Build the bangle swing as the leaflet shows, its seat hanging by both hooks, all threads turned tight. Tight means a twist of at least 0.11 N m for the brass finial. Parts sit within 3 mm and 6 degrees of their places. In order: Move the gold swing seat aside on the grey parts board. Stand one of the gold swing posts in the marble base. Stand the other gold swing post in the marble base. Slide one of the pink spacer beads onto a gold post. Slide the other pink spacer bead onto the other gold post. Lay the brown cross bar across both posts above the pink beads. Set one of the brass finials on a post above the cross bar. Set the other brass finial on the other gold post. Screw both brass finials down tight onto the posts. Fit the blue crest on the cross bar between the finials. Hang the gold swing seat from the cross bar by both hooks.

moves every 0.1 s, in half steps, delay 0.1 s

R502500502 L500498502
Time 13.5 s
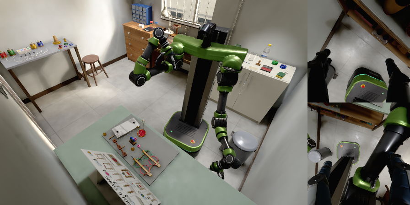C544 R523650510497600491407500536126t500425646i512574647m488574647e471666492 L614801368499600494401500517126t500575645i512426647m488426647e637750454

R502498502 L500496500
R502492502e502496498 L500490500e500492498
R502482502e500486498 L502482500e500482498
R502472502e500476498 L502472502e500472498
R502464502e502468498 L502464502e500462498
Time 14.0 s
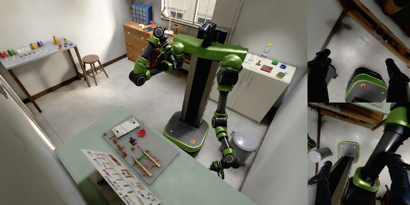C544 R523649510497600491407500536126t500425646i512574647m488574647e471665492 L614799367499600495401500517126t500575645i512426647m488426647e637750454

R500454502e502460498 L500454502e500454498
R500446502e502450498 L500446500e500448498
R500438502e500442498 L500436500e500446498
R501436504e500440498 L500434500e500446498
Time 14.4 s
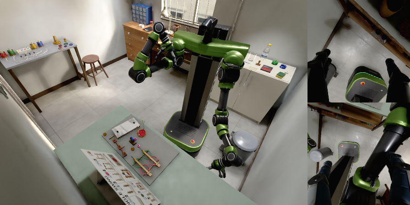C544 R523639510497600491407500536126t500425646i512574647m488574647e471655492 L614790367499600494401500517126t500575645i512426647m488426647e637740454

R501440504e502444498 L502438502e500446498
R502444502e502448498 L502442502e500446498
R502446502e502450498 L502446502e500446498
R500448502e502454498 L500448502e500446498
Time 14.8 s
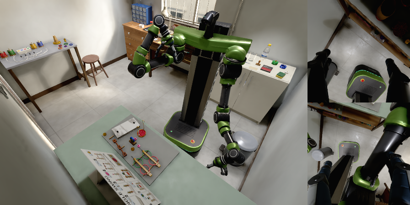C544 R523631510497600491407500536126t500425646i512574647m488574647e471647492 L614781367499600494401500517126t500575645i512426647m488426647e637734454

R502448502e502452498 L500448502e500446498
R502446502e502452498 L500446502e500446498
R502448502e502452498 L500446502e500446498
R502446502e502450498 L500444500e500446498
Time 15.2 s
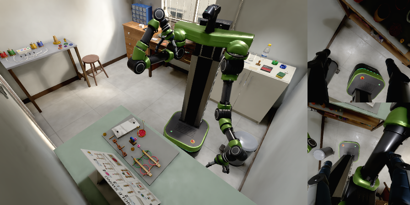C544 R523620510497600491407500536126t500425646i512574647m488574647e471636492 L614771368499600495401500517126t500575645i512426647m488426647e637722454

R500448502e502452498 L500446500e500446498
R500448502e502452498 L502448500e500446498
R502446502e502450498 L502446502e500446498
R501446504e502450498 L502446502e500446498
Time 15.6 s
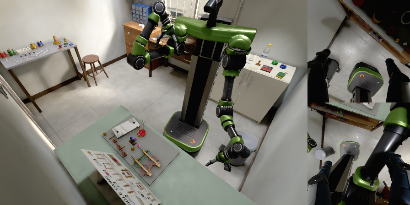C544 R523612510497600491407500536126t500425646i512574647m488574647e471627492 L614762367499600495401500517126t500575645i512426647m488426647e637713454

R501446504e502450498 L500446502e500446498
R501448504e502454498 L500448502e500446498
R502446502e502452498 L500446502e500446498
R502448502e503452496 L502446502e500446498
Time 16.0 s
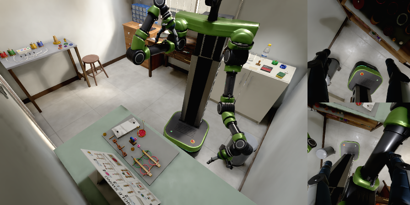C544 R523603510497600491407500536126t500425646i512574647m488574647e471618492 L614754367499600495401500517126t500575645i512426647m488426647e637704454

R502446502e503450496 L502444502e500446498
R500446502e502450498 L502444500e500446498
R500448502e502452498 L500446500e498446498
R500448502e502452498 L500448500e498446498
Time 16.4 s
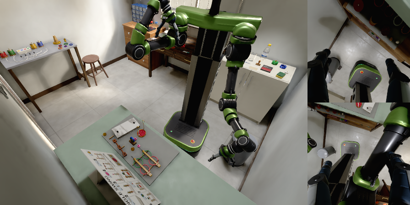C544 R523594510497600491407500536126t500425646i512574647m488574647e471609492 L614744367499600494401500517126t500575645i512426647m488426647e637695454

R502448502e502454498 L500448502e498446498
R501446504e502450498 L500446502e500446498
R501446504e502450498 L502444502e500446498
R501446504e502450498 L502444502e500446498
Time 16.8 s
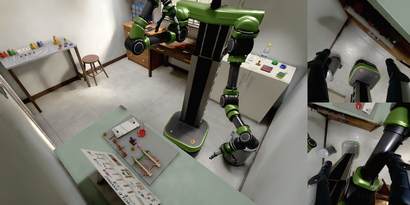C544 R523586510497600491407500536126t500425646i512574647m488574647e471602492 L614737367499600495401500517126t500575645i512426647m488426647e637689454

R502446502e503452496 L502446502e500446498
R502448502e503452496 L500448502e500446498
R502448502e503452496 L500448502e498446498
R502450502e502456498 L500450502e498446498
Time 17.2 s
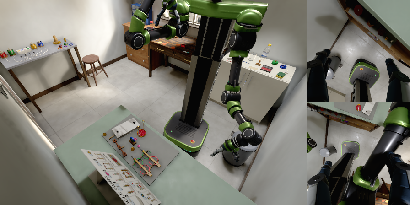C544 R523577510497600491407500536126t500425646i512574647m488574647e471593492 L614728367499600495401500517126t500575645i512426647m488426647e637680454

R502456502e502460498 L502454502e500446498
R501464504e502470498 L502464502e500452498
R501474504 L502474502e500466498
L500484502e498482498
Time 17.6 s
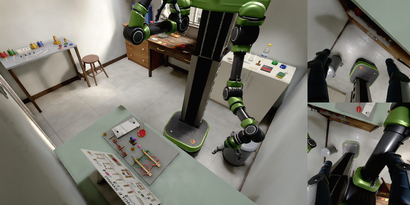C544 R523569510497600491407500536126t500425646i512574647m488574647e471585492 L614720368499600495401500517126t500575645i512426647m488426647e637669454

hold
hold
hold
R506498501505496491500 L494482511493506505500
R512498500513492480500 L484466526486514510500
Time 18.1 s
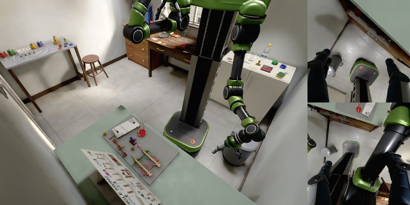C544 R523569510497600491407500536126t500425646i512574647m488574647e471584492 L614720367499600495401500517126t500575645i512426647m488426647e637669454

R521498497525484463500 L475444549476524515500
R527496498533480450500 L469428564469532520500
R529494496540476443500 L469416576461534521500
R527492496543476439500 L471412579459534521500
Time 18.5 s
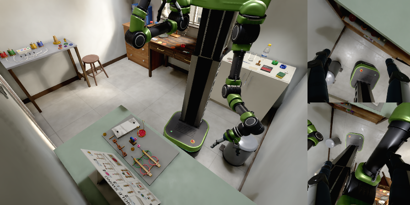C544 R526569509514599503405513530126t500425646i512574647m488574647e474593490 L610712373490598484404495528126t500575645i512426647m488426647e638672463

R523488495543476439500 L475410581457532520500
R521484495545476440500 L477410580457528518500
R515480492544476442500 L477410580457526516500
R512478489546474442500 L477414578460524515500
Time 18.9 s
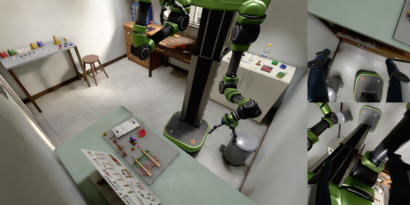C544 R531566509548581535412542523126t500425646i512574647m488574647e484616487 L605695388473588461413495549126t500575645i512426647m488426647e639677484

R506476487546474444500 L478426568468522512500
R500474484546476444500 L482442554477516509500
R495474479548476444500 L489464533487510504500
R491476475548476444500 L496484516
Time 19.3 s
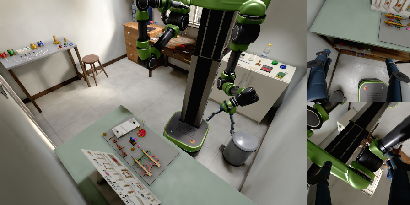C544 R533562507562553558425561524126t500425646i512574647m488574647e492628487 L601684397463578450419499559126t500575645i512426647m488426647e639677493

R486476468550474446500
R483478463552476447500
R476480458552474447500
R472486456552476449500
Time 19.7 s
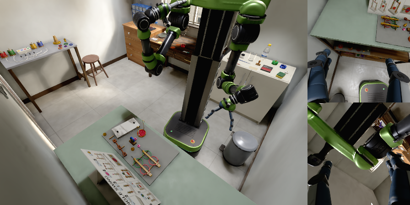C544 R530556501561507579445575537126t500425646i512574647m488574647e506647493 L600682399462577449420500560126t500575645i512426647m488426647e639677494

R468490451554474449500
R465494445554474449500
R462500438555474451500
R461506432555474451500
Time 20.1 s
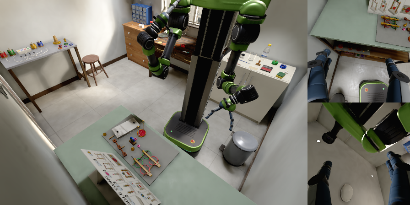C544 R524554492545465582461575553126t500425646i512574647m488574647e518658501 L600682399462577449420500560126t500575645i512426647m488426647e639677494

R460514428557474451500
R458522424555472451500
R457530419557472453500
R459538416557472453500
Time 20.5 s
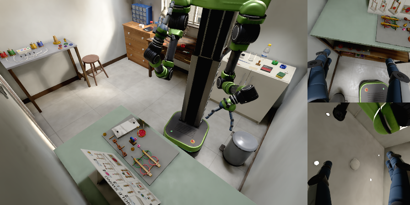C544 R517555481521434572470566569126t500425646i512574647m488574647e525665508 L600682399462577449420500560126t500575645i512426647m488426647e639677494

R459548414557472455500
R465552416554472457500
R476540442539480469500
R488522470
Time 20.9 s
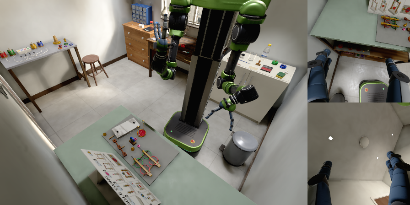C544 R508563464487411543472545585126t500425646i512574647m488574647e535672521 L601682399462577449420500560126t500575645i512426647m488426647e639677494

hold
hold
hold
hold
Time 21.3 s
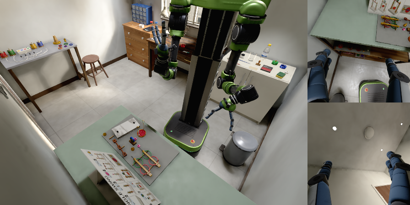C544 R507565461482409538472542586126t500425646i512574647m488574647e535672522 L600682399462577449420500560126t500575645i512426647m488426647e639677494

hold
R501498506
R501496508 L501498504
R501496508
hold
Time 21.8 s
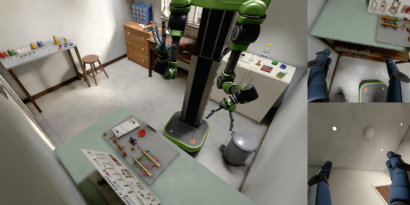C544 R507564462482409538472542586126t500425646i512574647m488574647e535672522 L601682399461577449420500560126t500575645i512426647m488426647e639677494

hold
hold
R492524473518490484500
R482552441538480471500
R477578418552472459500
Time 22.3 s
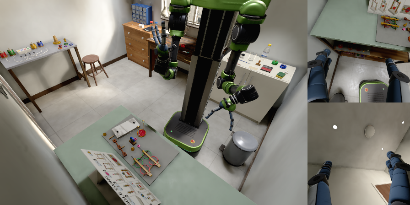C544 R506566459477409533472539588126t500425646i512574647m488574647e536673523 L601682399462577449420500560126t500575645i512426647m488426647e639677494

R478590414556470457500
R484598415557468455500
R489602418556468457500
R497606423554468457500 L500498502
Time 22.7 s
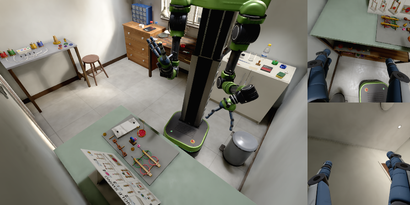C544 R502581443452412497463518591126t500425646i512574647m488574647e540676533 L601682399461577449420500560126t500575645i512426647m488426647e639677494

R502610428554470459500
R509614435554470459500
R516616440552470459500
R526618447552470459500
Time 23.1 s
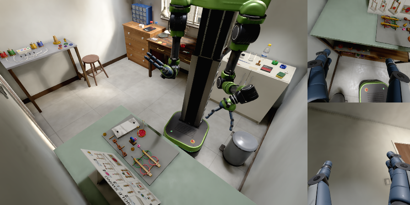C544 R502601430436433462449500586126t500425646i512574647m488574647e543677541 L601682399462577449420500560126t500575645i512426647m488426647e639677494

R531620454552470461500
R537622463552470461500
R543620470552470461500
R550620477552470461500
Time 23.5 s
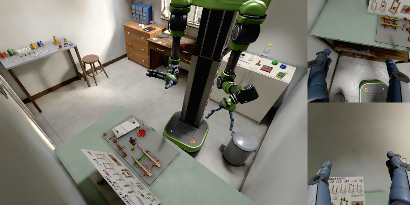C544 R508625420434469432432489572126t500425646i512574647m488574647e545677548 L601682399461577449420500560126t500575645i512426647m488426647e639677494

R555618485552468461500
R559618494554468463500
R564616503554468463500
R567614513556470463500
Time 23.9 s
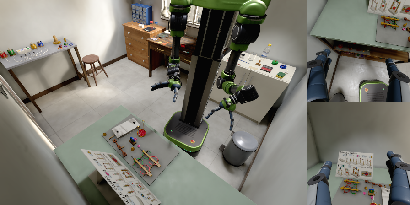C544 R517644418443501418419486557126t500425646i512574647m488574647e545677551 L601682399461577449420500560126t500575645i512426647m488426647e639677494

R570610522556470463500
R572606534558468464500
R573600544560468464500
R571594556561466466500
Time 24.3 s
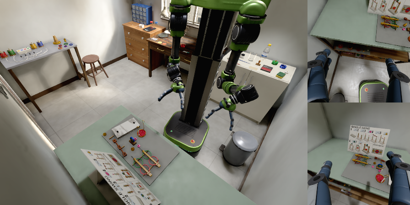C544 R529664421462539416408489537126t500425646i512574647m488574647e545677552 L601682399461577449420500560126t500575645i512426647m488426647e639677494

R568586564561466468500
R556570564554470473500
R541550556543478480500
R523528536528486488500
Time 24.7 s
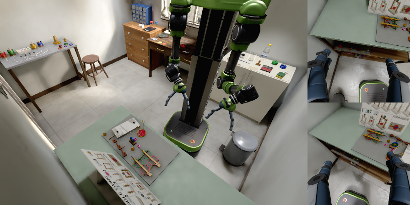C544 R541679432487570430401497516126t500425646i512574647m488574647e545677550 L601682399461577449420500560126t500575645i512426647m488426647e639677494

R510512517
hold
hold
hold
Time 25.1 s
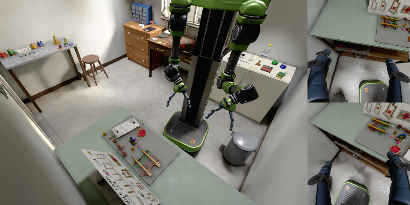C544 R543681435492576436401500512126t500425646i512574647m488574647e544677548 L601682399461577449420500560126t500575645i512426647m488426647e639677494

hold
R500500502
R500500500
hold
R500500500
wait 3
B502498499
B509494496
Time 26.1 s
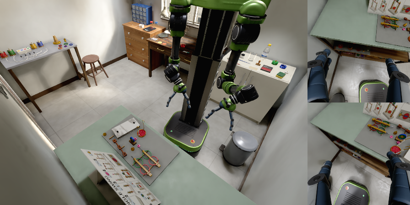C544 R542682435492576436401500512126t500425646i512574647m488574647e544677548 L600682399461577449420500560126t500575645i512426647m488426647e639677494

B519487492
L494500501500500500500 B529480488
R488504496 B538473484
B546468480
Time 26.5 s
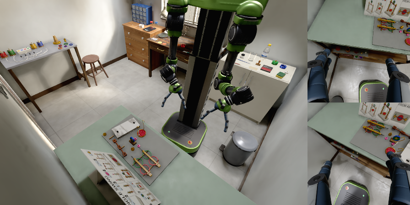C544 R532681432490576436401500515126t500425646i512574647m488574647e537677546 L589681396460576450422500562126t500575645i512426647m488426647e631677490

B551464478
B554461476
B555460476
B555460476
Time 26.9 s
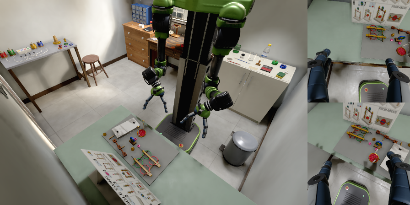C544 R495682426486577437402500522126t500425646i512574647m488574647e508677539 L549682385456577453427500568126t500575645i512426647m488426647e597677476

B553462477
B550465478
B544469481
B536475484
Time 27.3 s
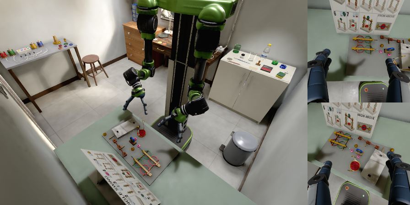C544 R468682423483576438404500527126t500425646i512574647m488574647e490677536 L519682380454577455431500572126t500575645i512426647m488426647e576677469

B527481488
L508496503 B517488492
B508495497
hold
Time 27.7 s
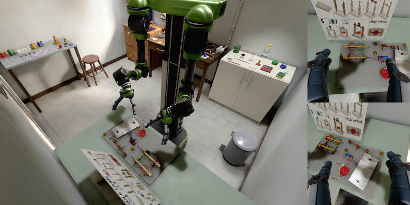C544 R452682423481576438405500530126t500425646i512574647m488574647e476677535 L503682378453577457433500574126t500575645i512426647m488426647e559677464

hold
hold
hold
hold
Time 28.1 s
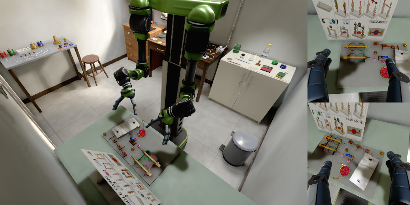C544 R454682423480576438405500530126t500425646i512574647m488574647e476677534 L505681377452577457433500574126t500575645i512426647m488426647e560677464

hold
hold
hold
hold
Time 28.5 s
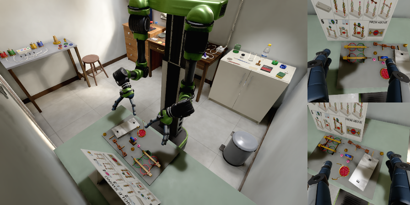C544 R453682423481576439405500530126t500425646i512574647m488574647e476677534 L504682377453577457433500574126t500575645i512426647m488426647e559677464

hold
hold
hold
R517532508500476502500t500508500i500492500m500492500
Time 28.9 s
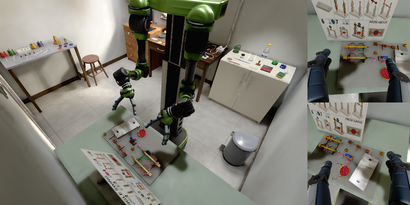C544 R453682423481576439405500530126t500425646i512574647m488574647e476677534 L504682377452577457433500574126t500575645i512426647m488426647e559677464

R536566515497454506500t500512500i500488500m500488500
R553600524497436508500t500511500i500489500m500489500
R561614527497432508500t500510499i500490499m500490499
R563620525497430508500t500511500i500489500m500489500
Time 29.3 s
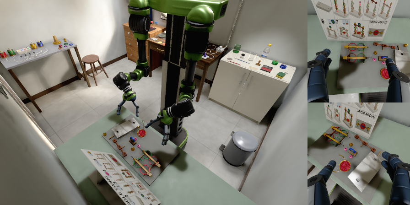C544 R459693425494575435400497505108t500437646i512562647m488562647e477677537 L504682377452577457433500574126t500575645i512426647m488426647e559677464

R564622521497430508500t500511500i500489500m500489500
R559616508497428508500t500505500i500499500m500499500
R555606498497430508500t500508500i500494500m500494500
R541584483497444506500t500502500i500497500m500497500
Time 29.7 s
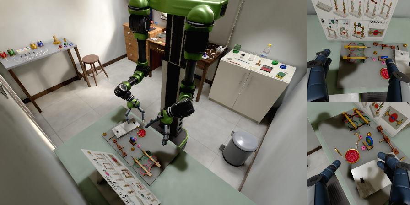C544 R471716427521574436409491460088t500448646i512553647m488553647e477677535 L504682377453577457433500574126t500575645i512426647m488426647e559677464

R529562478499462504500t500504500i500496500
R517538480500480502500t500503500i500498500m500498500
R510520489t500514499i500490500m500490500
R505506497500496500500t500501500i500498500m500498500
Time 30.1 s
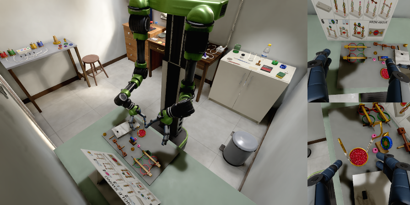C544 R476725424530574441417490445077t500454646i512548647m488548647e474677528 L504682377452577457433500574126t500575645i512426647m488426647e559677464

Rt500507500i500493500m500493500
Rt500494500i500503500m500503500
hold
hold
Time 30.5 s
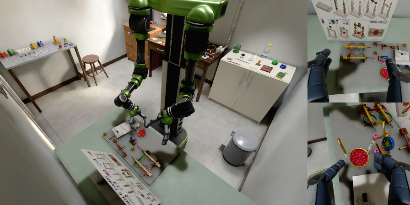C544 R476725424531574441418490444071t500456646i512544647m488544647e474677528 L504682377452577457433500574126t500575645i512426647m488426647e559677464

hold
R507514491
R511530479
R514538474500502500500
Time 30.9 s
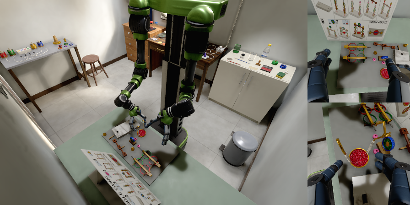C544 R476726423531574441418490444077t500452645i512547647m488547647e474677527 L504682377452577457433500574126t500575645i512426647m488426647e559677464

R511536475
R511528481
R510524485
R508516489
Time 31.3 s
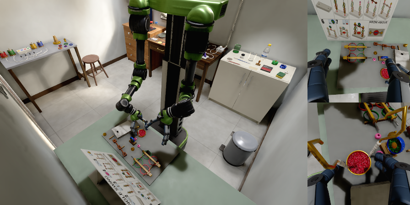C544 R478732418531575441417490445078t500452645i512547647m488547647e473676524 L504682377452577457433500574126t500575645i512426647m488426647e559677464

R505510495
R502504498
R502504500
hold
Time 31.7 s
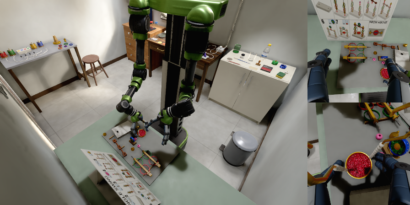C544 R479733417531574441417490445078t500452645i512547647m488547647e472676522 L504682377452577457433500574126t500575645i512426647m488426647e559677464

hold
Rt500501500m500492500
Rt500510500
Rm500492500
Rt500510500m500493500
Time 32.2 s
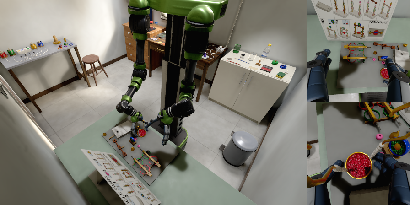C544 R479733417531574441417491445072t500455645i512547647m488541647e472676522 L504682377452577457433500574126t500575645i512426647m488426647e559677464

Rm500493500
Rt500505500m500493500
Rt500506500
Rt500507500m500495500
hold
Rt500505500
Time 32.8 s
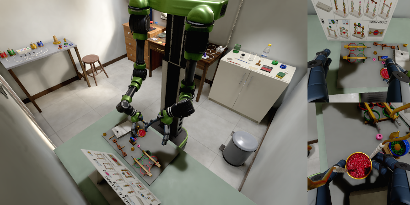C544 R479733417531574441417490445064t500462645i512547647m488539647e472676522 L504682377452577457433500574126t500575645i512426647m488426647e559677464

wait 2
R502484502500508502500
R506468503500520502500t500504500
R522460501500538502500t500504500m500493500
R538466499498556500500t500505499m500493499
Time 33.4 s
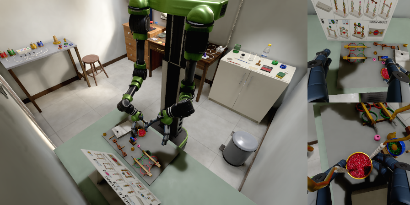C544 R479731417526575439414490450064t500462646i512547647m488539647e473676524 L504682377452577457433500574126t500575645i512426647m488426647e559677464

R555478498498566500500t500506499
R561490496498572500500
R559502494500572500500t500506500
R553512495498570500500
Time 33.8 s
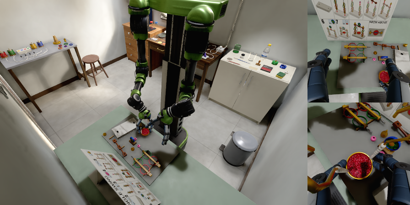C544 R489728416497575434401489491063t500463645i512547647m488539647e477677537 L504681377452577457433500574126t500575645i512426647m488426647e559677464

R537522497498554498500
R522530499496536497500
R508528501498520498500
R504520503
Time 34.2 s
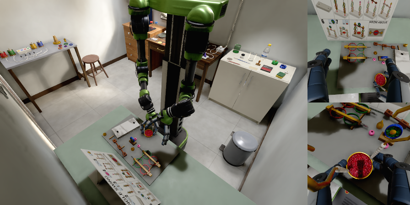C544 R493731415481575436402490516063t500463646i512547647m488540647e477677539 L504682377452577457433500574126t500575645i512426647m488426647e559677464

hold
hold
hold
Rt500490500m500508500
Rt500488500
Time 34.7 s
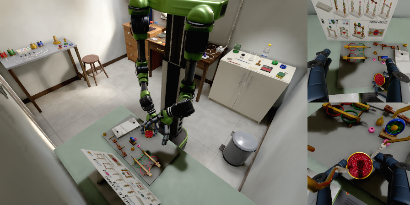C544 R493733415480575436402490519063t500463646i512547647m488540647e477677539 L504682377452577457433500574126t500575645i512426647m488426647e559677464

Rt500488500m500508500
Rt500488500m500505500
Rt500488499m500501500
Rt500488499m500499500
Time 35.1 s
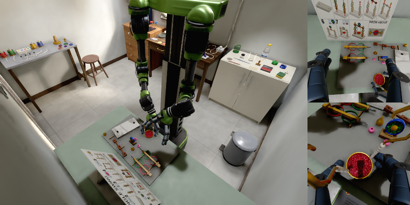C544 R493733415480574436402490519080t500450646i512547647m488548647e477677539 L504682377452577457433500574126t500575645i512426647m488426647e559677464

Rt500492498
Rt500499499
R500500502500500502500t500504499
Rt500504500
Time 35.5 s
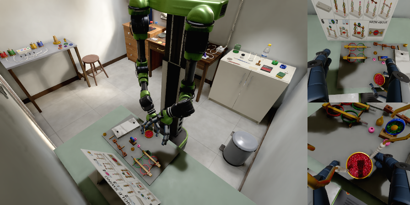C544 R493733415480575436402490519088t500442644i512547647m488547647e477677539 L504682377452577457433500574126t500575645i512426647m488426647e559677464

hold
hold
R506482517t500501500 Lt500496500i500504500m500504500
R510466530t500502499 Lt500488500i500512500m500512500
R513454540497496506500 Lt500488500i500512500m500512500
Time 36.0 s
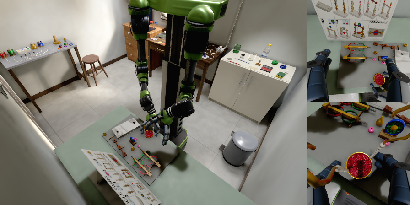C544 R493732416480574436402490519084t500446644i512547647m488547647e476677541 L504682377452577457433500574126t500573646i512428647m488428647e559677464

R511456538495490509500 Lt500489500i500511500m500511500
R506470527495490509500m500500499 Lt500489500i500511500m500511500
R502484514 Lt500489500i500511500m500511500
Rm500501499 Lt500489500i500511500m500511500
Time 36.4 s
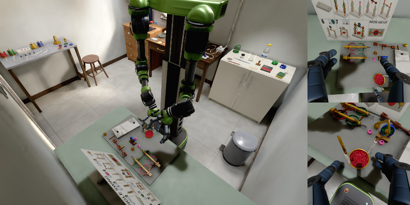C544 R495726422479572434402486515082t500447643i512547647m488547647e475677546 L504682377452577457433500574098t500558646i512443647m488443647e559677464

Rm500501500 Lt500489500i500511500m500511500
Lt500489500i500511500m500511500
Lt500489500i500511500m500511500
Lt500489500i500512500m500512500
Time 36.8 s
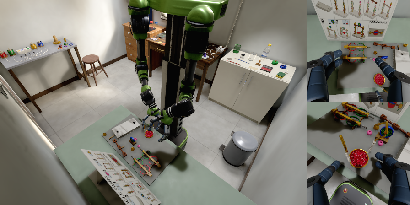C544 R495725422479572434402485514083t500447643i512547647m488548647e475677546 L504682377452577457433500574075t500547646i512455647m488455647e559677464

Lt500489500i500512500m500512500
R497494504497492508500t500512502i500493500m500493500 Lt500498500i500502500m500502500
R491488507490476525500t500516502i500489500m500488500 Lt500489498i500508499m500508499
R483480510486460541500t500516502i500489500m500488500 Lt500495500i500505500m500505500
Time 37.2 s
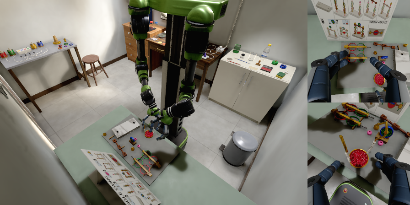C544 R495725422479571433402483512075t500452644i512544647m488545647e475677547 L504682377452577457433500574052t500535646i512466647m488466647e559677464

R472476510485450548500t500513501i500488500m500488500 Lt500489497i500509498m500509498
R465474505487446553500t500501500i500499500m500499500 Lt500499500i500502500m500502500
R464474497489444553500t500505499i500495499m500496499
R467478491491444553500t500505500i500495500m500495500
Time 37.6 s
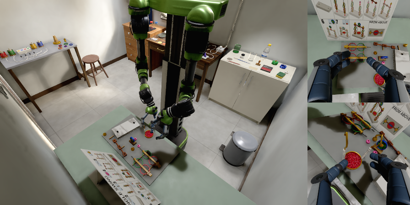C544 R491721422481561423408461491051t500466646i512534647m488534647e475676550 L504682377452577457433500574037t500527644i512473646m488473646e559677464

R470480486490446555500t500506499i500496499m500496499 Lt500502501
R472482482488446555500t500502500i500498500m500498500
R474484480490446555500t500502500i500498500m500498500
R474486480491446553500t500506499i500495499m500495499
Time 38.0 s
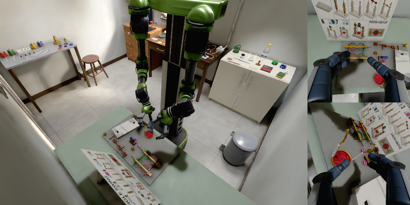C544 R485718420490551415432434468043t500470645i512530646m488531646e477677548 L504682377452577457433500574041t500530645i512472646m488472646e559677464

R477490479493446553500t500501500i500499500m500499500
R479492475495446554500m500499500
R482492469497446554500t500497501i500501501
R487492460499444554500
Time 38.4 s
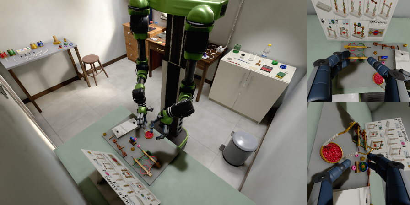C544 R481716415505546411474415455040t500472645i512528646m488528646e477677542 L504682377452577457433500574041t500530646i512472646m488472646e559677464

R495490449499444552500
R505488434501442553500
R517488418501442551500
R527490405499442550500
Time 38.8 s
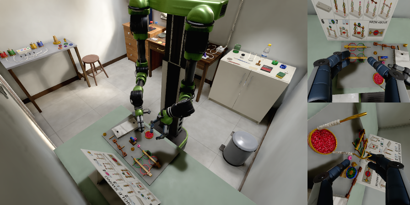C544 R480715408518548414512412453041t500470646i512529647m488528646e477677533 L504682377452577457433500574041t500530646i512472646m488472646e559677464

R536494400497444552500
R542502403493446553500
R547510410486448555500
R545518423482450554500
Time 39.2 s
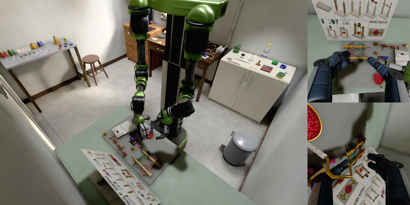C544 R487714389531555423556423468041t500470646i512529647m488528646e478674511 L504682377453577457433500574041t500530646i512472646m488472646e559677464

R541526437478450554500
R531530452475448551500
R517532464475444547500
R502530474476440541500
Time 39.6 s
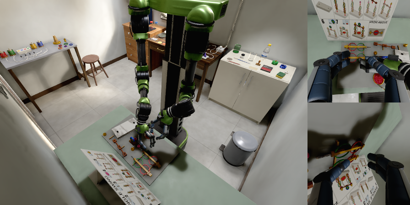C544 R494719378537557426582443498041t500470646i512529647m488528646e480672504 L504682377452577457433500574041t500530646i512472646m488472646e559677464

R486524484477436535500
R475520489479434531500
R471516492483434532500
R477518491487440533500
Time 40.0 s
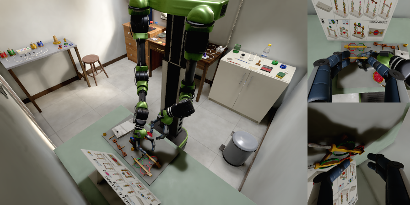C544 R493723375550557434586461532041t500470646i512529647m488528646e478671503 L504682377452577457433500574041t500530646i512472646m488472646e559677464

R493522489492454529500
R504522488495470523500
R507514491498484514500
R505506497499492508500
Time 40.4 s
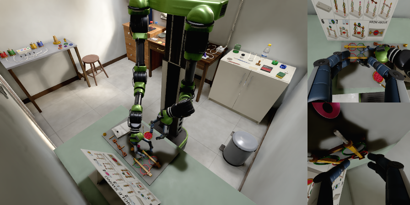C544 R491727373557563448578479559041t500470646i512529647m488528646e476668496 L504682377452577457433500574041t500530646i512472646m488472646e559677464

hold
R502500502
hold
hold
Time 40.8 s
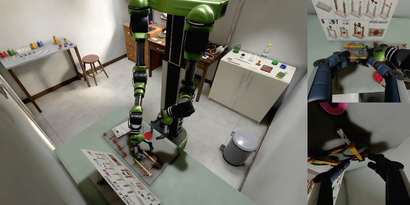C544 R491728372557564449577480561041t500470646i512529647m488528646e476668495 L504682377452577457433500574041t500530646i512472646m488472646e559677464

R500498502
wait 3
R499496504
hold
R499498504
hold
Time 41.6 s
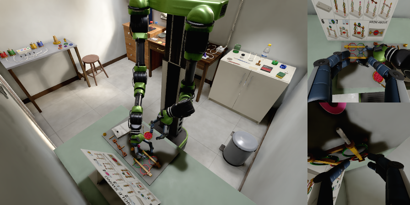C544 R491728372557564449577480561041t500470646i512529647m488528646e476668496 L504682377452577457433500574041t500530646i512472646m488472646e559677464

hold
R507510495
R516520486498500500500
R521524483
R518520484
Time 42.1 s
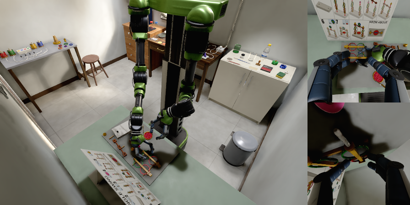C544 R493730371557564449577481561041t500470646i512529647m488528646e476667494 L504682377452577457433500574041t500530646i512472646m488472646e559677464

R513514492
R509508495500502500500
hold
hold
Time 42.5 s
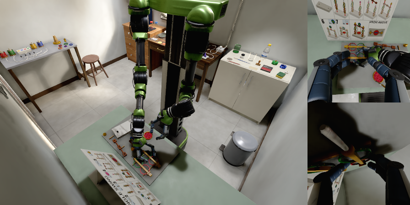C544 R495733368557564448577481560041t500470646i512529647m488528646e477665490 L504682377452577457433500574041t500530646i512472646m488472646e559677464

hold
hold
Rt500505502i500496501
Rt500507501i500492499
R500498502t500508500i500491498
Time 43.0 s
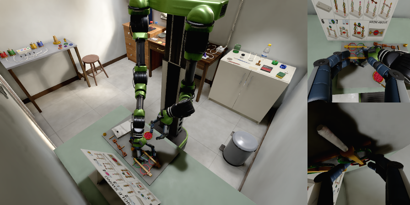C544 R495733368557564448577481560036t500474647i512526647m488528646e477665490 L504682377452577457433500574041t500530646i512472646m488472646e559677464

Rt500510499i500491498
Rt500510499i500492499
Rt500510498i500493499
Rt500511497i500492498
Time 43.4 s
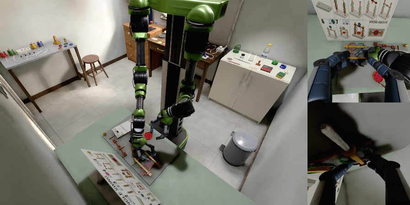C544 R495733368557564448577481560027t500481647i512522647m488528646e477665490 L504682377452577457433500574041t500530646i512472646m488472646e559677464

Rt500510497
Ri500490498
Rt500507498i500489497
hold
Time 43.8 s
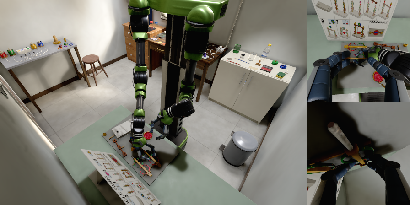C544 R495733368557564448577481560025t500484646i512523647m488528646e477665490 L504682377452577457433500574041t500530646i512472646m488472646e559677464

hold
R500476502
R497452504
R488430514
R474424531
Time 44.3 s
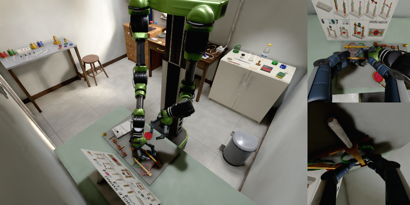C544 R495728368557564448577481560025t500484646i512523647m488528646e477667492 L504682377452577457433500574041t500530646i512472646m488472646e559677464

R452422552
R436428570499502496500
R434442572499514482500
R443458563497528465500
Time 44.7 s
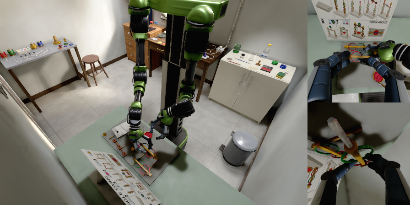C544 R488717375556564448578480560025t500484646i512523647m488528646e475671501 L504682377452577457433500574041t500530646i512472646m488472646e559677464

R454470552494540453500
R459476549493548447500 L498502502500496500500
R461478547492550442500 L485518494503476496500
R459478549492550442500 L470538486507452495500
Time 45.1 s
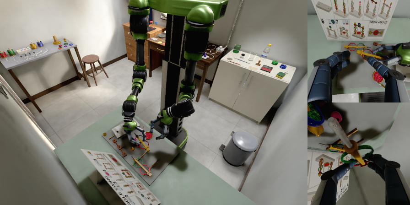C544 R479711384558549435582463545025t500484646i512523647m488528646e474675514 L504682377453577457432500574041t500530646i512472646m488472646e559677464

R459478549492550442500 L453558475509432491500
R457476551492550442500 L442568470509424491500
R457476551490550440500 L434576465509424491500
R457476551490550440500 L431582462507424491500
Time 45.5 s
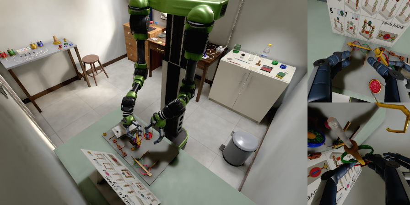C544 R471706393547525415573435521025t500484646i512523647m488528646e476677530 L496692372476582448410501543041t500530646i512472646m488472646e561677466

R457476551488550442500 L429584460507424491500
R456474553490548442500 L429586458507424491500
R456474553488548442500 L435584459507424493500
R456474554488548440500 L443582460507424493500
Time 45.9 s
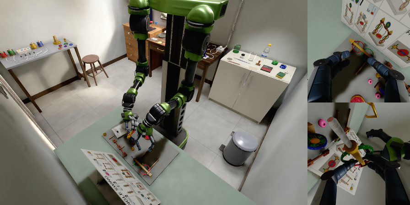C544 R463702401525507403550414507025t500484646i512523647m488528646e478677542 L485707365505585448400506500041t500530646i512472646m488472646e554677457

R456474553486548440500 L455576463507424493500
R456474553486548440500 L468570465507426493500
R456474553486546440500 L486562472507438495500
R456474553488546440500 L501552478505454495500
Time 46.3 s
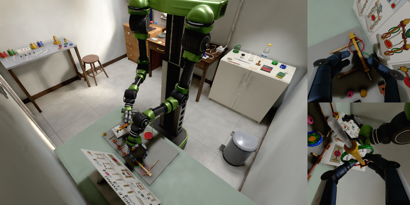C544 R456698409501496400523403504025t500484646i512523647m488528646e480676549 L479719360527586458408511463041t500530646i512472646m488472646e544675448

R454472552488546440500 L508536485502474498500
R456472553486546440500 L509520493500486498500
R457472551486546440500
R457474551484546439500 L502500500500498500500
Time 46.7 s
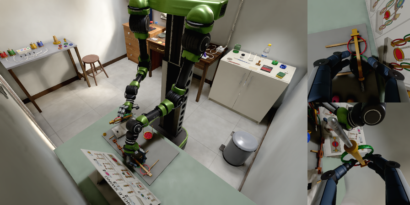C544 R447693417472494404489401509025t500484646i512523647m488528646e482675556 L480726357537587466418514444041t500530646i512472646m488472646e538673443

R455472548484546439500
R455474548484546439500
R457472547486544440500
R459474547486544438500
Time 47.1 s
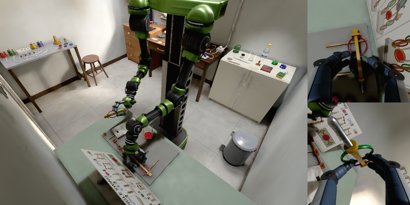C544 R438689427444503417456414527025t500484646i512523647m488528646e484674562 L480726356537587467418514444041t500530646i512472646m488472646e537673443

R459474545484544437500
R460474543484544437500
R460474541484542437500
R462474539484542437500
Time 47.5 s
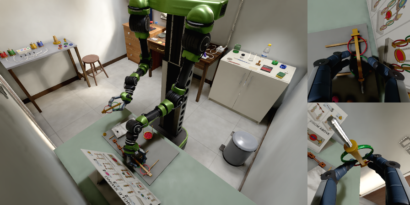C544 R430685435429520433438437547025t500484646i512523647m488528646e485673562 L480726356537587467418514444041t500530646i512472646m488472646e537673443

R465476537484542437500
R467478534484542437500
R467478532484540437500
R470480530484540437500
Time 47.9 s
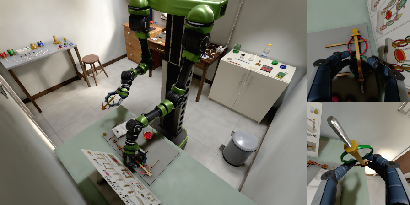C544 R424682441426543448434467567025t500484646i512523647m488528646e487674558 L480726356537587467418514444041t500530646i512472646m488472646e537673443

R472480528484540437500
R474482525485540435500
R477484521485538435500
R481486518486534440500
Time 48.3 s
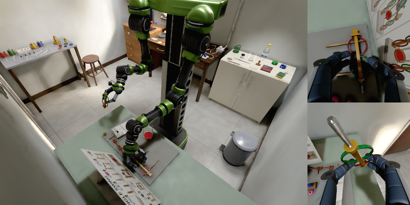C544 R419679446436565459445497583025t500484646i512523647m488528646e486676551 L480726356537587467418514444041t500530646i512472646m488472646e537673443

R488490512490524458500
R495494507495514477500
hold
hold
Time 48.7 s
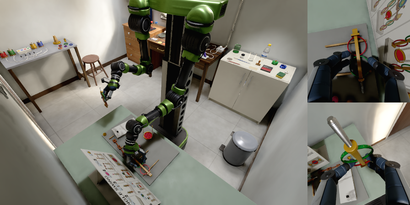C544 R417678448448577463458514590025t500484646i512523647m488528646e484677546 L480726356537587467418514444041t500530646i512472646m488472646e537673443

hold
R502498500
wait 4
R504498501
R504500501498500500500
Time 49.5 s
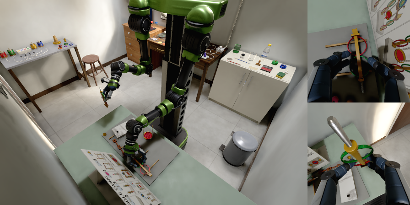C544 R417678448448577464458514590025t500484646i512523647m488528646e484677546 L480726356537587467418514444041t500530646i512472646m488472646e537673443

hold
hold
R502498502
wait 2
L509514495
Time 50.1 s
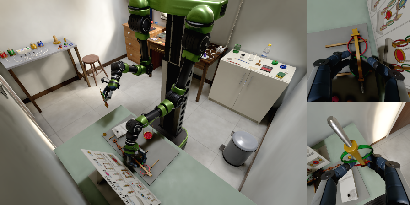C544 R418678447448577463458515590025t500484646i512523647m488528646e485676547 L480726356537587467418514444041t500530646i512472646m488472646e537673443

L516528488
L520534487
L516528488
L511518493
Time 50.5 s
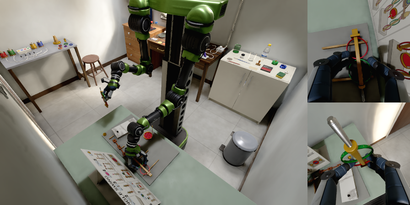C544 R418678447448577463458515590025t500484646i512523647m488528646e485676547 L482731354538587467419514444041t500530646i512472646m488472646e538673442

L506512497
hold
hold
hold
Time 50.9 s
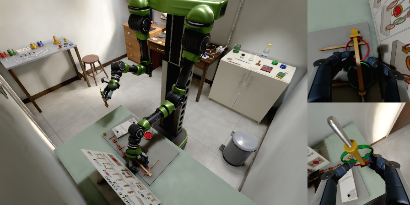C544 R418678448448577463458515590025t500484646i512523647m488528646e485676547 L483733354537587467418514444041t500530646i512472646m488472646e538673442

hold
Lt500491500m500506500
Lt500493501m500507499
Lt500493500m500508499
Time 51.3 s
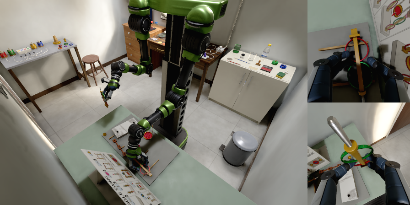C544 R418678447448577463458515590025t500484646i512523647m488528646e485676547 L483733354537587467418514444036t500526646i512472646m488474646e538673442

Lt500492500m500508499
Lt500491499m500507499
Lt500491499m500507499
Lt500490498
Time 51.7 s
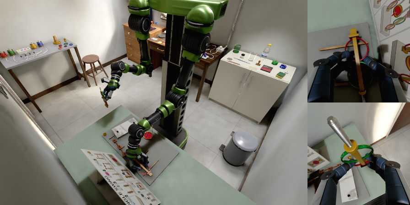C544 R418678448448577463458515590025t500484646i512523647m488528646e485676547 L483733354537587467418514444027t500519646i512472646m488479646e538673442

Lm500508498
Lm500509498
Lm500510497
Lt500494499m500511497
hold
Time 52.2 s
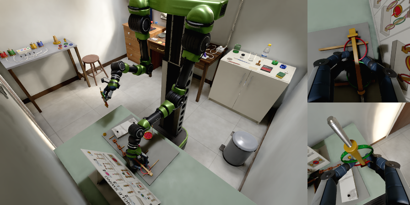C544 R418678448448577463458515590025t500484646i512523647m488528646e485676547 L483733354537587467418514444025t500516646i512472646m488478647e538673442

hold
hold
L502476500
L502454500500502498500
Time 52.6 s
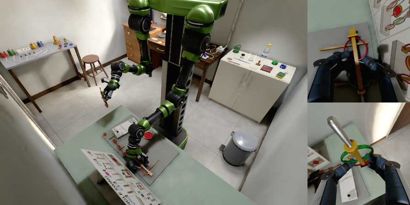C544 R418678448448577463458515590025t500484646i512523647m488528646e485676547 L483733354537587467418514444025t500517647i512472646m488478647e538673442

L500438502493514489500
L499440508489528478500
L496448512483542465500
L492454515478550457500
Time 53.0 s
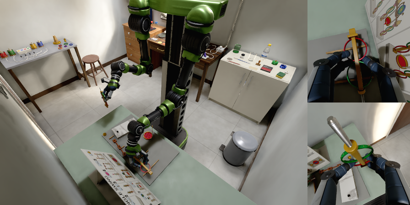C544 R418678447448577463458515590025t500484646i512523647m488528646e485676547 L483725354539584462416517449025t500517647i512472646m488478647e539673443

L489460521476554452500
L487462524477556450500
L484464528479556451500
L483468532479554449500
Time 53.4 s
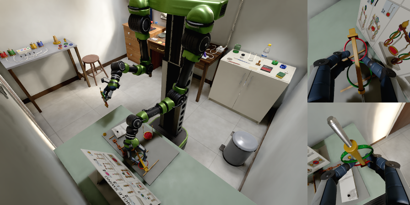C544 R418678448448577463458515590025t500484646i512523647m488528646e485676547 L481717356544566439410535473025t500517647i512472646m488478647e540674448

L481468534479554451500
L481472538479554449500
L478472539479554449500
L476476543479554449500
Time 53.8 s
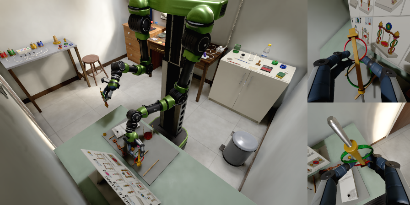C544 R418678448448577463458515590025t500484646i512523647m488528646e484677547 L477711362536542417421562497025t500517647i512472646m488478647e545676454

L474476543479552449500
L474478545477552448500
L473480547477552446500
L471480550477552446500
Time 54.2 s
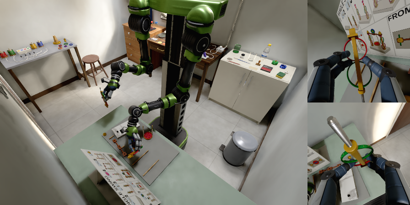C544 R418678448448577463458515590025t500484646i512523647m488528646e484677547 L473707368520524405441581508025t500517647i512472646m488478647e549677458

L471482552477552446500
L469482552475550446500
L469486552475550446500
L466486554475548446500
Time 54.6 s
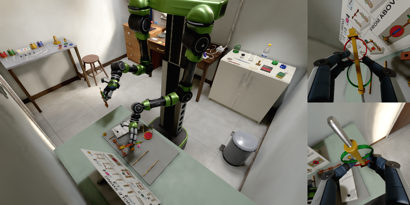C544 R418678448448577463458515590025t500484646i512523647m488528646e484677547 L466703377492507401477597509025t500517647i512472646m488478647e556677461

L466488556473548446500
L464488556473548446500
L464490556473548446500
L464492556471546446500
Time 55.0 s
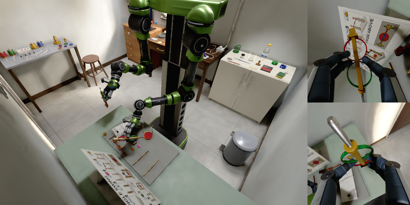C544 R418678448448577463458515590025t500484646i512523647m488528646e484677547 L460701385468499405506600498025t500517647i512472646m488478647e560677463

L464494556471544446500
L464494556470544443500
L464494556470542443500
L464496554468542443500
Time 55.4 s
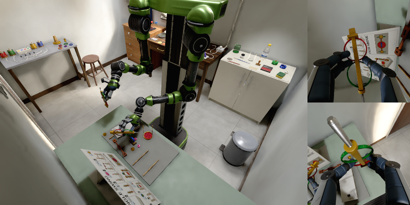C544 R418678448448577463458515590025t500484646i512523647m488528646e484677547 L453700395444499417534591476025t500517647i512472646m488478647e563677463

L464500554468540443500
L465502550466540443500
L467502548466538443500
L469504546466536441500
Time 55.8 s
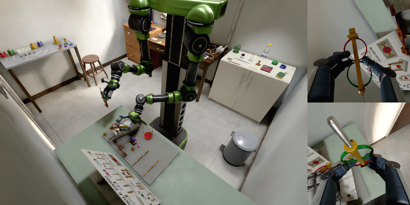C544 R418678448448577463458515590025t500484646i512523647m488528646e484677547 L445700405425509435554565447025t500517647i512472646m488478647e563677463

L472504543464532440500
L472506539464532438500
L475508533464530438500
L480512529464528437500
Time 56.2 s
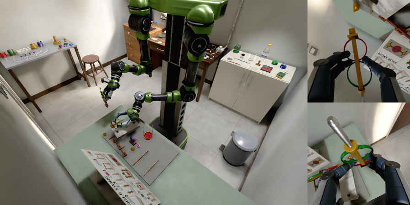C544 R418678448448577463458515590025t500484646i512523647m488528646e484677547 L440702412419524447559531425025t500517647i512472646m488478647e560677462

L485514524462524436500
L487516518464520438500
L492522513471516449500
L497528508479510461500
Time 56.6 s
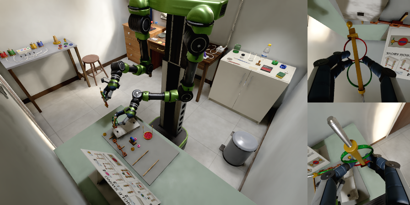C544 R418678448448577463458515590025t500484646i512523647m488528646e484677547 L437705416425543451552493415025t500517647i512472646m488478647e556677462

L499524504487506476500
hold
L502506502497502495500
hold
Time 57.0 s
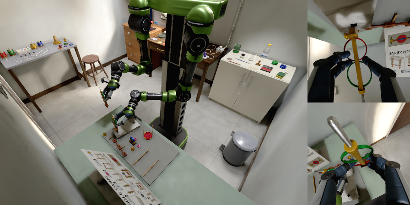C544 R418678448448577463458515590025t500484646i512523647m488528646e484677547 L437709417429550450547480414025t500517647i512472646m488478647e554677462

hold
L502498500
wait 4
L502498500
hold
hold
L504498499498502500500
L506498499494502499500
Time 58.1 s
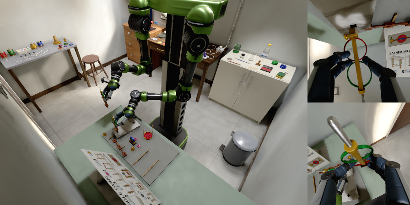C544 R418678448448577463458515590025t500484646i512523647m488528646e484677547 L437709417429550450547479414025t500517647i512472646m488478647e554677462

L506498499494502499500
L506498499494502499500
hold
hold
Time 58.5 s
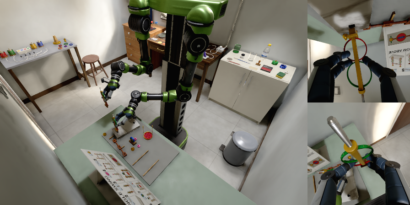C544 R418678448448577463458515590025t500484646i512523647m488528646e484677547 L437709417429549449545477414025t500517647i512472646m488478647e555677462

hold
L504502503
L504504503498500500500
L504506503
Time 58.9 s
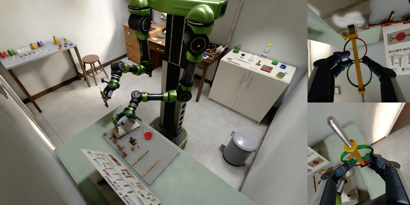C544 R418678448448577463458515590025t500484646i512523647m488528646e484677547 L438709416429548449545476414025t500517647i512472646m488478647e555677462

L502508500
L502510500
L502510500
L502510502
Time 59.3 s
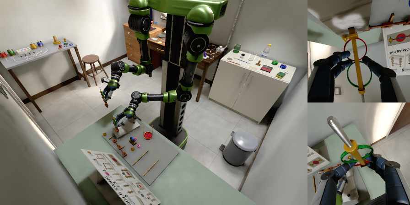C544 R418678448448577463458515590025t500484646i512523647m488528646e484677547 L438710416429548449545475414025t500517647i512472646m488478647e555677462

L502508502
hold
hold
hold
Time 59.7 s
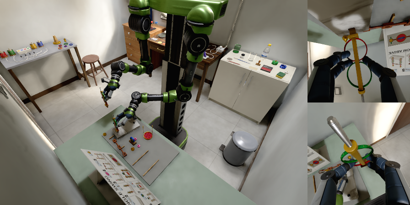C544 R418678448448577463458515590025t500484646i512523647m488528646e484676547 L438711417429548448545475414025t500517647i512472646m488478647e555677462

L502498500
L502490500
L502488502
L502486502
hold
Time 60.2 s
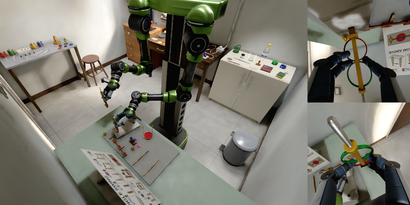C544 R417678447448577463458515590025t500484646i512523647m488528646e484677547 L438710417429548449545475414025t500517647i512472646m488478647e555677462

hold
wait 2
L500498500500500502500
L500498500499498504500
L500502500
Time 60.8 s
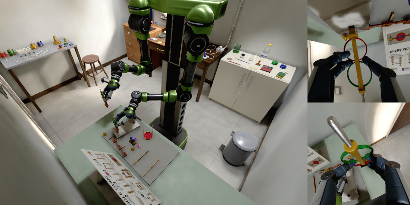C544 R418678448448577463458515590025t500484646i512523647m488528646e484677547 L438709417429548449545475414025t500517647i512472646m488478647e555677462

L502508502
L502510502
L502510502
L502508500
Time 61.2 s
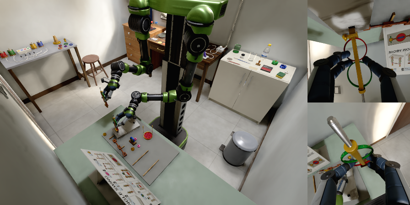C544 R418678448448577463458515590025t500484646i512523647m488528646e484677547 L438710417429547448546475415025t500517647i512472646m488478647e555677462

L502508500
hold
hold
hold
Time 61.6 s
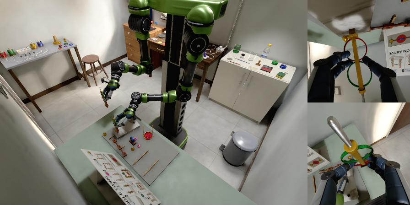C544 R418678448448577463458515590025t500484646i512523647m488528646e484677547 L438712417429547448546475415025t500517647i512472646m488478647e555677462

hold
L502506500
L502512500
L502518500
L502516502
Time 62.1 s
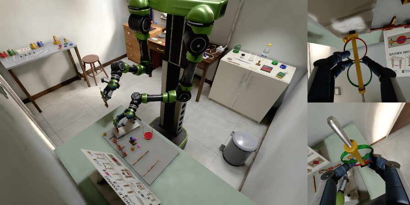C544 R418678448448577463458515590025t500484646i512523647m488528646e484677547 L438713417429547448546475415025t500517647i512472646m488478647e554677462

L502512502
L502508502
hold
hold
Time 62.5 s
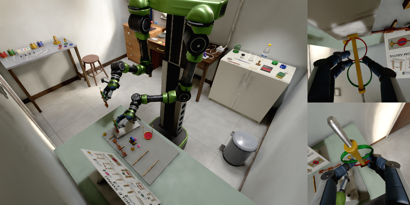C544 R418678448448577463458515590025t500484646i512523647m488528646e484677547 L438715417429547448546475415025t500517647i512472646m488478647e554677462

hold
Lt500497499m500505499
Lt500499500m500501500
Lt500502500i500498500m500499500
Lt500503500i500497500m500497500
Lt500504500i500495500m500496500
Lt500511499i500492500m500492500
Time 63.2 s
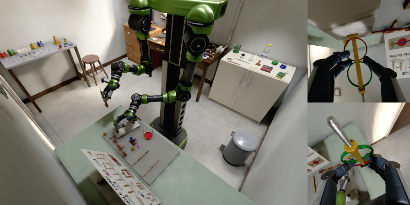C544 R418678448448577463458515590025t500484646i512523647m488528646e484677547 L438715417429547448546476415029t500520647i512470646m488476647e554677462

Lt500515498i500490500m500489499
Lt500512498i500494500m500493499
Lt500506499i500498500m500498499
Lt500501500i500503500m500501500
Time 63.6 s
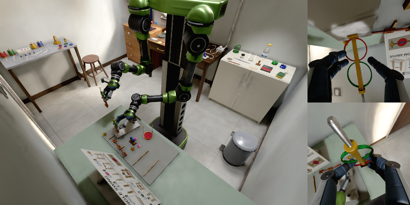C544 R418678448448577463458515590025t500484646i512523647m488528646e484677547 L438716417429547448546475415052t500533646i512462647m488467646e554677462

Li500505500
Li500506500
hold
hold
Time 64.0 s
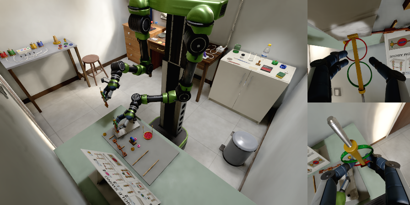C544 R418678448448577463458515590025t500484646i512523647m488528646e484677547 L438716417429547448546475415049t500533646i512466647m488468647e554677462

L509494505
L524484517
L539474528
L546470533
L541472528
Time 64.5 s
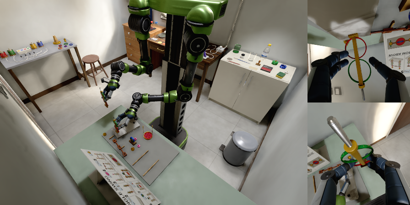C544 R417678448448577463458515590025t500484646i512523647m488528646e484677547 L441714419429547448546475415048t500533646i512468647m488468647e557677462

hold
hold
hold
hold
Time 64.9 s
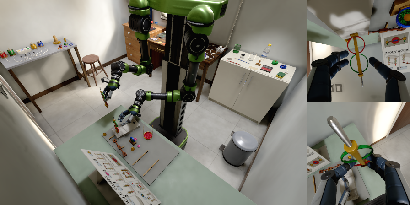C544 R418678448448577463458515590025t500484646i512523647m488528646e484677547 L445710422429547448546476415048t500533646i512468647m488468647e563677462

hold
R537514495 L532478500t500495500i500504500m500504500
R573528486500502502500 L563456499i500505500m500505500
R608542479499502504500 L590438490t500495500i500505500m500505500
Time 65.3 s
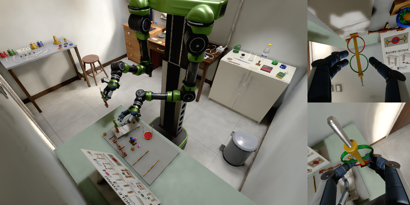C544 R420679447448577463458515590025t500484646i512523647m488528646e485676550 L447709422429547448546475415045t500531646i512469647m488470647e567677462

R622544477 L600430478t500494500i500505500m500505500
R629548475 L602428466i500505500m500505500
R629552473498500502500 L599430459t500497499i500502500m500502500
R625556473498500502500 L597430455t500493498i500506499m500505499
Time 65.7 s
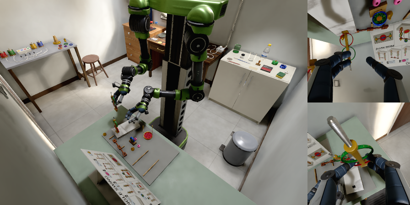C544 R440687443446576464459514590025t500484646i512523647m488528646e481675559 L464697418429547448546476414033t500525646i512475647m488476647e584674463

R621560474498502502500 L595430455t500499500i500502500m500501500
R610566477500502502500 L595432453
R594570481498502502500 L591434454
R562568488500500502500 L578444462
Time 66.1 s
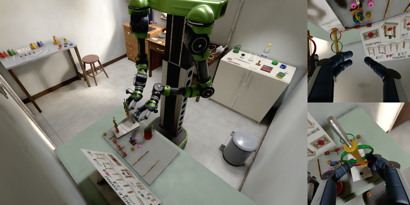C544 R460698438444575464460514591025t500484646i512523647m488528646e474675558 L480686410429547448546476414028t500523645i512477646m488477646e598669470

R533560494 L562454472t500501500
R512542500500500500500 L539470483
R504524501 L521482491
R500510502
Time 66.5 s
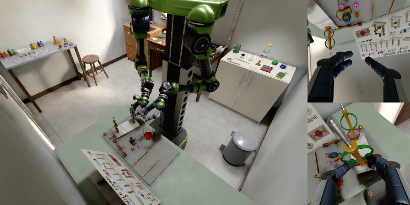C544 R466707437443574464460514591025t500484646i512523647m488528646e472675557 L490679406429547448546476415029t500524646i512477647m488477646e603665477

hold
hold
hold
hold
hold
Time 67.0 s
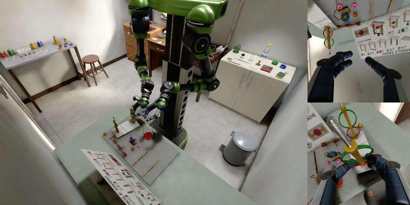C544 R466708437443574464460514591025t500484646i512523647m488528646e472675558 L491678405429547448546476415030t500524645i512477647m488477646e603665478

L500500502
L498500502
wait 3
R500500502498500502500
R500504502
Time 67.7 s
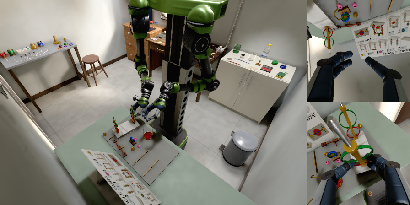C544 R466708437443574464460514591025t500484646i512523647m488528646e472675558 L490678405429547448546476415030t500524645i512477647m488477646e603665478

R500508502
R500510502
R500510502
R500510500
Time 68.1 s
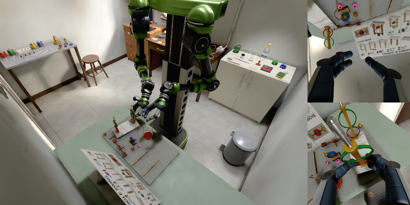C544 R466709437443573463460514590025t500484646i512523647m488528646e472675558 L490678405429547448546476415030t500524645i512477647m488477646e603665478

R500510500
R500508500
R500506502
hold
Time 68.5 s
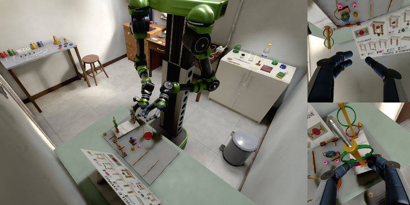C544 R466711437443573463460514590025t500484646i512523647m488528646e472675558 L490678405429547448546476415030t500524645i512477647m488477646e603665478

hold
hold
R502506500
R502514500
R502518500
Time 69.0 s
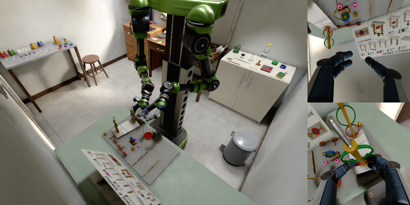C544 R466711437443573463460514590025t500484646i512523647m488528646e472675558 L490678405429547448546476415030t500524645i512477647m488477646e603665478

R500516502
R500512502
R500508502
hold
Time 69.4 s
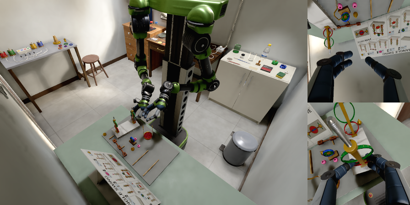C544 R466714437443573463460514590025t500484646i512523647m488528646e472675558 L490678405429547448546476415030t500524645i512477647m488477646e603665478

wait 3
R500500500t500505499i500491498
Rt500502499i500497499
Rt500499500i500501500m500501500
Rt500498500i500502500m500503500
Rt500496500i500503500m500504500
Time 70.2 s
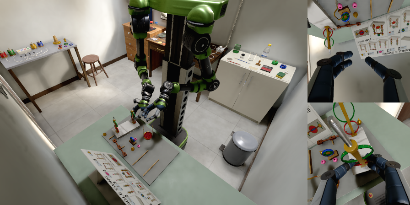C544 R466715437443573463460514590026t500483646i512525647m488529646e472675558 L490678405429547448546476415030t500524645i512477647m488477646e603665478

Rt500495500i500504500m500505500
Rt500482499i500511499m500512500
Rt500485499m500508500
Ri500505499m500504500
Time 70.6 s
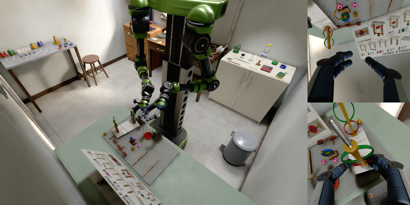C544 R466715437443573463460514590044t500472646i512531647m488537646e472675558 L490678405429547448546476415030t500524645i512477647m488477646e603665478

Rt500497500i500500499m500498501
Ri500498500m500495500
Rm500494500
Rm500496500
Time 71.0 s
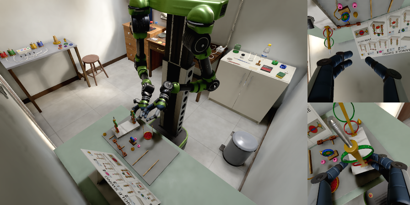C544 R466715437443573463460514590052t500466646i512534646m488536647e472675558 L490678405429547448546476415030t500524645i512477647m488477646e603665478

hold
R502498502 L504504499502500498500
R511484510 L518528484509506491500
R522470515500500498500 L535556468518510484500
R531456512508494487500 L551580455525514479500
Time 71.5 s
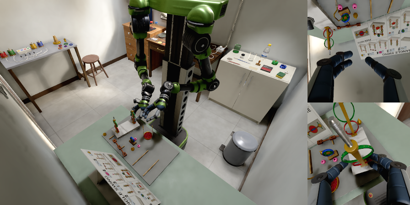C544 R466714437443573463460514590050t500466646i512533647m488533647e472675558 L491679405429549449545476414030t500524645i512477647m488477646e603665479

R532452502513486478500 L557584451525516479500
R523462497513486478500 L544560462518512484500
R513480496 L525530477
hold
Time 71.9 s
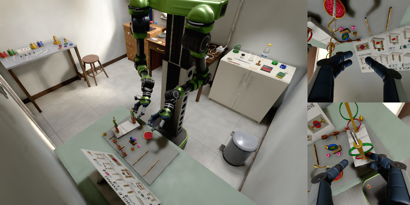C544 R471707439452580464456513589050t500466646i512533647m488533647e472675558 L500693397432563463535484408030t500524645i512477647m488477646e592665496

hold
hold
hold
R522478475510498487500t500505500i500492500m500492500 L521532483509504491500
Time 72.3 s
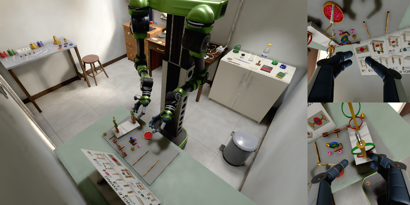C544 R472707438454582465455513589050t500466646i512533647m488533647e473675557 L501694396432564464534485407030t500524645i512477647m488477646e590665497

R538460445519496476500i500490500m500490500 L537560465518510484500
R535460410528494470500t500505500i500495500m500495500 L539560463518510484500
R516478399530492472500t500506500i500495500m500495500 L524534475
R501490421523494481500t500503500i500499500m500499500 L509512491
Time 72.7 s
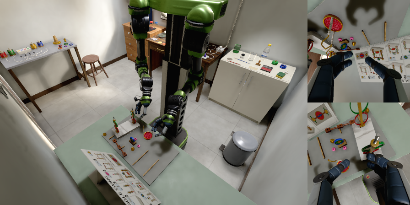C544 R477702431463589472455510589038t500470646i512526647m488526647e476677545 L505701393435571472530490405030t500524645i512477647m488477646e581668498

R498494459512496489500t500504499i500496499m500496499
Rt500502500i500499500m500498500
Rt500506498i500496499m500496499
Rt500510497i500493498m500493498
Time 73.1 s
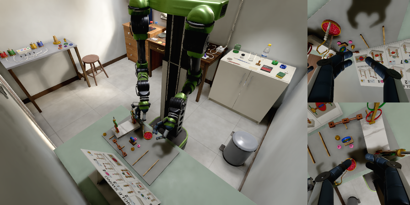C544 R477701421472594480453505588031t500475645i512523646m488523646e478677530 L506703391436572474529491405030t500524645i512477647m488477646e579668498

R502500502500500500500t500500501i500500501m500501500
R498480502498498498500t500497501i500502501m500502501 L486506500499508492500
R489442505494498497500t500495502 L462518497499522476500
R481404509489496494500 L436530495501536462500
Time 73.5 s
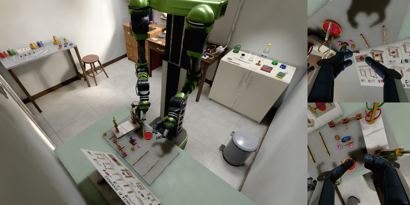C544 R477701422472594480453505588026t500478645i512521646m488521646e478677530 L506703391437573474528491404030t500524645i512477647m488477646e579668497

R472384514487494492500 L420536495502542454500
R463378519483492490500 L412538496501544450500
R453378522481492489500 L407538497501544450500
R442386526478492487500 L409538498501544450500
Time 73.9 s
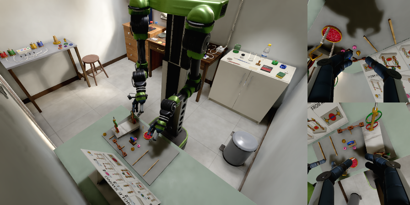C544 R473684423477593472451514586029t500476646i512522647m488522647e477677528 L494709390452587487504487401030t500524645i512477647m488477646e575674482

R429394533474490484500 L415542498501544450500
R416416541470486482500 L428546498501544450500
R401444547465484479500 L441552500501546452500
R399474547461484478500 L458554500502540458500
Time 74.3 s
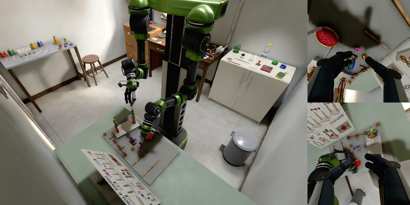C544 R460664428490589456447533578029t500476646i512523647m488522647e475677530 L479718390481598498471492405030t500524645i512477647m488477646e558677462

R409498542463486479500 L476552501502528470500
R435508531470488484500 L492542501500516482500
R463508519481492489500 L500526502
R487504508491496495500 L502514500
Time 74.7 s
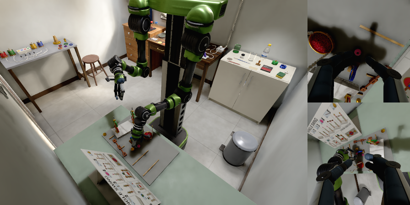C544 R445663434504578438446554565029t500476646i512523647m488523647e478677537 L475727390499600500455500411030t500524645i512477647m488477646e553677458

L502504500500502500500
hold
hold
R502500502
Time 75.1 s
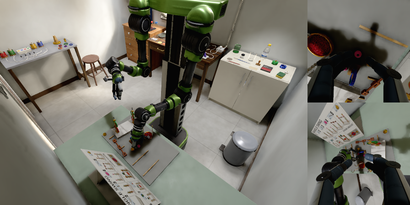C544 R444663435506577436446556563029t500476646i512523647m488523647e478677537 L475728390500600500454500411030t500524645i512477647m488477646e552677457

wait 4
L502498500
R504500503
hold
L502498502
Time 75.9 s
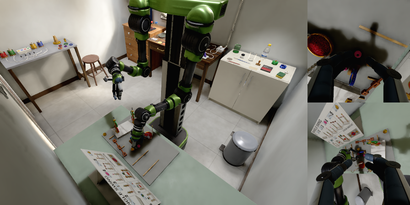C544 R444663435506577436446556563029t500476646i512523647m488523647e478677537 L475728390499600500454500411030t500524645i512477647m488477646e553677457

hold
hold
L502514502500498498500
L500528502
L500534500
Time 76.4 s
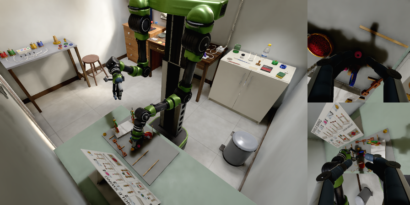C544 R445663435506577436446556563029t500476646i512523647m488523647e478677538 L475730390500600500455501411030t500524645i512477647m488477646e552677457

L500526500
L502518500
L502512502
hold
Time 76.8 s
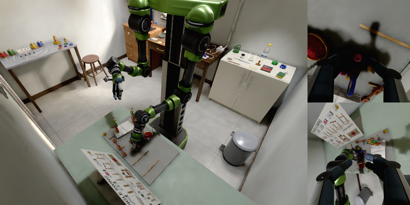C544 R445664435506577436446556563029t500476646i512523647m488523647e478677538 L475734390500600500455500411030t500524645i512477647m488477646e552677457

hold
hold
L504502501
L504504501
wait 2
Lt500496500i500504500m500504500
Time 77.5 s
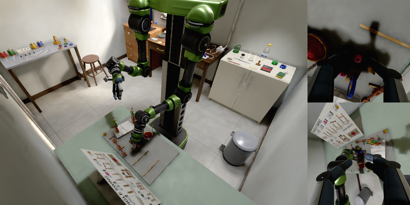C544 R445663435506577436446556563029t500476646i512523647m488523647e478677538 L475734390500600500455500411030t500524645i512477646m488477646e552677457

Li500505500
Lt500495500m500505500
Lt500495500i500505500m500505500
Lt500495500i500505500m500505500
Lt500495500m500504500
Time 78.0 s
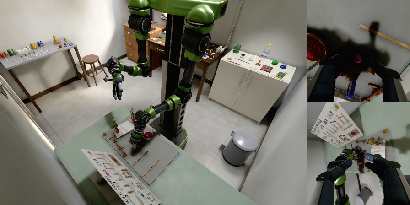C544 R445664435506577436446556563029t500476646i512523647m488523647e478677538 L475734390500600500455500411020t500520645i512483647m488483646e552677457

Lt500499500i500501500m500501500
Lt500495498i500503499m500503499
Lt500491497i500506498m500506498
Lt500489496i500508497m500508497
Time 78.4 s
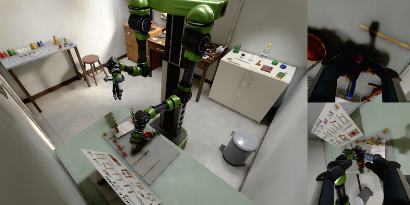C544 R445663435506577436446556563029t500476646i512523647m488523647e478677538 L475734390500600500455500411016t500518645i512485646m488485646e552677457

hold
Lm500507498
R500498500 Li500507498
hold
hold
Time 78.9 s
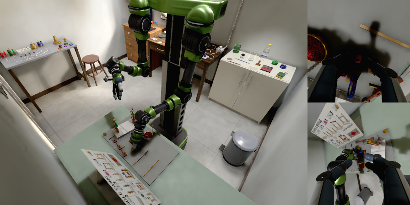C544 R445663435506577436446556563029t500476646i512523647m488523647e478677538 L476734390500600500455500411011t500514644i512487646m488487646e552677457

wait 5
R504504499502500500500 L502498500
R514526484512500502500 L502480500
R527552467524500503500 L502456500
R539576453532500502500 L504424503
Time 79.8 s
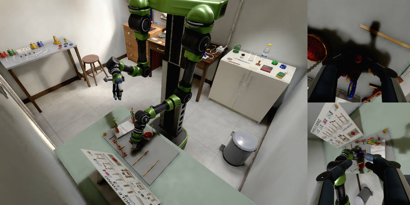C544 R445666434505579439446554565029t500476646i512523647m488523647e477677536 L476733390500600500455501411010t500514644i512487646m488487646e552677457

R546590444534502503500 L505400505
R548598442532502502500 L511384512
R549598440530500504500 L517378521
R548600442528500502500 L528380532
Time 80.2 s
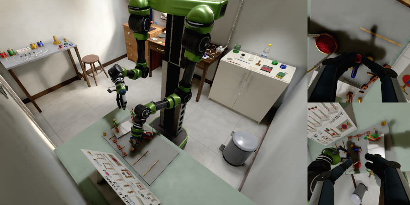C544 R453681424504590456446539575029t500476646i512523647m488523647e475677531 L477717391500600500455500411010t500514644i512487646m488487646e553677458

R549600440528500502500 L538388544
R548602442528500502500 L552404560
R546602442528500504500 L565424574
R544604446528500504500 L575454583
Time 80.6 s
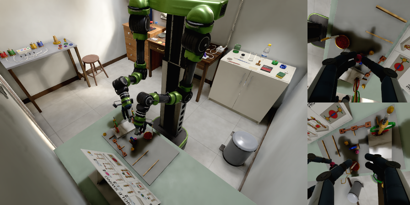C544 R460699414503596472445525580029t500476646i512523647m488523647e473676522 L483698398500600500455500411010t500514644i512487646m488487646e557677461

R541604449530502502500 L581478588
R536598457530502502500 L572500579
R529588464530500502500 L558510563
R517574476524500503500 L535512539
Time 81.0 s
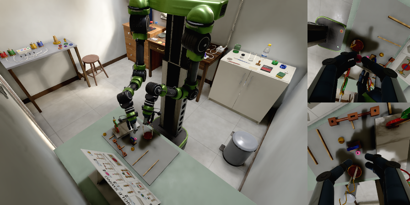C544 R467715407501599487446511583029t500476646i512523647m488523647e472674513 L495694411500600500455500411010t500514644i512487646m488487646e568677468

R510558487518500502500 L519508523
R502538498
R500520502 Lt500494498i500507497m500507497
R499508504 L499500504
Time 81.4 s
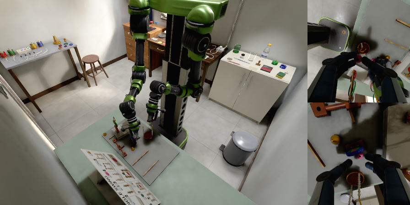C544 R469726404499600500446500584029t500476646i512523647m488523647e472672504 L499696415500600500455500411010t500514644i512487646m488487646e575676472

hold
R502500502
hold
hold
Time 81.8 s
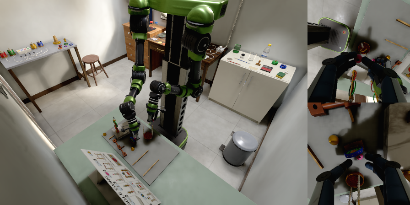C544 R469727404499600499446500584029t500476646i512523647m488523647e472672504 L499696416500600500455500411010t500515644i512488646m488487646e575676472

hold
hold
R500498502
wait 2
R498514502502500498500
R498528502
R500534502
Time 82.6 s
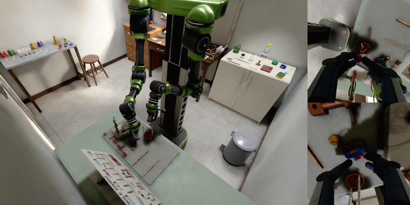C544 R469729404500600500446500584029t500476646i512523647m488523647e472671504 L499696416500600500455500411010t500515644i512488646m488487646e575676472

R500528502
R500518502
R500512502
hold
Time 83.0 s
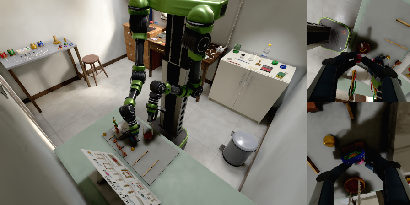C544 R469733404500600500445500584028t500477645i512523647m488523647e472671504 L499696416500600500455500411010t500515644i512488646m488487646e575676472

hold
Rt500499500
Rt500498500
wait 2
R498500500t500498501
R498502500
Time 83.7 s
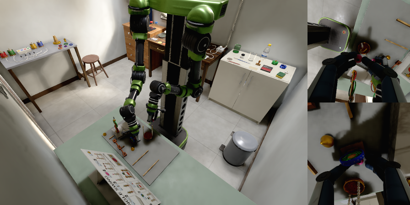C544 R469734404500600501445500584029t500477645i512523647m488523647e472671504 L499696416500600500455500411010t500515644i512488646m488487646e574676471

Rt500498501
Rt500497501
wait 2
Rt500504500i500495500m500495500
Rt500505500
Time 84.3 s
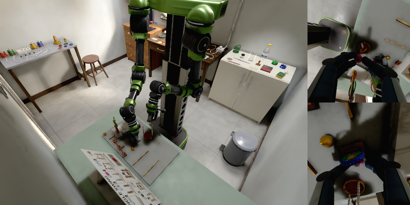C544 R469734404500600500445500584029t500476645i512523647m488522647e472671504 L499696416500600500455500411010t500515644i512488646m488487646e574676471

Ri500495500m500495500
Rt500505500i500494500m500495500
Rt500505500m500496500
Rt500502500i500497500m500499500
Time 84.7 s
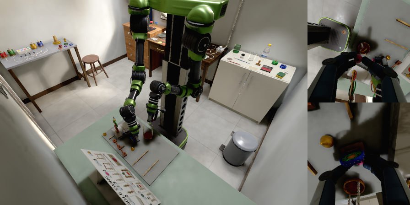C544 R469734404500600501446500584019t500482646i512520647m488517647e472671503 L499696416500600500455500411010t500515644i512488646m488487646e574676471

R500502500t500504498i500494498m500496499
Rt500508497i500491497m500493498
Rt500511496i500489497m500491497
Ri500490497
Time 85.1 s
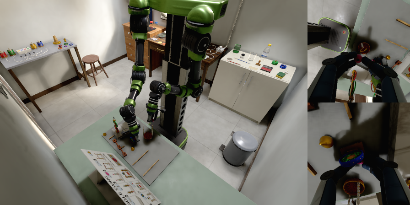C544 R468734404500600501446499584010t500488644i512518646m488512646e472671503 L499696416500600500455500411010t500515644i512488646m488487646e574676471

Ri500490497
hold
Rt500505498
Rm500496499
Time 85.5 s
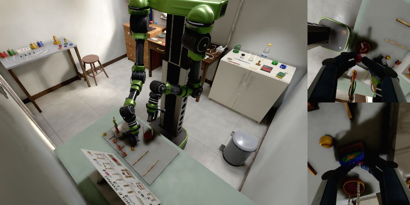C544 R468734404500600501446499584009t500489644i512518647m488511645e472671503 L499696416500600500455500411010t500515644i512488646m488487646e574676471

hold
hold
hold
hold
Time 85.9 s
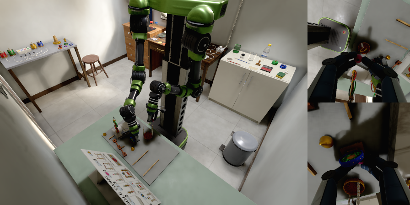C544 R468734404500600501446499584009t500489644i512518647m488511646e472671503 L499696416500600500455500411010t500515644i512488646m488487646e574676471

Rt500504499m500497499
hold
R500488500
R500466500
R500434500t500504499i500491498
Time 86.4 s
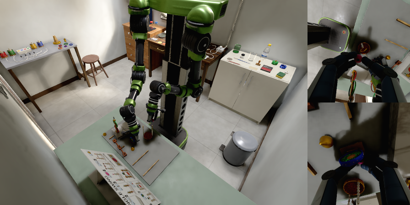C544 R469734404500600501446499584009t500488644i512517646m488511646e472671504 L499696416500600500455500411010t500515644i512488646m488487646e574676471

R498404500500496500500t500503499i500492498m500499500
R493386505500494500500t500501500i500495499m500501501 L488486511
R489376507500494500500 L471464520
R481372509500494500500t500501500i500496499 L447442533
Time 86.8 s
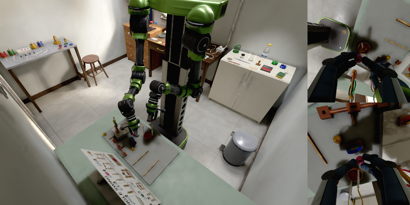C544 R468718404500600500444500583010t500487645i512517647m488511646e472671503 L498695416500600500455500411010t500515644i512488646m488487646e574676471

R474372511500492500500m500501500 L431432543
R466376513500492500500t500500499i500497499m500502500 L418434551
R457382518500490500500 L411440556
R444388525502490500500 L407454560502502502500
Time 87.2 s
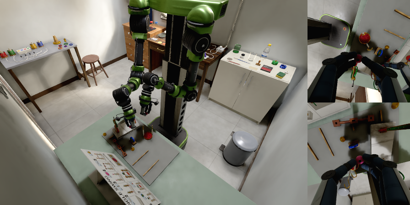C544 R462694406500600500440500580012t500486645i512517647m488513646e469669499 L485683424500600500455500411010t500515644i512488646m488487646e559677462

R433396529502488500500t500502500 L403472561503502506500
R419410533502488500500t500505499i500495499m500497499 L407488560
R404430537500486500500t500508497i500492498m500494498 L416498553500500502500
R400458539500482500500t500508497 L436510542
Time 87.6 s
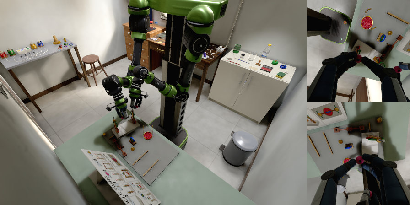C544 R452680410500600500435500576011t500486645i512516647m488513646e465667495 L470680433498600501454500411010t500515644i512488646m488487646e548677460

R406494537500480500500t500505498i500494498m500497499 L458522526498500498500
R429522529500482500500t500502499i500495498m500500501 L480526515498500498500
R459540519502488500500t500501500i500496499 L493520507500500498500
R485538508 L499512504
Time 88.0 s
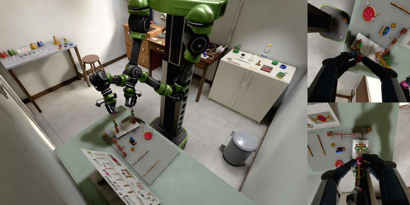C544 R436680416501600500427501568011t500486645i512516647m488512647e457666496 L463684437500600500454500411010t500515644i512488646m488487646e543676461

R497528504
R502516500500498500500t500501500i500497499m500501500
R502506500
Rt500501500
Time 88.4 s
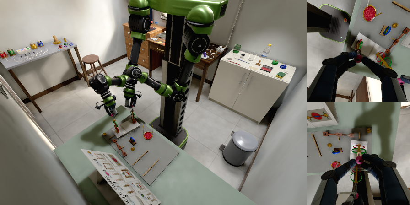C544 R435684416500600501426500567011t500486645i512516647m488512647e457666497 L463684437500600500454500411010t500515644i512488646m488487646e543676461

Rt500501500i500498499
hold
hold
Rt500501500
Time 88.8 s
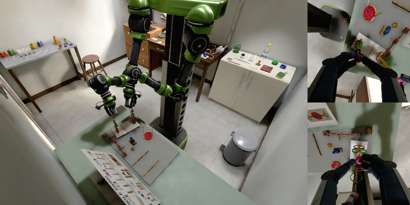C544 R435684416501600500426500567012t500485646i512516647m488513647e457666497 L463684437500600500454500411010t500515644i512488646m488487646e543676461

L502498500
Ri500499500 L504498501
R502498500
hold
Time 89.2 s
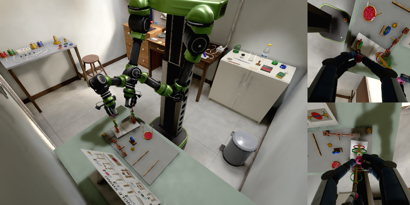C544 R435684416501600500426500567013t500485646i512516647m488513647e457666497 L463684437500600500454500411010t500515644i512488646m488487646e543676461

L502500500
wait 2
R504500503500500502500 L502500500
R506500503 L504502501498498500500
R508504503 L504504501
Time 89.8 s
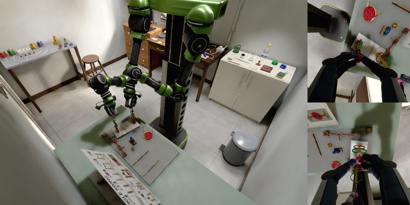C544 R435684416500600500426500567013t500485646i512517647m488513647e457666497 L463685437500600500454500411010t500515644i512488646m488487646e543676461

R506506503 L504508501
R504510503 L502510500
R502514502 L502514502
R502522502 L502522502
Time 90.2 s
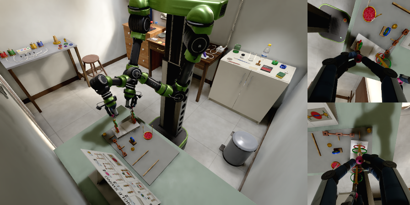C544 R436685416500600500426500567013t500485646i512517647m488513647e458667497 L463686437500600499455500411010t500515644i512488646m488487646e544676461

R502528502 L502530502
R502534502 L502534502
R502534502 L502534500
R502526502 L502526500
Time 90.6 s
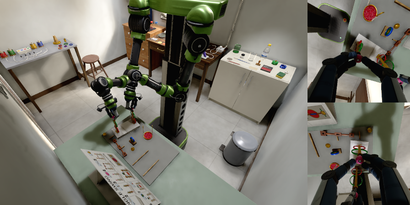C544 R436689416500600500426500567013t500485646i512517647m488513647e458668499 L463690437500600500455500411010t500515644i512488646m488487646e546676461

R502516500 L502516500
hold
L502502502
R502500502
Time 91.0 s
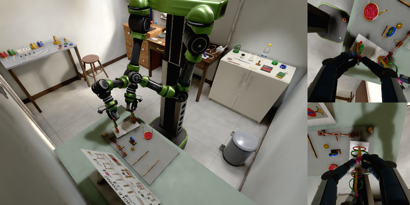C544 R436693416500600500426500567013t500485646i512517647m488513647e459668500 L463694437500600500455500411010t500515644i512488646m488487646e548677461

hold
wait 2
Rt500500499i500499500 Lt500496499i500503499m500503499
Rt500501500i500499500 Lt500499500i500501500m500501500
Rt500498500i500502500m500502500 Lt500502500i500498500m500498500
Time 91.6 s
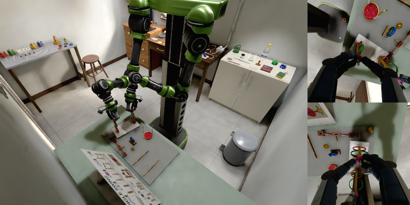C544 R436693416500600500426500567013t500485646i512517647m488513647e459668500 L463694437500600500455500411011t500515644i512488646m488487646e548677461

Rt500497500i500503500m500503500 Lt500503500i500497500m500497500
Rt500495500i500505500m500505500 Lt500504500i500496500m500496500
Rt500492500i500508500m500509500 Lt500508500i500491500m500491500
Rt500491500m500510500 Li500491500m500491500
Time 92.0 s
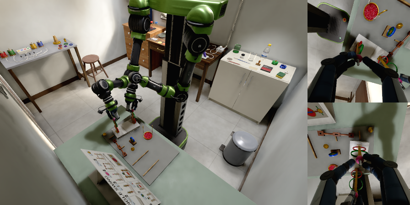C544 R436693416500600500426500567018t500482646i512519647m488515647e459668500 L463694437500600500455500411017t500518645i512485646m488484646e548677461

Li500493501m500493501
Rt500497500i500501500 Lt500503501i500496501
hold
Ri500500499 Lm500499500
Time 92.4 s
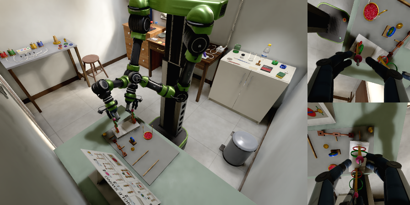C544 R436693416500600500426500567034t500474646i512525647m488525647e459668500 L463694437500600500455500411033t500526645i512476647m488476647e548677461

Li500499500
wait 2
R502488502 L502486500
R502468502 L502464500
R492456499498506500500 L494444487500506500500
R474462496498514500500 L483436463498516498500
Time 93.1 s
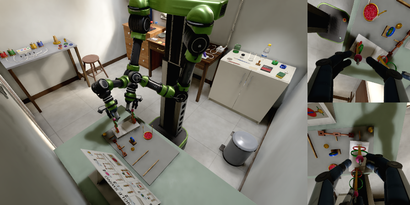C544 R436692416500600500426500567034t500474646i512525646m488525647e459668500 L464692437500600499455500411034t500526646i512475647m488475647e547677461

R452492493500522500500 L469448433497524495500
R430530492500524500500 L457468403497526494500
R419564491500524500500 L449494386497526494500
R413582490500522500500 L446516377497524495500
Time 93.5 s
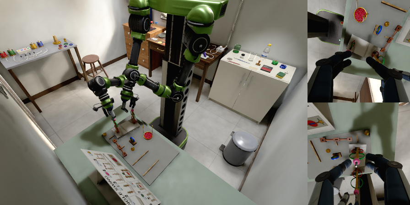C544 R428690415500600500434500575034t500474646i512525646m488525647e455667498 L458683425503600498444500417034t500526646i512475647m488475647e535674456

R420578491500520502500 L448538380496522497500
R434566495500518502500 L451556384496520497500
R454546498500514502500 L456574393496518497500
R474526498 L461590406496518499500
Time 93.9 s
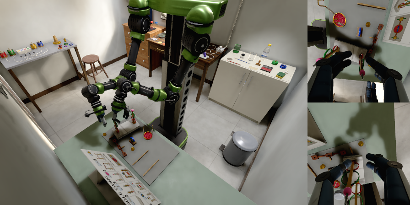C544 R415702413500600500443500582034t500474646i512525646m488525647e452666498 L450688407505600497435501424034t500526646i512475647m488475647e530672451

R488510498 L467606421496518499500
L475618436496518499500
L484620453496514499500
R502498502 L492610473496512499500
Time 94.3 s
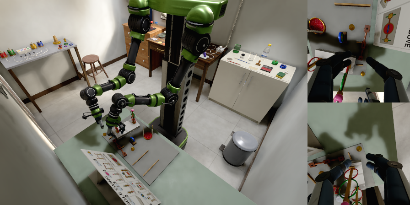C544 R412706413500600500446500584034t500474646i512525646m488525647e451665498 L443707390507600494426501433034t500526646i512475647m488475647e527670445

L498592486496508499500
L501574494498506500500
L502554498
L502534500500502502500
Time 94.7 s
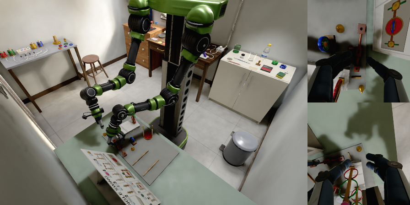C544 R412706413500600500446500584034t500474646i512525646m488525647e451665498 L442721387507599493423501436034t500526646i512475647m488475647e527670445

hold
L502506502
hold
hold
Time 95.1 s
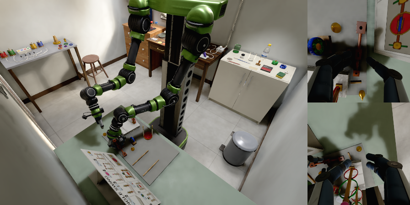C544 R412706413500600500445500584034t500474646i512525646m488525647e451665498 L442726387507600493423500437034t500526646i512475647m488475647e528670445

hold
L504514501
L506528499500502498500
L506536497
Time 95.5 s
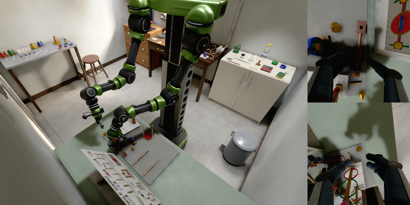C544 R412706413500600500445500584034t500474646i512525646m488525647e451665498 L443728387507599493423501437034t500526646i512475647m488475647e528670445

L504530499
L502520498
L502512500
hold
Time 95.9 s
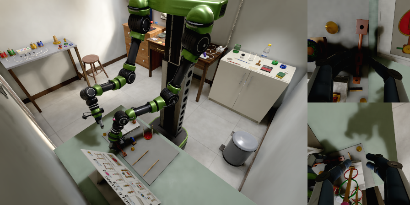C544 R412706413500600500445500584034t500474646i512525646m488525647e451665498 L443732387507599493422501437034t500526646i512475647m488475647e528670445

hold
hold
hold
Lt500491500i500508501m500508500
Lt500498499i500501500m500501500
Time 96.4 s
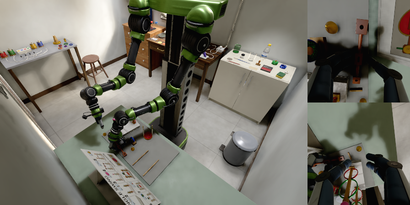C544 R412706413500600500445500584034t500474646i512525646m488525647e451665498 L443732387508599493422501437032t500525646i512475646m488476647e527670445

Lt500494498i500504499m500504499
Lt500492497i500509498m500507498
L502504500t500490497i500510498m500508498
Lt500492498
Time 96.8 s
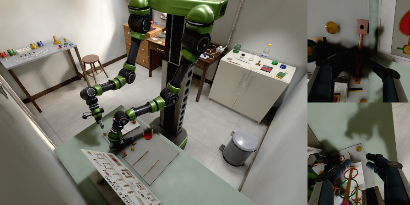C544 R412706413500600500445500584034t500474646i512525646m488525647e451665498 L443733387508599493422502437017t500516643i512480645m488483645e527670445

Li500506499m500504499
Lt500496499m500505499
hold
hold
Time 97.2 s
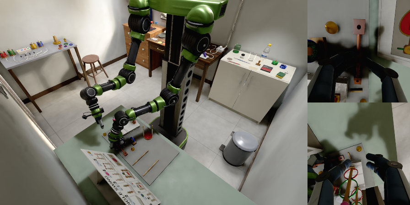C544 R412706413500600500445500584034t500474646i512525646m488525647e451665498 L443733387508599493422501437015t500515643i512482645m488484645e528670445

Lt500495499
hold
hold
Lt500495498i500505499
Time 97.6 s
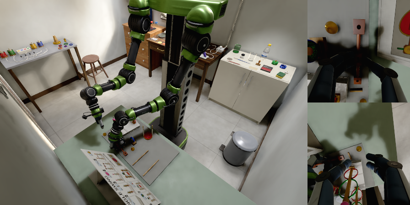C544 R412706413500600500445500584034t500474646i512525646m488525647e451665498 L443733387508599493422501437014t500515644i512482645m488484645e528670445

Lm500505498
hold
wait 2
R488500486 L502488502
R465500461 L502466502
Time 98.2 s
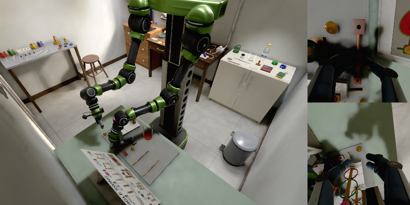C544 R411706413500600500445500584034t500474646i512525646m488525647e450665498 L443732387508599493422501437014t500515644i512483645m488484645e528670445

R444498438 L503434510
R439498431 L504408527
R451496445 L509404540505492505500
R470496466 L510416542516480512500
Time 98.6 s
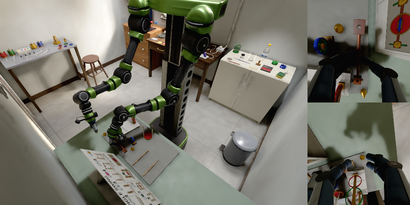C544 R402706402500600501445499584034t500474646i512525646m488525647e442656487 L443720390507600493423501437014t500515644i512483645m488484645e529671446

R488496486 L511438534529466520500
L511458524539454526500
L508470517543448528500
L508474513545446528500
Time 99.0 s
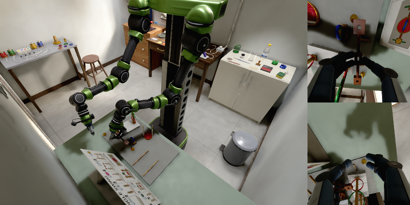C544 R400706400500600500445500584034t500474646i512525646m488525647e441654485 L445711395492599512439505421014t500515644i512483645m488484645e532672446

L508474513547444529500
L510474516547444529500
L510474517547444527500
R502498502 L509474519547444525500
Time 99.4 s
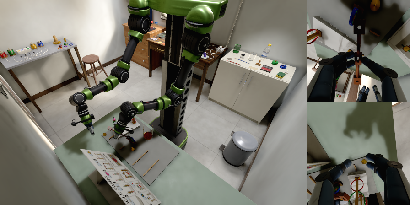C544 R400706400500600500445500584034t500474646i512525646m488525647e441654485 L445707398472591530462518409014t500515644i512483645m488484645e536673446

L509476521547444523500
L509476521549442523500
L507474521550442521500
L509474521550442521500
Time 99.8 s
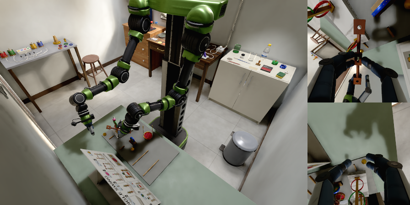C544 R400706400500600500445500584034t500474646i512525646m488525647e441654485 L446702402445573540492544410014t500515644i512483645m488484645e543675449

L509474523548444519500
L509476525548444517500
L507480521541454512500
L504488515525470508500
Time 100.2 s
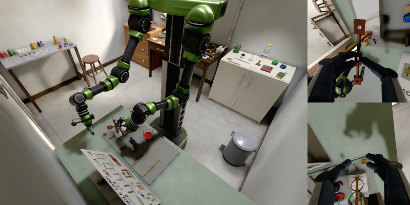C544 R400706400500600500445500584034t500474646i512525646m488525647e441654485 L447698405426556537514567427014t500515644i512483645m488484645e549676453

L501494506
hold
hold
hold
L503490510518482504500
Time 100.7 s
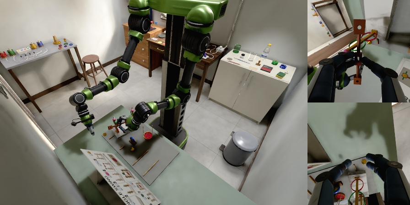C544 R400706400500600500445500584034t500474646i512525646m488525647e441654485 L447697406423553535517570431014t500515644i512483645m488484645e550677454

L505482519533462509500
L509478525547448511500
L508476527549444509500
L506476527551442509500
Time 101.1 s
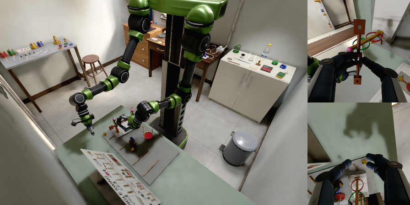C544 R400706400500600500445500584034t500474646i512525646m488525647e441654485 L447695408416545529525580446014t500515644i512483645m488484645e553677457

L506476527552442507500
L506474527552442505500
L506476527552442503500
L504476529552442501500
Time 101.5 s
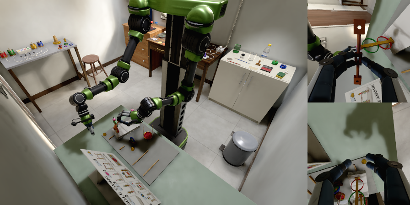C544 R400706400500600500445500584034t500474646i512525646m488525647e441654485 L448691412407535510533593482014t500515644i512483645m488484645e559677462

L504476527553442499500
L504476527553444497500
L504478527553444495500
L503478525553444493500
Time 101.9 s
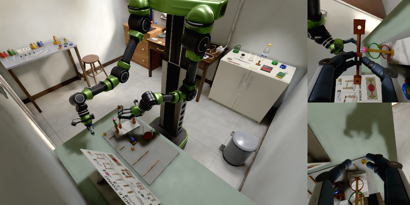C544 R400706400500600500445500584034t500474646i512525646m488525647e441654485 L448687416407536489533592523014t500515644i512483645m488484645e562677465

L503480525554444491500
L503480523554444489500
L503480523552444487500
L501480520553444485500
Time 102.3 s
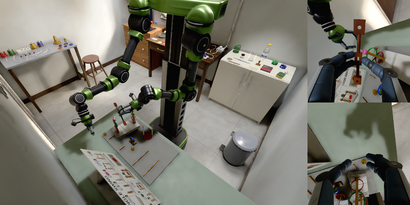C544 R400706400500600500445500584034t500474646i512525646m488525647e441654485 L449683420417548470521575563014t500515644i512483645m488484645e560677463

L501482520553446481500
L499484520553446479500
L501486518552446477500
L500488516550446477500
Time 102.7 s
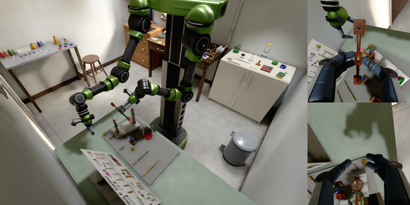C544 R400706400500600500445500584034t500474646i512525646m488525647e441654485 L449681423435567464503550586014t500515644i512483645m488484645e552677459

L500490514550446475500
L500492512550446473500
L501494510550446473500
L501498508549448468500
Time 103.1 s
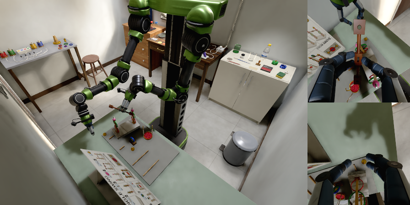C544 R400706400500600500445500584034t500474646i512525646m488525647e441654485 L449680425454583468483528595014t500515644i512483645m488484645e544676456

L499500506547448466500
L497502504546450462500
L497506504544454462500
L498514502537462465500
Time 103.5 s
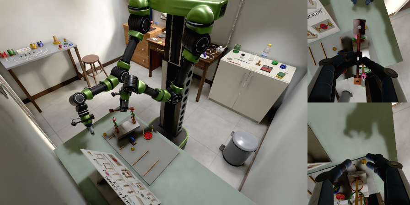C544 R400706400500600500445500584034t500474646i512525646m488525647e441654485 L449680426479596483457507590014t500515644i512483645m488484645e534673451

L500522502528472474500
L502522500516484484500
L502514500507492493500
hold
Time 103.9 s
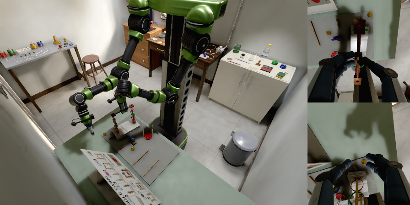C544 R400706400500600500445500584034t500474646i512525646m488525647e441654485 L449684427498600499442500581014t500515644i512483645m488484645e528671447

hold
hold
L501504506498506500500
L501506508496510499500
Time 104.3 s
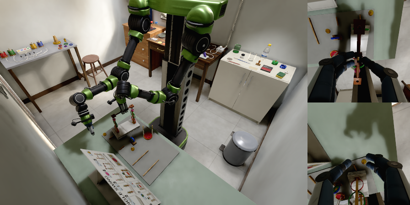C544 R400706400500600500445500584034t500474646i512525646m488525647e441654485 L449685427500600500441500581014t500515644i512483645m488484645e528671447

L501510508496510499500
L501510504
L502510502
L502512500
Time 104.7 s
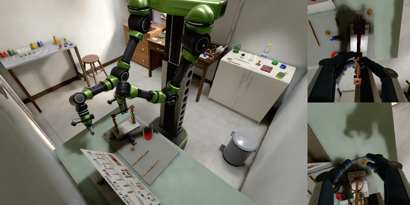C544 R400706400500600500445500584034t500474646i512525646m488525647e441654485 L449686428500600498445502583014t500515644i512483645m488484645e528671447

L502514500
L502518500
L502518502
L502518502
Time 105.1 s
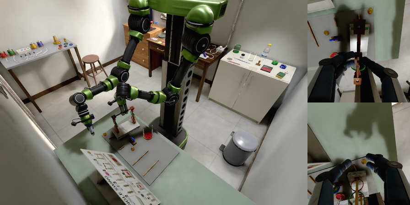C544 R400706400500600500445500584034t500474646i512525646m488525647e441654485 L449690427500600498445502584014t500515644i512483645m488484645e529671448

L502514502
L502510502
hold
L502502500
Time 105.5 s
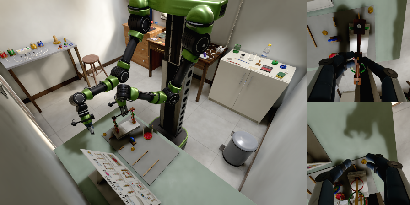C544 R400706400500600500445500584034t500474646i512525646m488525647e441654485 L449691428500600498445502583014t500515643i512483645m488484645e530672448

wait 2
Lt500497499i500502500m500502500
Lt500499500i500500501m500500501
Lt500502500i500498500m500498500
Lt500503500i500497499m500497499
Lt500504500i500496499m500496499
Lt500507500i500495500m500495500
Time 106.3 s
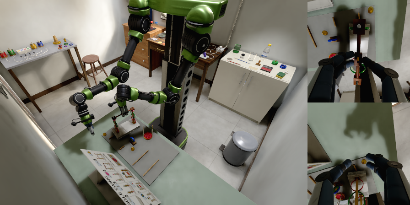C544 R400706400500600500445500584034t500474646i512525646m488525647e441654485 L449692427500600498445502584018t500517644i512480645m488482645e530672448

Lt500507501i500496501m500495501
Lt500506501m500496501
Lt500504501i500498501m500497501
hold
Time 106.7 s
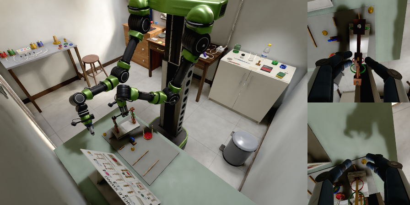C544 R400706400500600500445500584034t500474646i512525646m488525647e441654485 L449692427500600498445502583031t500524645i512476646m488476646e530672448

Lt500502501
hold
R509506509 L502486502
R523522525 L504466501
R540542544 L511458481502494502500
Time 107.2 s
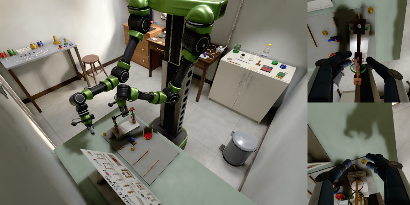C544 R400706401500600500446500584034t500474646i512525646m488525647e441654486 L449691427500600498445502583034t500526645i512475646m488476646e530672448

R555554558 L521468448501486506500
R556562560 L532494418501482506500
R549564551 L540524399502480502500
R534560535 L543548393502482498500
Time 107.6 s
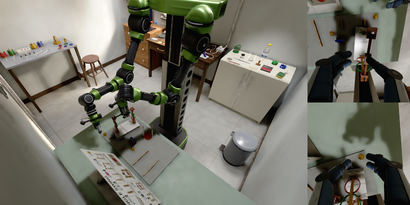C544 R409716410500600500445500584034t500474646i512525646m488525647e448662494 L452687419497600499439499579034t500527645i512475646m488476646e530671446

R518554519 L541566395500484498500
R507540509 L538578402500486498500
R503528505 L537590410500488498500
R502512502498502500500 L536596416501488496500
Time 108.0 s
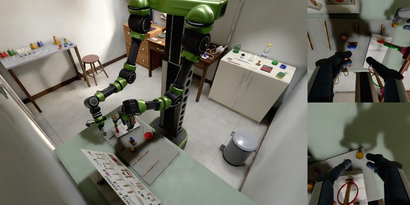C544 R412725413500600500445500584034t500474646i512525646m488525647e451666499 L460700399499600500431499573034t500526645i512475646m488476646e534671441

R502504502 L533598420499488496500
L530592431498490498500
L521584448498492500500
L514572470
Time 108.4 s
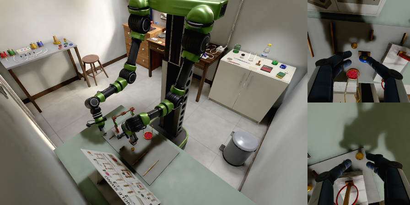C544 R412726413500600500446500584034t500474646i512525646m488525647e452666499 L464715388500600501427500569034t500526645i512475646m488476646e536671438

L506562485498496500500
L503546494
L502530500
hold
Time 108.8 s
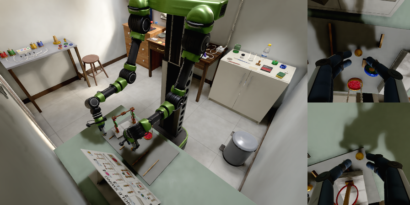C544 R412726413500600500446500584034t500474646i512525646m488525647e452666499 L466726384501600500426501567034t500526645i512475646m488476646e536671437

L502504502
hold
hold
R502518502502498500500 L500516502
R502534502 L500534502502500502500
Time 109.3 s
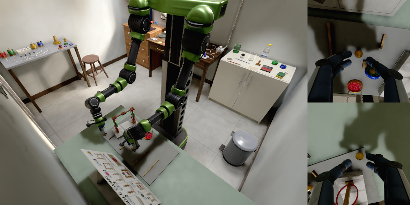C544 R412726413500600500446500584034t500474646i512525646m488525647e452666499 L466726384501600500426501567034t500526645i512475646m488476646e536671437

R502542502 L500542502
R500536502 L500536500
R500524502 L500522500
R500514502 L502514502
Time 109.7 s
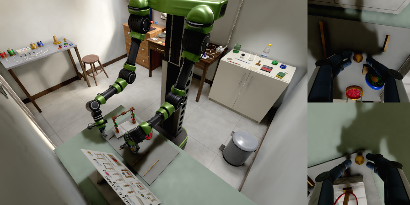C544 R412733413500600501445499584034t500474646i512525646m488525647e451665498 L465733384500600501426499567034t500526645i512475646m488476646e536671437

R502506502 L502506502
hold
hold
Rt500505500i500496500m500495500 Lt500496500i500503500m500503500
Ri500489500m500494500 Lt500492500i500507500m500506500
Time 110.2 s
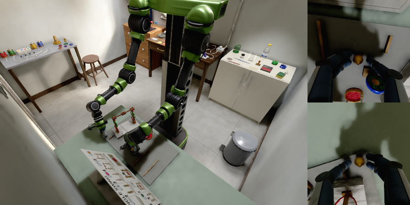C544 R412734413500600501445499584034t500474646i512525646m488525647e451665498 L465734384500600501426499567034t500526645i512475646m488476646e536671437

Rt500506500m500494500 Lt500491498i500506499m500506499
Rt500506500i500495500m500494500 Lt500483493i500513496m500513496
Rt500503500m500497500 Lt500477490i500518494m500518494
Rt500507497i500495498m500494498 Lt500484493i500514495m500515495
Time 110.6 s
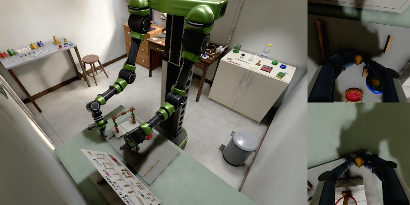C544 R412734413500600501445499584020t500481646i512517647m488519647e451665498 L465734384500600501426499567016t500516643i512483645m488483645e536671437

Rt500513494i500489496m500489496 Lt500487495i500512496
Rt500514494i500488496m500488495 Li500513495
Rt500513495m500488495 Lt500487495
Rt500513495i500488496m500486495 Lt500486494
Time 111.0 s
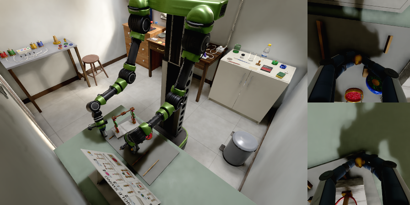C544 R412734413500600501445499584015t500484644i512515646m488517646e451665498 L465734384500600501426499567014t500515643i512484645m488483645e536671437

Rt500514494 Lt500485494i500513495m500515495
Li500514495
Rt500515494i500488495m500486495 Lm500515494
Lt500484493m500516494
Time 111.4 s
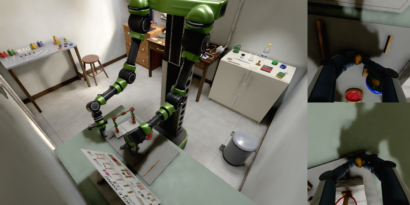C544 R412734413500600501445499584014t500484644i512514646m488517646e451665498 L465734384500600501426499567014t500515643i512484645m488484646e536671437

hold
R502494502i500487495m500485494 L502494502
R502484502t500516493e497484495 L502484502e496484497
R502468502e497466495 L502470502e496468497
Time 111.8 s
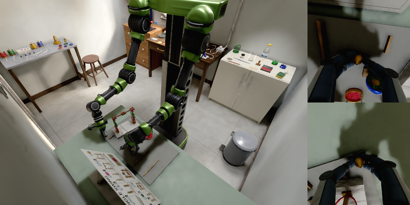C544 R412734413500600501445499584014t500484644i512514646m488517646e451665498 L465734384500600501426499567014t500515643i512484645m488484646e536671437

R502452500m500484494e495450495 L500452502e496450497
R502438502t500517493i500486495e497444495 L500438502e496444497
R502432502i500485494m500483493e497442495 L500432502e496444497
R500434502t500518492e496442497 L502434502e496444497
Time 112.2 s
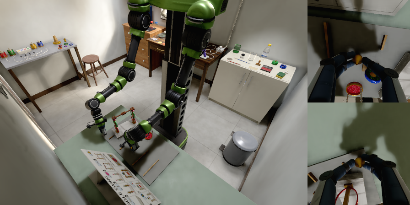C544 R412727413500600501445500584014t500484644i512514646m488517646e451659498 L465727384500600501426499567014t500515643i512484645m488484646e536665437

R500440502e497442495 L502440502e496444497
R500442502e497442495 L502442500e496444497
R502444502e497442495 L502444500e497444495
R502446502e497442495 L502446500e496444497
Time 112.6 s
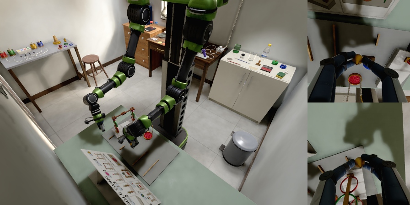C544 R412715413500600501445499584014t500484644i512514646m488517646e451648499 L465716384500600501426499567014t500515643i512484645m488484646e536653437

R502446502e497442495 L502446502e496444497
R502444502t500517493i500486494e497442495 L502444502e496444497
R502448502e497442495 L502448502e496444497
R502458502e495444493 L502460502e497446495
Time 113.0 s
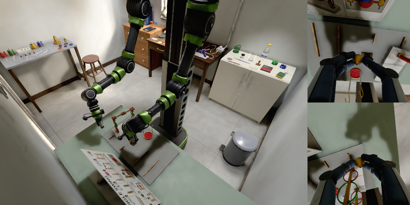C544 R412706413500600501445499584014t500484644i512514646m488517646e451638499 L465706384500600501426499567014t500515643i512484645m488484646e536644437

L502476502
hold
L500496502
hold
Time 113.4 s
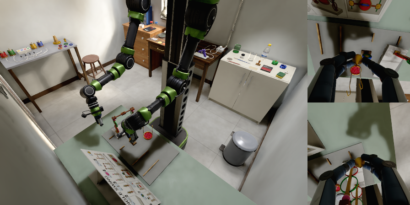C544 R412702413500600501445499584014t500484644i512514646m488517646e451634498 L466703384500600501426499567014t500515643i512484645m488484646e536639437

hold
hold
hold
L500482530500486500500t500485494i500514494m500516493
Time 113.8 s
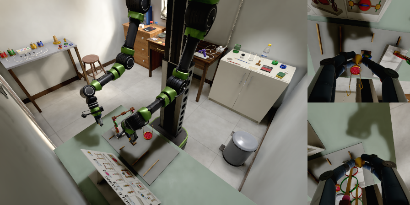C544 R412702413500600501445499584014t500484644i512514646m488517646e451634498 L465703384500600501426499567014t500515643i512484645m488484646e536639437

R506492503500496500500 L500466561500472500500
R525472506500476498500 L497452593500462500500
R549448509500452498500 L497444607498460500500
R569424512500434500500 L496440613500462500500
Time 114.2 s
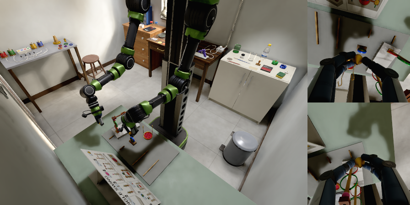C544 R415699413500600501436500577014t500484644i512514646m488517646e452634499 L465696396500600500415500552014t500515643i512485645m488484645e543643447

R579410513500428500500 L499438611500464500500
R581408513500426500500 L497440611500464500500
R579416511500426498500 L497442611500464500500
R569438510500426498500 L496446613500462500500
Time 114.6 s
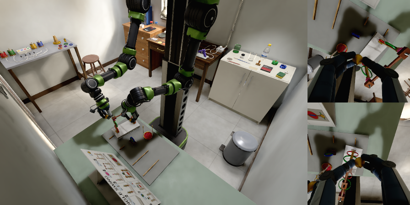C544 R426686415500600500413500549014t500484644i512514646m488517646e454635499 L464687413500600500407500536014t500515643i512485645m488484645e549645455

R555464508500428498500 L496450613502460500500
R537498507500440498500 L495466606502454500500
R522524505500454498500 L495484594502452500500
R510528503502474500500 L497512566500460500500
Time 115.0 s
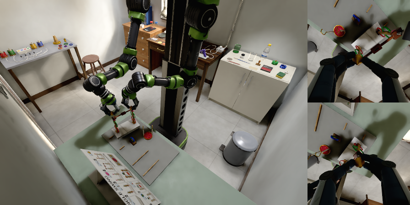C544 R435681416500600500401500511014t500484644i512514646m488517646e456634496 L463680431500600500401500512014t500515643i512485645m488484645e557646461

R504518503 L501530538500470500500
L502530514
Rt500516493i500485493
hold
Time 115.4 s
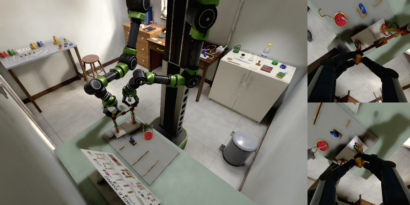C544 R436685417500600501400500503014t500484644i512514646m488517646e456633494 L463684437501600500400501495014t500515643i512485645m488484645e561646463

L502500502
hold
Rt500517493m500482493
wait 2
R502498500498500500500 L500502500
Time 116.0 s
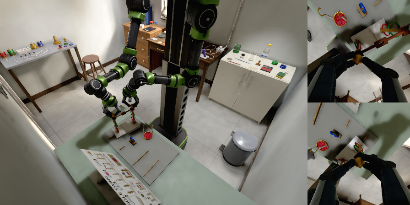C544 R436684417500600501400500503014t500484644i512513645m488516646e456634494 L463684438501600500400500495014t500515643i512485645m488484645e561646463

R502500500 L498504498
R502504500 L498506498
R502508500 L500508500
R502510502 L502510502
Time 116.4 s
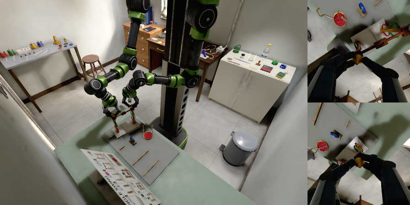C544 R436685416500600500400500503014t500484644i512513645m488516646e456634495 L463685437501600500400501495014t500515643i512485645m488484645e561646463

R502510502 L502512502
R502510502 L502512502500498502500
R502510502 L502510502
hold
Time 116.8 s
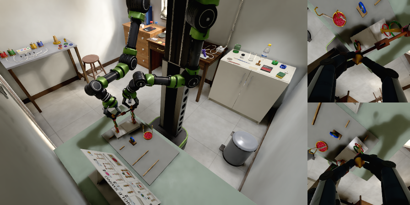C544 R436687416500600500400500503014t500484644i512513645m488516646e457634495 L463688437500600500400500495014t500515643i512485645m488484645e562646463

L500502502500500500500
L500500500
hold
Rt500517493i500487494m500484493
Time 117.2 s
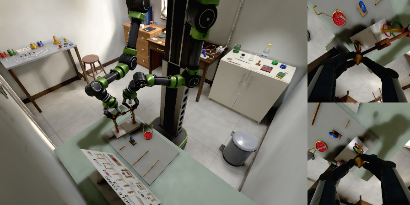C544 R436688416500600500400500503014t500484644i512513645m488516646e457634495 L463688437500600500400500494014t500516643i512485645m488485645e562646463

hold
R502498500500502498500 L502500502500502500500t500481492i500515494m500518492
R502498500500504498500 L502500502500504500500t500480491i500516494
R502500500500516500500 L502502502500516500500
R502500500500538500500 L502502502500538502500
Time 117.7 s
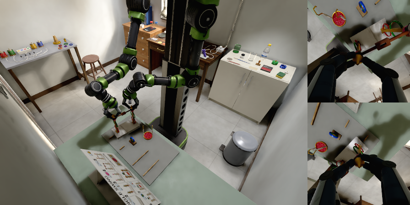C544 R436688416501600500400501505014t500483644i512513645m488516646e456634495 L463688437500600500400500496014t500516643i512485645m488485645e562646463

R500500500500570500500 L501502504500570500500
R500500502500602500500 L503502505500602500500
R500500500498626500500 L501502504500626500500
R500500500498638500500 L501502504502640500500
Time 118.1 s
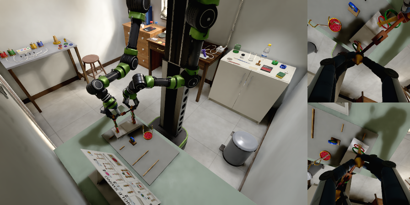C544 R436688416500600501407500537014t500483644i512513645m488516646e458636499 L463688437501600500404501528013t500516643i512485645m488485645e559646462

R500500500498642500500 L501502504502644500500
R500500500498642500500 L504502503502646500500
R500500498498618502500 L504502503502620500500
R500498498498574502500 L502502502502576500500
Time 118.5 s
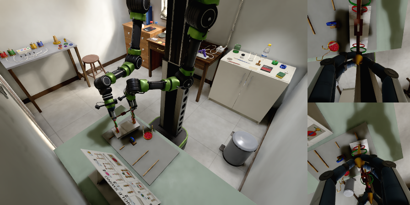C544 R435688416501600501463499593014t500483644i512513645m488516646e465641510 L463688438500600499454501589013t500516643i512485645m488485645e549645458

R502498498498532502500 L502502502
hold
Rt500518492i500486494m500484493
hold
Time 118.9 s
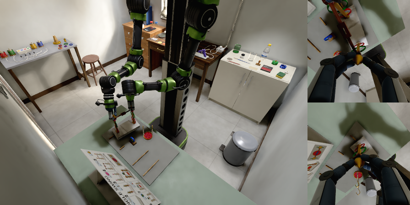C544 R435688415500600500495500600014t500483644i512513645m488516646e467642513 L463688438500600500486500599013t500516643i512485645m488485645e544644456

Rt500514494i500490496m500488495 Lt500485494i500512496m500514495
R500500502500498500500t500505499i500496499m500496499 L502502500500498498500t500495498i500504498m500505498
R500500502500492500500t500499500i500501500m500501500 L502502500500492500500t500501500i500499500m500499500
R502500502500472500500t500498500i500502500m500502500 L502502500500474500500t500502500i500498500m500498500
R504500503500448500500t500497500i500503500m500503500 L502502502500448500500
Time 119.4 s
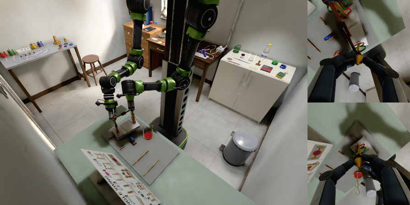C544 R435688416500600500494500600016t500482645i512514645m488517646e467642513 L463688438500600500484500599016t500517644i512484645m488484645e544644456

R504500503500414500500 L502502502500414500500
R504500503500386500500 L502500500500384500500
R502498502500366500500i500502500 L502498500500366500500
R502496502498358500500i500502500 L500498500500360502500
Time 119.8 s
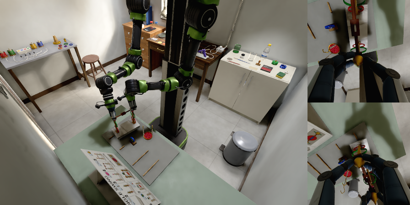C544 R436688416500600500453500588021t500479645i512516645m488519646e464641509 L463689438501600500445501584019t500519644i512483645m488482645e550645458

R502496502498358498500i500503500m500501500 L500498500500360502500
R502496502500366498500t500499500 L500498500499368504500
R502496502500404498500i500502501 L498496502499404504500
R502496502500448498500i500502501m500501500 L498496502499448504500
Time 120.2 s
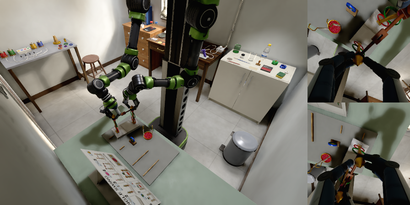C544 R436688416500600500404500526023t500479645i512519645m488520646e458636498 L463689437501600500402501518019t500519644i512483645m488482645e560646463

Rt500499500
R502500502500496500500m500501501 L501498504500496500500
hold
L502500502t500499500
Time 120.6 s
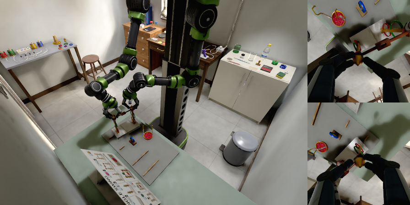C544 R436688416501600500400501504026t500478645i512521646m488521646e456634495 L463688437500600501400500495019t500519644i512483645m488482645e562646463

Lt500498499
Lm500502499
hold
R502498502t500503501i500497501m500495500 L502498502t500503501i500497501m500498501
R502496502t500504501i500496501m500494500 L502496502t500494499i500504500m500505500
R501496504500502500500t500504500i500495500 L502496500500502500500t500484494i500512496m500512496
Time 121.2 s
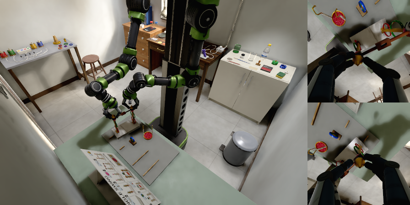C544 R436688416501600500400501504024t500479646i512520647m488520647e456634495 L463688437500600501400500495020t500519644i512482645m488481645e562646463

R501496504500504500500t500502499i500498499m500498499 L502496500t500477489i500519493m500519493
R501496504500508500500t500510496i500493497m500492497 L502496500500506500500
R502498502500526500500t500516494i500489496m500487495 L502496502498526500500t500479490i500518493m500520492
R502498502500550500500t500512495i500492497m500490496 L501498504498552500500
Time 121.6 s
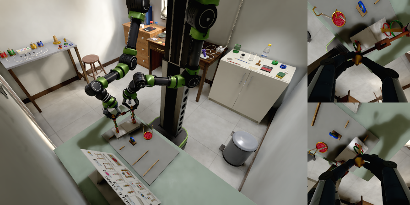C544 R436687416501600500400501506017t500482645i512515646m488517647e457634495 L463688437500600501400500497014t500515643i512485645m488483645e562646463

R500498500500586500500t500513495i500492497m500487495 L501498504500586500500t500480491
R500498500500616500500i500492497m500486495 L501500504500614500500
R500498500500634500500 L501498504502634500500
R500498500500640500500t500514494i500491496m500485494 L502500502502642502500
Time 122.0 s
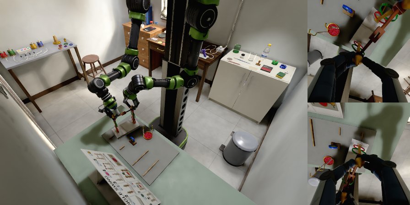C544 R436688416500600500416500554015t500484644i512514645m488517647e459637501 L463688437501600500411501546014t500515643i512485645m488484645e558646462

R500498500498642502500t500516493i500489496m500483493 L502498502502644502500
R500498500498636502500t500517492i500488495m500482492 L502498502502636502500
R502498500496596501500t500517492 L502498502502596500500
R502498500496552501500m500481492 L502498502502552500500
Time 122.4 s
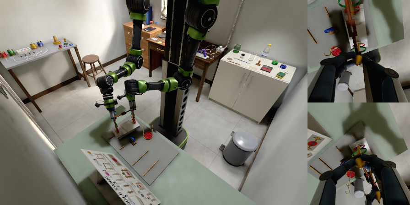C544 R435688416500600500487500599014t500484644i512513645m488517646e467642512 L463688438500600500479500598014t500515643i512485645m488484645e545645456

R502498500t500515494i500491497m500483494
R502498500500504500500t500512496i500493498m500486495
hold
hold
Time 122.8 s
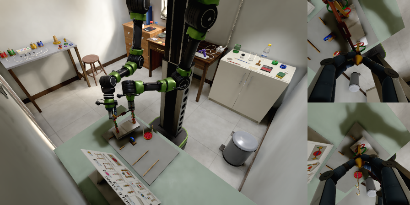C544 R435688416500600500495500600014t500484645i512513645m488517646e467642513 L463688438500600500486500599014t500515643i512485645m488484645e544644456

R502498502500496500500t500506498i500496499m500493498 L500498500500498500500t500489496i500509497m500510497
R502498502500492500500t500501500i500500499m500500501 L500498500500492500500t500499500i500501500m500501500
R502498502500472500500t500499500i500502500m500502500 L500498502500472500500t500501500i500499500m500499500
R504498503500448500500t500498500i500503500m500503500 L502498502500448500500t500501500i500498500m500498500
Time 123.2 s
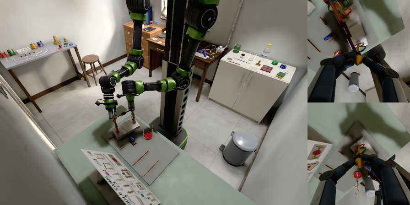C544 R435688416500600500490500599017t500482645i512514645m488519647e467642513 L463688438500600500481500598017t500517644i512484646m488482646e544644456

R504498503500414500500t500497499i500503500m500503499 L502498502498412500500
R503498505500386500500i500502500 L502498500498384500500
R504498503500366500500t500499500 L500498500500366500500m500501499
R502498502498358500500i500502500 L500498500500360502500t500500499
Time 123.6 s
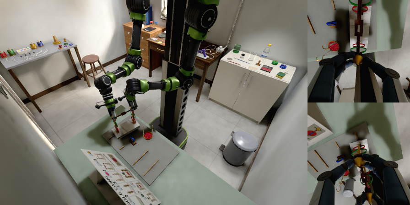C544 R436688416500600500445500583022t500480644i512517645m488521646e464641509 L463688437501600500437501578019t500518644i512483646m488481646e550645458

R502498500498358498500 L500498500500360502500
R502496502500366498500t500499500i500502500 L500498500500368502500t500499499m500501500
R502496502500404498500i500502500 L498498500499406504500
R502496502500448498500t500498500i500502501 L500498502499448504500
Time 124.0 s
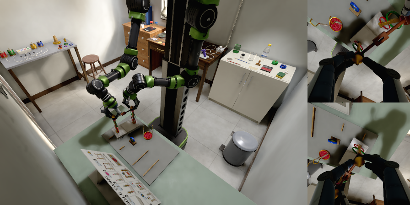C544 R436688416500600500402500518024t500479645i512519646m488521646e458636498 L463688437501600501400501509019t500518643i512483646m488481645e560646463

R502498502500482500500i500502501
Rt500499501
L502498502
Ri500501500
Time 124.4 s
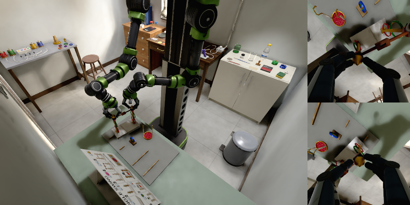C544 R436687416500600500400500503026t500478645i512521646m488521646e456634495 L463688437500600500400500495019t500518643i512483646m488481646e562646463

hold
Lm500502499
Rt500501500i500499500 Lt500502501i500498501m500499500
Rt500506500i500495500m500496500 Lt500504503i500499501
R501500504500502500500 Lt500494498i500507498m500507498
Rt500505500i500495500m500496500 L502498502500502500500t500482493i500515494m500515495
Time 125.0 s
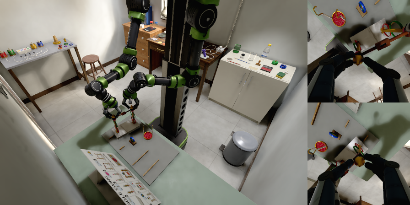C544 R436687416500600500400500504022t500480646i512519646m488520646e457634495 L463688437500600500400500495022t500520645i512482646m488480646e562646463

R501500504500504500500i500496500m500496500 Lt500476488i500520492m500520493
R502498502500518500500t500506498i500496499m500497499 L502498502500518500500t500479490i500516494m500519493
R502498502500540500500t500515493i500490496m500491496 L500498502500540500500m500520492
R502500500500572500500t500520491i500487495m500487495 L501500504500572500500
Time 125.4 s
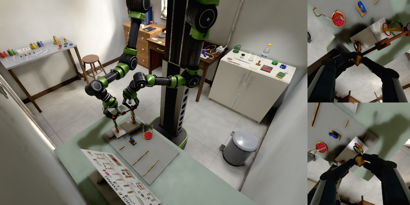C544 R436688417500600500401500513016t500484645i512516646m488517646e457635496 L463688437500600500400500504013t500515643i512488645m488483645e562646463

R500500500500604500500t500516493i500489495m500489496 L501500504500604500500m500520492
R500498500500628500500i500488495m500488496 L503500505500628500500
R498498500498640500500 L501498504500640500500
R500498500498642500500t500516493i500487495m500487495 L501498504500644502500t500484493i500511496m500517494
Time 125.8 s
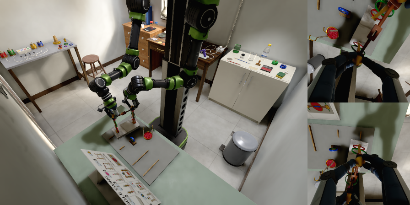C544 R436688417500600501423499564014t500485645i512516646m488517646e460638503 L463688437501600500418501557013t500515643i512488645m488483645e557646462

R500498500498642500500 L502498502502644500500t500481492i500513495m500519493
R500498500498612500500 L504498503502614500500t500480491i500514494m500520492
R502498498496568501500 L502498502502568500500
R502498500498528502500
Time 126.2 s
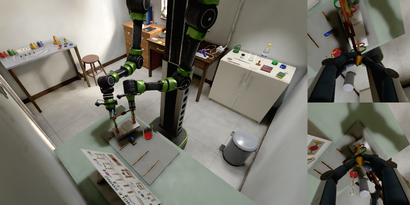C544 R435688416500600500491500600014t500485644i512516646m488517646e467642513 L463688438500600500483500599013t500515643i512488645m488483645e544645456

hold
Ri500486495m500486495
L502498500500500500500
hold
Rt500512496i500490497m500490497 Lt500486494i500510496m500515494
Rt500503499i500497499m500497499 Lt500496499i500503499m500505499
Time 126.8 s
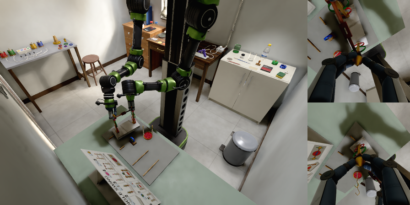C544 R435688416500600500495500600014t500485645i512516646m488517646e467643513 L463688438500600500486500599013t500516643i512488645m488483645e544644456

R502498502500498500500t500499500i500501500m500501500 L502500502500498500500t500501500i500499500m500499500
R502498502500496500500t500498500i500502500m500502500 Lt500502500i500498500m500498500
R502498502500492500500t500497500i500503500m500503500 L502500502500492500500t500502500i500497500m500497500
R502498500500472500500t500496500i500504500m500504500 L502500502500472500500
R504500501500446500500m500504500 L500498500500444500500
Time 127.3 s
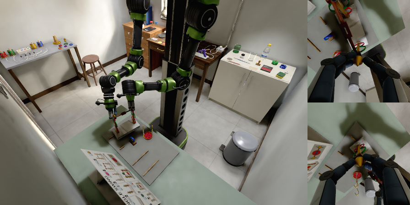C544 R435688416500600500493500600019t500482645i512518646m488519646e467642513 L463688438500600500484500599018t500518643i512486645m488480646e544644456

R504500503500410500500t500497500m500501500 L500498500500410500500
R504498503500382500500t500497500i500502500m500501500 L500498500500382500500t500499500m500501500
R504498503500366500500 L502498500500366500500t500500499i500499500
R502496502500360498500t500498500 L500498500500360502500
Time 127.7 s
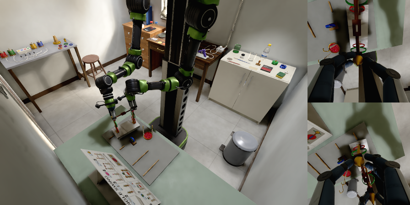C544 R436688417499600500451499587026t500478645i512521646m488522646e464641510 L463688437501600500443501583020t500519643i512484645m488479646e550645458

R502496502500358498500i500501500 L500498500500360502500
R502496502500370498500 L500498500498370502500
R502496502500408498500 L500498502497410504500t500500501
R502498502500452498500 L500496502497452504500
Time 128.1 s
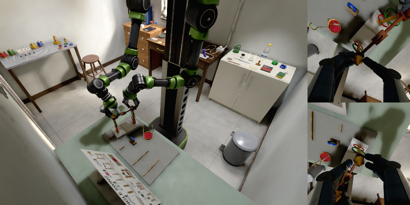C544 R436688417500600500403500525029t500476645i512523646m488522646e458636498 L463688437501600501401501516020t500519643i512483645m488480646e560646463

L501498504500484502500
R502500502500496500500 Lt500501500i500497500m500499500
Lt500501500
Lt500502501i500496501
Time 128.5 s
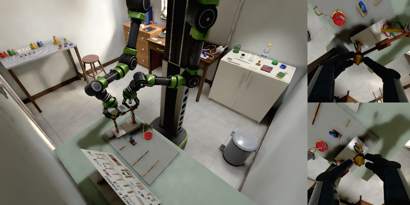C544 R436688417500600500400500503029t500476645i512523646m488522646e456634495 L463688437500600500400500495021t500519643i512482645m488480646e562646463

L500500500t500503501i500497501m500498500
Ri500499500 Lt500503502m500499501
R502498502t500504500i500495500m500496500 Lt500498501i500503501m500503501
R502498502500502500500 L501500504
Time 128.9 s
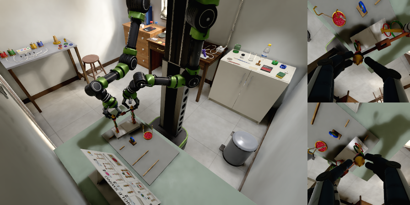C544 R436688417500600500400500503029t500476645i512523646m488522646e456634495 L463688437500600500400500495027t500522645i512479646m488478646e562646463

Rt500504500i500495500 L501498504500502500500t500496500i500504500m500505500
R502498502500504500500t500504500i500495500m500496500 L501498504500504500500t500496500i500504500m500505500
R502498502500518500500t500504500m500496500 L502498502500518500500t500497499i500503499m500503499
R502498502500540500500t500500501i500499500m500501500 L502500502500538500500t500487495i500511496m500511496
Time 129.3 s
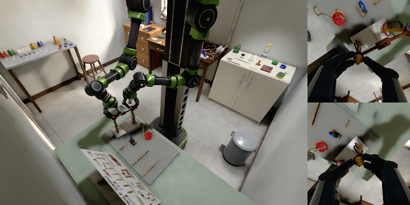C544 R436687417500600500400500505019t500481645i512517647m488518646e457634495 L463688437500600500400500496018t500518645i512483647m488483647e562646463

R500500502500572500500t500509496i500493497m500494498 L502500502500572500500t500478490i500517493m500517493
R500500500500604500500t500517492i500487494m500488495 L501500504500604500500t500478490i500517493m500517493
R500500500500628500500t500519491i500486494m500485495 L501498504500628500500i500517493m500517493
R500498500498640500500i500485494m500485494 L501498504500640500500t500481491
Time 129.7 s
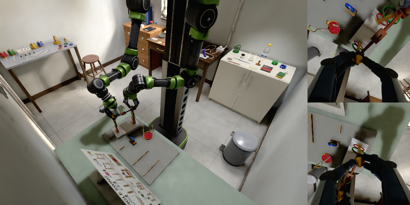C544 R435688417500600501417500556014t500484644i512515646m488516646e460638503 L463688438501600500412501548014t500515644i512485646m488484646e557646462

R500498500498642502500t500520490i500483493m500483493 L501498504502644502500t500482492i500516494
R500498500498642502500 L502498502502644500500m500516494
R502498500498614502500t500521490i500482493m500482493 L502498502502614500500
R502496498496568501500 L502498502502568500500t500483492
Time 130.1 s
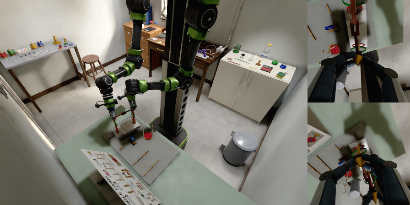C544 R435688416500600501483499598013t500485644i512515646m488516645e466642512 L463688438500600500474500597014t500515644i512485646m488484646e546645456

L502498502502528500500
Rt500515494i500486495m500486495
R502498502500502500500t500514495i500488496m500488496
R502498502
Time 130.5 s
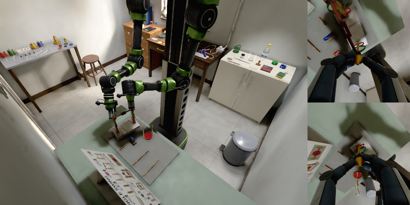C544 R435688416500600500494500600014t500484644i512515646m488516645e467643513 L463688438500600500486500599014t500516644i512485646m488484646e544644456

Rt500514494
hold
Rt500509496i500492497m500492497 Lt500488495i500511496m500511496
R502498502500496500500t500503499i500498499m500498499 L502498500500498500500t500496499i500503499m500503499
R502498502500490500500t500499500i500501500m500501500 L502498500500490500500t500501500i500499500m500499500
R502498502500470500500t500498500i500502500m500502500 L502498502500470500500t500502500i500498500m500498500
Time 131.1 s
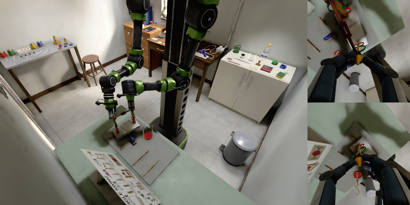C544 R435688416500600500493500600016t500483644i512516646m488517646e467642513 L463688438500600500485500599016t500517645i512484646m488483646e544644456

R504498503500446500500t500497500i500503500m500503500 L500500502500444500500t500503500i500497500m500497500
R504498503500410500500 L500500502500410500500
R504498503500382500500 L500500500498382500500i500498500
R504498503498364500500m500501500 L502498500500366500500t500501500i500498500m500498500
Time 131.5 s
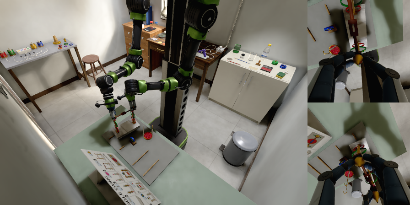C544 R435688417500600501460499592022t500480645i512518646m488520646e466642511 L463688438501600500451500587021t500520645i512481646m488481646e548645457

R502498502498360498500i500501500m500499500 L500498500500360502500t500501500i500498500
R502498502498358498500i500502500m500500501 L500498500500358502500t500502500
R502496502500368498500t500499500 L500498500500368502500m500499500
R502496502500408498500i500502500m500501500 L500496502499408504500t500502500i500499500
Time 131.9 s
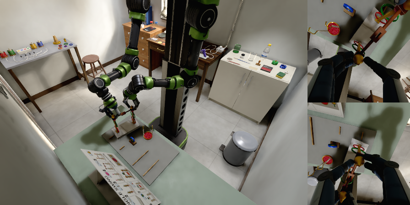C544 R436688417500600500406500533023t500480645i512520646m488520646e459637502 L463688437501600501403501524025t500521645i512480646m488479646e559646462

R502496502500452498500t500498501m500501500 Lt500501501
R502498502
Rm500501500
Rt500499500
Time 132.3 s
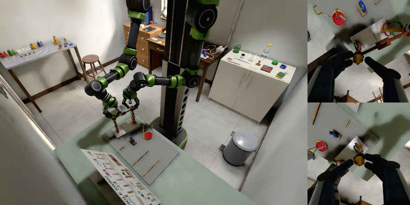C544 R436687417501600500400501503026t500478645i512521646m488521646e456634495 L463688437499600501400499495027t500523645i512479646m488479646e562646463

Rt500501500m500499500 Lt500499500
Rt500505500i500496500m500496500 Lt500495500i500504500m500505500
R502500500500502502500 L500500500500502498500
R502500500500504502500t500505500i500496500m500496500 Lt500495500
R502500502t500501500i500499500m500499500 L502500502500504500500t500497500i500504500m500504500
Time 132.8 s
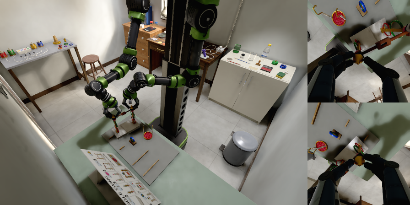C544 R436687417501600500400501504020t500481645i512519646m488518646e456634495 L463688437500600500400500495021t500519646i512481646m488482646e562646463

R502500502500518500500t500509496i500493498m500493498 L502500502500518500500t500494498i500503499m500504499
R502500502500538500500t500516493i500488496m500489496 L502500502500540500500t500488495i500508497m500509497
R500500502500572500500i500487495m500488495 L502500502500572500500t500485493i500510496m500511495
R500498500500604500500t500515494m500488496 L501500504500604500500t500488495i500509497m500510496
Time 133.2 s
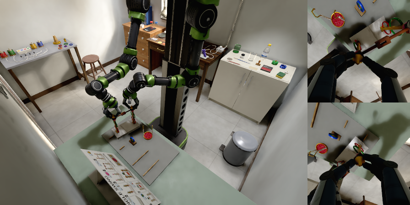C544 R436688417500600500401500513015t500484644i512517646m488516646e457635497 L463688437500600501400500504016t500516645i512483646m488484647e561646463

R500498500500628500500i500487495 L503498505500628500500t500488495i500509497m500511496
R500498500498640500500t500516493i500486495m500487495 L501498504500640502500t500487495i500510497
R500498500498642500500t500517493 L501498504500642502500t500485494i500512496m500513495
R500498500498642500500t500519492i500484494m500485494 L502498502502642502500t500484493i500513495m500514495
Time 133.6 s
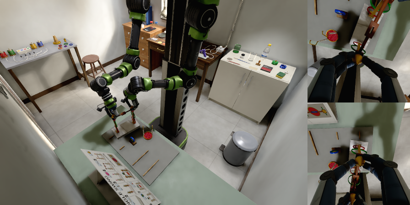C544 R435688417500600501438499579014t500485644i512517646m488515646e464641509 L463688438501600500431501573014t500515644i512484646m488484646e552646459

R502498500498614500500 L502498502502614500500t500482492i500514495m500515494
R502498500496568499500t500518492 L502498502502570500500
R502498500t500517492 Lt500483492
Ri500485494m500486494 L502498502
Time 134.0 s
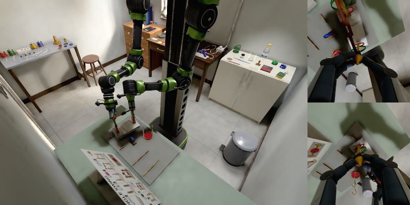C544 R435688416500600500492500600014t500485644i512517646m488515646e467642513 L463688438500600500483500599014t500515644i512484646m488484646e545645456

R502498500500502502500
hold
hold
hold
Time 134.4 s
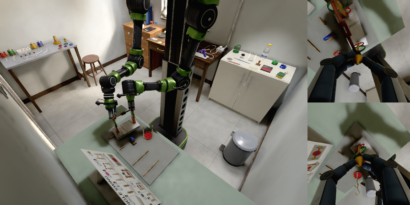C544 R435688416500600500495500600014t500485644i512517646m488515646e468643513 L463688438500600500486500599014t500515644i512484646m488484646e544644456

R502498502500498500500t500512495i500489496m500490496 L502498500500498500500t500488496i500510497m500511497
R502498502500492500500t500503499i500497499m500497499 L502498500500492500500t500497499i500503499m500503499
R502498502500472500500t500499500i500501500m500501500 L502498502500472500500t500501500i500499500m500499500
R504498503500448500500t500498500i500502500m500502500 L500498502500448500500t500502500i500498500m500498500
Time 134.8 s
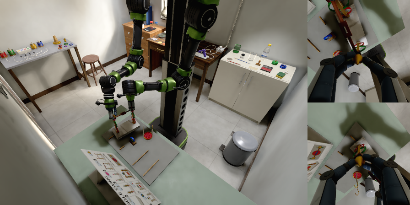C544 R435688416500600500490500599016t500484645i512518646m488516646e467642513 L463688438500600500481500598016t500517645i512483646m488483646e545645456

R504498503500414500500t500497500i500503500m500503500 L500498502500414500500t500503500i500497500m500497500
R504498503500386500500 L500498500500386500500i500497500
R504498503500366498500m500502500 L500500500500366500500
R502498502500358498500 L500498500500360500500i500499500
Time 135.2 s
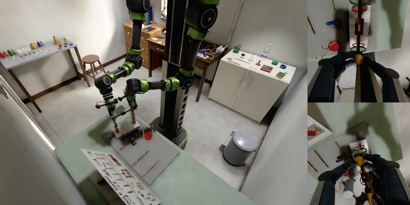C544 R436688417499600500445500583021t500481645i512520646m488519646e465641510 L463688438501600500437501578022t500519645i512480646m488481646e550645458

R502498502500358498500t500499500m500501500 L500498500500358502500t500501500m500499500
R502496502500366498500t500498500m500501500 L500498500500368502500t500502500
R502496502500404498500 L500498500499404504500m500499500
R502496502500448498500i500501500m500501500 L500496502499448504500i500499500m500499500
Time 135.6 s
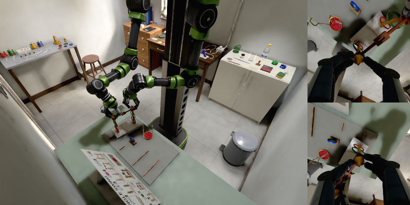C544 R436688417500600500402500518023t500480645i512520646m488520646e458636499 L463688437501600501400501509024t500521645i512480646m488480646e560646463

R502498502500482500500t500499501 Lt500501500
Rt500499501m500501501 Lm500499500
hold
R502500502500500500500t500499500 Lt500501500
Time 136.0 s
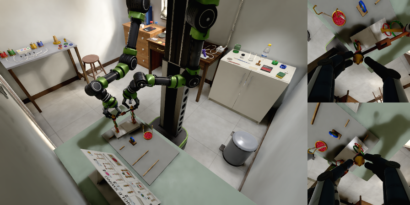C544 R436687417500600500400500503026t500478646i512521646m488521647e457634495 L463688437500600501400500495026t500522645i512479646m488479647e562646463

hold
hold
R502498500500502500500t500505500i500496500m500494499 Lt500496500i500504500m500505500
Rt500505500 L500500502500502500500
R502498502500504500500 Lm500505500
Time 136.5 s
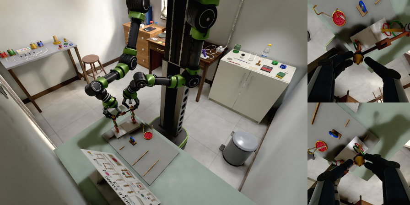C544 R436688417500600500400500504021t500481645i512519646m488518646e457634495 L463688437500600501400500495022t500520645i512481646m488482647e562646463

R502498502500506500500t500504500i500496500m500497500 L502500502500508500500t500496500i500504500m500504500
R502500502500526500500t500505498i500497499m500497499 L502500502498526500500t500494498i500504499m500505498
R500500500500550500500t500515494i500490496m500489496 L502500502498552500500t500486494i500510496m500511495
R500500500500586500500t500522488i500483493m500482492 L502500502500586498500t500483492i500512495m500514494
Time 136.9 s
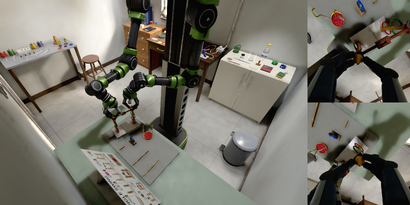C544 R436688417500600500401500517016t500484645i512517646m488516646e457635497 L463688437500600500400500508016t500517644i512484646m488484646e562646463

R498498500500616500500t500520490i500484494m500484493 L501498504500614500500t500485493m500513495
R500498502498634500500t500519491m500484494 L501498504500634500500t500484493i500513495m500514495
R500498500498642502500t500520491i500483493m500482493 L501498504500642502500t500483493i500514495m500515494
R502498500498642502500i500482493 L502498502502644500500t500480491i500516494m500518493
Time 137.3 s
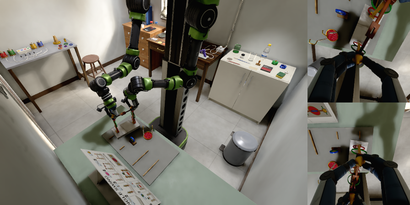C544 R435688417500600501429500570014t500485644i512517646m488515646e461639504 L463688438501600499423501563014t500516644i512484645m488485646e556646461

R502498500498634500500 L502498502502636500500t500478490i500518493m500520492
R502498498496596499500 L502498500502596500500t500478489i500519492
L502498502502552500500
Lt500479490i500518493m500519492
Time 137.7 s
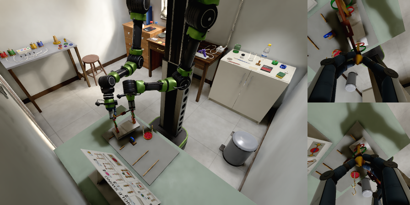C544 R435688416500600500491500600013t500485644i512516646m488515646e467642513 L463688438500600500482500598013t500515644i512485645m488485646e545645456

L502498502
Rt500519491i500484493m500483493
hold
Rt500510496i500492497m500491497 L502498502500498500500t500489496i500509497m500509497
R502498502500498500500t500501500i500500501m500499500 L502498502500496500500t500499500i500501500m500501500
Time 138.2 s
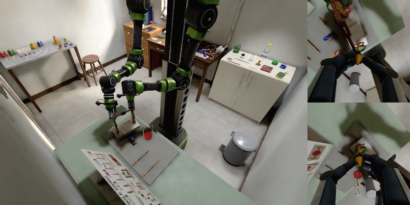C544 R435688416500600500494500600014t500485644i512516645m488515646e467643513 L463688438500600500486500599013t500515644i512485646m488485646e544644456

R502498502500484500500t500499500i500501500m500501500 L502498502500482500500t500501500i500499500m500499500
R502498502500462500500t500498500i500503500m500503500 L502498500500462500500t500502500i500497500m500497500
R502498502500430500500t500498500 L500498500500430500500t500502499
R502498502500398500500m500502500 L500498500500398500500
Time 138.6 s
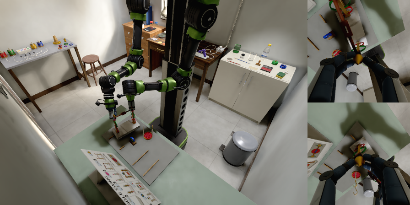C544 R435688416500600500486500599018t500482645i512518646m488517646e467642513 L463688438500600500477500597018t500518644i512483646m488483646e545645456

R504498503500374500500i500501500 L500500500500374500500
R504498503500362500500 L500500500500362500500
R502498502500358500500t500499500m500502500 L500498500500358502500i500499500m500498500
R502498502500356498500t500498500 L500498500498358502500
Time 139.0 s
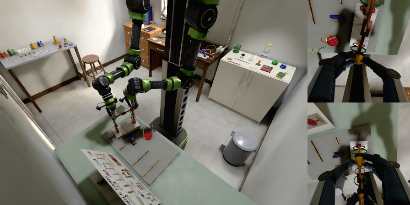C544 R436688417499600500429499570021t500481645i512520646m488519646e462640506 L463688438501600500423501563021t500519644i512482646m488481646e554646460

R502496502500382498500 L500496500497384504500m500499500
R504496503501426496500 L500498502499428504500t500501501i500499500m500499500
Rt500498500i500501500m500501500 Li500499500
R502498502t500498501i500501501 Lt500502501
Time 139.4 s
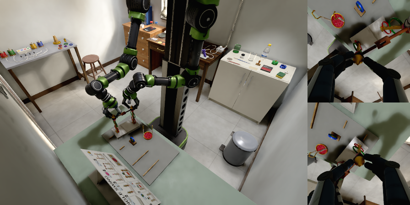C544 R436688417500600500400500505024t500479645i512520646m488520646e456634495 L463688437500600500400500497023t500520644i512481646m488480646e562646463

Lt500502501i500499500m500499500
Li500499500
Rt500504500i500496500m500497500 Lt500498501i500503501m500504501
Rt500505500i500495500m500496500 Lt500496500m500504500
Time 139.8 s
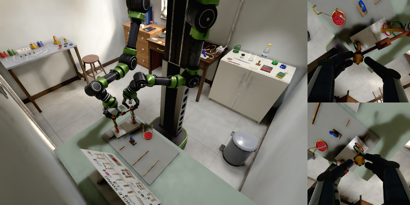C544 R436688417501600500400501503026t500478646i512521647m488521646e456634495 L463688437499600500400500495025t500522645i512480646m488479646e562646463

R500498500500502502500t500505500i500495500 Lt500496500i500504500m500505500
R500498500500504502500t500504500i500496500m500496500 L502498502500502500500t500499500i500501500m500501500
R502498502500508502500t500505498i500496498m500497499 L502498502500508500500t500493498i500506498m500507498
R502500502500526500500t500513494i500489496m500491497 L502498502498526500500t500483493i500513495m500514495
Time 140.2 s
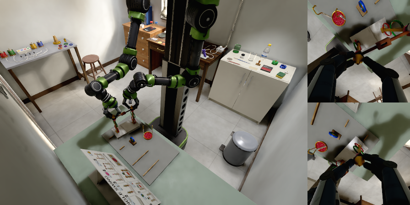C544 R436688417500600500400500505018t500482646i512517647m488517646e457634495 L463688437500600501400500496019t500518645i512483647m488483647e562646463

R502500502500550500500t500519491i500484494m500487495 L502500502498550500500t500476488i500519492m500519492
R500500500498586500500t500517492i500485494m500488495 L502500502500586498500t500479490i500516493m500517493
R500498500498616500500t500517493i500484494m500487495 L501500504500616498500t500481491i500516494m500517493
R500498500498634500500 L501498504500634500500t500482492
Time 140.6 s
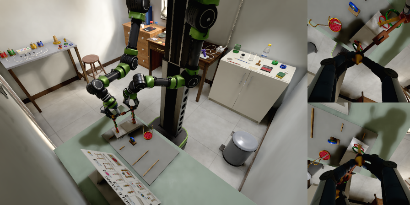C544 R436688416500600500407500537014t500485644i512516646m488516645e458636499 L463688438501600500404501528014t500515644i512484646m488484646e561646463

R500498500498640500500t500519492i500482493m500486495 L501498504502642502500
R500498500498642500500 L502498502502642502500
R500498500498634500500 L502498502502636500500
R502498498498596500500t500518492 L502498502502596500500
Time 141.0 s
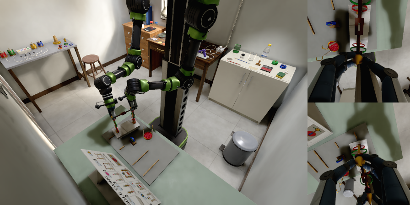C544 R435688416500600501473499596014t500485644i512516646m488515646e466642511 L463688438500600499464501593014t500515644i512485646m488484646e548645457

R502498498498552500500 L502498502502552500500
hold
hold
Rt500517493i500483494m500487495
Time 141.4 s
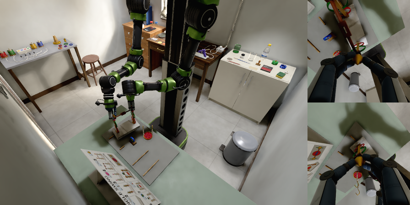C544 R435688416500600500495500600014t500485644i512516646m488515646e467642513 L463688438500600500486500599014t500515644i512485646m488484646e544644456

hold
R502498502t500509497i500491497m500493498 Lt500491496i500508497m500509497
R502498502500496500500t500501500i500500499m500499500 L500498500500496500500t500501500i500501500m500501500
R502498502500482500500t500499500i500502500m500502500 L500498500500484500500t500501500i500499500m500499500
R502498502500462500500t500498500i500503500m500503500 L500498502500462500500t500502500i500497500m500497500
R502500502500430500500t500497500i500503500m500503500 L502500502500430500500t500502500i500497500m500497500
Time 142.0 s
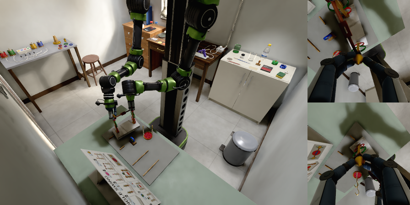C544 R435688416500600500492500600017t500483645i512518646m488517646e467642513 L463688438500600500483500599017t500518644i512484646m488484646e544644456

R504500503500398500500m500502500 L502498500500398500500
R504498503500374500500t500499499 L500498500500374500500i500498500
R504496503498362500500 L500498500500362500500i500499500m500499500
R502496502498358498500t500499500 L500498500500358502500i500499500m500498500
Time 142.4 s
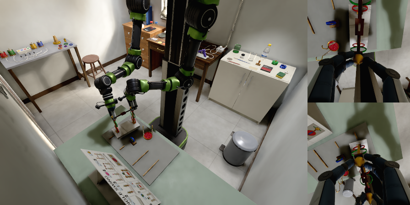C544 R436688416500600501445499583022t500480645i512521647m488519646e464641508 L463688438501600500437500578022t500520644i512481646m488481646e552646459

R502498502498356498500m500501500 L500498500498358502500t500501500i500499500
R502496502500382498500t500498501 L500498500498384502500
R502496502500426498500t500498501 L498498502499428504500i500499500
Ri500501500m500501501 Lt500501501
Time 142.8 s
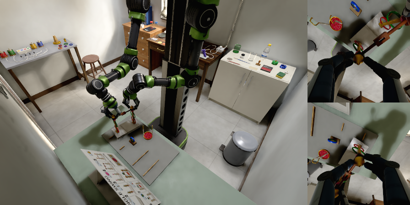C544 R436688417500600500401500511024t500479645i512521647m488520646e457634496 L463688437501600500400501503024t500521644i512480646m488479647e562646463

R502498502 Lt500501501i500499500
Rt500499500 L502498502t500501501
Rm500501500 Lt500501500
Rt500504500i500496500m500495500 Lt500496500i500504500m500504500
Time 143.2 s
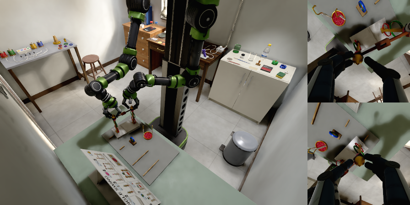C544 R436688417501600500400501503026t500478645i512522647m488521647e456634495 L463688437499600500400499495026t500522645i512479646m488479647e562646463

Ri500495500m500494500 Lt500495500m500505500
R502500500500502502500t500505500i500495500 L502500502i500504500
R502500500500504502500t500501500i500499500m500499500 L502500502500502498500t500499500i500501500m500501500
R502500502500508500500t500509497i500494498m500493497 L502500502500508498500t500491496i500506498m500507497
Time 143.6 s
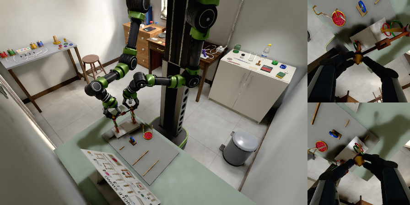C544 R436688417500600500400500504019t500481646i512518647m488517647e457634495 L463688437500600500400500495019t500518646i512482646m488482647e562646463

R502500502500526500500t500517492i500488495m500487494 L502500502500526500500t500482491i500513495m500514494
R500500502500550500500t500519491i500485494m500485493 L502500502500550500500t500477488i500517493m500518492
R500498500500586500500i500485494m500485494 L501498504500586500500i500517493m500518492
R500498500500616500500t500518492i500483494m500485494 L501498504500616500500t500479490i500518493m500519492
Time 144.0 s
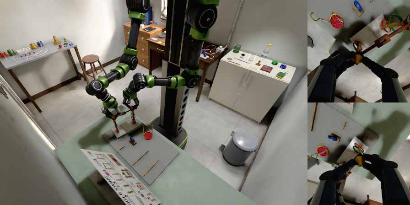C544 R436688417500600500404500529015t500484644i512517646m488515646e458636499 L463688437501600500402501520014t500515643i512484645m488484646e560646463

R500498500498634500500t500520491i500482493m500483494 L501498504500634502500t500479490m500519492
R500498500498640500500 L501498504500642502500
R500498500498642500500t500521490i500481492m500483493 L501498504502642502500
R500498500498636500500 L502498502502636500500
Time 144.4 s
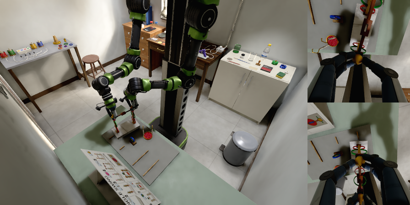C544 R435688416500600501445500583014t500484644i512517646m488515646e463640507 L463688438501600499438501578014t500515643i512484645m488484646e554646460

R500498498498596502500t500520491i500482493 L502498502502596500500
R502498498498552502500 L502498500502552500500
Rt500519491m500484494 L502498502
hold
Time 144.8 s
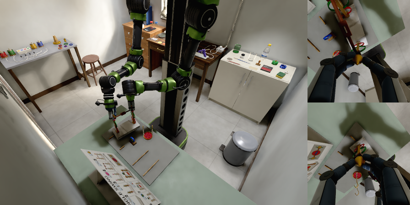C544 R435688416500600500495500600014t500484644i512517646m488515646e467642513 L463688438500600500486500599014t500515643i512484645m488484646e544644456

hold
hold
R502498502498496500500t500510496i500491497m500492497 L500498502500498500500t500489496i500509497m500510497
R502498502498492500500t500501500i500499500m500499500 L500498502500492500500t500499500i500501500m500501500
R502498502500472500500t500499500i500501500m500501500 L502498502500472500500t500501500i500499500m500499500
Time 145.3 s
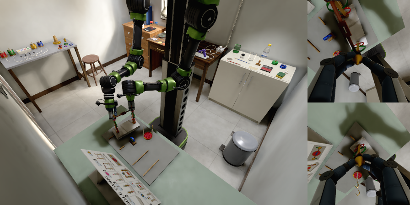C544 R435688416500600500495500600015t500484644i512517646m488515646e467643513 L463688438500600500486500599014t500515644i512484645m488484646e544644456

R502498502500448500500t500498500i500503500m500503500 L502498500500448500500t500502500i500498500m500498500
R502498502502414500500t500498500i500503500m500503500 L502498500500414500500t500501499
R504498503500386500500 L500498500500386500500i500499500
R504498503500366500500 L500500500500366500500
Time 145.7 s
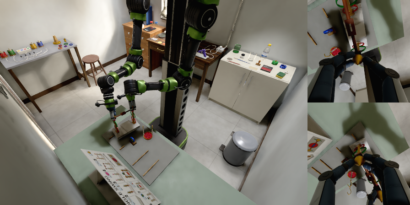C544 R435688416499600500462499592021t500481645i512520646m488518646e464641510 L463688438501600500453500589020t500518644i512482646m488481646e550645458

R504498503498358498500m500502500 L500498500500360502500
R502498502500358498500m500502500 L500498500498358502500
R502496502500366498500t500499500m500502500 L500496500498368502500
R502496502500404498500t500498500 L500498500500404502500
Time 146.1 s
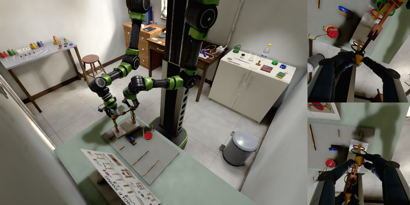C544 R436688417499600500411500545022t500481645i512521646m488519646e459638502 L463688438501600500407501537020t500518643i512482646m488481646e558646462

R502496502500448498500m500501500 L500498502499448504500
Rt500498501m500501500
R502498502500496500500
Ri500501500 L502498502
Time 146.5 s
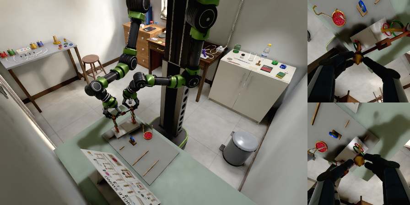C544 R436688417501600500400501504025t500479645i512521646m488521646e457634495 L463688437500600501400500495020t500518643i512482646m488481646e562646463

hold
hold
Rt500505500i500495500m500495500 Lt500505502i500503501m500504501
R502500500500502500500i500495500 L500500502500502500500
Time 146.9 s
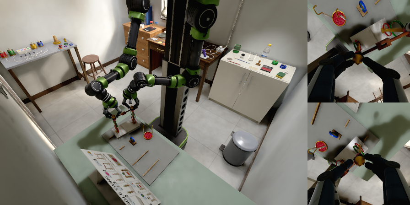C544 R436688417500600500400500504026t500478646i512522646m488521647e457634495 L463688437500600500400500495020t500519643i512482646m488481646e562646463

R502500500500504500500t500505500
R502500502500508500500t500501500i500499500m500499500 L500500502500506500500t500490497i500506497m500506497
R502500502500526500500t500509496i500494497m500493497 L502498502500526500500t500479492i500514494m500514494
R500500502500550500500t500517492i500487495m500487495 L502498502500552500500t500472487i500519491m500519491
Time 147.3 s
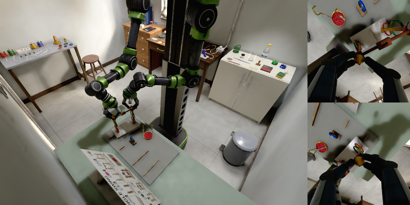C544 R436688417500600500400500506019t500482646i512518647m488518647e457634495 L463688438500600500400500497017t500520644i512485646m488485646e562646463

R500500500500586500500t500520490i500485494m500484494 L502498502500586500500t500476489
R500498500500616500500t500520491i500485495m500484494 L501500504500614500500i500519491m500520491
R500498500500634500500t500521490i500483494m500482493 L501498504500634500500
R500498500498640500500i500483493m500481492 L501498504500642500500
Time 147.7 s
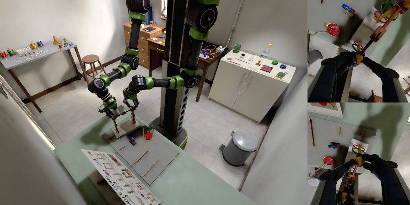C544 R436688416500600501416500554014t500485644i512516646m488516646e459637501 L463688438501600500411501546014t500517643i512486645m488486646e559646462

R500498500498642502500 L502498502502644502500i500519492
R500498500498634502500 L502498502502636500500
R502498498498596500500 L502498502502598500500
R502496498496552499500
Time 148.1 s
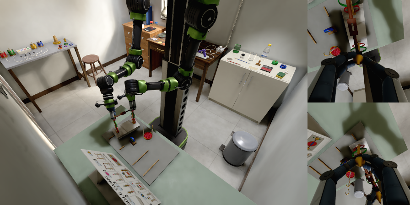C544 R435688416500600501481499598014t500485644i512516646m488516646e466642511 L463688438500600500472500596014t500517643i512486645m488486646e548645457

Rm500482493
hold
hold
hold
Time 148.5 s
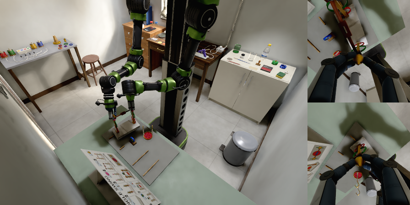C544 R435688416500600499495501600014t500485644i512516646m488516646e467643513 L463688438500600500486500599014t500517643i512486645m488486646e544644456

hold
R502498502500498500500t500515493i500488495m500487495 L502498500500498500500t500483493i500515494m500515494
R502498502500492500500t500505498i500496499m500495499 L502498500500492500500t500494498i500505498m500505498
R502498502500472500500t500499500i500501500m500501500 L502498500500474500500t500501500i500499500m500499500
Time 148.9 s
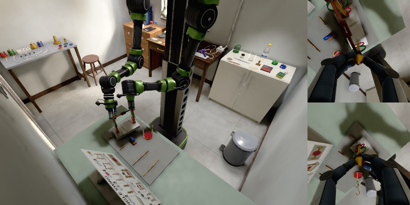C544 R435688416500600500494500600014t500485644i512516646m488516646e467643513 L463688438500600500485500599014t500517644i512486645m488486646e544644456

R504498503500448500500t500498500i500502500m500502500 L500498502500448500500t500502500i500498500m500498500
R504498503500414500500t500498500i500503500m500503500 L500498502500414500500t500502500i500498500m500498500
R504498503500386500500 L500498500500384500500
R504498503500366500500 L502498500500366502500
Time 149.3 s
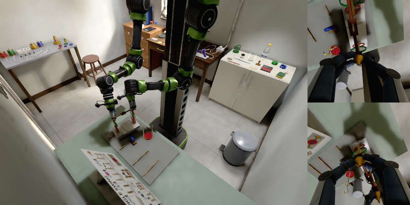C544 R436688416500600500453500588020t500481644i512519646m488519646e464641510 L463688438501600500445501584020t500520644i512483646m488483646e550645458

R502498502498358500500 L500498500500360502500
R502498502498356500500 L500498500500358502500t500499500i500498500m500497500
R502498502500364498500t500499500 L500498500500366502500
R502496502500404498500t500498500i500501500m500501500 L498498502499404504500i500498500
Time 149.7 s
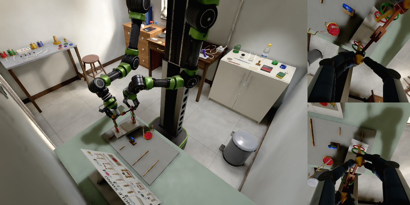C544 R436688417499600499406500535021t500481644i512519646m488520646e459638502 L463688437501600501404501527021t500520644i512482646m488482646e558646462

R502496502500448498500 L498496502497448504500m500499500
hold
Rt500498501i500501500m500501500 Lt500501500i500499500m500499500
L502500502500500500500t500502501i500498500
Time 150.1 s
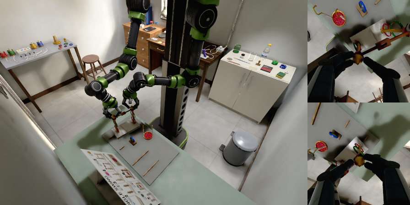C544 R436688417501600499400501503024t500479644i512520646m488520646e456634495 L463688437500600500400500494022t500519644i512481646m488480646e562646463

Ri500501501 L502500502t500503501
Rt500504500i500496500m500496500 Lt500498502i500503501m500504501
R502500500500502500500t500504500 L502500502500502500500t500497501i500503501
R502500500500504500500t500504500i500495500m500496500 L502500502500504500500t500496500m500504500
Rt500499500i500501500m500501500 Lt500499500i500501500m500501500
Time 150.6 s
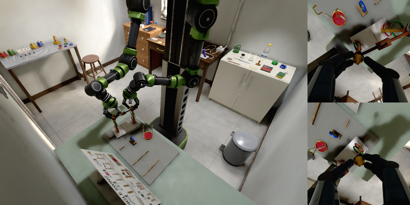C544 R436688417501600499400501503021t500481645i512519646m488519646e456634495 L463688437500600500400500495021t500519646i512481647m488481647e562646463

R502498502500516500500t500507497i500495498m500495498 L502498502500516500500t500491496i500506497m500507497
R502498502500536500500t500517492i500487495m500487495 L502498502500536500500t500484493i500512495m500513495
R500500502500570500500t500526487i500480492m500479492 L502498502500568500500t500481492i500514495m500515494
R500500500500602500500m500480492 L501500504500602500500t500481492i500514495m500516494
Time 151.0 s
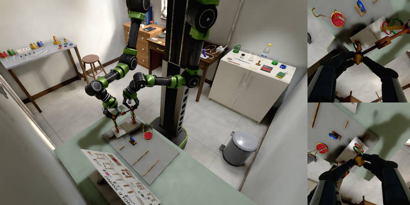C544 R436688416501600500401501516014t500484644i512516645m488516646e457635498 L463688437500600500400500508015t500516644i512484646m488483646e561646463

R500498500500626500500t500522489 L501500504500626500500t500480491i500516494m500518493
R500498500500638500500 L501498504500640500500
R500498500500642500500 L501498504500642500500t500480490i500517493m500519492
R500498500498642500500 L502498502502644500500i500516494m500518493
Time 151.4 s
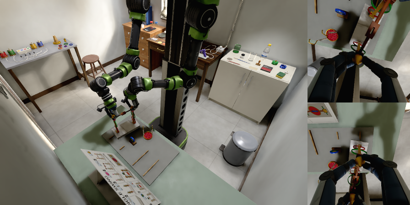C544 R435688416500600501429500570013t500485643i512515645m488516645e462639505 L463688438501600500423501563014t500515644i512484646m488484646e555646461

R502498500496618501500 L502498502502618500500
R502498500496574501500 L502498502502574500500t500481491
L502498502
hold
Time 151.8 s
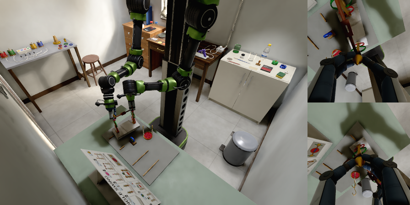C544 R435688416500600500493500600013t500485643i512515645m488516645e467643513 L463688438500600500484500599014t500515644i512484646m488484646e544644456

hold
R502498500
Rt500517493i500486495m500485495 Lt500486494i500512496m500513495
R502498500500498500500t500506498i500495499m500495499 L502498500500498500500t500495499i500504499m500505499
R502498502500492500500t500499500i500501500m500501500 L502498500500492500500t500501500i500499500m500499500
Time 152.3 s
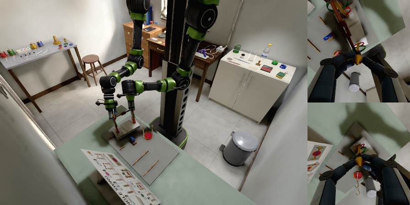C544 R435688416500600500495500600014t500484644i512515646m488516646e467643513 L463688438500600500486500599015t500516644i512484646m488484646e544644456

R502498502500472500500t500498500i500502500m500502500 L502498500500472500500t500502500i500498500m500498500
R502498502500448500500i500502500 L500498502500448500500t500502500i500497500m500497500
R504498503500414500500m500501500 L500498502500414500500
R504498503500384500500 L500498500500386502500
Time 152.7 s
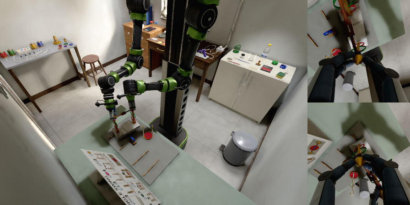C544 R435688416500600500470500595019t500482644i512518646m488518646e466642511 L463688438501600500461501592021t500518645i512481646m488480647e548645457

R504498503500366500500t500500499 L502500500500366502500t500501499
R502498502500358498500i500500499 L500498500500360502500
R502496502500358498500 L500498500500358502500t500501500m500499500
R502496502500364498500 L500498500500366502500
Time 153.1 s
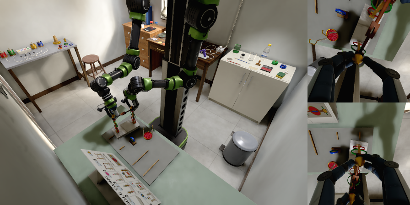C544 R436688416499600500416499554020t500482643i512518646m488519646e461639504 L463688438501600500411501546022t500519644i512480646m488480647e556646461

R502496502500404498500 L500498502499404504500t500501501
R504498503500448498500 L498496502499448504500i500499500
Lt500501501
Lt500502501
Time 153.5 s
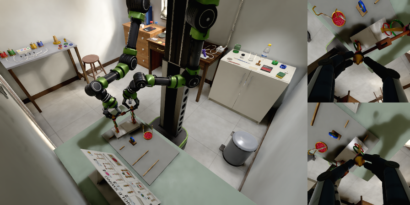C544 R436688416500600500400500504020t500482643i512518645m488519646e457634495 L463688437500600501400500495024t500520645i512480646m488479647e562646463

Lm500499500
Li500499501
R500498500t500500503i500498502m500496501 L502500502t500495500i500504501m500505500
R500498500500502500500 L502500502500502500500
Lt500495500i500505500
R502500502500504500500t500502499i500498499m500497499 L502500502500504500500t500495498i500504498m500503498
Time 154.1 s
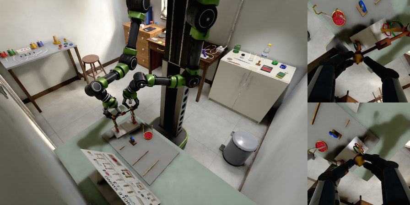C544 R436688416501600500400501504019t500481645i512518647m488517647e456634495 L463688437500600500400500495020t500519646i512481647m488482647e562646463

R502500502500516500500t500509496i500494497m500493497 L502500502500516500500t500486494i500511496m500510496
R502500502500538500500 L502500502500538500500t500480490i500516493m500515494
R500498502500568500500t500509496i500494498m500493497 L502498502500568500500t500482492m500514495
R500498502500602502500t500511495i500492497m500491496 L502498502500602500500t500482492i500516494m500515495
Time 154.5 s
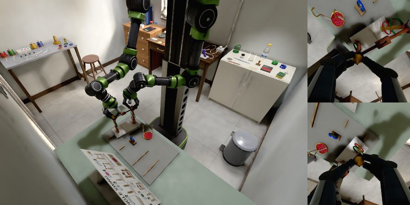C544 R436688416501600500401500512016t500483645i512516646m488515646e457634496 L463688438500600500400500503015t500516644i512483646m488483646e562646463

R500498500500626502500t500513495i500490497m500489496 L501498504500626500500t500481491i500517493m500516494
R500498500498638502500t500515494i500489496m500488495 L501498504500638500500
R500498500498642500500t500517493i500487495m500486494 L501498504500642500500t500483493i500516494m500514495
R500498500498642500500t500519491i500485494m500484493 L502498502500644500500t500481491i500517493m500516494
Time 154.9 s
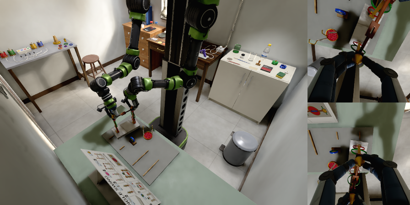C544 R435688416499600501429499570014t500484644i512516646m488515646e462639505 L463688438501600500423501563014t500515644i512483646m488484646e555646461

R502498498496618499500t500520490i500484493m500482492 L502498502502620500500
R502498498496574501500 L502498502502574500500
L502498502502532500500t500484493i500515494m500514495
Rt500520490 Lt500487495i500512496m500510496
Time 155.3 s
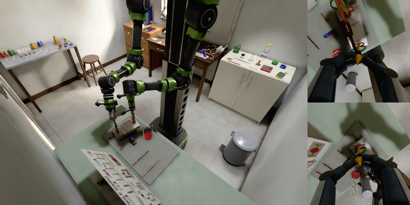C544 R435688416500600500493500600013t500484644i512515645m488515646e467643513 L463688438500600500484500599014t500515644i512483646m488484646e544644456

Ri500483493
Rt500521490
Rt500516493i500487496m500486495 Lt500490496i500509497m500508497
R502498502500496500500t500505498i500496499m500495499 L502498500500496500500t500497499i500503499m500503499
R502498502500492500500t500499500i500501500m500501500 L502498500500492500500t500501500i500499500m500499500
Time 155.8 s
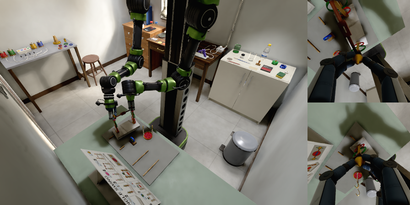C544 R435688416499600500495500600014t500484644i512516646m488515646e467643513 L463688438500600500486500599015t500516644i512483646m488484646e544644456

R502498502500472500500t500498500i500502500m500502500 L502498500500472500500t500502500i500498500m500498500
R502498502500448500500t500498500i500503500m500503500 L500500502500448500500t500503500i500497500m500497500
R504498503500414500500 L500500502500414500500
R504498503500386498500 L500498500500386500500
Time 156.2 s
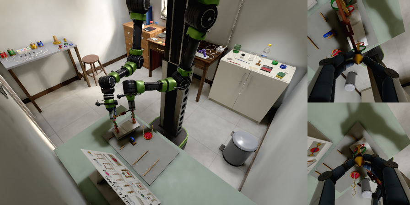C544 R435688416499600500476500597020t500481644i512519646m488518646e466642511 L463688438501600500468500595021t500519645i512481646m488481646e548645457

R504498503500366498500m500500499 L502498500500366500500t500501500m500499500
R502496502500358498500 L500498500500360502500t500502500i500499500m500499500
R502496502498358498500m500502500 L500498500498358502500m500499500
R502496502498366498500 L500498500498368502500
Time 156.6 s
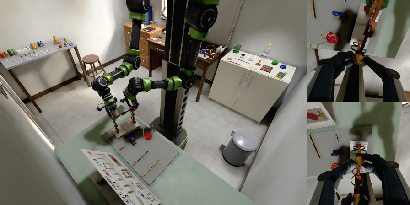C544 R436688417499600500416499554021t500481644i512519646m488518646e459637501 L463688438501600501411501546024t500521645i512479646m488480646e558646462

R502498502500404498500 L500496502499404504500m500499500
R502498502500448500500t500499500i500501500 L500496502499448504500
Rm500501500
R502498502500496500500t500499501
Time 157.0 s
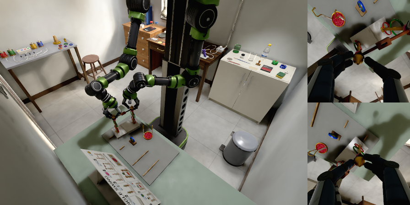C544 R436688416500600500400500505022t500481644i512519646m488520646e457634495 L463688437500600501400500496026t500522645i512479646m488479646e562646463

Rt500498501i500501500
Rm500501500 L500500502
Rt500498501
Ri500501500
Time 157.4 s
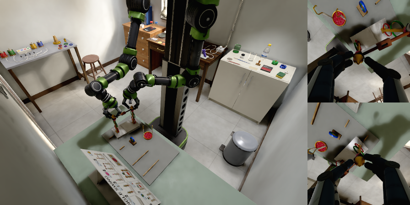C544 R436688417500600500400500503025t500479645i512521646m488521646e456634495 L463688437500600500400500495026t500522645i512479646m488479646e562646463

Rt500504500i500496500m500496500 Lt500497500i500505500m500504500
R502500502500502500500t500505500
Rt500505500 L502500502500502500500
R502500502500504500500t500503500i500496500m500496500 L502500502500504500500t500497500i500503500m500504500
R502498502500516500500t500509496i500494498m500494498 L502500502500516500500t500501500i500501500m500499500
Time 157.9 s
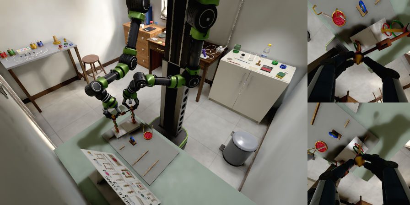C544 R436688417500600500400500504019t500482646i512518646m488518646e456634495 L463688437500600500400500495020t500519645i512483647m488482646e562646463

R502498502500538500500t500518492i500487495m500486495 L502498502500536500500t500491497i500507497m500506498
R502500500500568500500t500523488i500483493m500483493 L502500502500568500500t500482492i500515494m500514495
R500500500500602500500t500520490i500484493 L501500504500602500500t500475487i500520491m500520491
R500498500500626500500t500520490i500483493m500483493 L501498504500626500500t500477489
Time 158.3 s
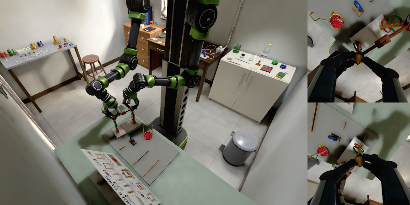C544 R436688416500600500403500522014t500485644i512516646m488517646e458635498 L463688438500600500401500513016t500517644i512485646m488483646e561646463

R500498502500638500500m500482493 L501498504500640500500t500483493i500514495m500516494
R500498500498642500500t500521490i500482493m500481492 L502498502500644500500t500486495i500512496m500514495
R500498500498642500500 L502498502502644500500
R502498498496618501500 L502498502502618500500t500482493i500514495m500516494
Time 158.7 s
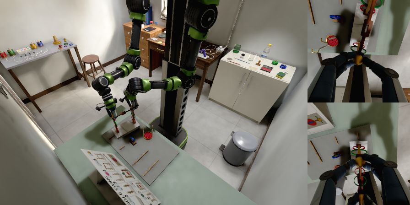C544 R435688416500600501445499583014t500485644i512516646m488516646e463641508 L463689438501600499438501578014t500516644i512486646m488484646e552646459

R502498498496572501500 L502498502502574500500t500479491i500516494m500518493
R504498499498532502500 Lt500481491i500515494m500517493
Lt500486494i500512495m500514495
hold
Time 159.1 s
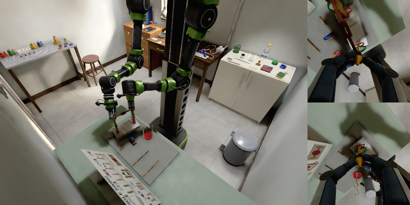C544 R435688416500600500495500600014t500485644i512516646m488516646e467643513 L463689438500600500486500599014t500516644i512486646m488484646e544644456

Li500511495m500513495
Rt500516493i500486495m500486495 Lt500490496i500508497m500510497
R500498502500496500500t500505498i500495499m500495499 L502498502500496500500t500496499i500503499m500504499
R500498502500492500500t500499500i500501500m500501500 L502498500500492500500t500501500i500499500m500499500
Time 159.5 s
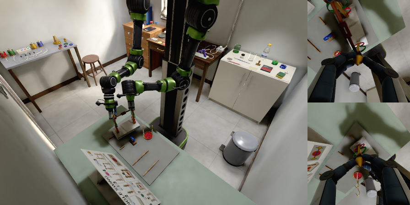C544 R435688416500600500495500600014t500485644i512516646m488516646e467642513 L463688438500600500486500599015t500517644i512486646m488483646e544644456

R502498502500472500500t500498500i500502500m500502500 L502498500500472500500t500502500i500498500m500498500
R504498503500448500500t500498500i500503500m500503500 L502500500500448500500t500502500i500497500m500497500
R504498503500414500500 L500500502500412500500i500498500
R503498505500386498500 L500500500500386500500
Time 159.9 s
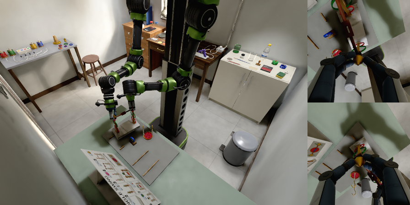C544 R435688416499600500482500598019t500482644i512518646m488519646e467642512 L463688438501600500473500596020t500519644i512484646m488481646e546645456

R504498503500366498500 L500498500500366502500i500498500
R502498502498358498500 L500498500500360502500
R502496500498356498500 L500498500500358502500i500498500
R502496502498364498500t500499500 L500496500500366502500i500498500
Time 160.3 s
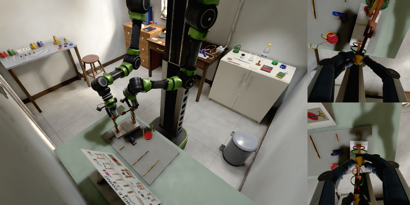C544 R436688417500600500416500554021t500481644i512519646m488520646e459637501 L463689438501600500411501546022t500520644i512481646m488480646e558646462

R502496502500404498500i500501500 L500496502499404504500t500501500
Rt500498500m500501500 Lm500499500
R502498502500484500500 Lt500502500i500499500
Lt500502501
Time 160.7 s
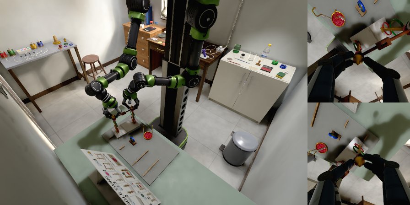C544 R436688416501600500400501505022t500480644i512520646m488520646e457634495 L463688437500600501400500496023t500520644i512480646m488480646e562646463

Rt500498501i500501500
Rm500501500
Rt500503501i500496500m500496500 Lt500496500i500504500m500504500
R502500502500502500500
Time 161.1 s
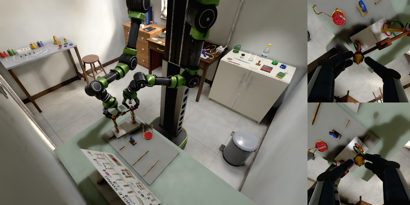C544 R436688417500600500400500504025t500478645i512521646m488521646e456634495 L463688438500600500400500495026t500522645i512479646m488479646e562646463

Rt500504500 L502500502500502500500t500495500m500504500
R502500502500504500500t500501500i500499500m500499500 Lt500499500i500501500m500501500
R502498502500516500500t500509496i500494498m500494498 L502500502500516500500t500493498i500505499m500505499
R502498500500536500500t500519492i500486495m500486495 L502500502498536500500t500484493i500512496m500513496
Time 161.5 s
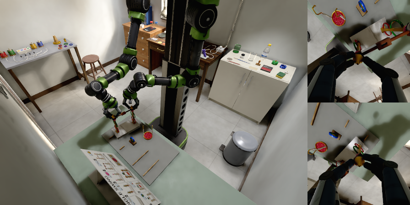C544 R436688417500600500400500505019t500481645i512518646m488518646e457634495 L463688438500600501400500496019t500518645i512482646m488482646e562646463

R500500500500568500500t500525487i500481492m500480492 L502500502498570500500t500475487i500519492m500520492
R500498500500602500500i500481492 L501500504500602498500t500478488m500518492
R500498500500626500500t500522489i500481492m500480492 L501498504500626500500t500479490i500518493
R500498500500638500500t500517493i500485494m500484494 L501498504502638500500t500480491
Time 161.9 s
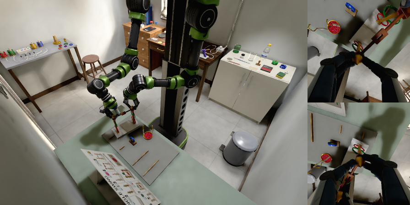C544 R436688416500600500411500546014t500485644i512516646m488517646e459637500 L463689438501600500407501537013t500515643i512484646m488484646e560646463

R500498500498642500500t500515494i500486495m500485494 L501498504502642502500
R500498500498644500500t500514495i500487496m500486495 L502498502502644500500
R502498500496618499500t500517493i500485495m500484494 L502498502502618500500
R502498498496572501500t500519491i500483493m500483493 L502498502502574500500
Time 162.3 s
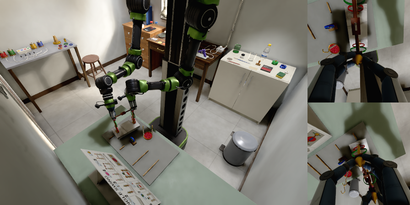C544 R435688416500600500481500598015t500484644i512516646m488516646e466642512 L463689438500600500472500596014t500515644i512484646m488485646e546645457

R502498500498530502500t500521489i500482492m500481492 Lt500480491i500517493m500517493
Rt500516493i500487494m500486494
R504498503500502500500t500513495i500489496m500488496 Lt500481491
L502498500500500500500
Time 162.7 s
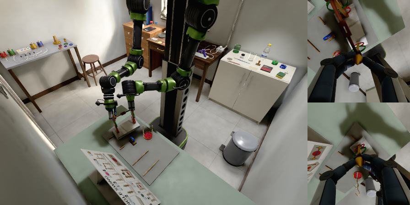C544 R435688416500600500495500600014t500484644i512516646m488516646e467643513 L463689438500600500486500599014t500515644i512484646m488485646e544644456

Rt500514495
Rt500511496i500491497m500490497 Lt500485494i500513495m500512495
R500498502500498500500t500504499i500497499m500497499 L500498502500498500500t500495499i500504499m500504499
R502498502500492500500t500499500i500501500m500501500 L500498502500492500500t500501500i500499500m500499500
R502498502500472500500t500498500i500502500m500502500 L500498502500474500500t500502500i500498500m500498500
R502500502500448500500t500497500i500503500m500503500 L502500500500448500500t500503500i500497500m500497500
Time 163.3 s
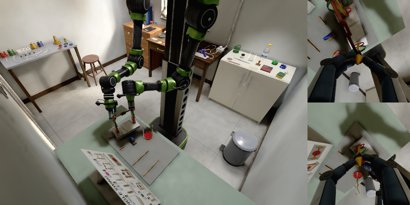C544 R435688416500600500492500600018t500483645i512517646m488518646e467642513 L463688438500600500483500599017t500517645i512483646m488483646e545645456

R502500502500414500500 L502500500500414500500
R504500503500386500500 L502498500500384500500
R504498503500366500500 L500498500500366500500
R502496500500358500500 L500498500500360502500
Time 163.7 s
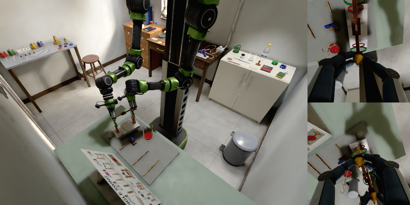C544 R435688416500600500453500588022t500480645i512519646m488520646e464641510 L463689438501600500445501584021t500519645i512481646m488481646e550645458

R502496500500356498500 L500498500498358502500i500499500m500499500
R502496502500364498500t500499500 L500498500498366502500t500501500
R504496503500404498500i500501500 L498496502499404504500i500499500m500499500
R504496503500448498500t500498500m500501500 L498496502499448504500t500501500
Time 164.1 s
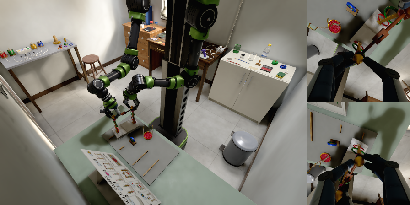C544 R436688416500600500403500526023t500480645i512520646m488520646e458636498 L463689437502600500401502517022t500520645i512480646m488480646e560646463

Lt500501500i500499500m500499500
Ri500501500 Lt500502500
hold
Lm500499500
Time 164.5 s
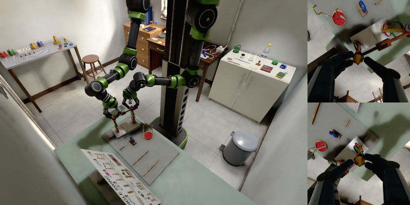C544 R436688417501600500400501503025t500478645i512521646m488521646e456634495 L463688437500600500400500494025t500521645i512479646m488479646e562646463

R500500502500502500500t500504500i500496500m500495500 L502500502500502500500t500497500i500504500m500504500
hold
R500500502500504500500 L502500502500502500500
Rt500503500i500496500m500496500 L502500502500504500500t500497500i500504500m500504500
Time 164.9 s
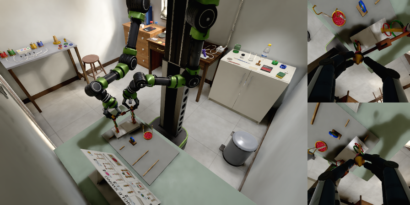C544 R436688417501600500400501504019t500481645i512518646m488518647e456634495 L463688437500600500400500495020t500519645i512482646m488482646e562646463

R502498502500516500500t500508497i500494498m500493498 L502500502500516500500t500497500
R502498500500536500500t500518492i500487495m500486494 L502500502500536500500t500497499i500503499m500503499
R502500500500570502500t500524488i500482492m500481491 L502500502500568500500t500487495i500510496m500510496
R500500500500602502500t500522489i500483493m500482492 L501500504500602500500t500478489i500517492m500517492
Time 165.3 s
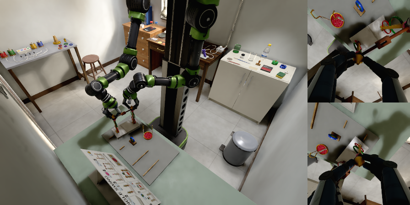C544 R436688416500600501402500522015t500484644i512516646m488516646e457635497 L463689438500600500401500513016t500517645i512485646m488484646e561646463

R500498500498626502500t500522489i500482493m500481492 L501498504500626500500i500517493m500517493
R500498500498638500500t500522489 L501498504500640500500t500479490i500518493m500518493
R500498500498642500500i500481492m500480491 L502498502500644500500t500478489i500519492m500519492
R500498500498642500500 L502498502502644500500
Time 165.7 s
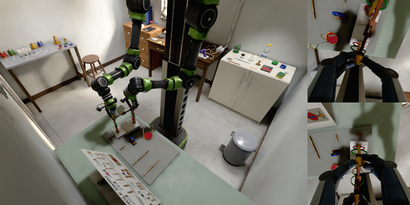C544 R435688416500600501445499583014t500484643i512515646m488516646e463641508 L463689438501600499438501578013t500516644i512485646m488485645e552646459

R500498500496618499500 L502498502502618500500
R502498500496574499500 L502498502502574500500
L502498502502532500500
hold
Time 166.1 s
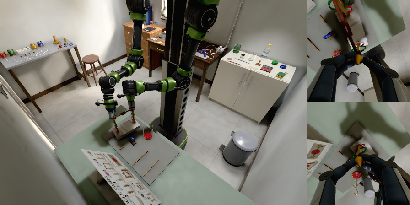C544 R435688416500600500494500600014t500484643i512515646m488515646e467643513 L463689438500600500485500599013t500516643i512485646m488486645e544644456

hold
hold
R502498500500498502500t500512495i500490496m500490496 L502498500500498500500t500489496i500510497m500509497
R502498500500492500500t500501500i500499500m500499500 L500498500500492500500t500499500i500501500m500501500
R502498502500472500500t500499500i500501500m500501500 L500498502500474500500t500501500i500499500m500499500
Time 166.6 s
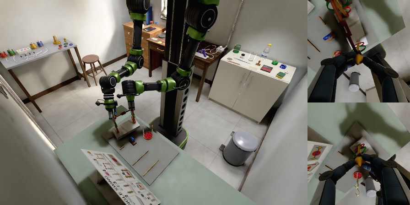C544 R435688416500600500493500600015t500483644i512516646m488516646e467642513 L463689438500600500485500599015t500517644i512485646m488485646e544644456

R504498503500448500500t500498500i500503500m500502500 L500500502500448500500t500502500i500497500m500497500
R503498505500414500500m500502500 L500500500500414500500
R504498503500386500500 L500498500500384500500
R504498503500366500500 L502498500500366502500t500500499
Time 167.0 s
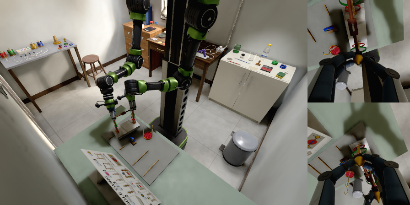C544 R435688416500600500462500592020t500481644i512518646m488518646e466642511 L463689438501600500453500589020t500519644i512482646m488482646e548645457

R502498502498358500500 L500498500500360502500t500500499
R502496502498358498500 L500498500498360502500
R502496502500368498500 L500498500500368502500
R502496502500404498500 L500496502499404504500
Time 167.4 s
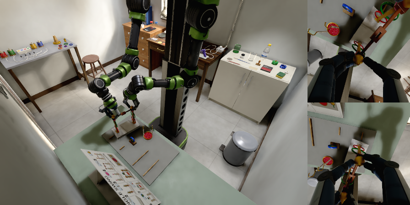C544 R436688417500600499404500526021t500481644i512519646m488518646e458636499 L463689437501600500402501518021t500520643i512482646m488482646e560646463

L500498502499448504500
R502498502500482500500i500501500m500502500
Rt500499500
Rt500498501i500502500 Lm500501499
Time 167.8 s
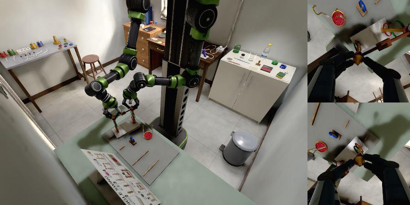C544 R436688417500600500400500504021t500481644i512519646m488520646e457634495 L463688437500600500400500495021t500519643i512482646m488482646e563646463

R502498502500500500500t500497501m500501500
Rm500501500
Rt500498501i500501501
Rt500503501i500497501m500496501 Lt500500502i500503501m500502501
Lm500498501
R502500502500502500500t500505500i500495500 Lt500499502i500504501
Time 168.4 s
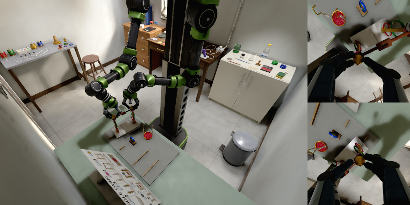C544 R436688417500600500400500504023t500479645i512520647m488520647e457634495 L463689437500600500400500495020t500520644i512483646m488482646e563646463

Rt500505500i500495500m500495500 L500498502500502500500t500497501i500503500
Rt500503499i500497499m500497499 Lt500496500i500501499
R502500502500502500500t500512495i500490496m500489496 Lt500496498i500505498m500503499
R500500500500528500500t500520490i500484493m500483493 L502500502500528500500t500490496i500510496m500509498
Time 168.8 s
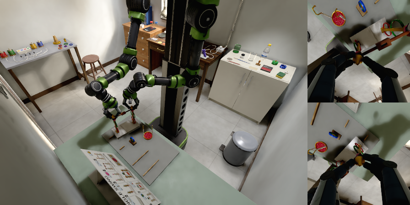C544 R436688417500600500400500505016t500483645i512517647m488516647e457634495 L463688437500600500400500496018t500517646i512484647m488480646e562646463

R500500500500574500500t500520490i500484493m500483493 L504500503500572498500t500489495i500512496m500510497
R500498500500590500500t500521490i500483493m500482492 L501498504500590500500t500488495i500512495m500509497
R502496500498566500500t500521490i500482493m500481492 L501498504500568502500t500486494i500514495m500509497
R500496500498530500500t500519491i500484494m500483493 Lt500483493i500515494m500511496
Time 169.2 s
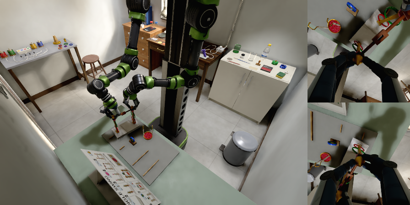C544 R436688416500600500408500540013t500485644i512516646m488515646e458636500 L463689438501600500405501531015t500516645i512486646m488484646e560646463

Rt500521490i500482493m500481492 Lt500484493
Rt500522489m500480492 Lt500481491i500517493m500513495
R502498500 L502498502t500479490i500519492m500515494
R502498500500508500500 L502498502500508500500t500477488i500521490m500517493
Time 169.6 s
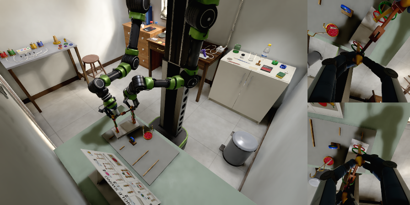C544 R436688416500600500411500546013t500485644i512516646m488515646e459638502 L463689438500600500408500539014t500516644i512486646m488484645e559646462

R500498500500548500500 L501498504500546500500
R500498500500584500500 L501498504500584500500
R500498500498580500500 L501498504500580500500
R500498500498548500500
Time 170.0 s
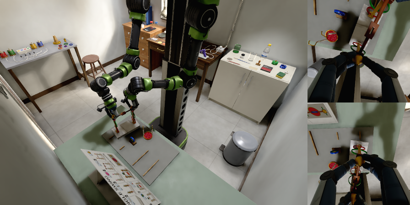C544 R436688416500600500428500570013t500485644i512515646m488515647e461639504 L463689438500600500422500563013t500515644i512486646m488484645e556646461

hold
hold
hold
R502498502500536500500 L504498503500528500500
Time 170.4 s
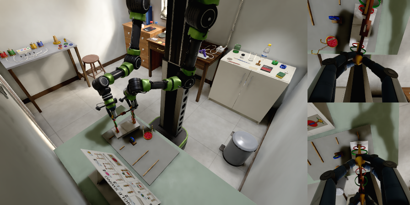C544 R435688416500600500438500578013t500485644i512515646m488516647e463640507 L463689438500600500431500572013t500515644i512486646m488484645e553646460

R500498502500566500500 L504498503500550500500
R500498502498564500500 L502498502500550500500
R500498500498538500500 L502498502
R502498500t500521490m500480491 Lt500478489i500524489
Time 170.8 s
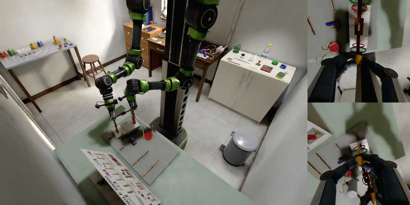C544 R435688416500600500463500593013t500485644i512516646m488516647e465641510 L463689438501600499448501586014t500515644i512484647m488485645e551645459

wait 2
Rt500516493i500487495m500485494 Lt500484493i500520492m500512495
Rt500505498i500495498m500495498 Lt500494498i500507498m500504499
Rt500499500i500501500m500501500 Lt500501500i500499500m500499500
Rt500498500i500502500m500502500 Lt500502500i500498500m500498500
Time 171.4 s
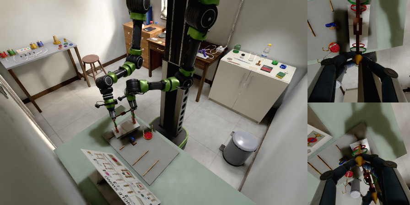C544 R435688416500600500465500594014t500485644i512516646m488516647e465642511 L463689438501600499450501587014t500515644i512484647m488484645e550645458

Rt500497500i500503500m500502500 Lt500503500i500497500m500497500
Rt500496500i500504500m500503500 Lt500504500i500496500m500497500
Rt500492500i500507500m500507499 Lt500507501i500493500m500494500
Rt500493501i500508500 Lt500507501m500493500
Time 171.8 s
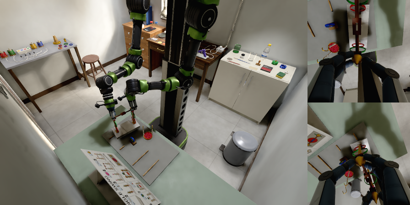C544 R435688416500600499466501594023t500481644i512521646m488520647e465642511 L463689438500600500451500587022t500519644i512479647m488480646e550645458

Ri500505500m500504500 Li500497499m500495500
Ri500501500 Lt500503501m500498501
R502496502 L502496502
R502478502t500499500 L502478502502498500500
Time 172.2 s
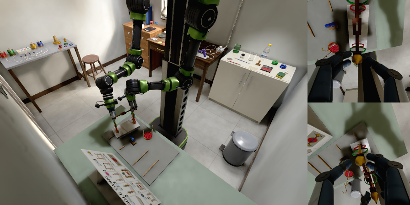C544 R435688416500600499466501594034t500475645i512526646m488525647e465642511 L463689438500600500451500587033t500525645i512475646m488474646e550645458

R502460502 L502460502t500501500
R500460502 L502460500
L502476500500498500500
hold
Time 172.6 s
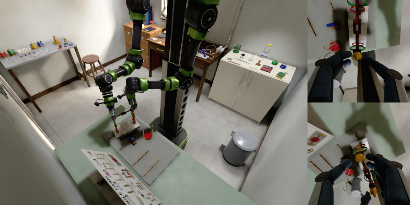C544 R435684416500600499466501594034t500474645i512525646m488525647e465642511 L463684438500600501450499587034t500526645i512475646m488475647e549645458

hold
hold
R480488513 L501492492508476499500t500499500m500501499
R458482528 L504486482514454498500t500493498i500505499m500507498
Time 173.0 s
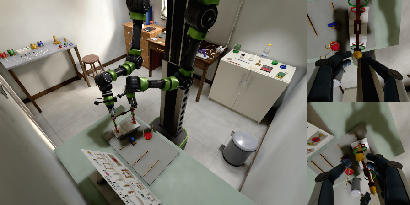C544 R435683416500600499466501594034t500474645i512525646m488525647e465641510 L463683438500600501449499586034t500526645i512475646m488475647e549645458

R429498545 L509490465523434497500t500497500i500502500m500504500
R412524554 L513502451523428497500t500494498i500504499m500505499
R403546559 L515518435525426497500t500485495i500511497m500511497
R403554559 L518532426522428499500t500498500i500501500m500502500
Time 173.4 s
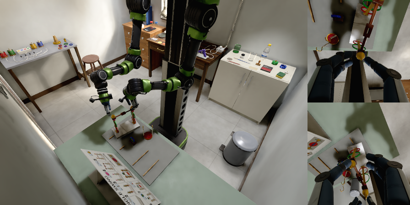C544 R425682422500600499466501594034t500474645i512525646m488525647e463642512 L464682433500599511425492566026t500522645i512478646m488479646e551645458

R416548551 L520546416522428499500t500493498i500506499m500507499
R432536541 L523556410522428499500t500508503i500495502m500494502
R456520526 L521564406523428497500
R478510515 L521570406523428497500t500507503i500496502
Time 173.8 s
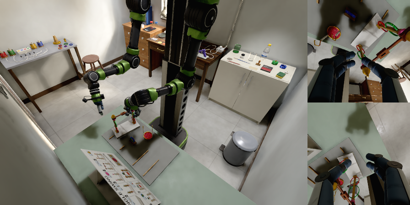C544 R410691431501600499466501594034t500474645i512525646m488525647e459641514 L467688420493597524405487527014t500515643i512483645m488485645e553646457

R493504507 L521574408523428497500
L518576412521428497500
L515576421521428497500
L511574433521428497500
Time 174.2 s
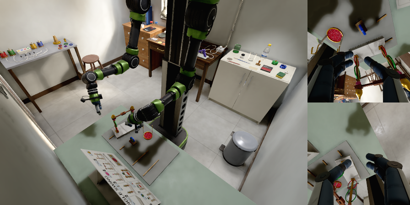C544 R407692432500600499466501594034t500474645i512525646m488525647e458641515 L470701404483593533402488483026t500522646i512479647m488479646e553645455

L507570450521428497500
L501564466521430497500
L496556485516442498500
L490548501512456500500
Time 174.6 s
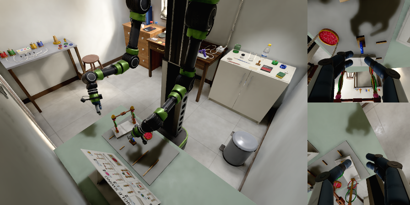C544 R407692432500600499466501594034t500474645i512525646m488525647e458641515 L471714394468588536421496439026t500522646i512479647m488479646e552645453

L491532507506474499500
L493518507
L497506504500494500500
L500502502500498500500
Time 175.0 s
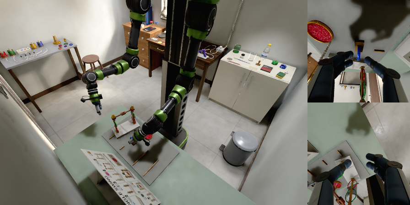C544 R407692433500600499466501594034t500474645i512525646m488525647e458641515 L469719394463587534431499428026t500522646i512479647m488479646e552645453

hold
hold
hold
L495512509
L488526514
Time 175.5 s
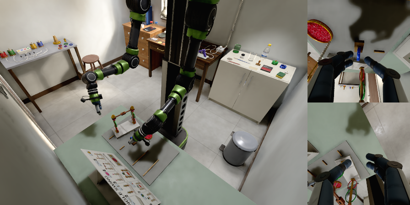C544 R407692432500600499466501594034t500474645i512525646m488525647e458641515 L469720394463587534431499427026t500522646i512479647m488479646e552645453

L485536518
L486534516
L490528515
L490522511
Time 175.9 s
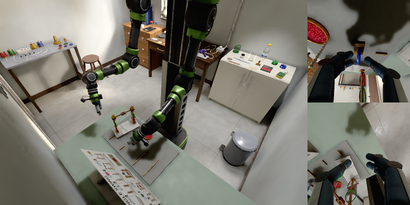C544 R407692433500600499466501594034t500474645i512525646m488525647e458641515 L466726397463587534431499427026t500522646i512479647m488479646e550645452

L495516509
L495510505
hold
hold
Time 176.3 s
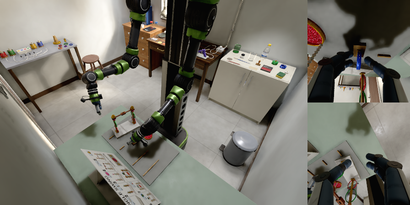C544 R407692433500600499466501594034t500474645i512525646m488525647e458641515 L465729398463587534431499427026t500522646i512479647m488479646e550645451

hold
Lt500495500i500505500m500503500
Lm500504500
Lt500494500i500506500m500504500
Lt500494500i500506500m500504501
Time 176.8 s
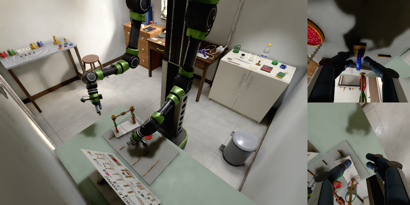C544 R407692433500600499466501594034t500474645i512525646m488525647e458641515 L465729398463587534431499427020t500519646i512482647m488481646e550645451

Lt500494500i500506500m500504501
Lt500494500i500506500m500505500
Lt500494500i500506500m500506500
Lt500494500i500506500m500506500
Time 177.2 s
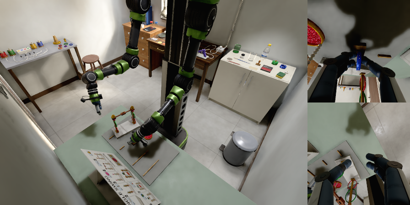C544 R407692433500600499466501594034t500474645i512525646m488525647e458641515 L465729398463587534431499427007t500512646i512489647m488486647e550645451

Lt500498499i500502499m500501499
Lt500491495i500507496m500507496
Lt500483490i500514493m500513493
Lt500478487i500518491m500517492
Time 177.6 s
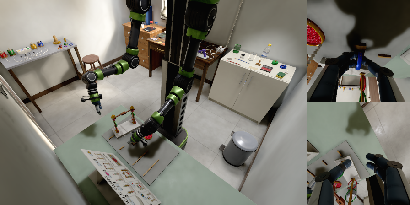C544 R407692433500600499466501594034t500474645i512525646m488525647e458641515 L465729398463587534431499427005t500510646i512490647m488488647e550645451

L502496502t500479489
L502478500t500481490
L502456502500504500500
L497440504500524500500i500519491
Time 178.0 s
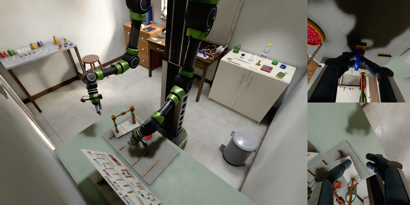C544 R407692432500600499466501594034t500474645i512525646m488525647e458641515 L465728398463587534431499427002t500508644i512490647m488488646e550645452

L495436509500546500500
L487430518500564500500
L482422526500570500500
L477412537500572500500
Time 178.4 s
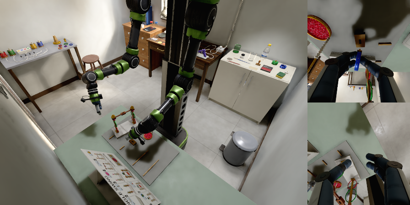C544 R407692433500600499466501594034t500474645i512525646m488525647e458641514 L464716400473587542415499447002t500508644i512490647m488488646e547644449

L472404545500572500500
L469402552500572500500
L468402558500572498500
L465404560502570498500
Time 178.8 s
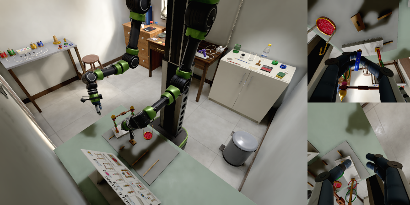C544 R407692432500600499466501594034t500474645i512525646m488525647e458641515 L460703406490587548402499481002t500508644i512490647m488488646e542643445

L465406562502570498500
L465414560502570500500
L466422558502572500500
L470436554502572500500
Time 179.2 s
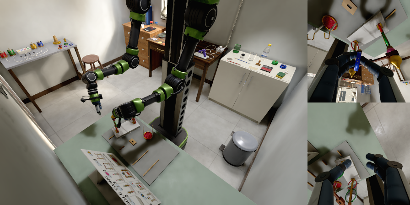C544 R407692433500600499466501594034t500474645i512525646m488525647e458641515 L455687416511587548403500523002t500508644i512490647m488488646e533639441

L473450549502572498500
L478470541500570498500
L481488532500568500500
L489510521500556500500
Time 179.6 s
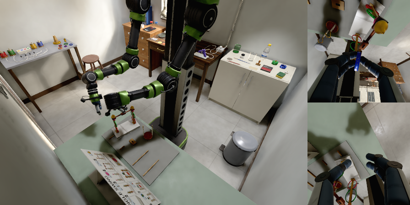C544 R407692433500600499466501594034t500474645i512525646m488525647e458641515 L450678425532587538424500565002t500508644i512490647m488488646e518633438

L494524511502540500500
L501526506500522500500
L504518503500510500500
L504506501500504500500
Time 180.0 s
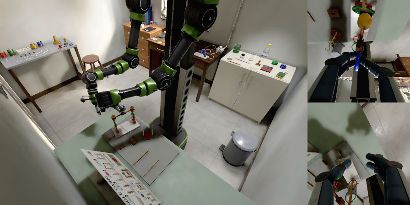C544 R407693433500600499466501594034t500474645i512525646m488525647e458641515 L449681427540587530441500580002t500508644i512490647m488488646e513630437

L502500500
hold
hold
L501504506492496497500
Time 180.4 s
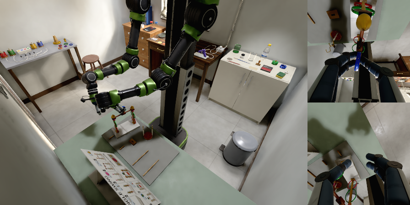C544 R407692433500600499466501594034t500474645i512525646m488525647e458641515 L449682427541586529442500581002t500508644i512490647m488488646e512630437

L501508508487492492500
L501510510
L501508504493496495500
L502506502
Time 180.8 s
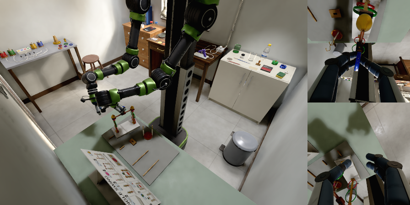C544 R407692433500600499466501594034t500474645i512525646m488525647e458641515 L448683428543587526439506579002t500508644i512490647m488488646e513630439

L500504498t500482491i500520490m500517493
L498502498
L496502497
hold
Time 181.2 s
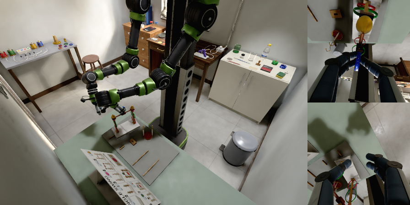C544 R407692433500600499466501594034t500474645i512525646m488525647e458641515 L448684427543587525439507579002t500508644i512490647m488489646e512630438

L500502500
L504502503
L508504503
L509504505
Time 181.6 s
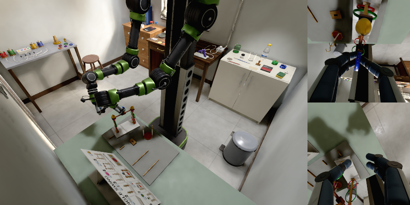C544 R407692433500600499466501594034t500474645i512525646m488525647e458641515 L447684427543587525439507579002t500508644i512490646m488489646e511629438

L509504505
L507506505
L506506503
L504510501
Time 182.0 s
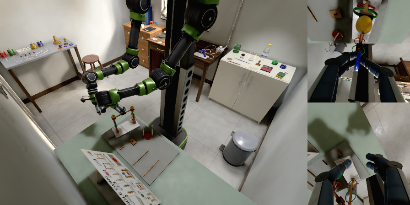C544 R407692433500600499466501594034t500474645i512525646m488525647e458641515 L448684427543587525439507579002t500508644i512490646m488488646e512630439

L502512500
L502514500
L502516500
L504516501
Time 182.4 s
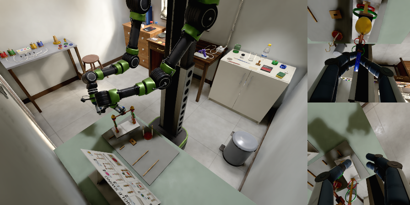C544 R407692433500600499466501594034t500474645i512525646m488525647e458641515 L448684427543587525439507579002t500508644i512490646m488488646e511629438

Lt500480489i500517492
hold
hold
L504508501
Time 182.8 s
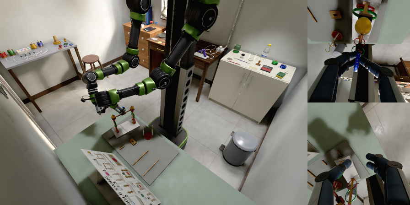C544 R407692433500600499466501594034t500474645i512525646m488525647e458641514 L448685427543587525439507579002t500507643i512489646m488488646e511629438

L504500501
L504496501
L502492502
L502490502
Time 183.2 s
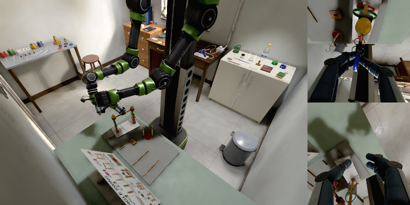C544 R407693432500600499466501594034t500474645i512525646m488525647e458641514 L448684427543587525439507579002t500507643i512489647m488488647e511629438

L504488503
L504490503
L504494503
hold
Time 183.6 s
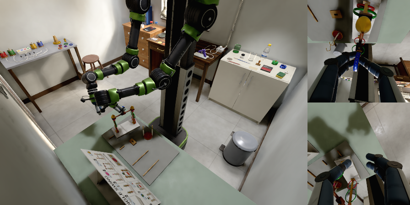C544 R407692433500600499466501594034t500474645i512525646m488525647e458641515 L448683427543587525439507579002t500507643i512489647m488488647e512630438

hold
L502500500498504498500
L504498503497508495500
L505498505495512493500
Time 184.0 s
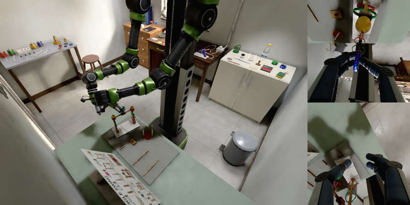C544 R407692433500600499466501594034t500474645i512525646m488525647e458641515 L448683427545586524440508580002t500507643i512489647m488488647e511629439

L505498505493512493500
hold
L504500501497506495500
L502498500
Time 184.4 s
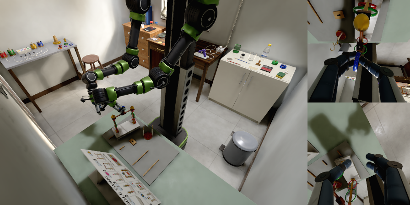C544 R407692433500600499466501594034t500474645i512525646m488525647e458641515 L448683428548585519445513583002t500507643i512489647m488488647e509628439

R502498500 L502498500
hold
hold
L502500500498498502500
L500502498
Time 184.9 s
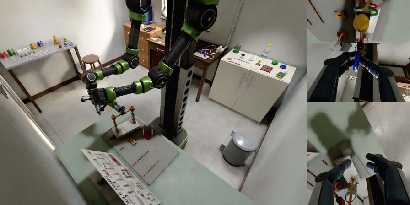C544 R407692433500600499466501594034t500474645i512525646m488525647e458641515 L448683428550585518446514583002t500507643i512489647m488488647e509628439

L500504498
L500506500
L500506500
L498506500
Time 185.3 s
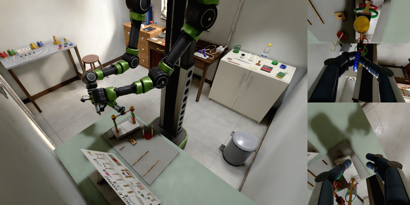C544 R407692433500600499466501594034t500474645i512525646m488525647e458641515 L448684427549585518445514583002t500507643i512489647m488488647e509628439

L498504498
L498502498
L500500498
hold
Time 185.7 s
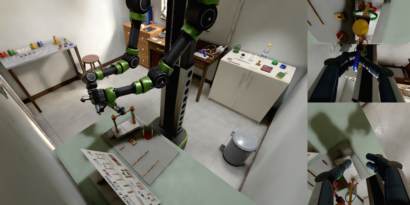C544 R407692433500600499466501594034t500474645i512525646m488525647e458641515 L447684427549585518445514583002t500507643i512489647m488488647e508627439

L504502501
L506502503
L507502505
L509502505
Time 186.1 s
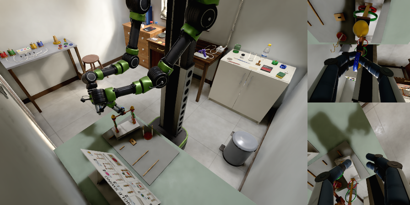C544 R407692433500600499466501594034t500474645i512525646m488525647e458641515 L447684427549585518445514582002t500507643i512489647m488488647e508627439

L508504503
L506506503t500482491i500519491
hold
hold
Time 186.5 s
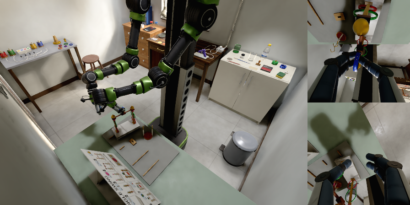C544 R407692433500600499466501594034t500474645i512525646m488525647e458641515 L447685427549586518445514582002t500507643i512489647m488488647e508627439

L504498501
L504492501
L504488501
L502488502
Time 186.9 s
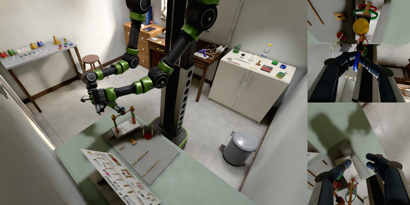C544 R407692433500600499466501594034t500474645i512525646m488525647e458641515 L447684427549585518445514583002t500507644i512489647m488488647e508628439

L502490502
hold
hold
hold
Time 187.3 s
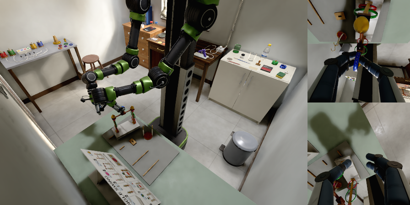C544 R407692433500600499466501594034t500474645i512525646m488525647e458641515 L447683427549585518445514583002t500507644i512489647m488488647e508628439

hold
L509500505500502502500
L517502508
L519504509502504502500
L511506506502502500500
L504506501
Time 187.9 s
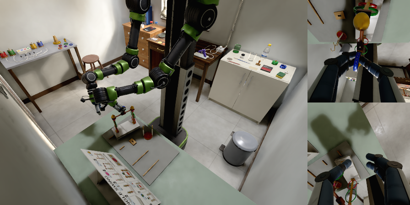C544 R407692433500600499466501594034t500474645i512525646m488525647e458641515 L449683428548586517446513583002t500507644i512489647m488488647e511629440

hold
L496504497
L496502497
L498502498
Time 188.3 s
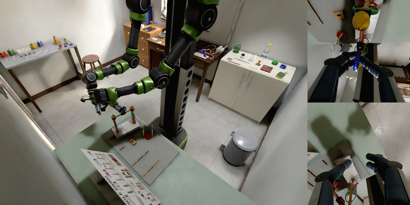C544 R407692433500600499466501594034t500474645i512525646m488525647e458641515 L449684428549586518447513584002t500507644i512489647m488488647e510629440

L502502500
L506502503
hold
L507502505
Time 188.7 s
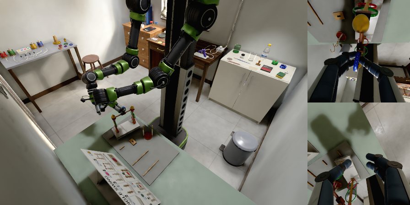C544 R407692433500600499466501594034t500474645i512525646m488525647e458641515 L449685428549586518447513584002t500507644i512489647m488488647e509628439

L509504505
L507504505
L506506503
hold
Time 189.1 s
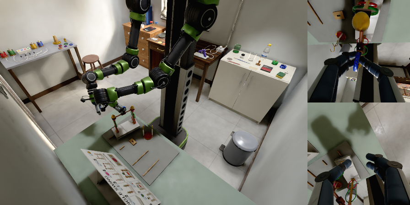C544 R407692433500600499466501594034t500474645i512525646m488525647e458641515 L449685428549586518447513583002t500507644i512489647m488488647e510629440

hold
L504498501
L504492501
L502488500
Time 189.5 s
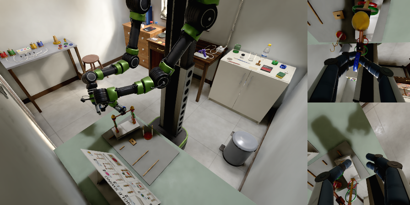C544 R407692433500600499466501594034t500474645i512525646m488525647e458641515 L449685428549586518447513584002t500507644i512489647m488488647e510629440

L502486502
L502490502
hold
hold
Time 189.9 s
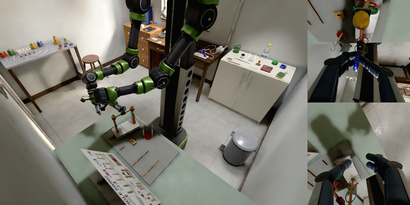C544 R407692433500600499466501594034t500474645i512525646m488525647e458641515 L449683428549586518447513584002t500507644i512489647m488488647e510629440

hold
L500500498
L500502498498500500500
L500504500
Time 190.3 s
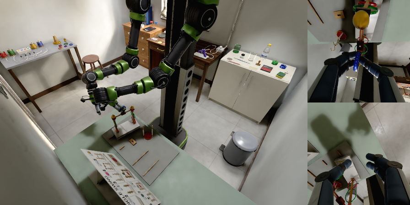C544 R407692433500600499466501594034t500474645i512525646m488525647e458641515 L449683428549586518447513583002t500507644i512489647m488488647e510629440

L502506500
L500506500
L500504498
L499502496
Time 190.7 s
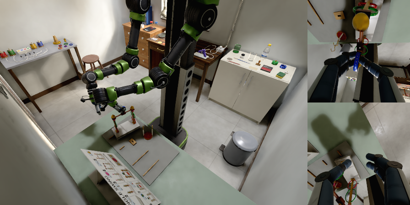C544 R407692433500600499466501594034t500474645i512525646m488525647e458641515 L449684428549586517447514583002t500507644i512489647m488488647e510629440

L499502496
hold
hold
L504500503
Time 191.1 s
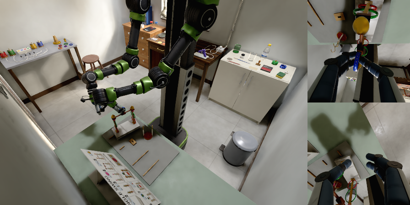C544 R407692433500600499466501594034t500474645i512525646m488525647e458641515 L448685427549586517447514583002t500507644i512489647m488488647e509628439

L505500505
L507502505
L507502505
hold
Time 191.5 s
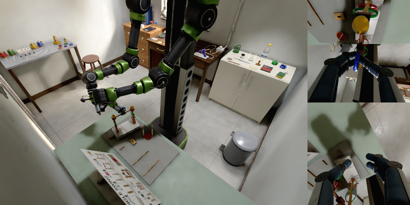C544 R407692433500600499466501594034t500474645i512525646m488525647e458641515 L448685428549586517447514583002t500507644i512489647m488488647e509628440

L504502503
hold
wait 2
L502502500
L502504498
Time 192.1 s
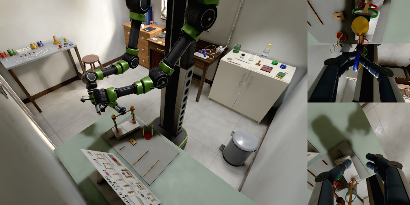C544 R407692433500600499466501594034t500474645i512525646m488525647e458641515 L448685428549586517447514583002t500507644i512489647m488488647e509628440

L502508498
L502506500
L502504500
hold
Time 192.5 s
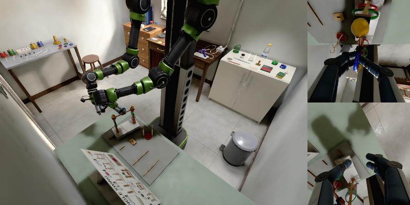C544 R407692433500600499466501594034t500474645i512525646m488525647e458641515 L448687427549586517447514583002t500507644i512489647m488488647e509628439

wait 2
Rt500491500i500508500m500508500 Lt500490495i500510496m500509496
Rt500483500i500517500m500517500 Lt500499500i500501500m500501500
Rt500479500i500521500m500521500 Lt500502500i500499500m500499500
Lt500503500i500497500m500497500
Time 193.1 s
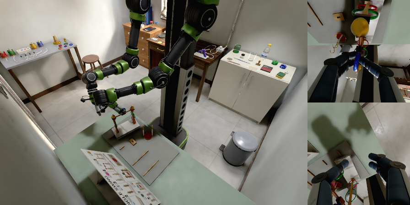C544 R407692433500600499466501594054t500463646i512535647m488535647e458641515 L448687427549586517447514583004t500508644i512488647m488487647e509628439

Lt500504500i500497500m500496500
Lt500509500i500492499m500492499
Lt500510501m500494500
Lt500509501
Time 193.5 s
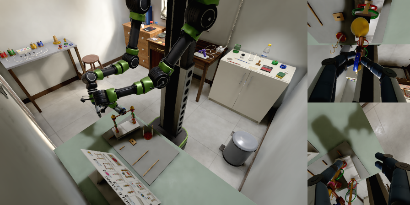C544 R407692433500600499466501594078t500452645i512547646m488547647e458641515 L448687427549586517447514583015t500515644i512483647m488482647e509628439

Li500497500
hold
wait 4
L496490499
L488472496
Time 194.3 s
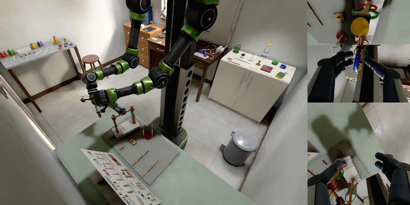C544 R407692433500600499466501594078t500452645i512547646m488547647e458641515 L448687427549586517447514583025t500522645i512479646m488479647e509628439

L481458493501498506500
L479452489503496519500
L484454486505490535500
L493456481507486549500
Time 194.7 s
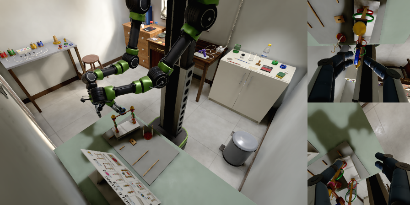C544 R407692433500600499466501594078t500452645i512547646m488547647e458641515 L445680426543588519445510583025t500522645i512479646m488479647e508627439

R517486508491494509500 L501458476510482560500
R543464522475484523500 L508458473509482564500
R574442534461472535500 L513460467509482564500
R597430542454464542500 L515460466509482564500
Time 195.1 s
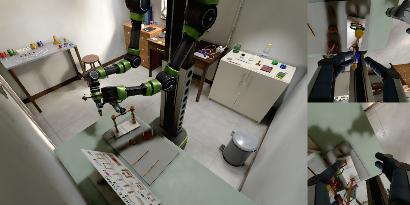C544 R410690434494599491461505592078t500452645i512547646m488547647e461643518 L443674422510596526438486577025t500522645i512479646m488479647e520634439

R613428542454458542500 L515462464509482564500
R622434539456456538500 L513464463509482566500
R629444534461454535500 L511466463509482566500
R631456528465452532500 L511468465509482564500
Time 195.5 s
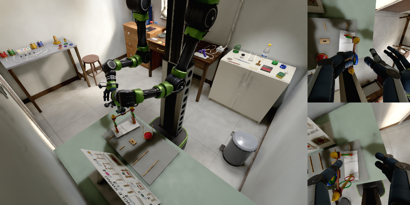C544 R428678440476590463438516577078t500452645i512547646m488547647e480646540 L444667416470591530441458569025t500522645i512479646m488479647e534640442

R636468523468450530500 L508474473509484552500
R639478519470448526500 L506484485506490533500
R639490513470448524500
R638504507473446522500 L500498500
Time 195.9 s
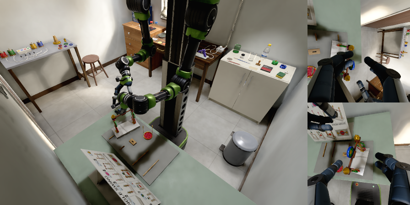C544 R454672444477575438414514549078t500452645i512547646m488547647e491641564 L445663411444577530450439562025t500522645i512479646m488479647e544643446

R635522501473446520500
R630540492475446519500 L500500500500500500500
R621560485475450519500
R610578475477454517500
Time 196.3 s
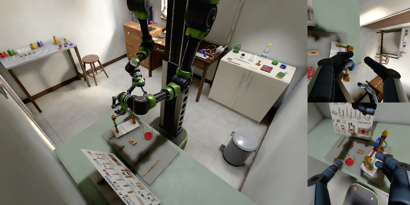C544 R474676443488563424403509522078t500452645i512547646m488547647e488638571 L445663411443577530450439562025t500522645i512479646m488479647e544643446

R595596469479460517500
R576608462484466516500
R556618457488472516500
R537624455494480515500
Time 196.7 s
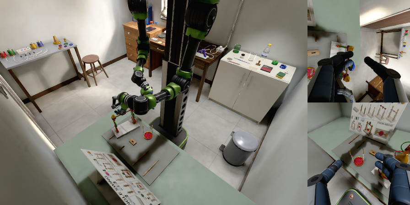C544 R491694436501553415400499497078t500452645i512547646m488547647e480641566 L445663411443577530450439562025t500522645i512479646m488479647e544643446

R521626452498486514500
R506624454502492512500
R498610459502496512500
R492588469505498511500
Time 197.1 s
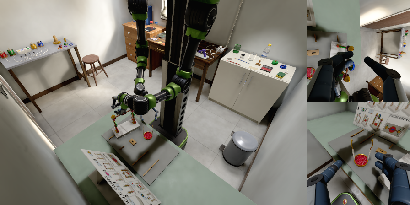C544 R493713429503552415401492491078t500452645i512547646m488547647e478644554 L445663411443577530450439562025t500522645i512479646m488479647e544643446

R494566473
R494550473505500505500
R495536475504500503500
R499522482
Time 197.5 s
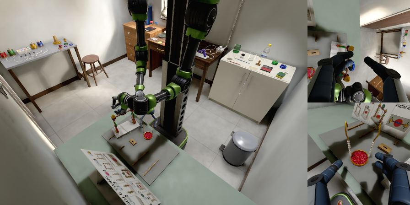C544 R491725423501554416401488491078t500452645i512547646m488547647e477646543 L445663411443577530450439562025t500522645i512479646m488479647e544643446

hold
R500504498
hold
hold
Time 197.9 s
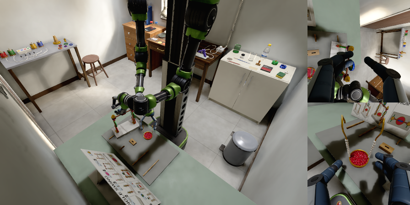C544 R491727421501554416401487491078t500452645i512547646m488547647e477646538 L445663411443577530450439562025t500522645i512479646m488479647e544643446

hold
R502508484
R502520470
R504526460
R503526464
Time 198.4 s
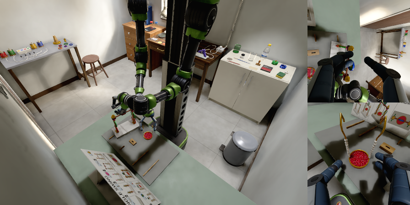C544 R491728419501554416401487491078t500452645i512547646m488547647e477646535 L445663411443577530450439562025t500522645i512479646m488479647e544643446

R502520472
R501516478
R500512486 L501498504
R501508492
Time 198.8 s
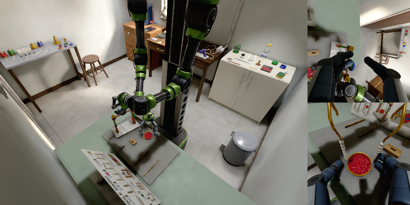C544 R491733413501554416401487491078t500452645i512547646m488547647e476645525 L445663411443577530450439562025t500522645i512479646m488479647e544643446

R501504496
hold
hold
hold
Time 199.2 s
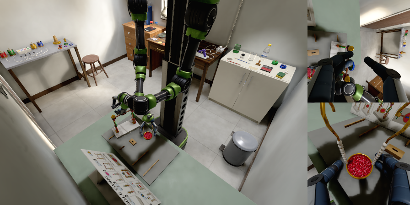C544 R491733412501554416401488490078t500452645i512547646m488547647e476645523 L445663411443577530450439562025t500522645i512479646m488479647e544643446

Rt500501500m500492500
Rt500511500
Rm500492500
Rm500493500
Rt500506500m500493500
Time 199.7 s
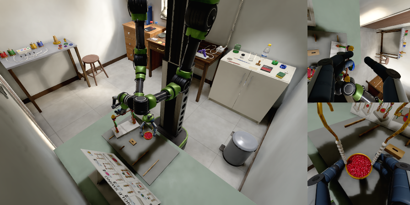C544 R491734412501554416401488490067t500460645i512547646m488540647e476645523 L445663411443577530450439562025t500522645i512479646m488479647e544643446

hold
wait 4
R508476513500498500500
R516454529500494500500
R526432558500490500500
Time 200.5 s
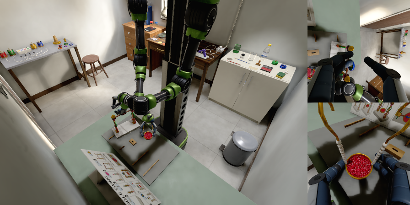C544 R492733413501555416401488490066t500460646i512547646m488540647e476645524 L445663411443577530450439562025t500522645i512479646m488479647e544643446

R531426585500486500500
R521428608500482500500
R506430618498478502500
R479438620498476500500
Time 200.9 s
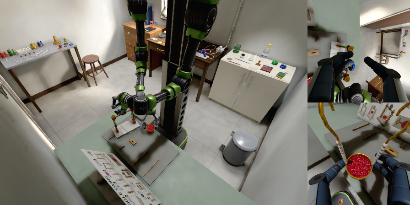C544 R496722425507555417402488483066t500461646i512547646m488540647e477646543 L445663411443577530450439562025t500522645i512479646m488479647e544643446

R457446619498476500500
R432458610500476500500
R412468599500476502500
R392478580500474500500
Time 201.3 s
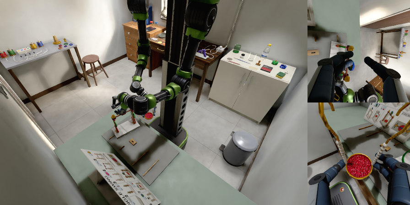C544 R491712445519555419406487470066t500461646i512547646m488540647e483643560 L445663411443577530450439562025t500522645i512479646m488479647e544643446

R380488562498474500500
R368498534500474500500
R363504511500474500500
R364508479500476500500
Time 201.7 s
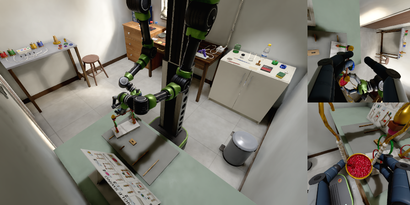C544 R472710456531554422411487456066t500461646i512547646m488540647e491643552 L445663411443577530450439562025t500522645i512479646m488479647e544643446

R371512452500476500500
R391514428500478500500
R412512419500480500500
R442508423502486502500
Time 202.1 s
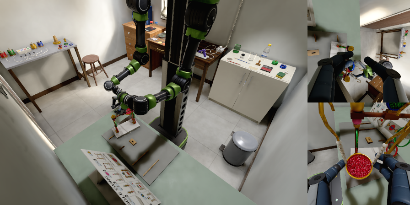C544 R449712448543554428419487442066t500461646i512547646m488540647e468645528 L445663411443577530450439562025t500522645i512479646m488479647e544643446

R467506433502490502500
R496502445
R515500454
R519498468
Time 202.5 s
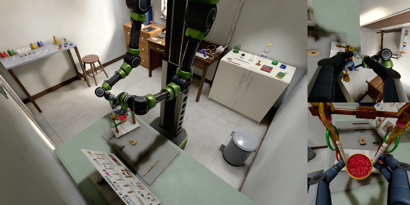C544 R443713438547555431423487438066t500461646i512547646m488540647e460643520 L445663411443577530450439562025t500522645i512479646m488479647e544643446

R515498482
R507498493
hold
hold
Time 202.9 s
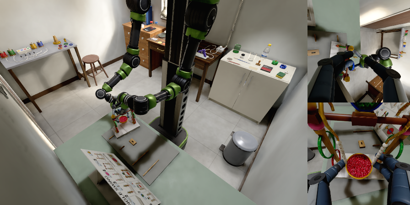C544 R445713434547555431423487438066t500461646i512547646m488540647e459642518 L445663411443577530450439562025t500522645i512479646m488479647e544643446

hold
R507500493
R513502482500498500500
R518504474
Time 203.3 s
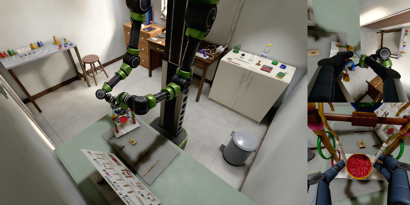C544 R446713433547555431423487438066t500461646i512547646m488540647e459642518 L445663411443577530450439562025t500522645i512479646m488479647e544643446

R518506472
R517512478
R512514484
R509514491
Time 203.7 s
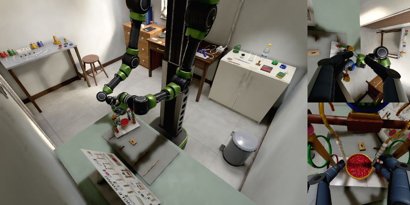C544 R448715428547555431423487437066t500461646i512547646m488540647e458641514 L445663411443577530450439562025t500522645i512479646m488479647e544643446

R506510497
R502508500
R502506502
R500504502
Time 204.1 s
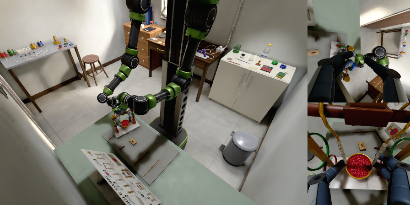C544 R449717427547555431423487437066t500461646i512547646m488540647e457641512 L445663411443577530450439562025t500522645i512479646m488479647e544643446

hold
hold
hold
hold
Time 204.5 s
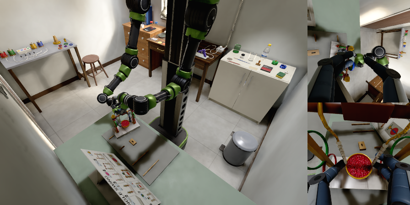C544 R449718427547555431423487437066t500461646i512547646m488540647e457640512 L445663411443577530450439562025t500522645i512479646m488479647e544643446

hold
hold
hold
hold
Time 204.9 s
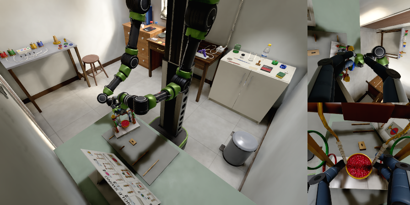C544 R449718427547555431423487437066t500461646i512547646m488540647e457640512 L445663411443577530450439562025t500522645i512479646m488479647e544643446

R504500503
hold
hold
hold
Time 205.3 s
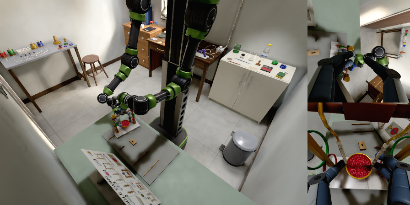C544 R449718427547555431423487437065t500461646i512547646m488540647e457641512 L445663411443577530450439562025t500522645i512479646m488479647e544643446

Rt500489500m500508500
Rt500488500
Rt500488500m500509500
Rt500493499
Rt500499500m500502500
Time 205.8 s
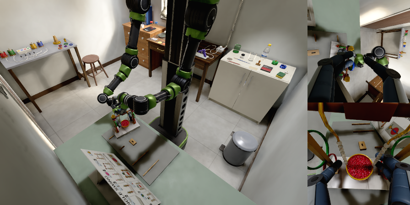C544 R449718428547555431423487437081t500449646i512547646m488548647e457641512 L445663411443577530450439562025t500522645i512479646m488479647e544643446

Rt500502500m500499499
Rt500503500
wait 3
R489496519
R477496537
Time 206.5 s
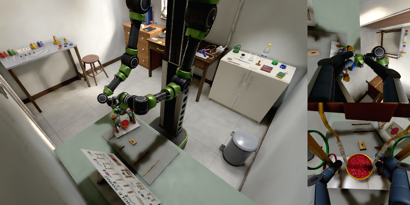C544 R449718428547555431423487437079t500451645i512547646m488547647e457641512 L445663411443577530450439562025t500522645i512479646m488479647e544643446

R466496554
R464496558
R461498563
R457498565
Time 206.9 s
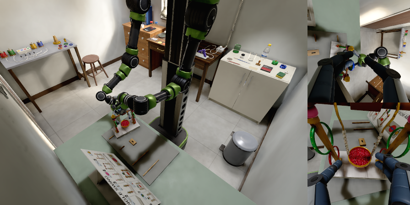C544 R445717435547555431423487437079t500451645i512547646m488547647e457641516 L445663411443577530450439562025t500522645i512479646m488479647e544643446

R456502569
R459502565
R469502548
R482500530500500502500
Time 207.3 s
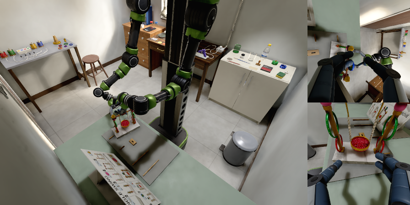C544 R437718446547555431423487437079t500451645i512547646m488547647e456642520 L445663411443577530450439562025t500522645i512479646m488479647e544643446

hold
hold
hold
hold
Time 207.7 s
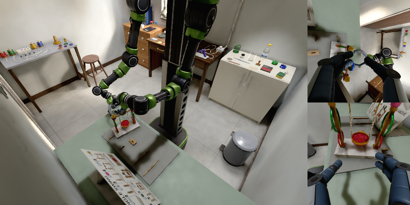C544 R435718449547555431423487437079t500451645i512547646m488547647e456642521 L445663411443577530450439562025t500522645i512479646m488479647e544643446

hold
hold
hold
hold
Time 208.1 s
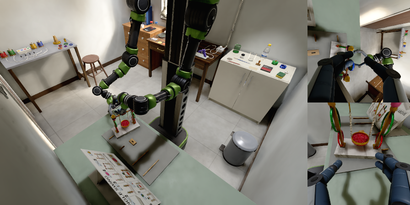C544 R435718449547555431423487437079t500451645i512547646m488547647e456642521 L445663411443577530450439562025t500522645i512479646m488479647e544643446

hold
hold
hold
hold
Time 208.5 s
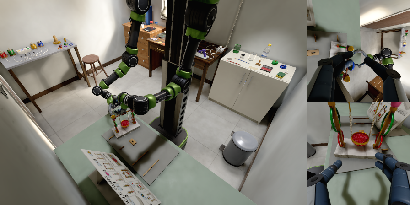C544 R435718449547555431423487437079t500451645i512547646m488547647e456642521 L445663411443577530450439562025t500522645i512479646m488479647e544643446

done
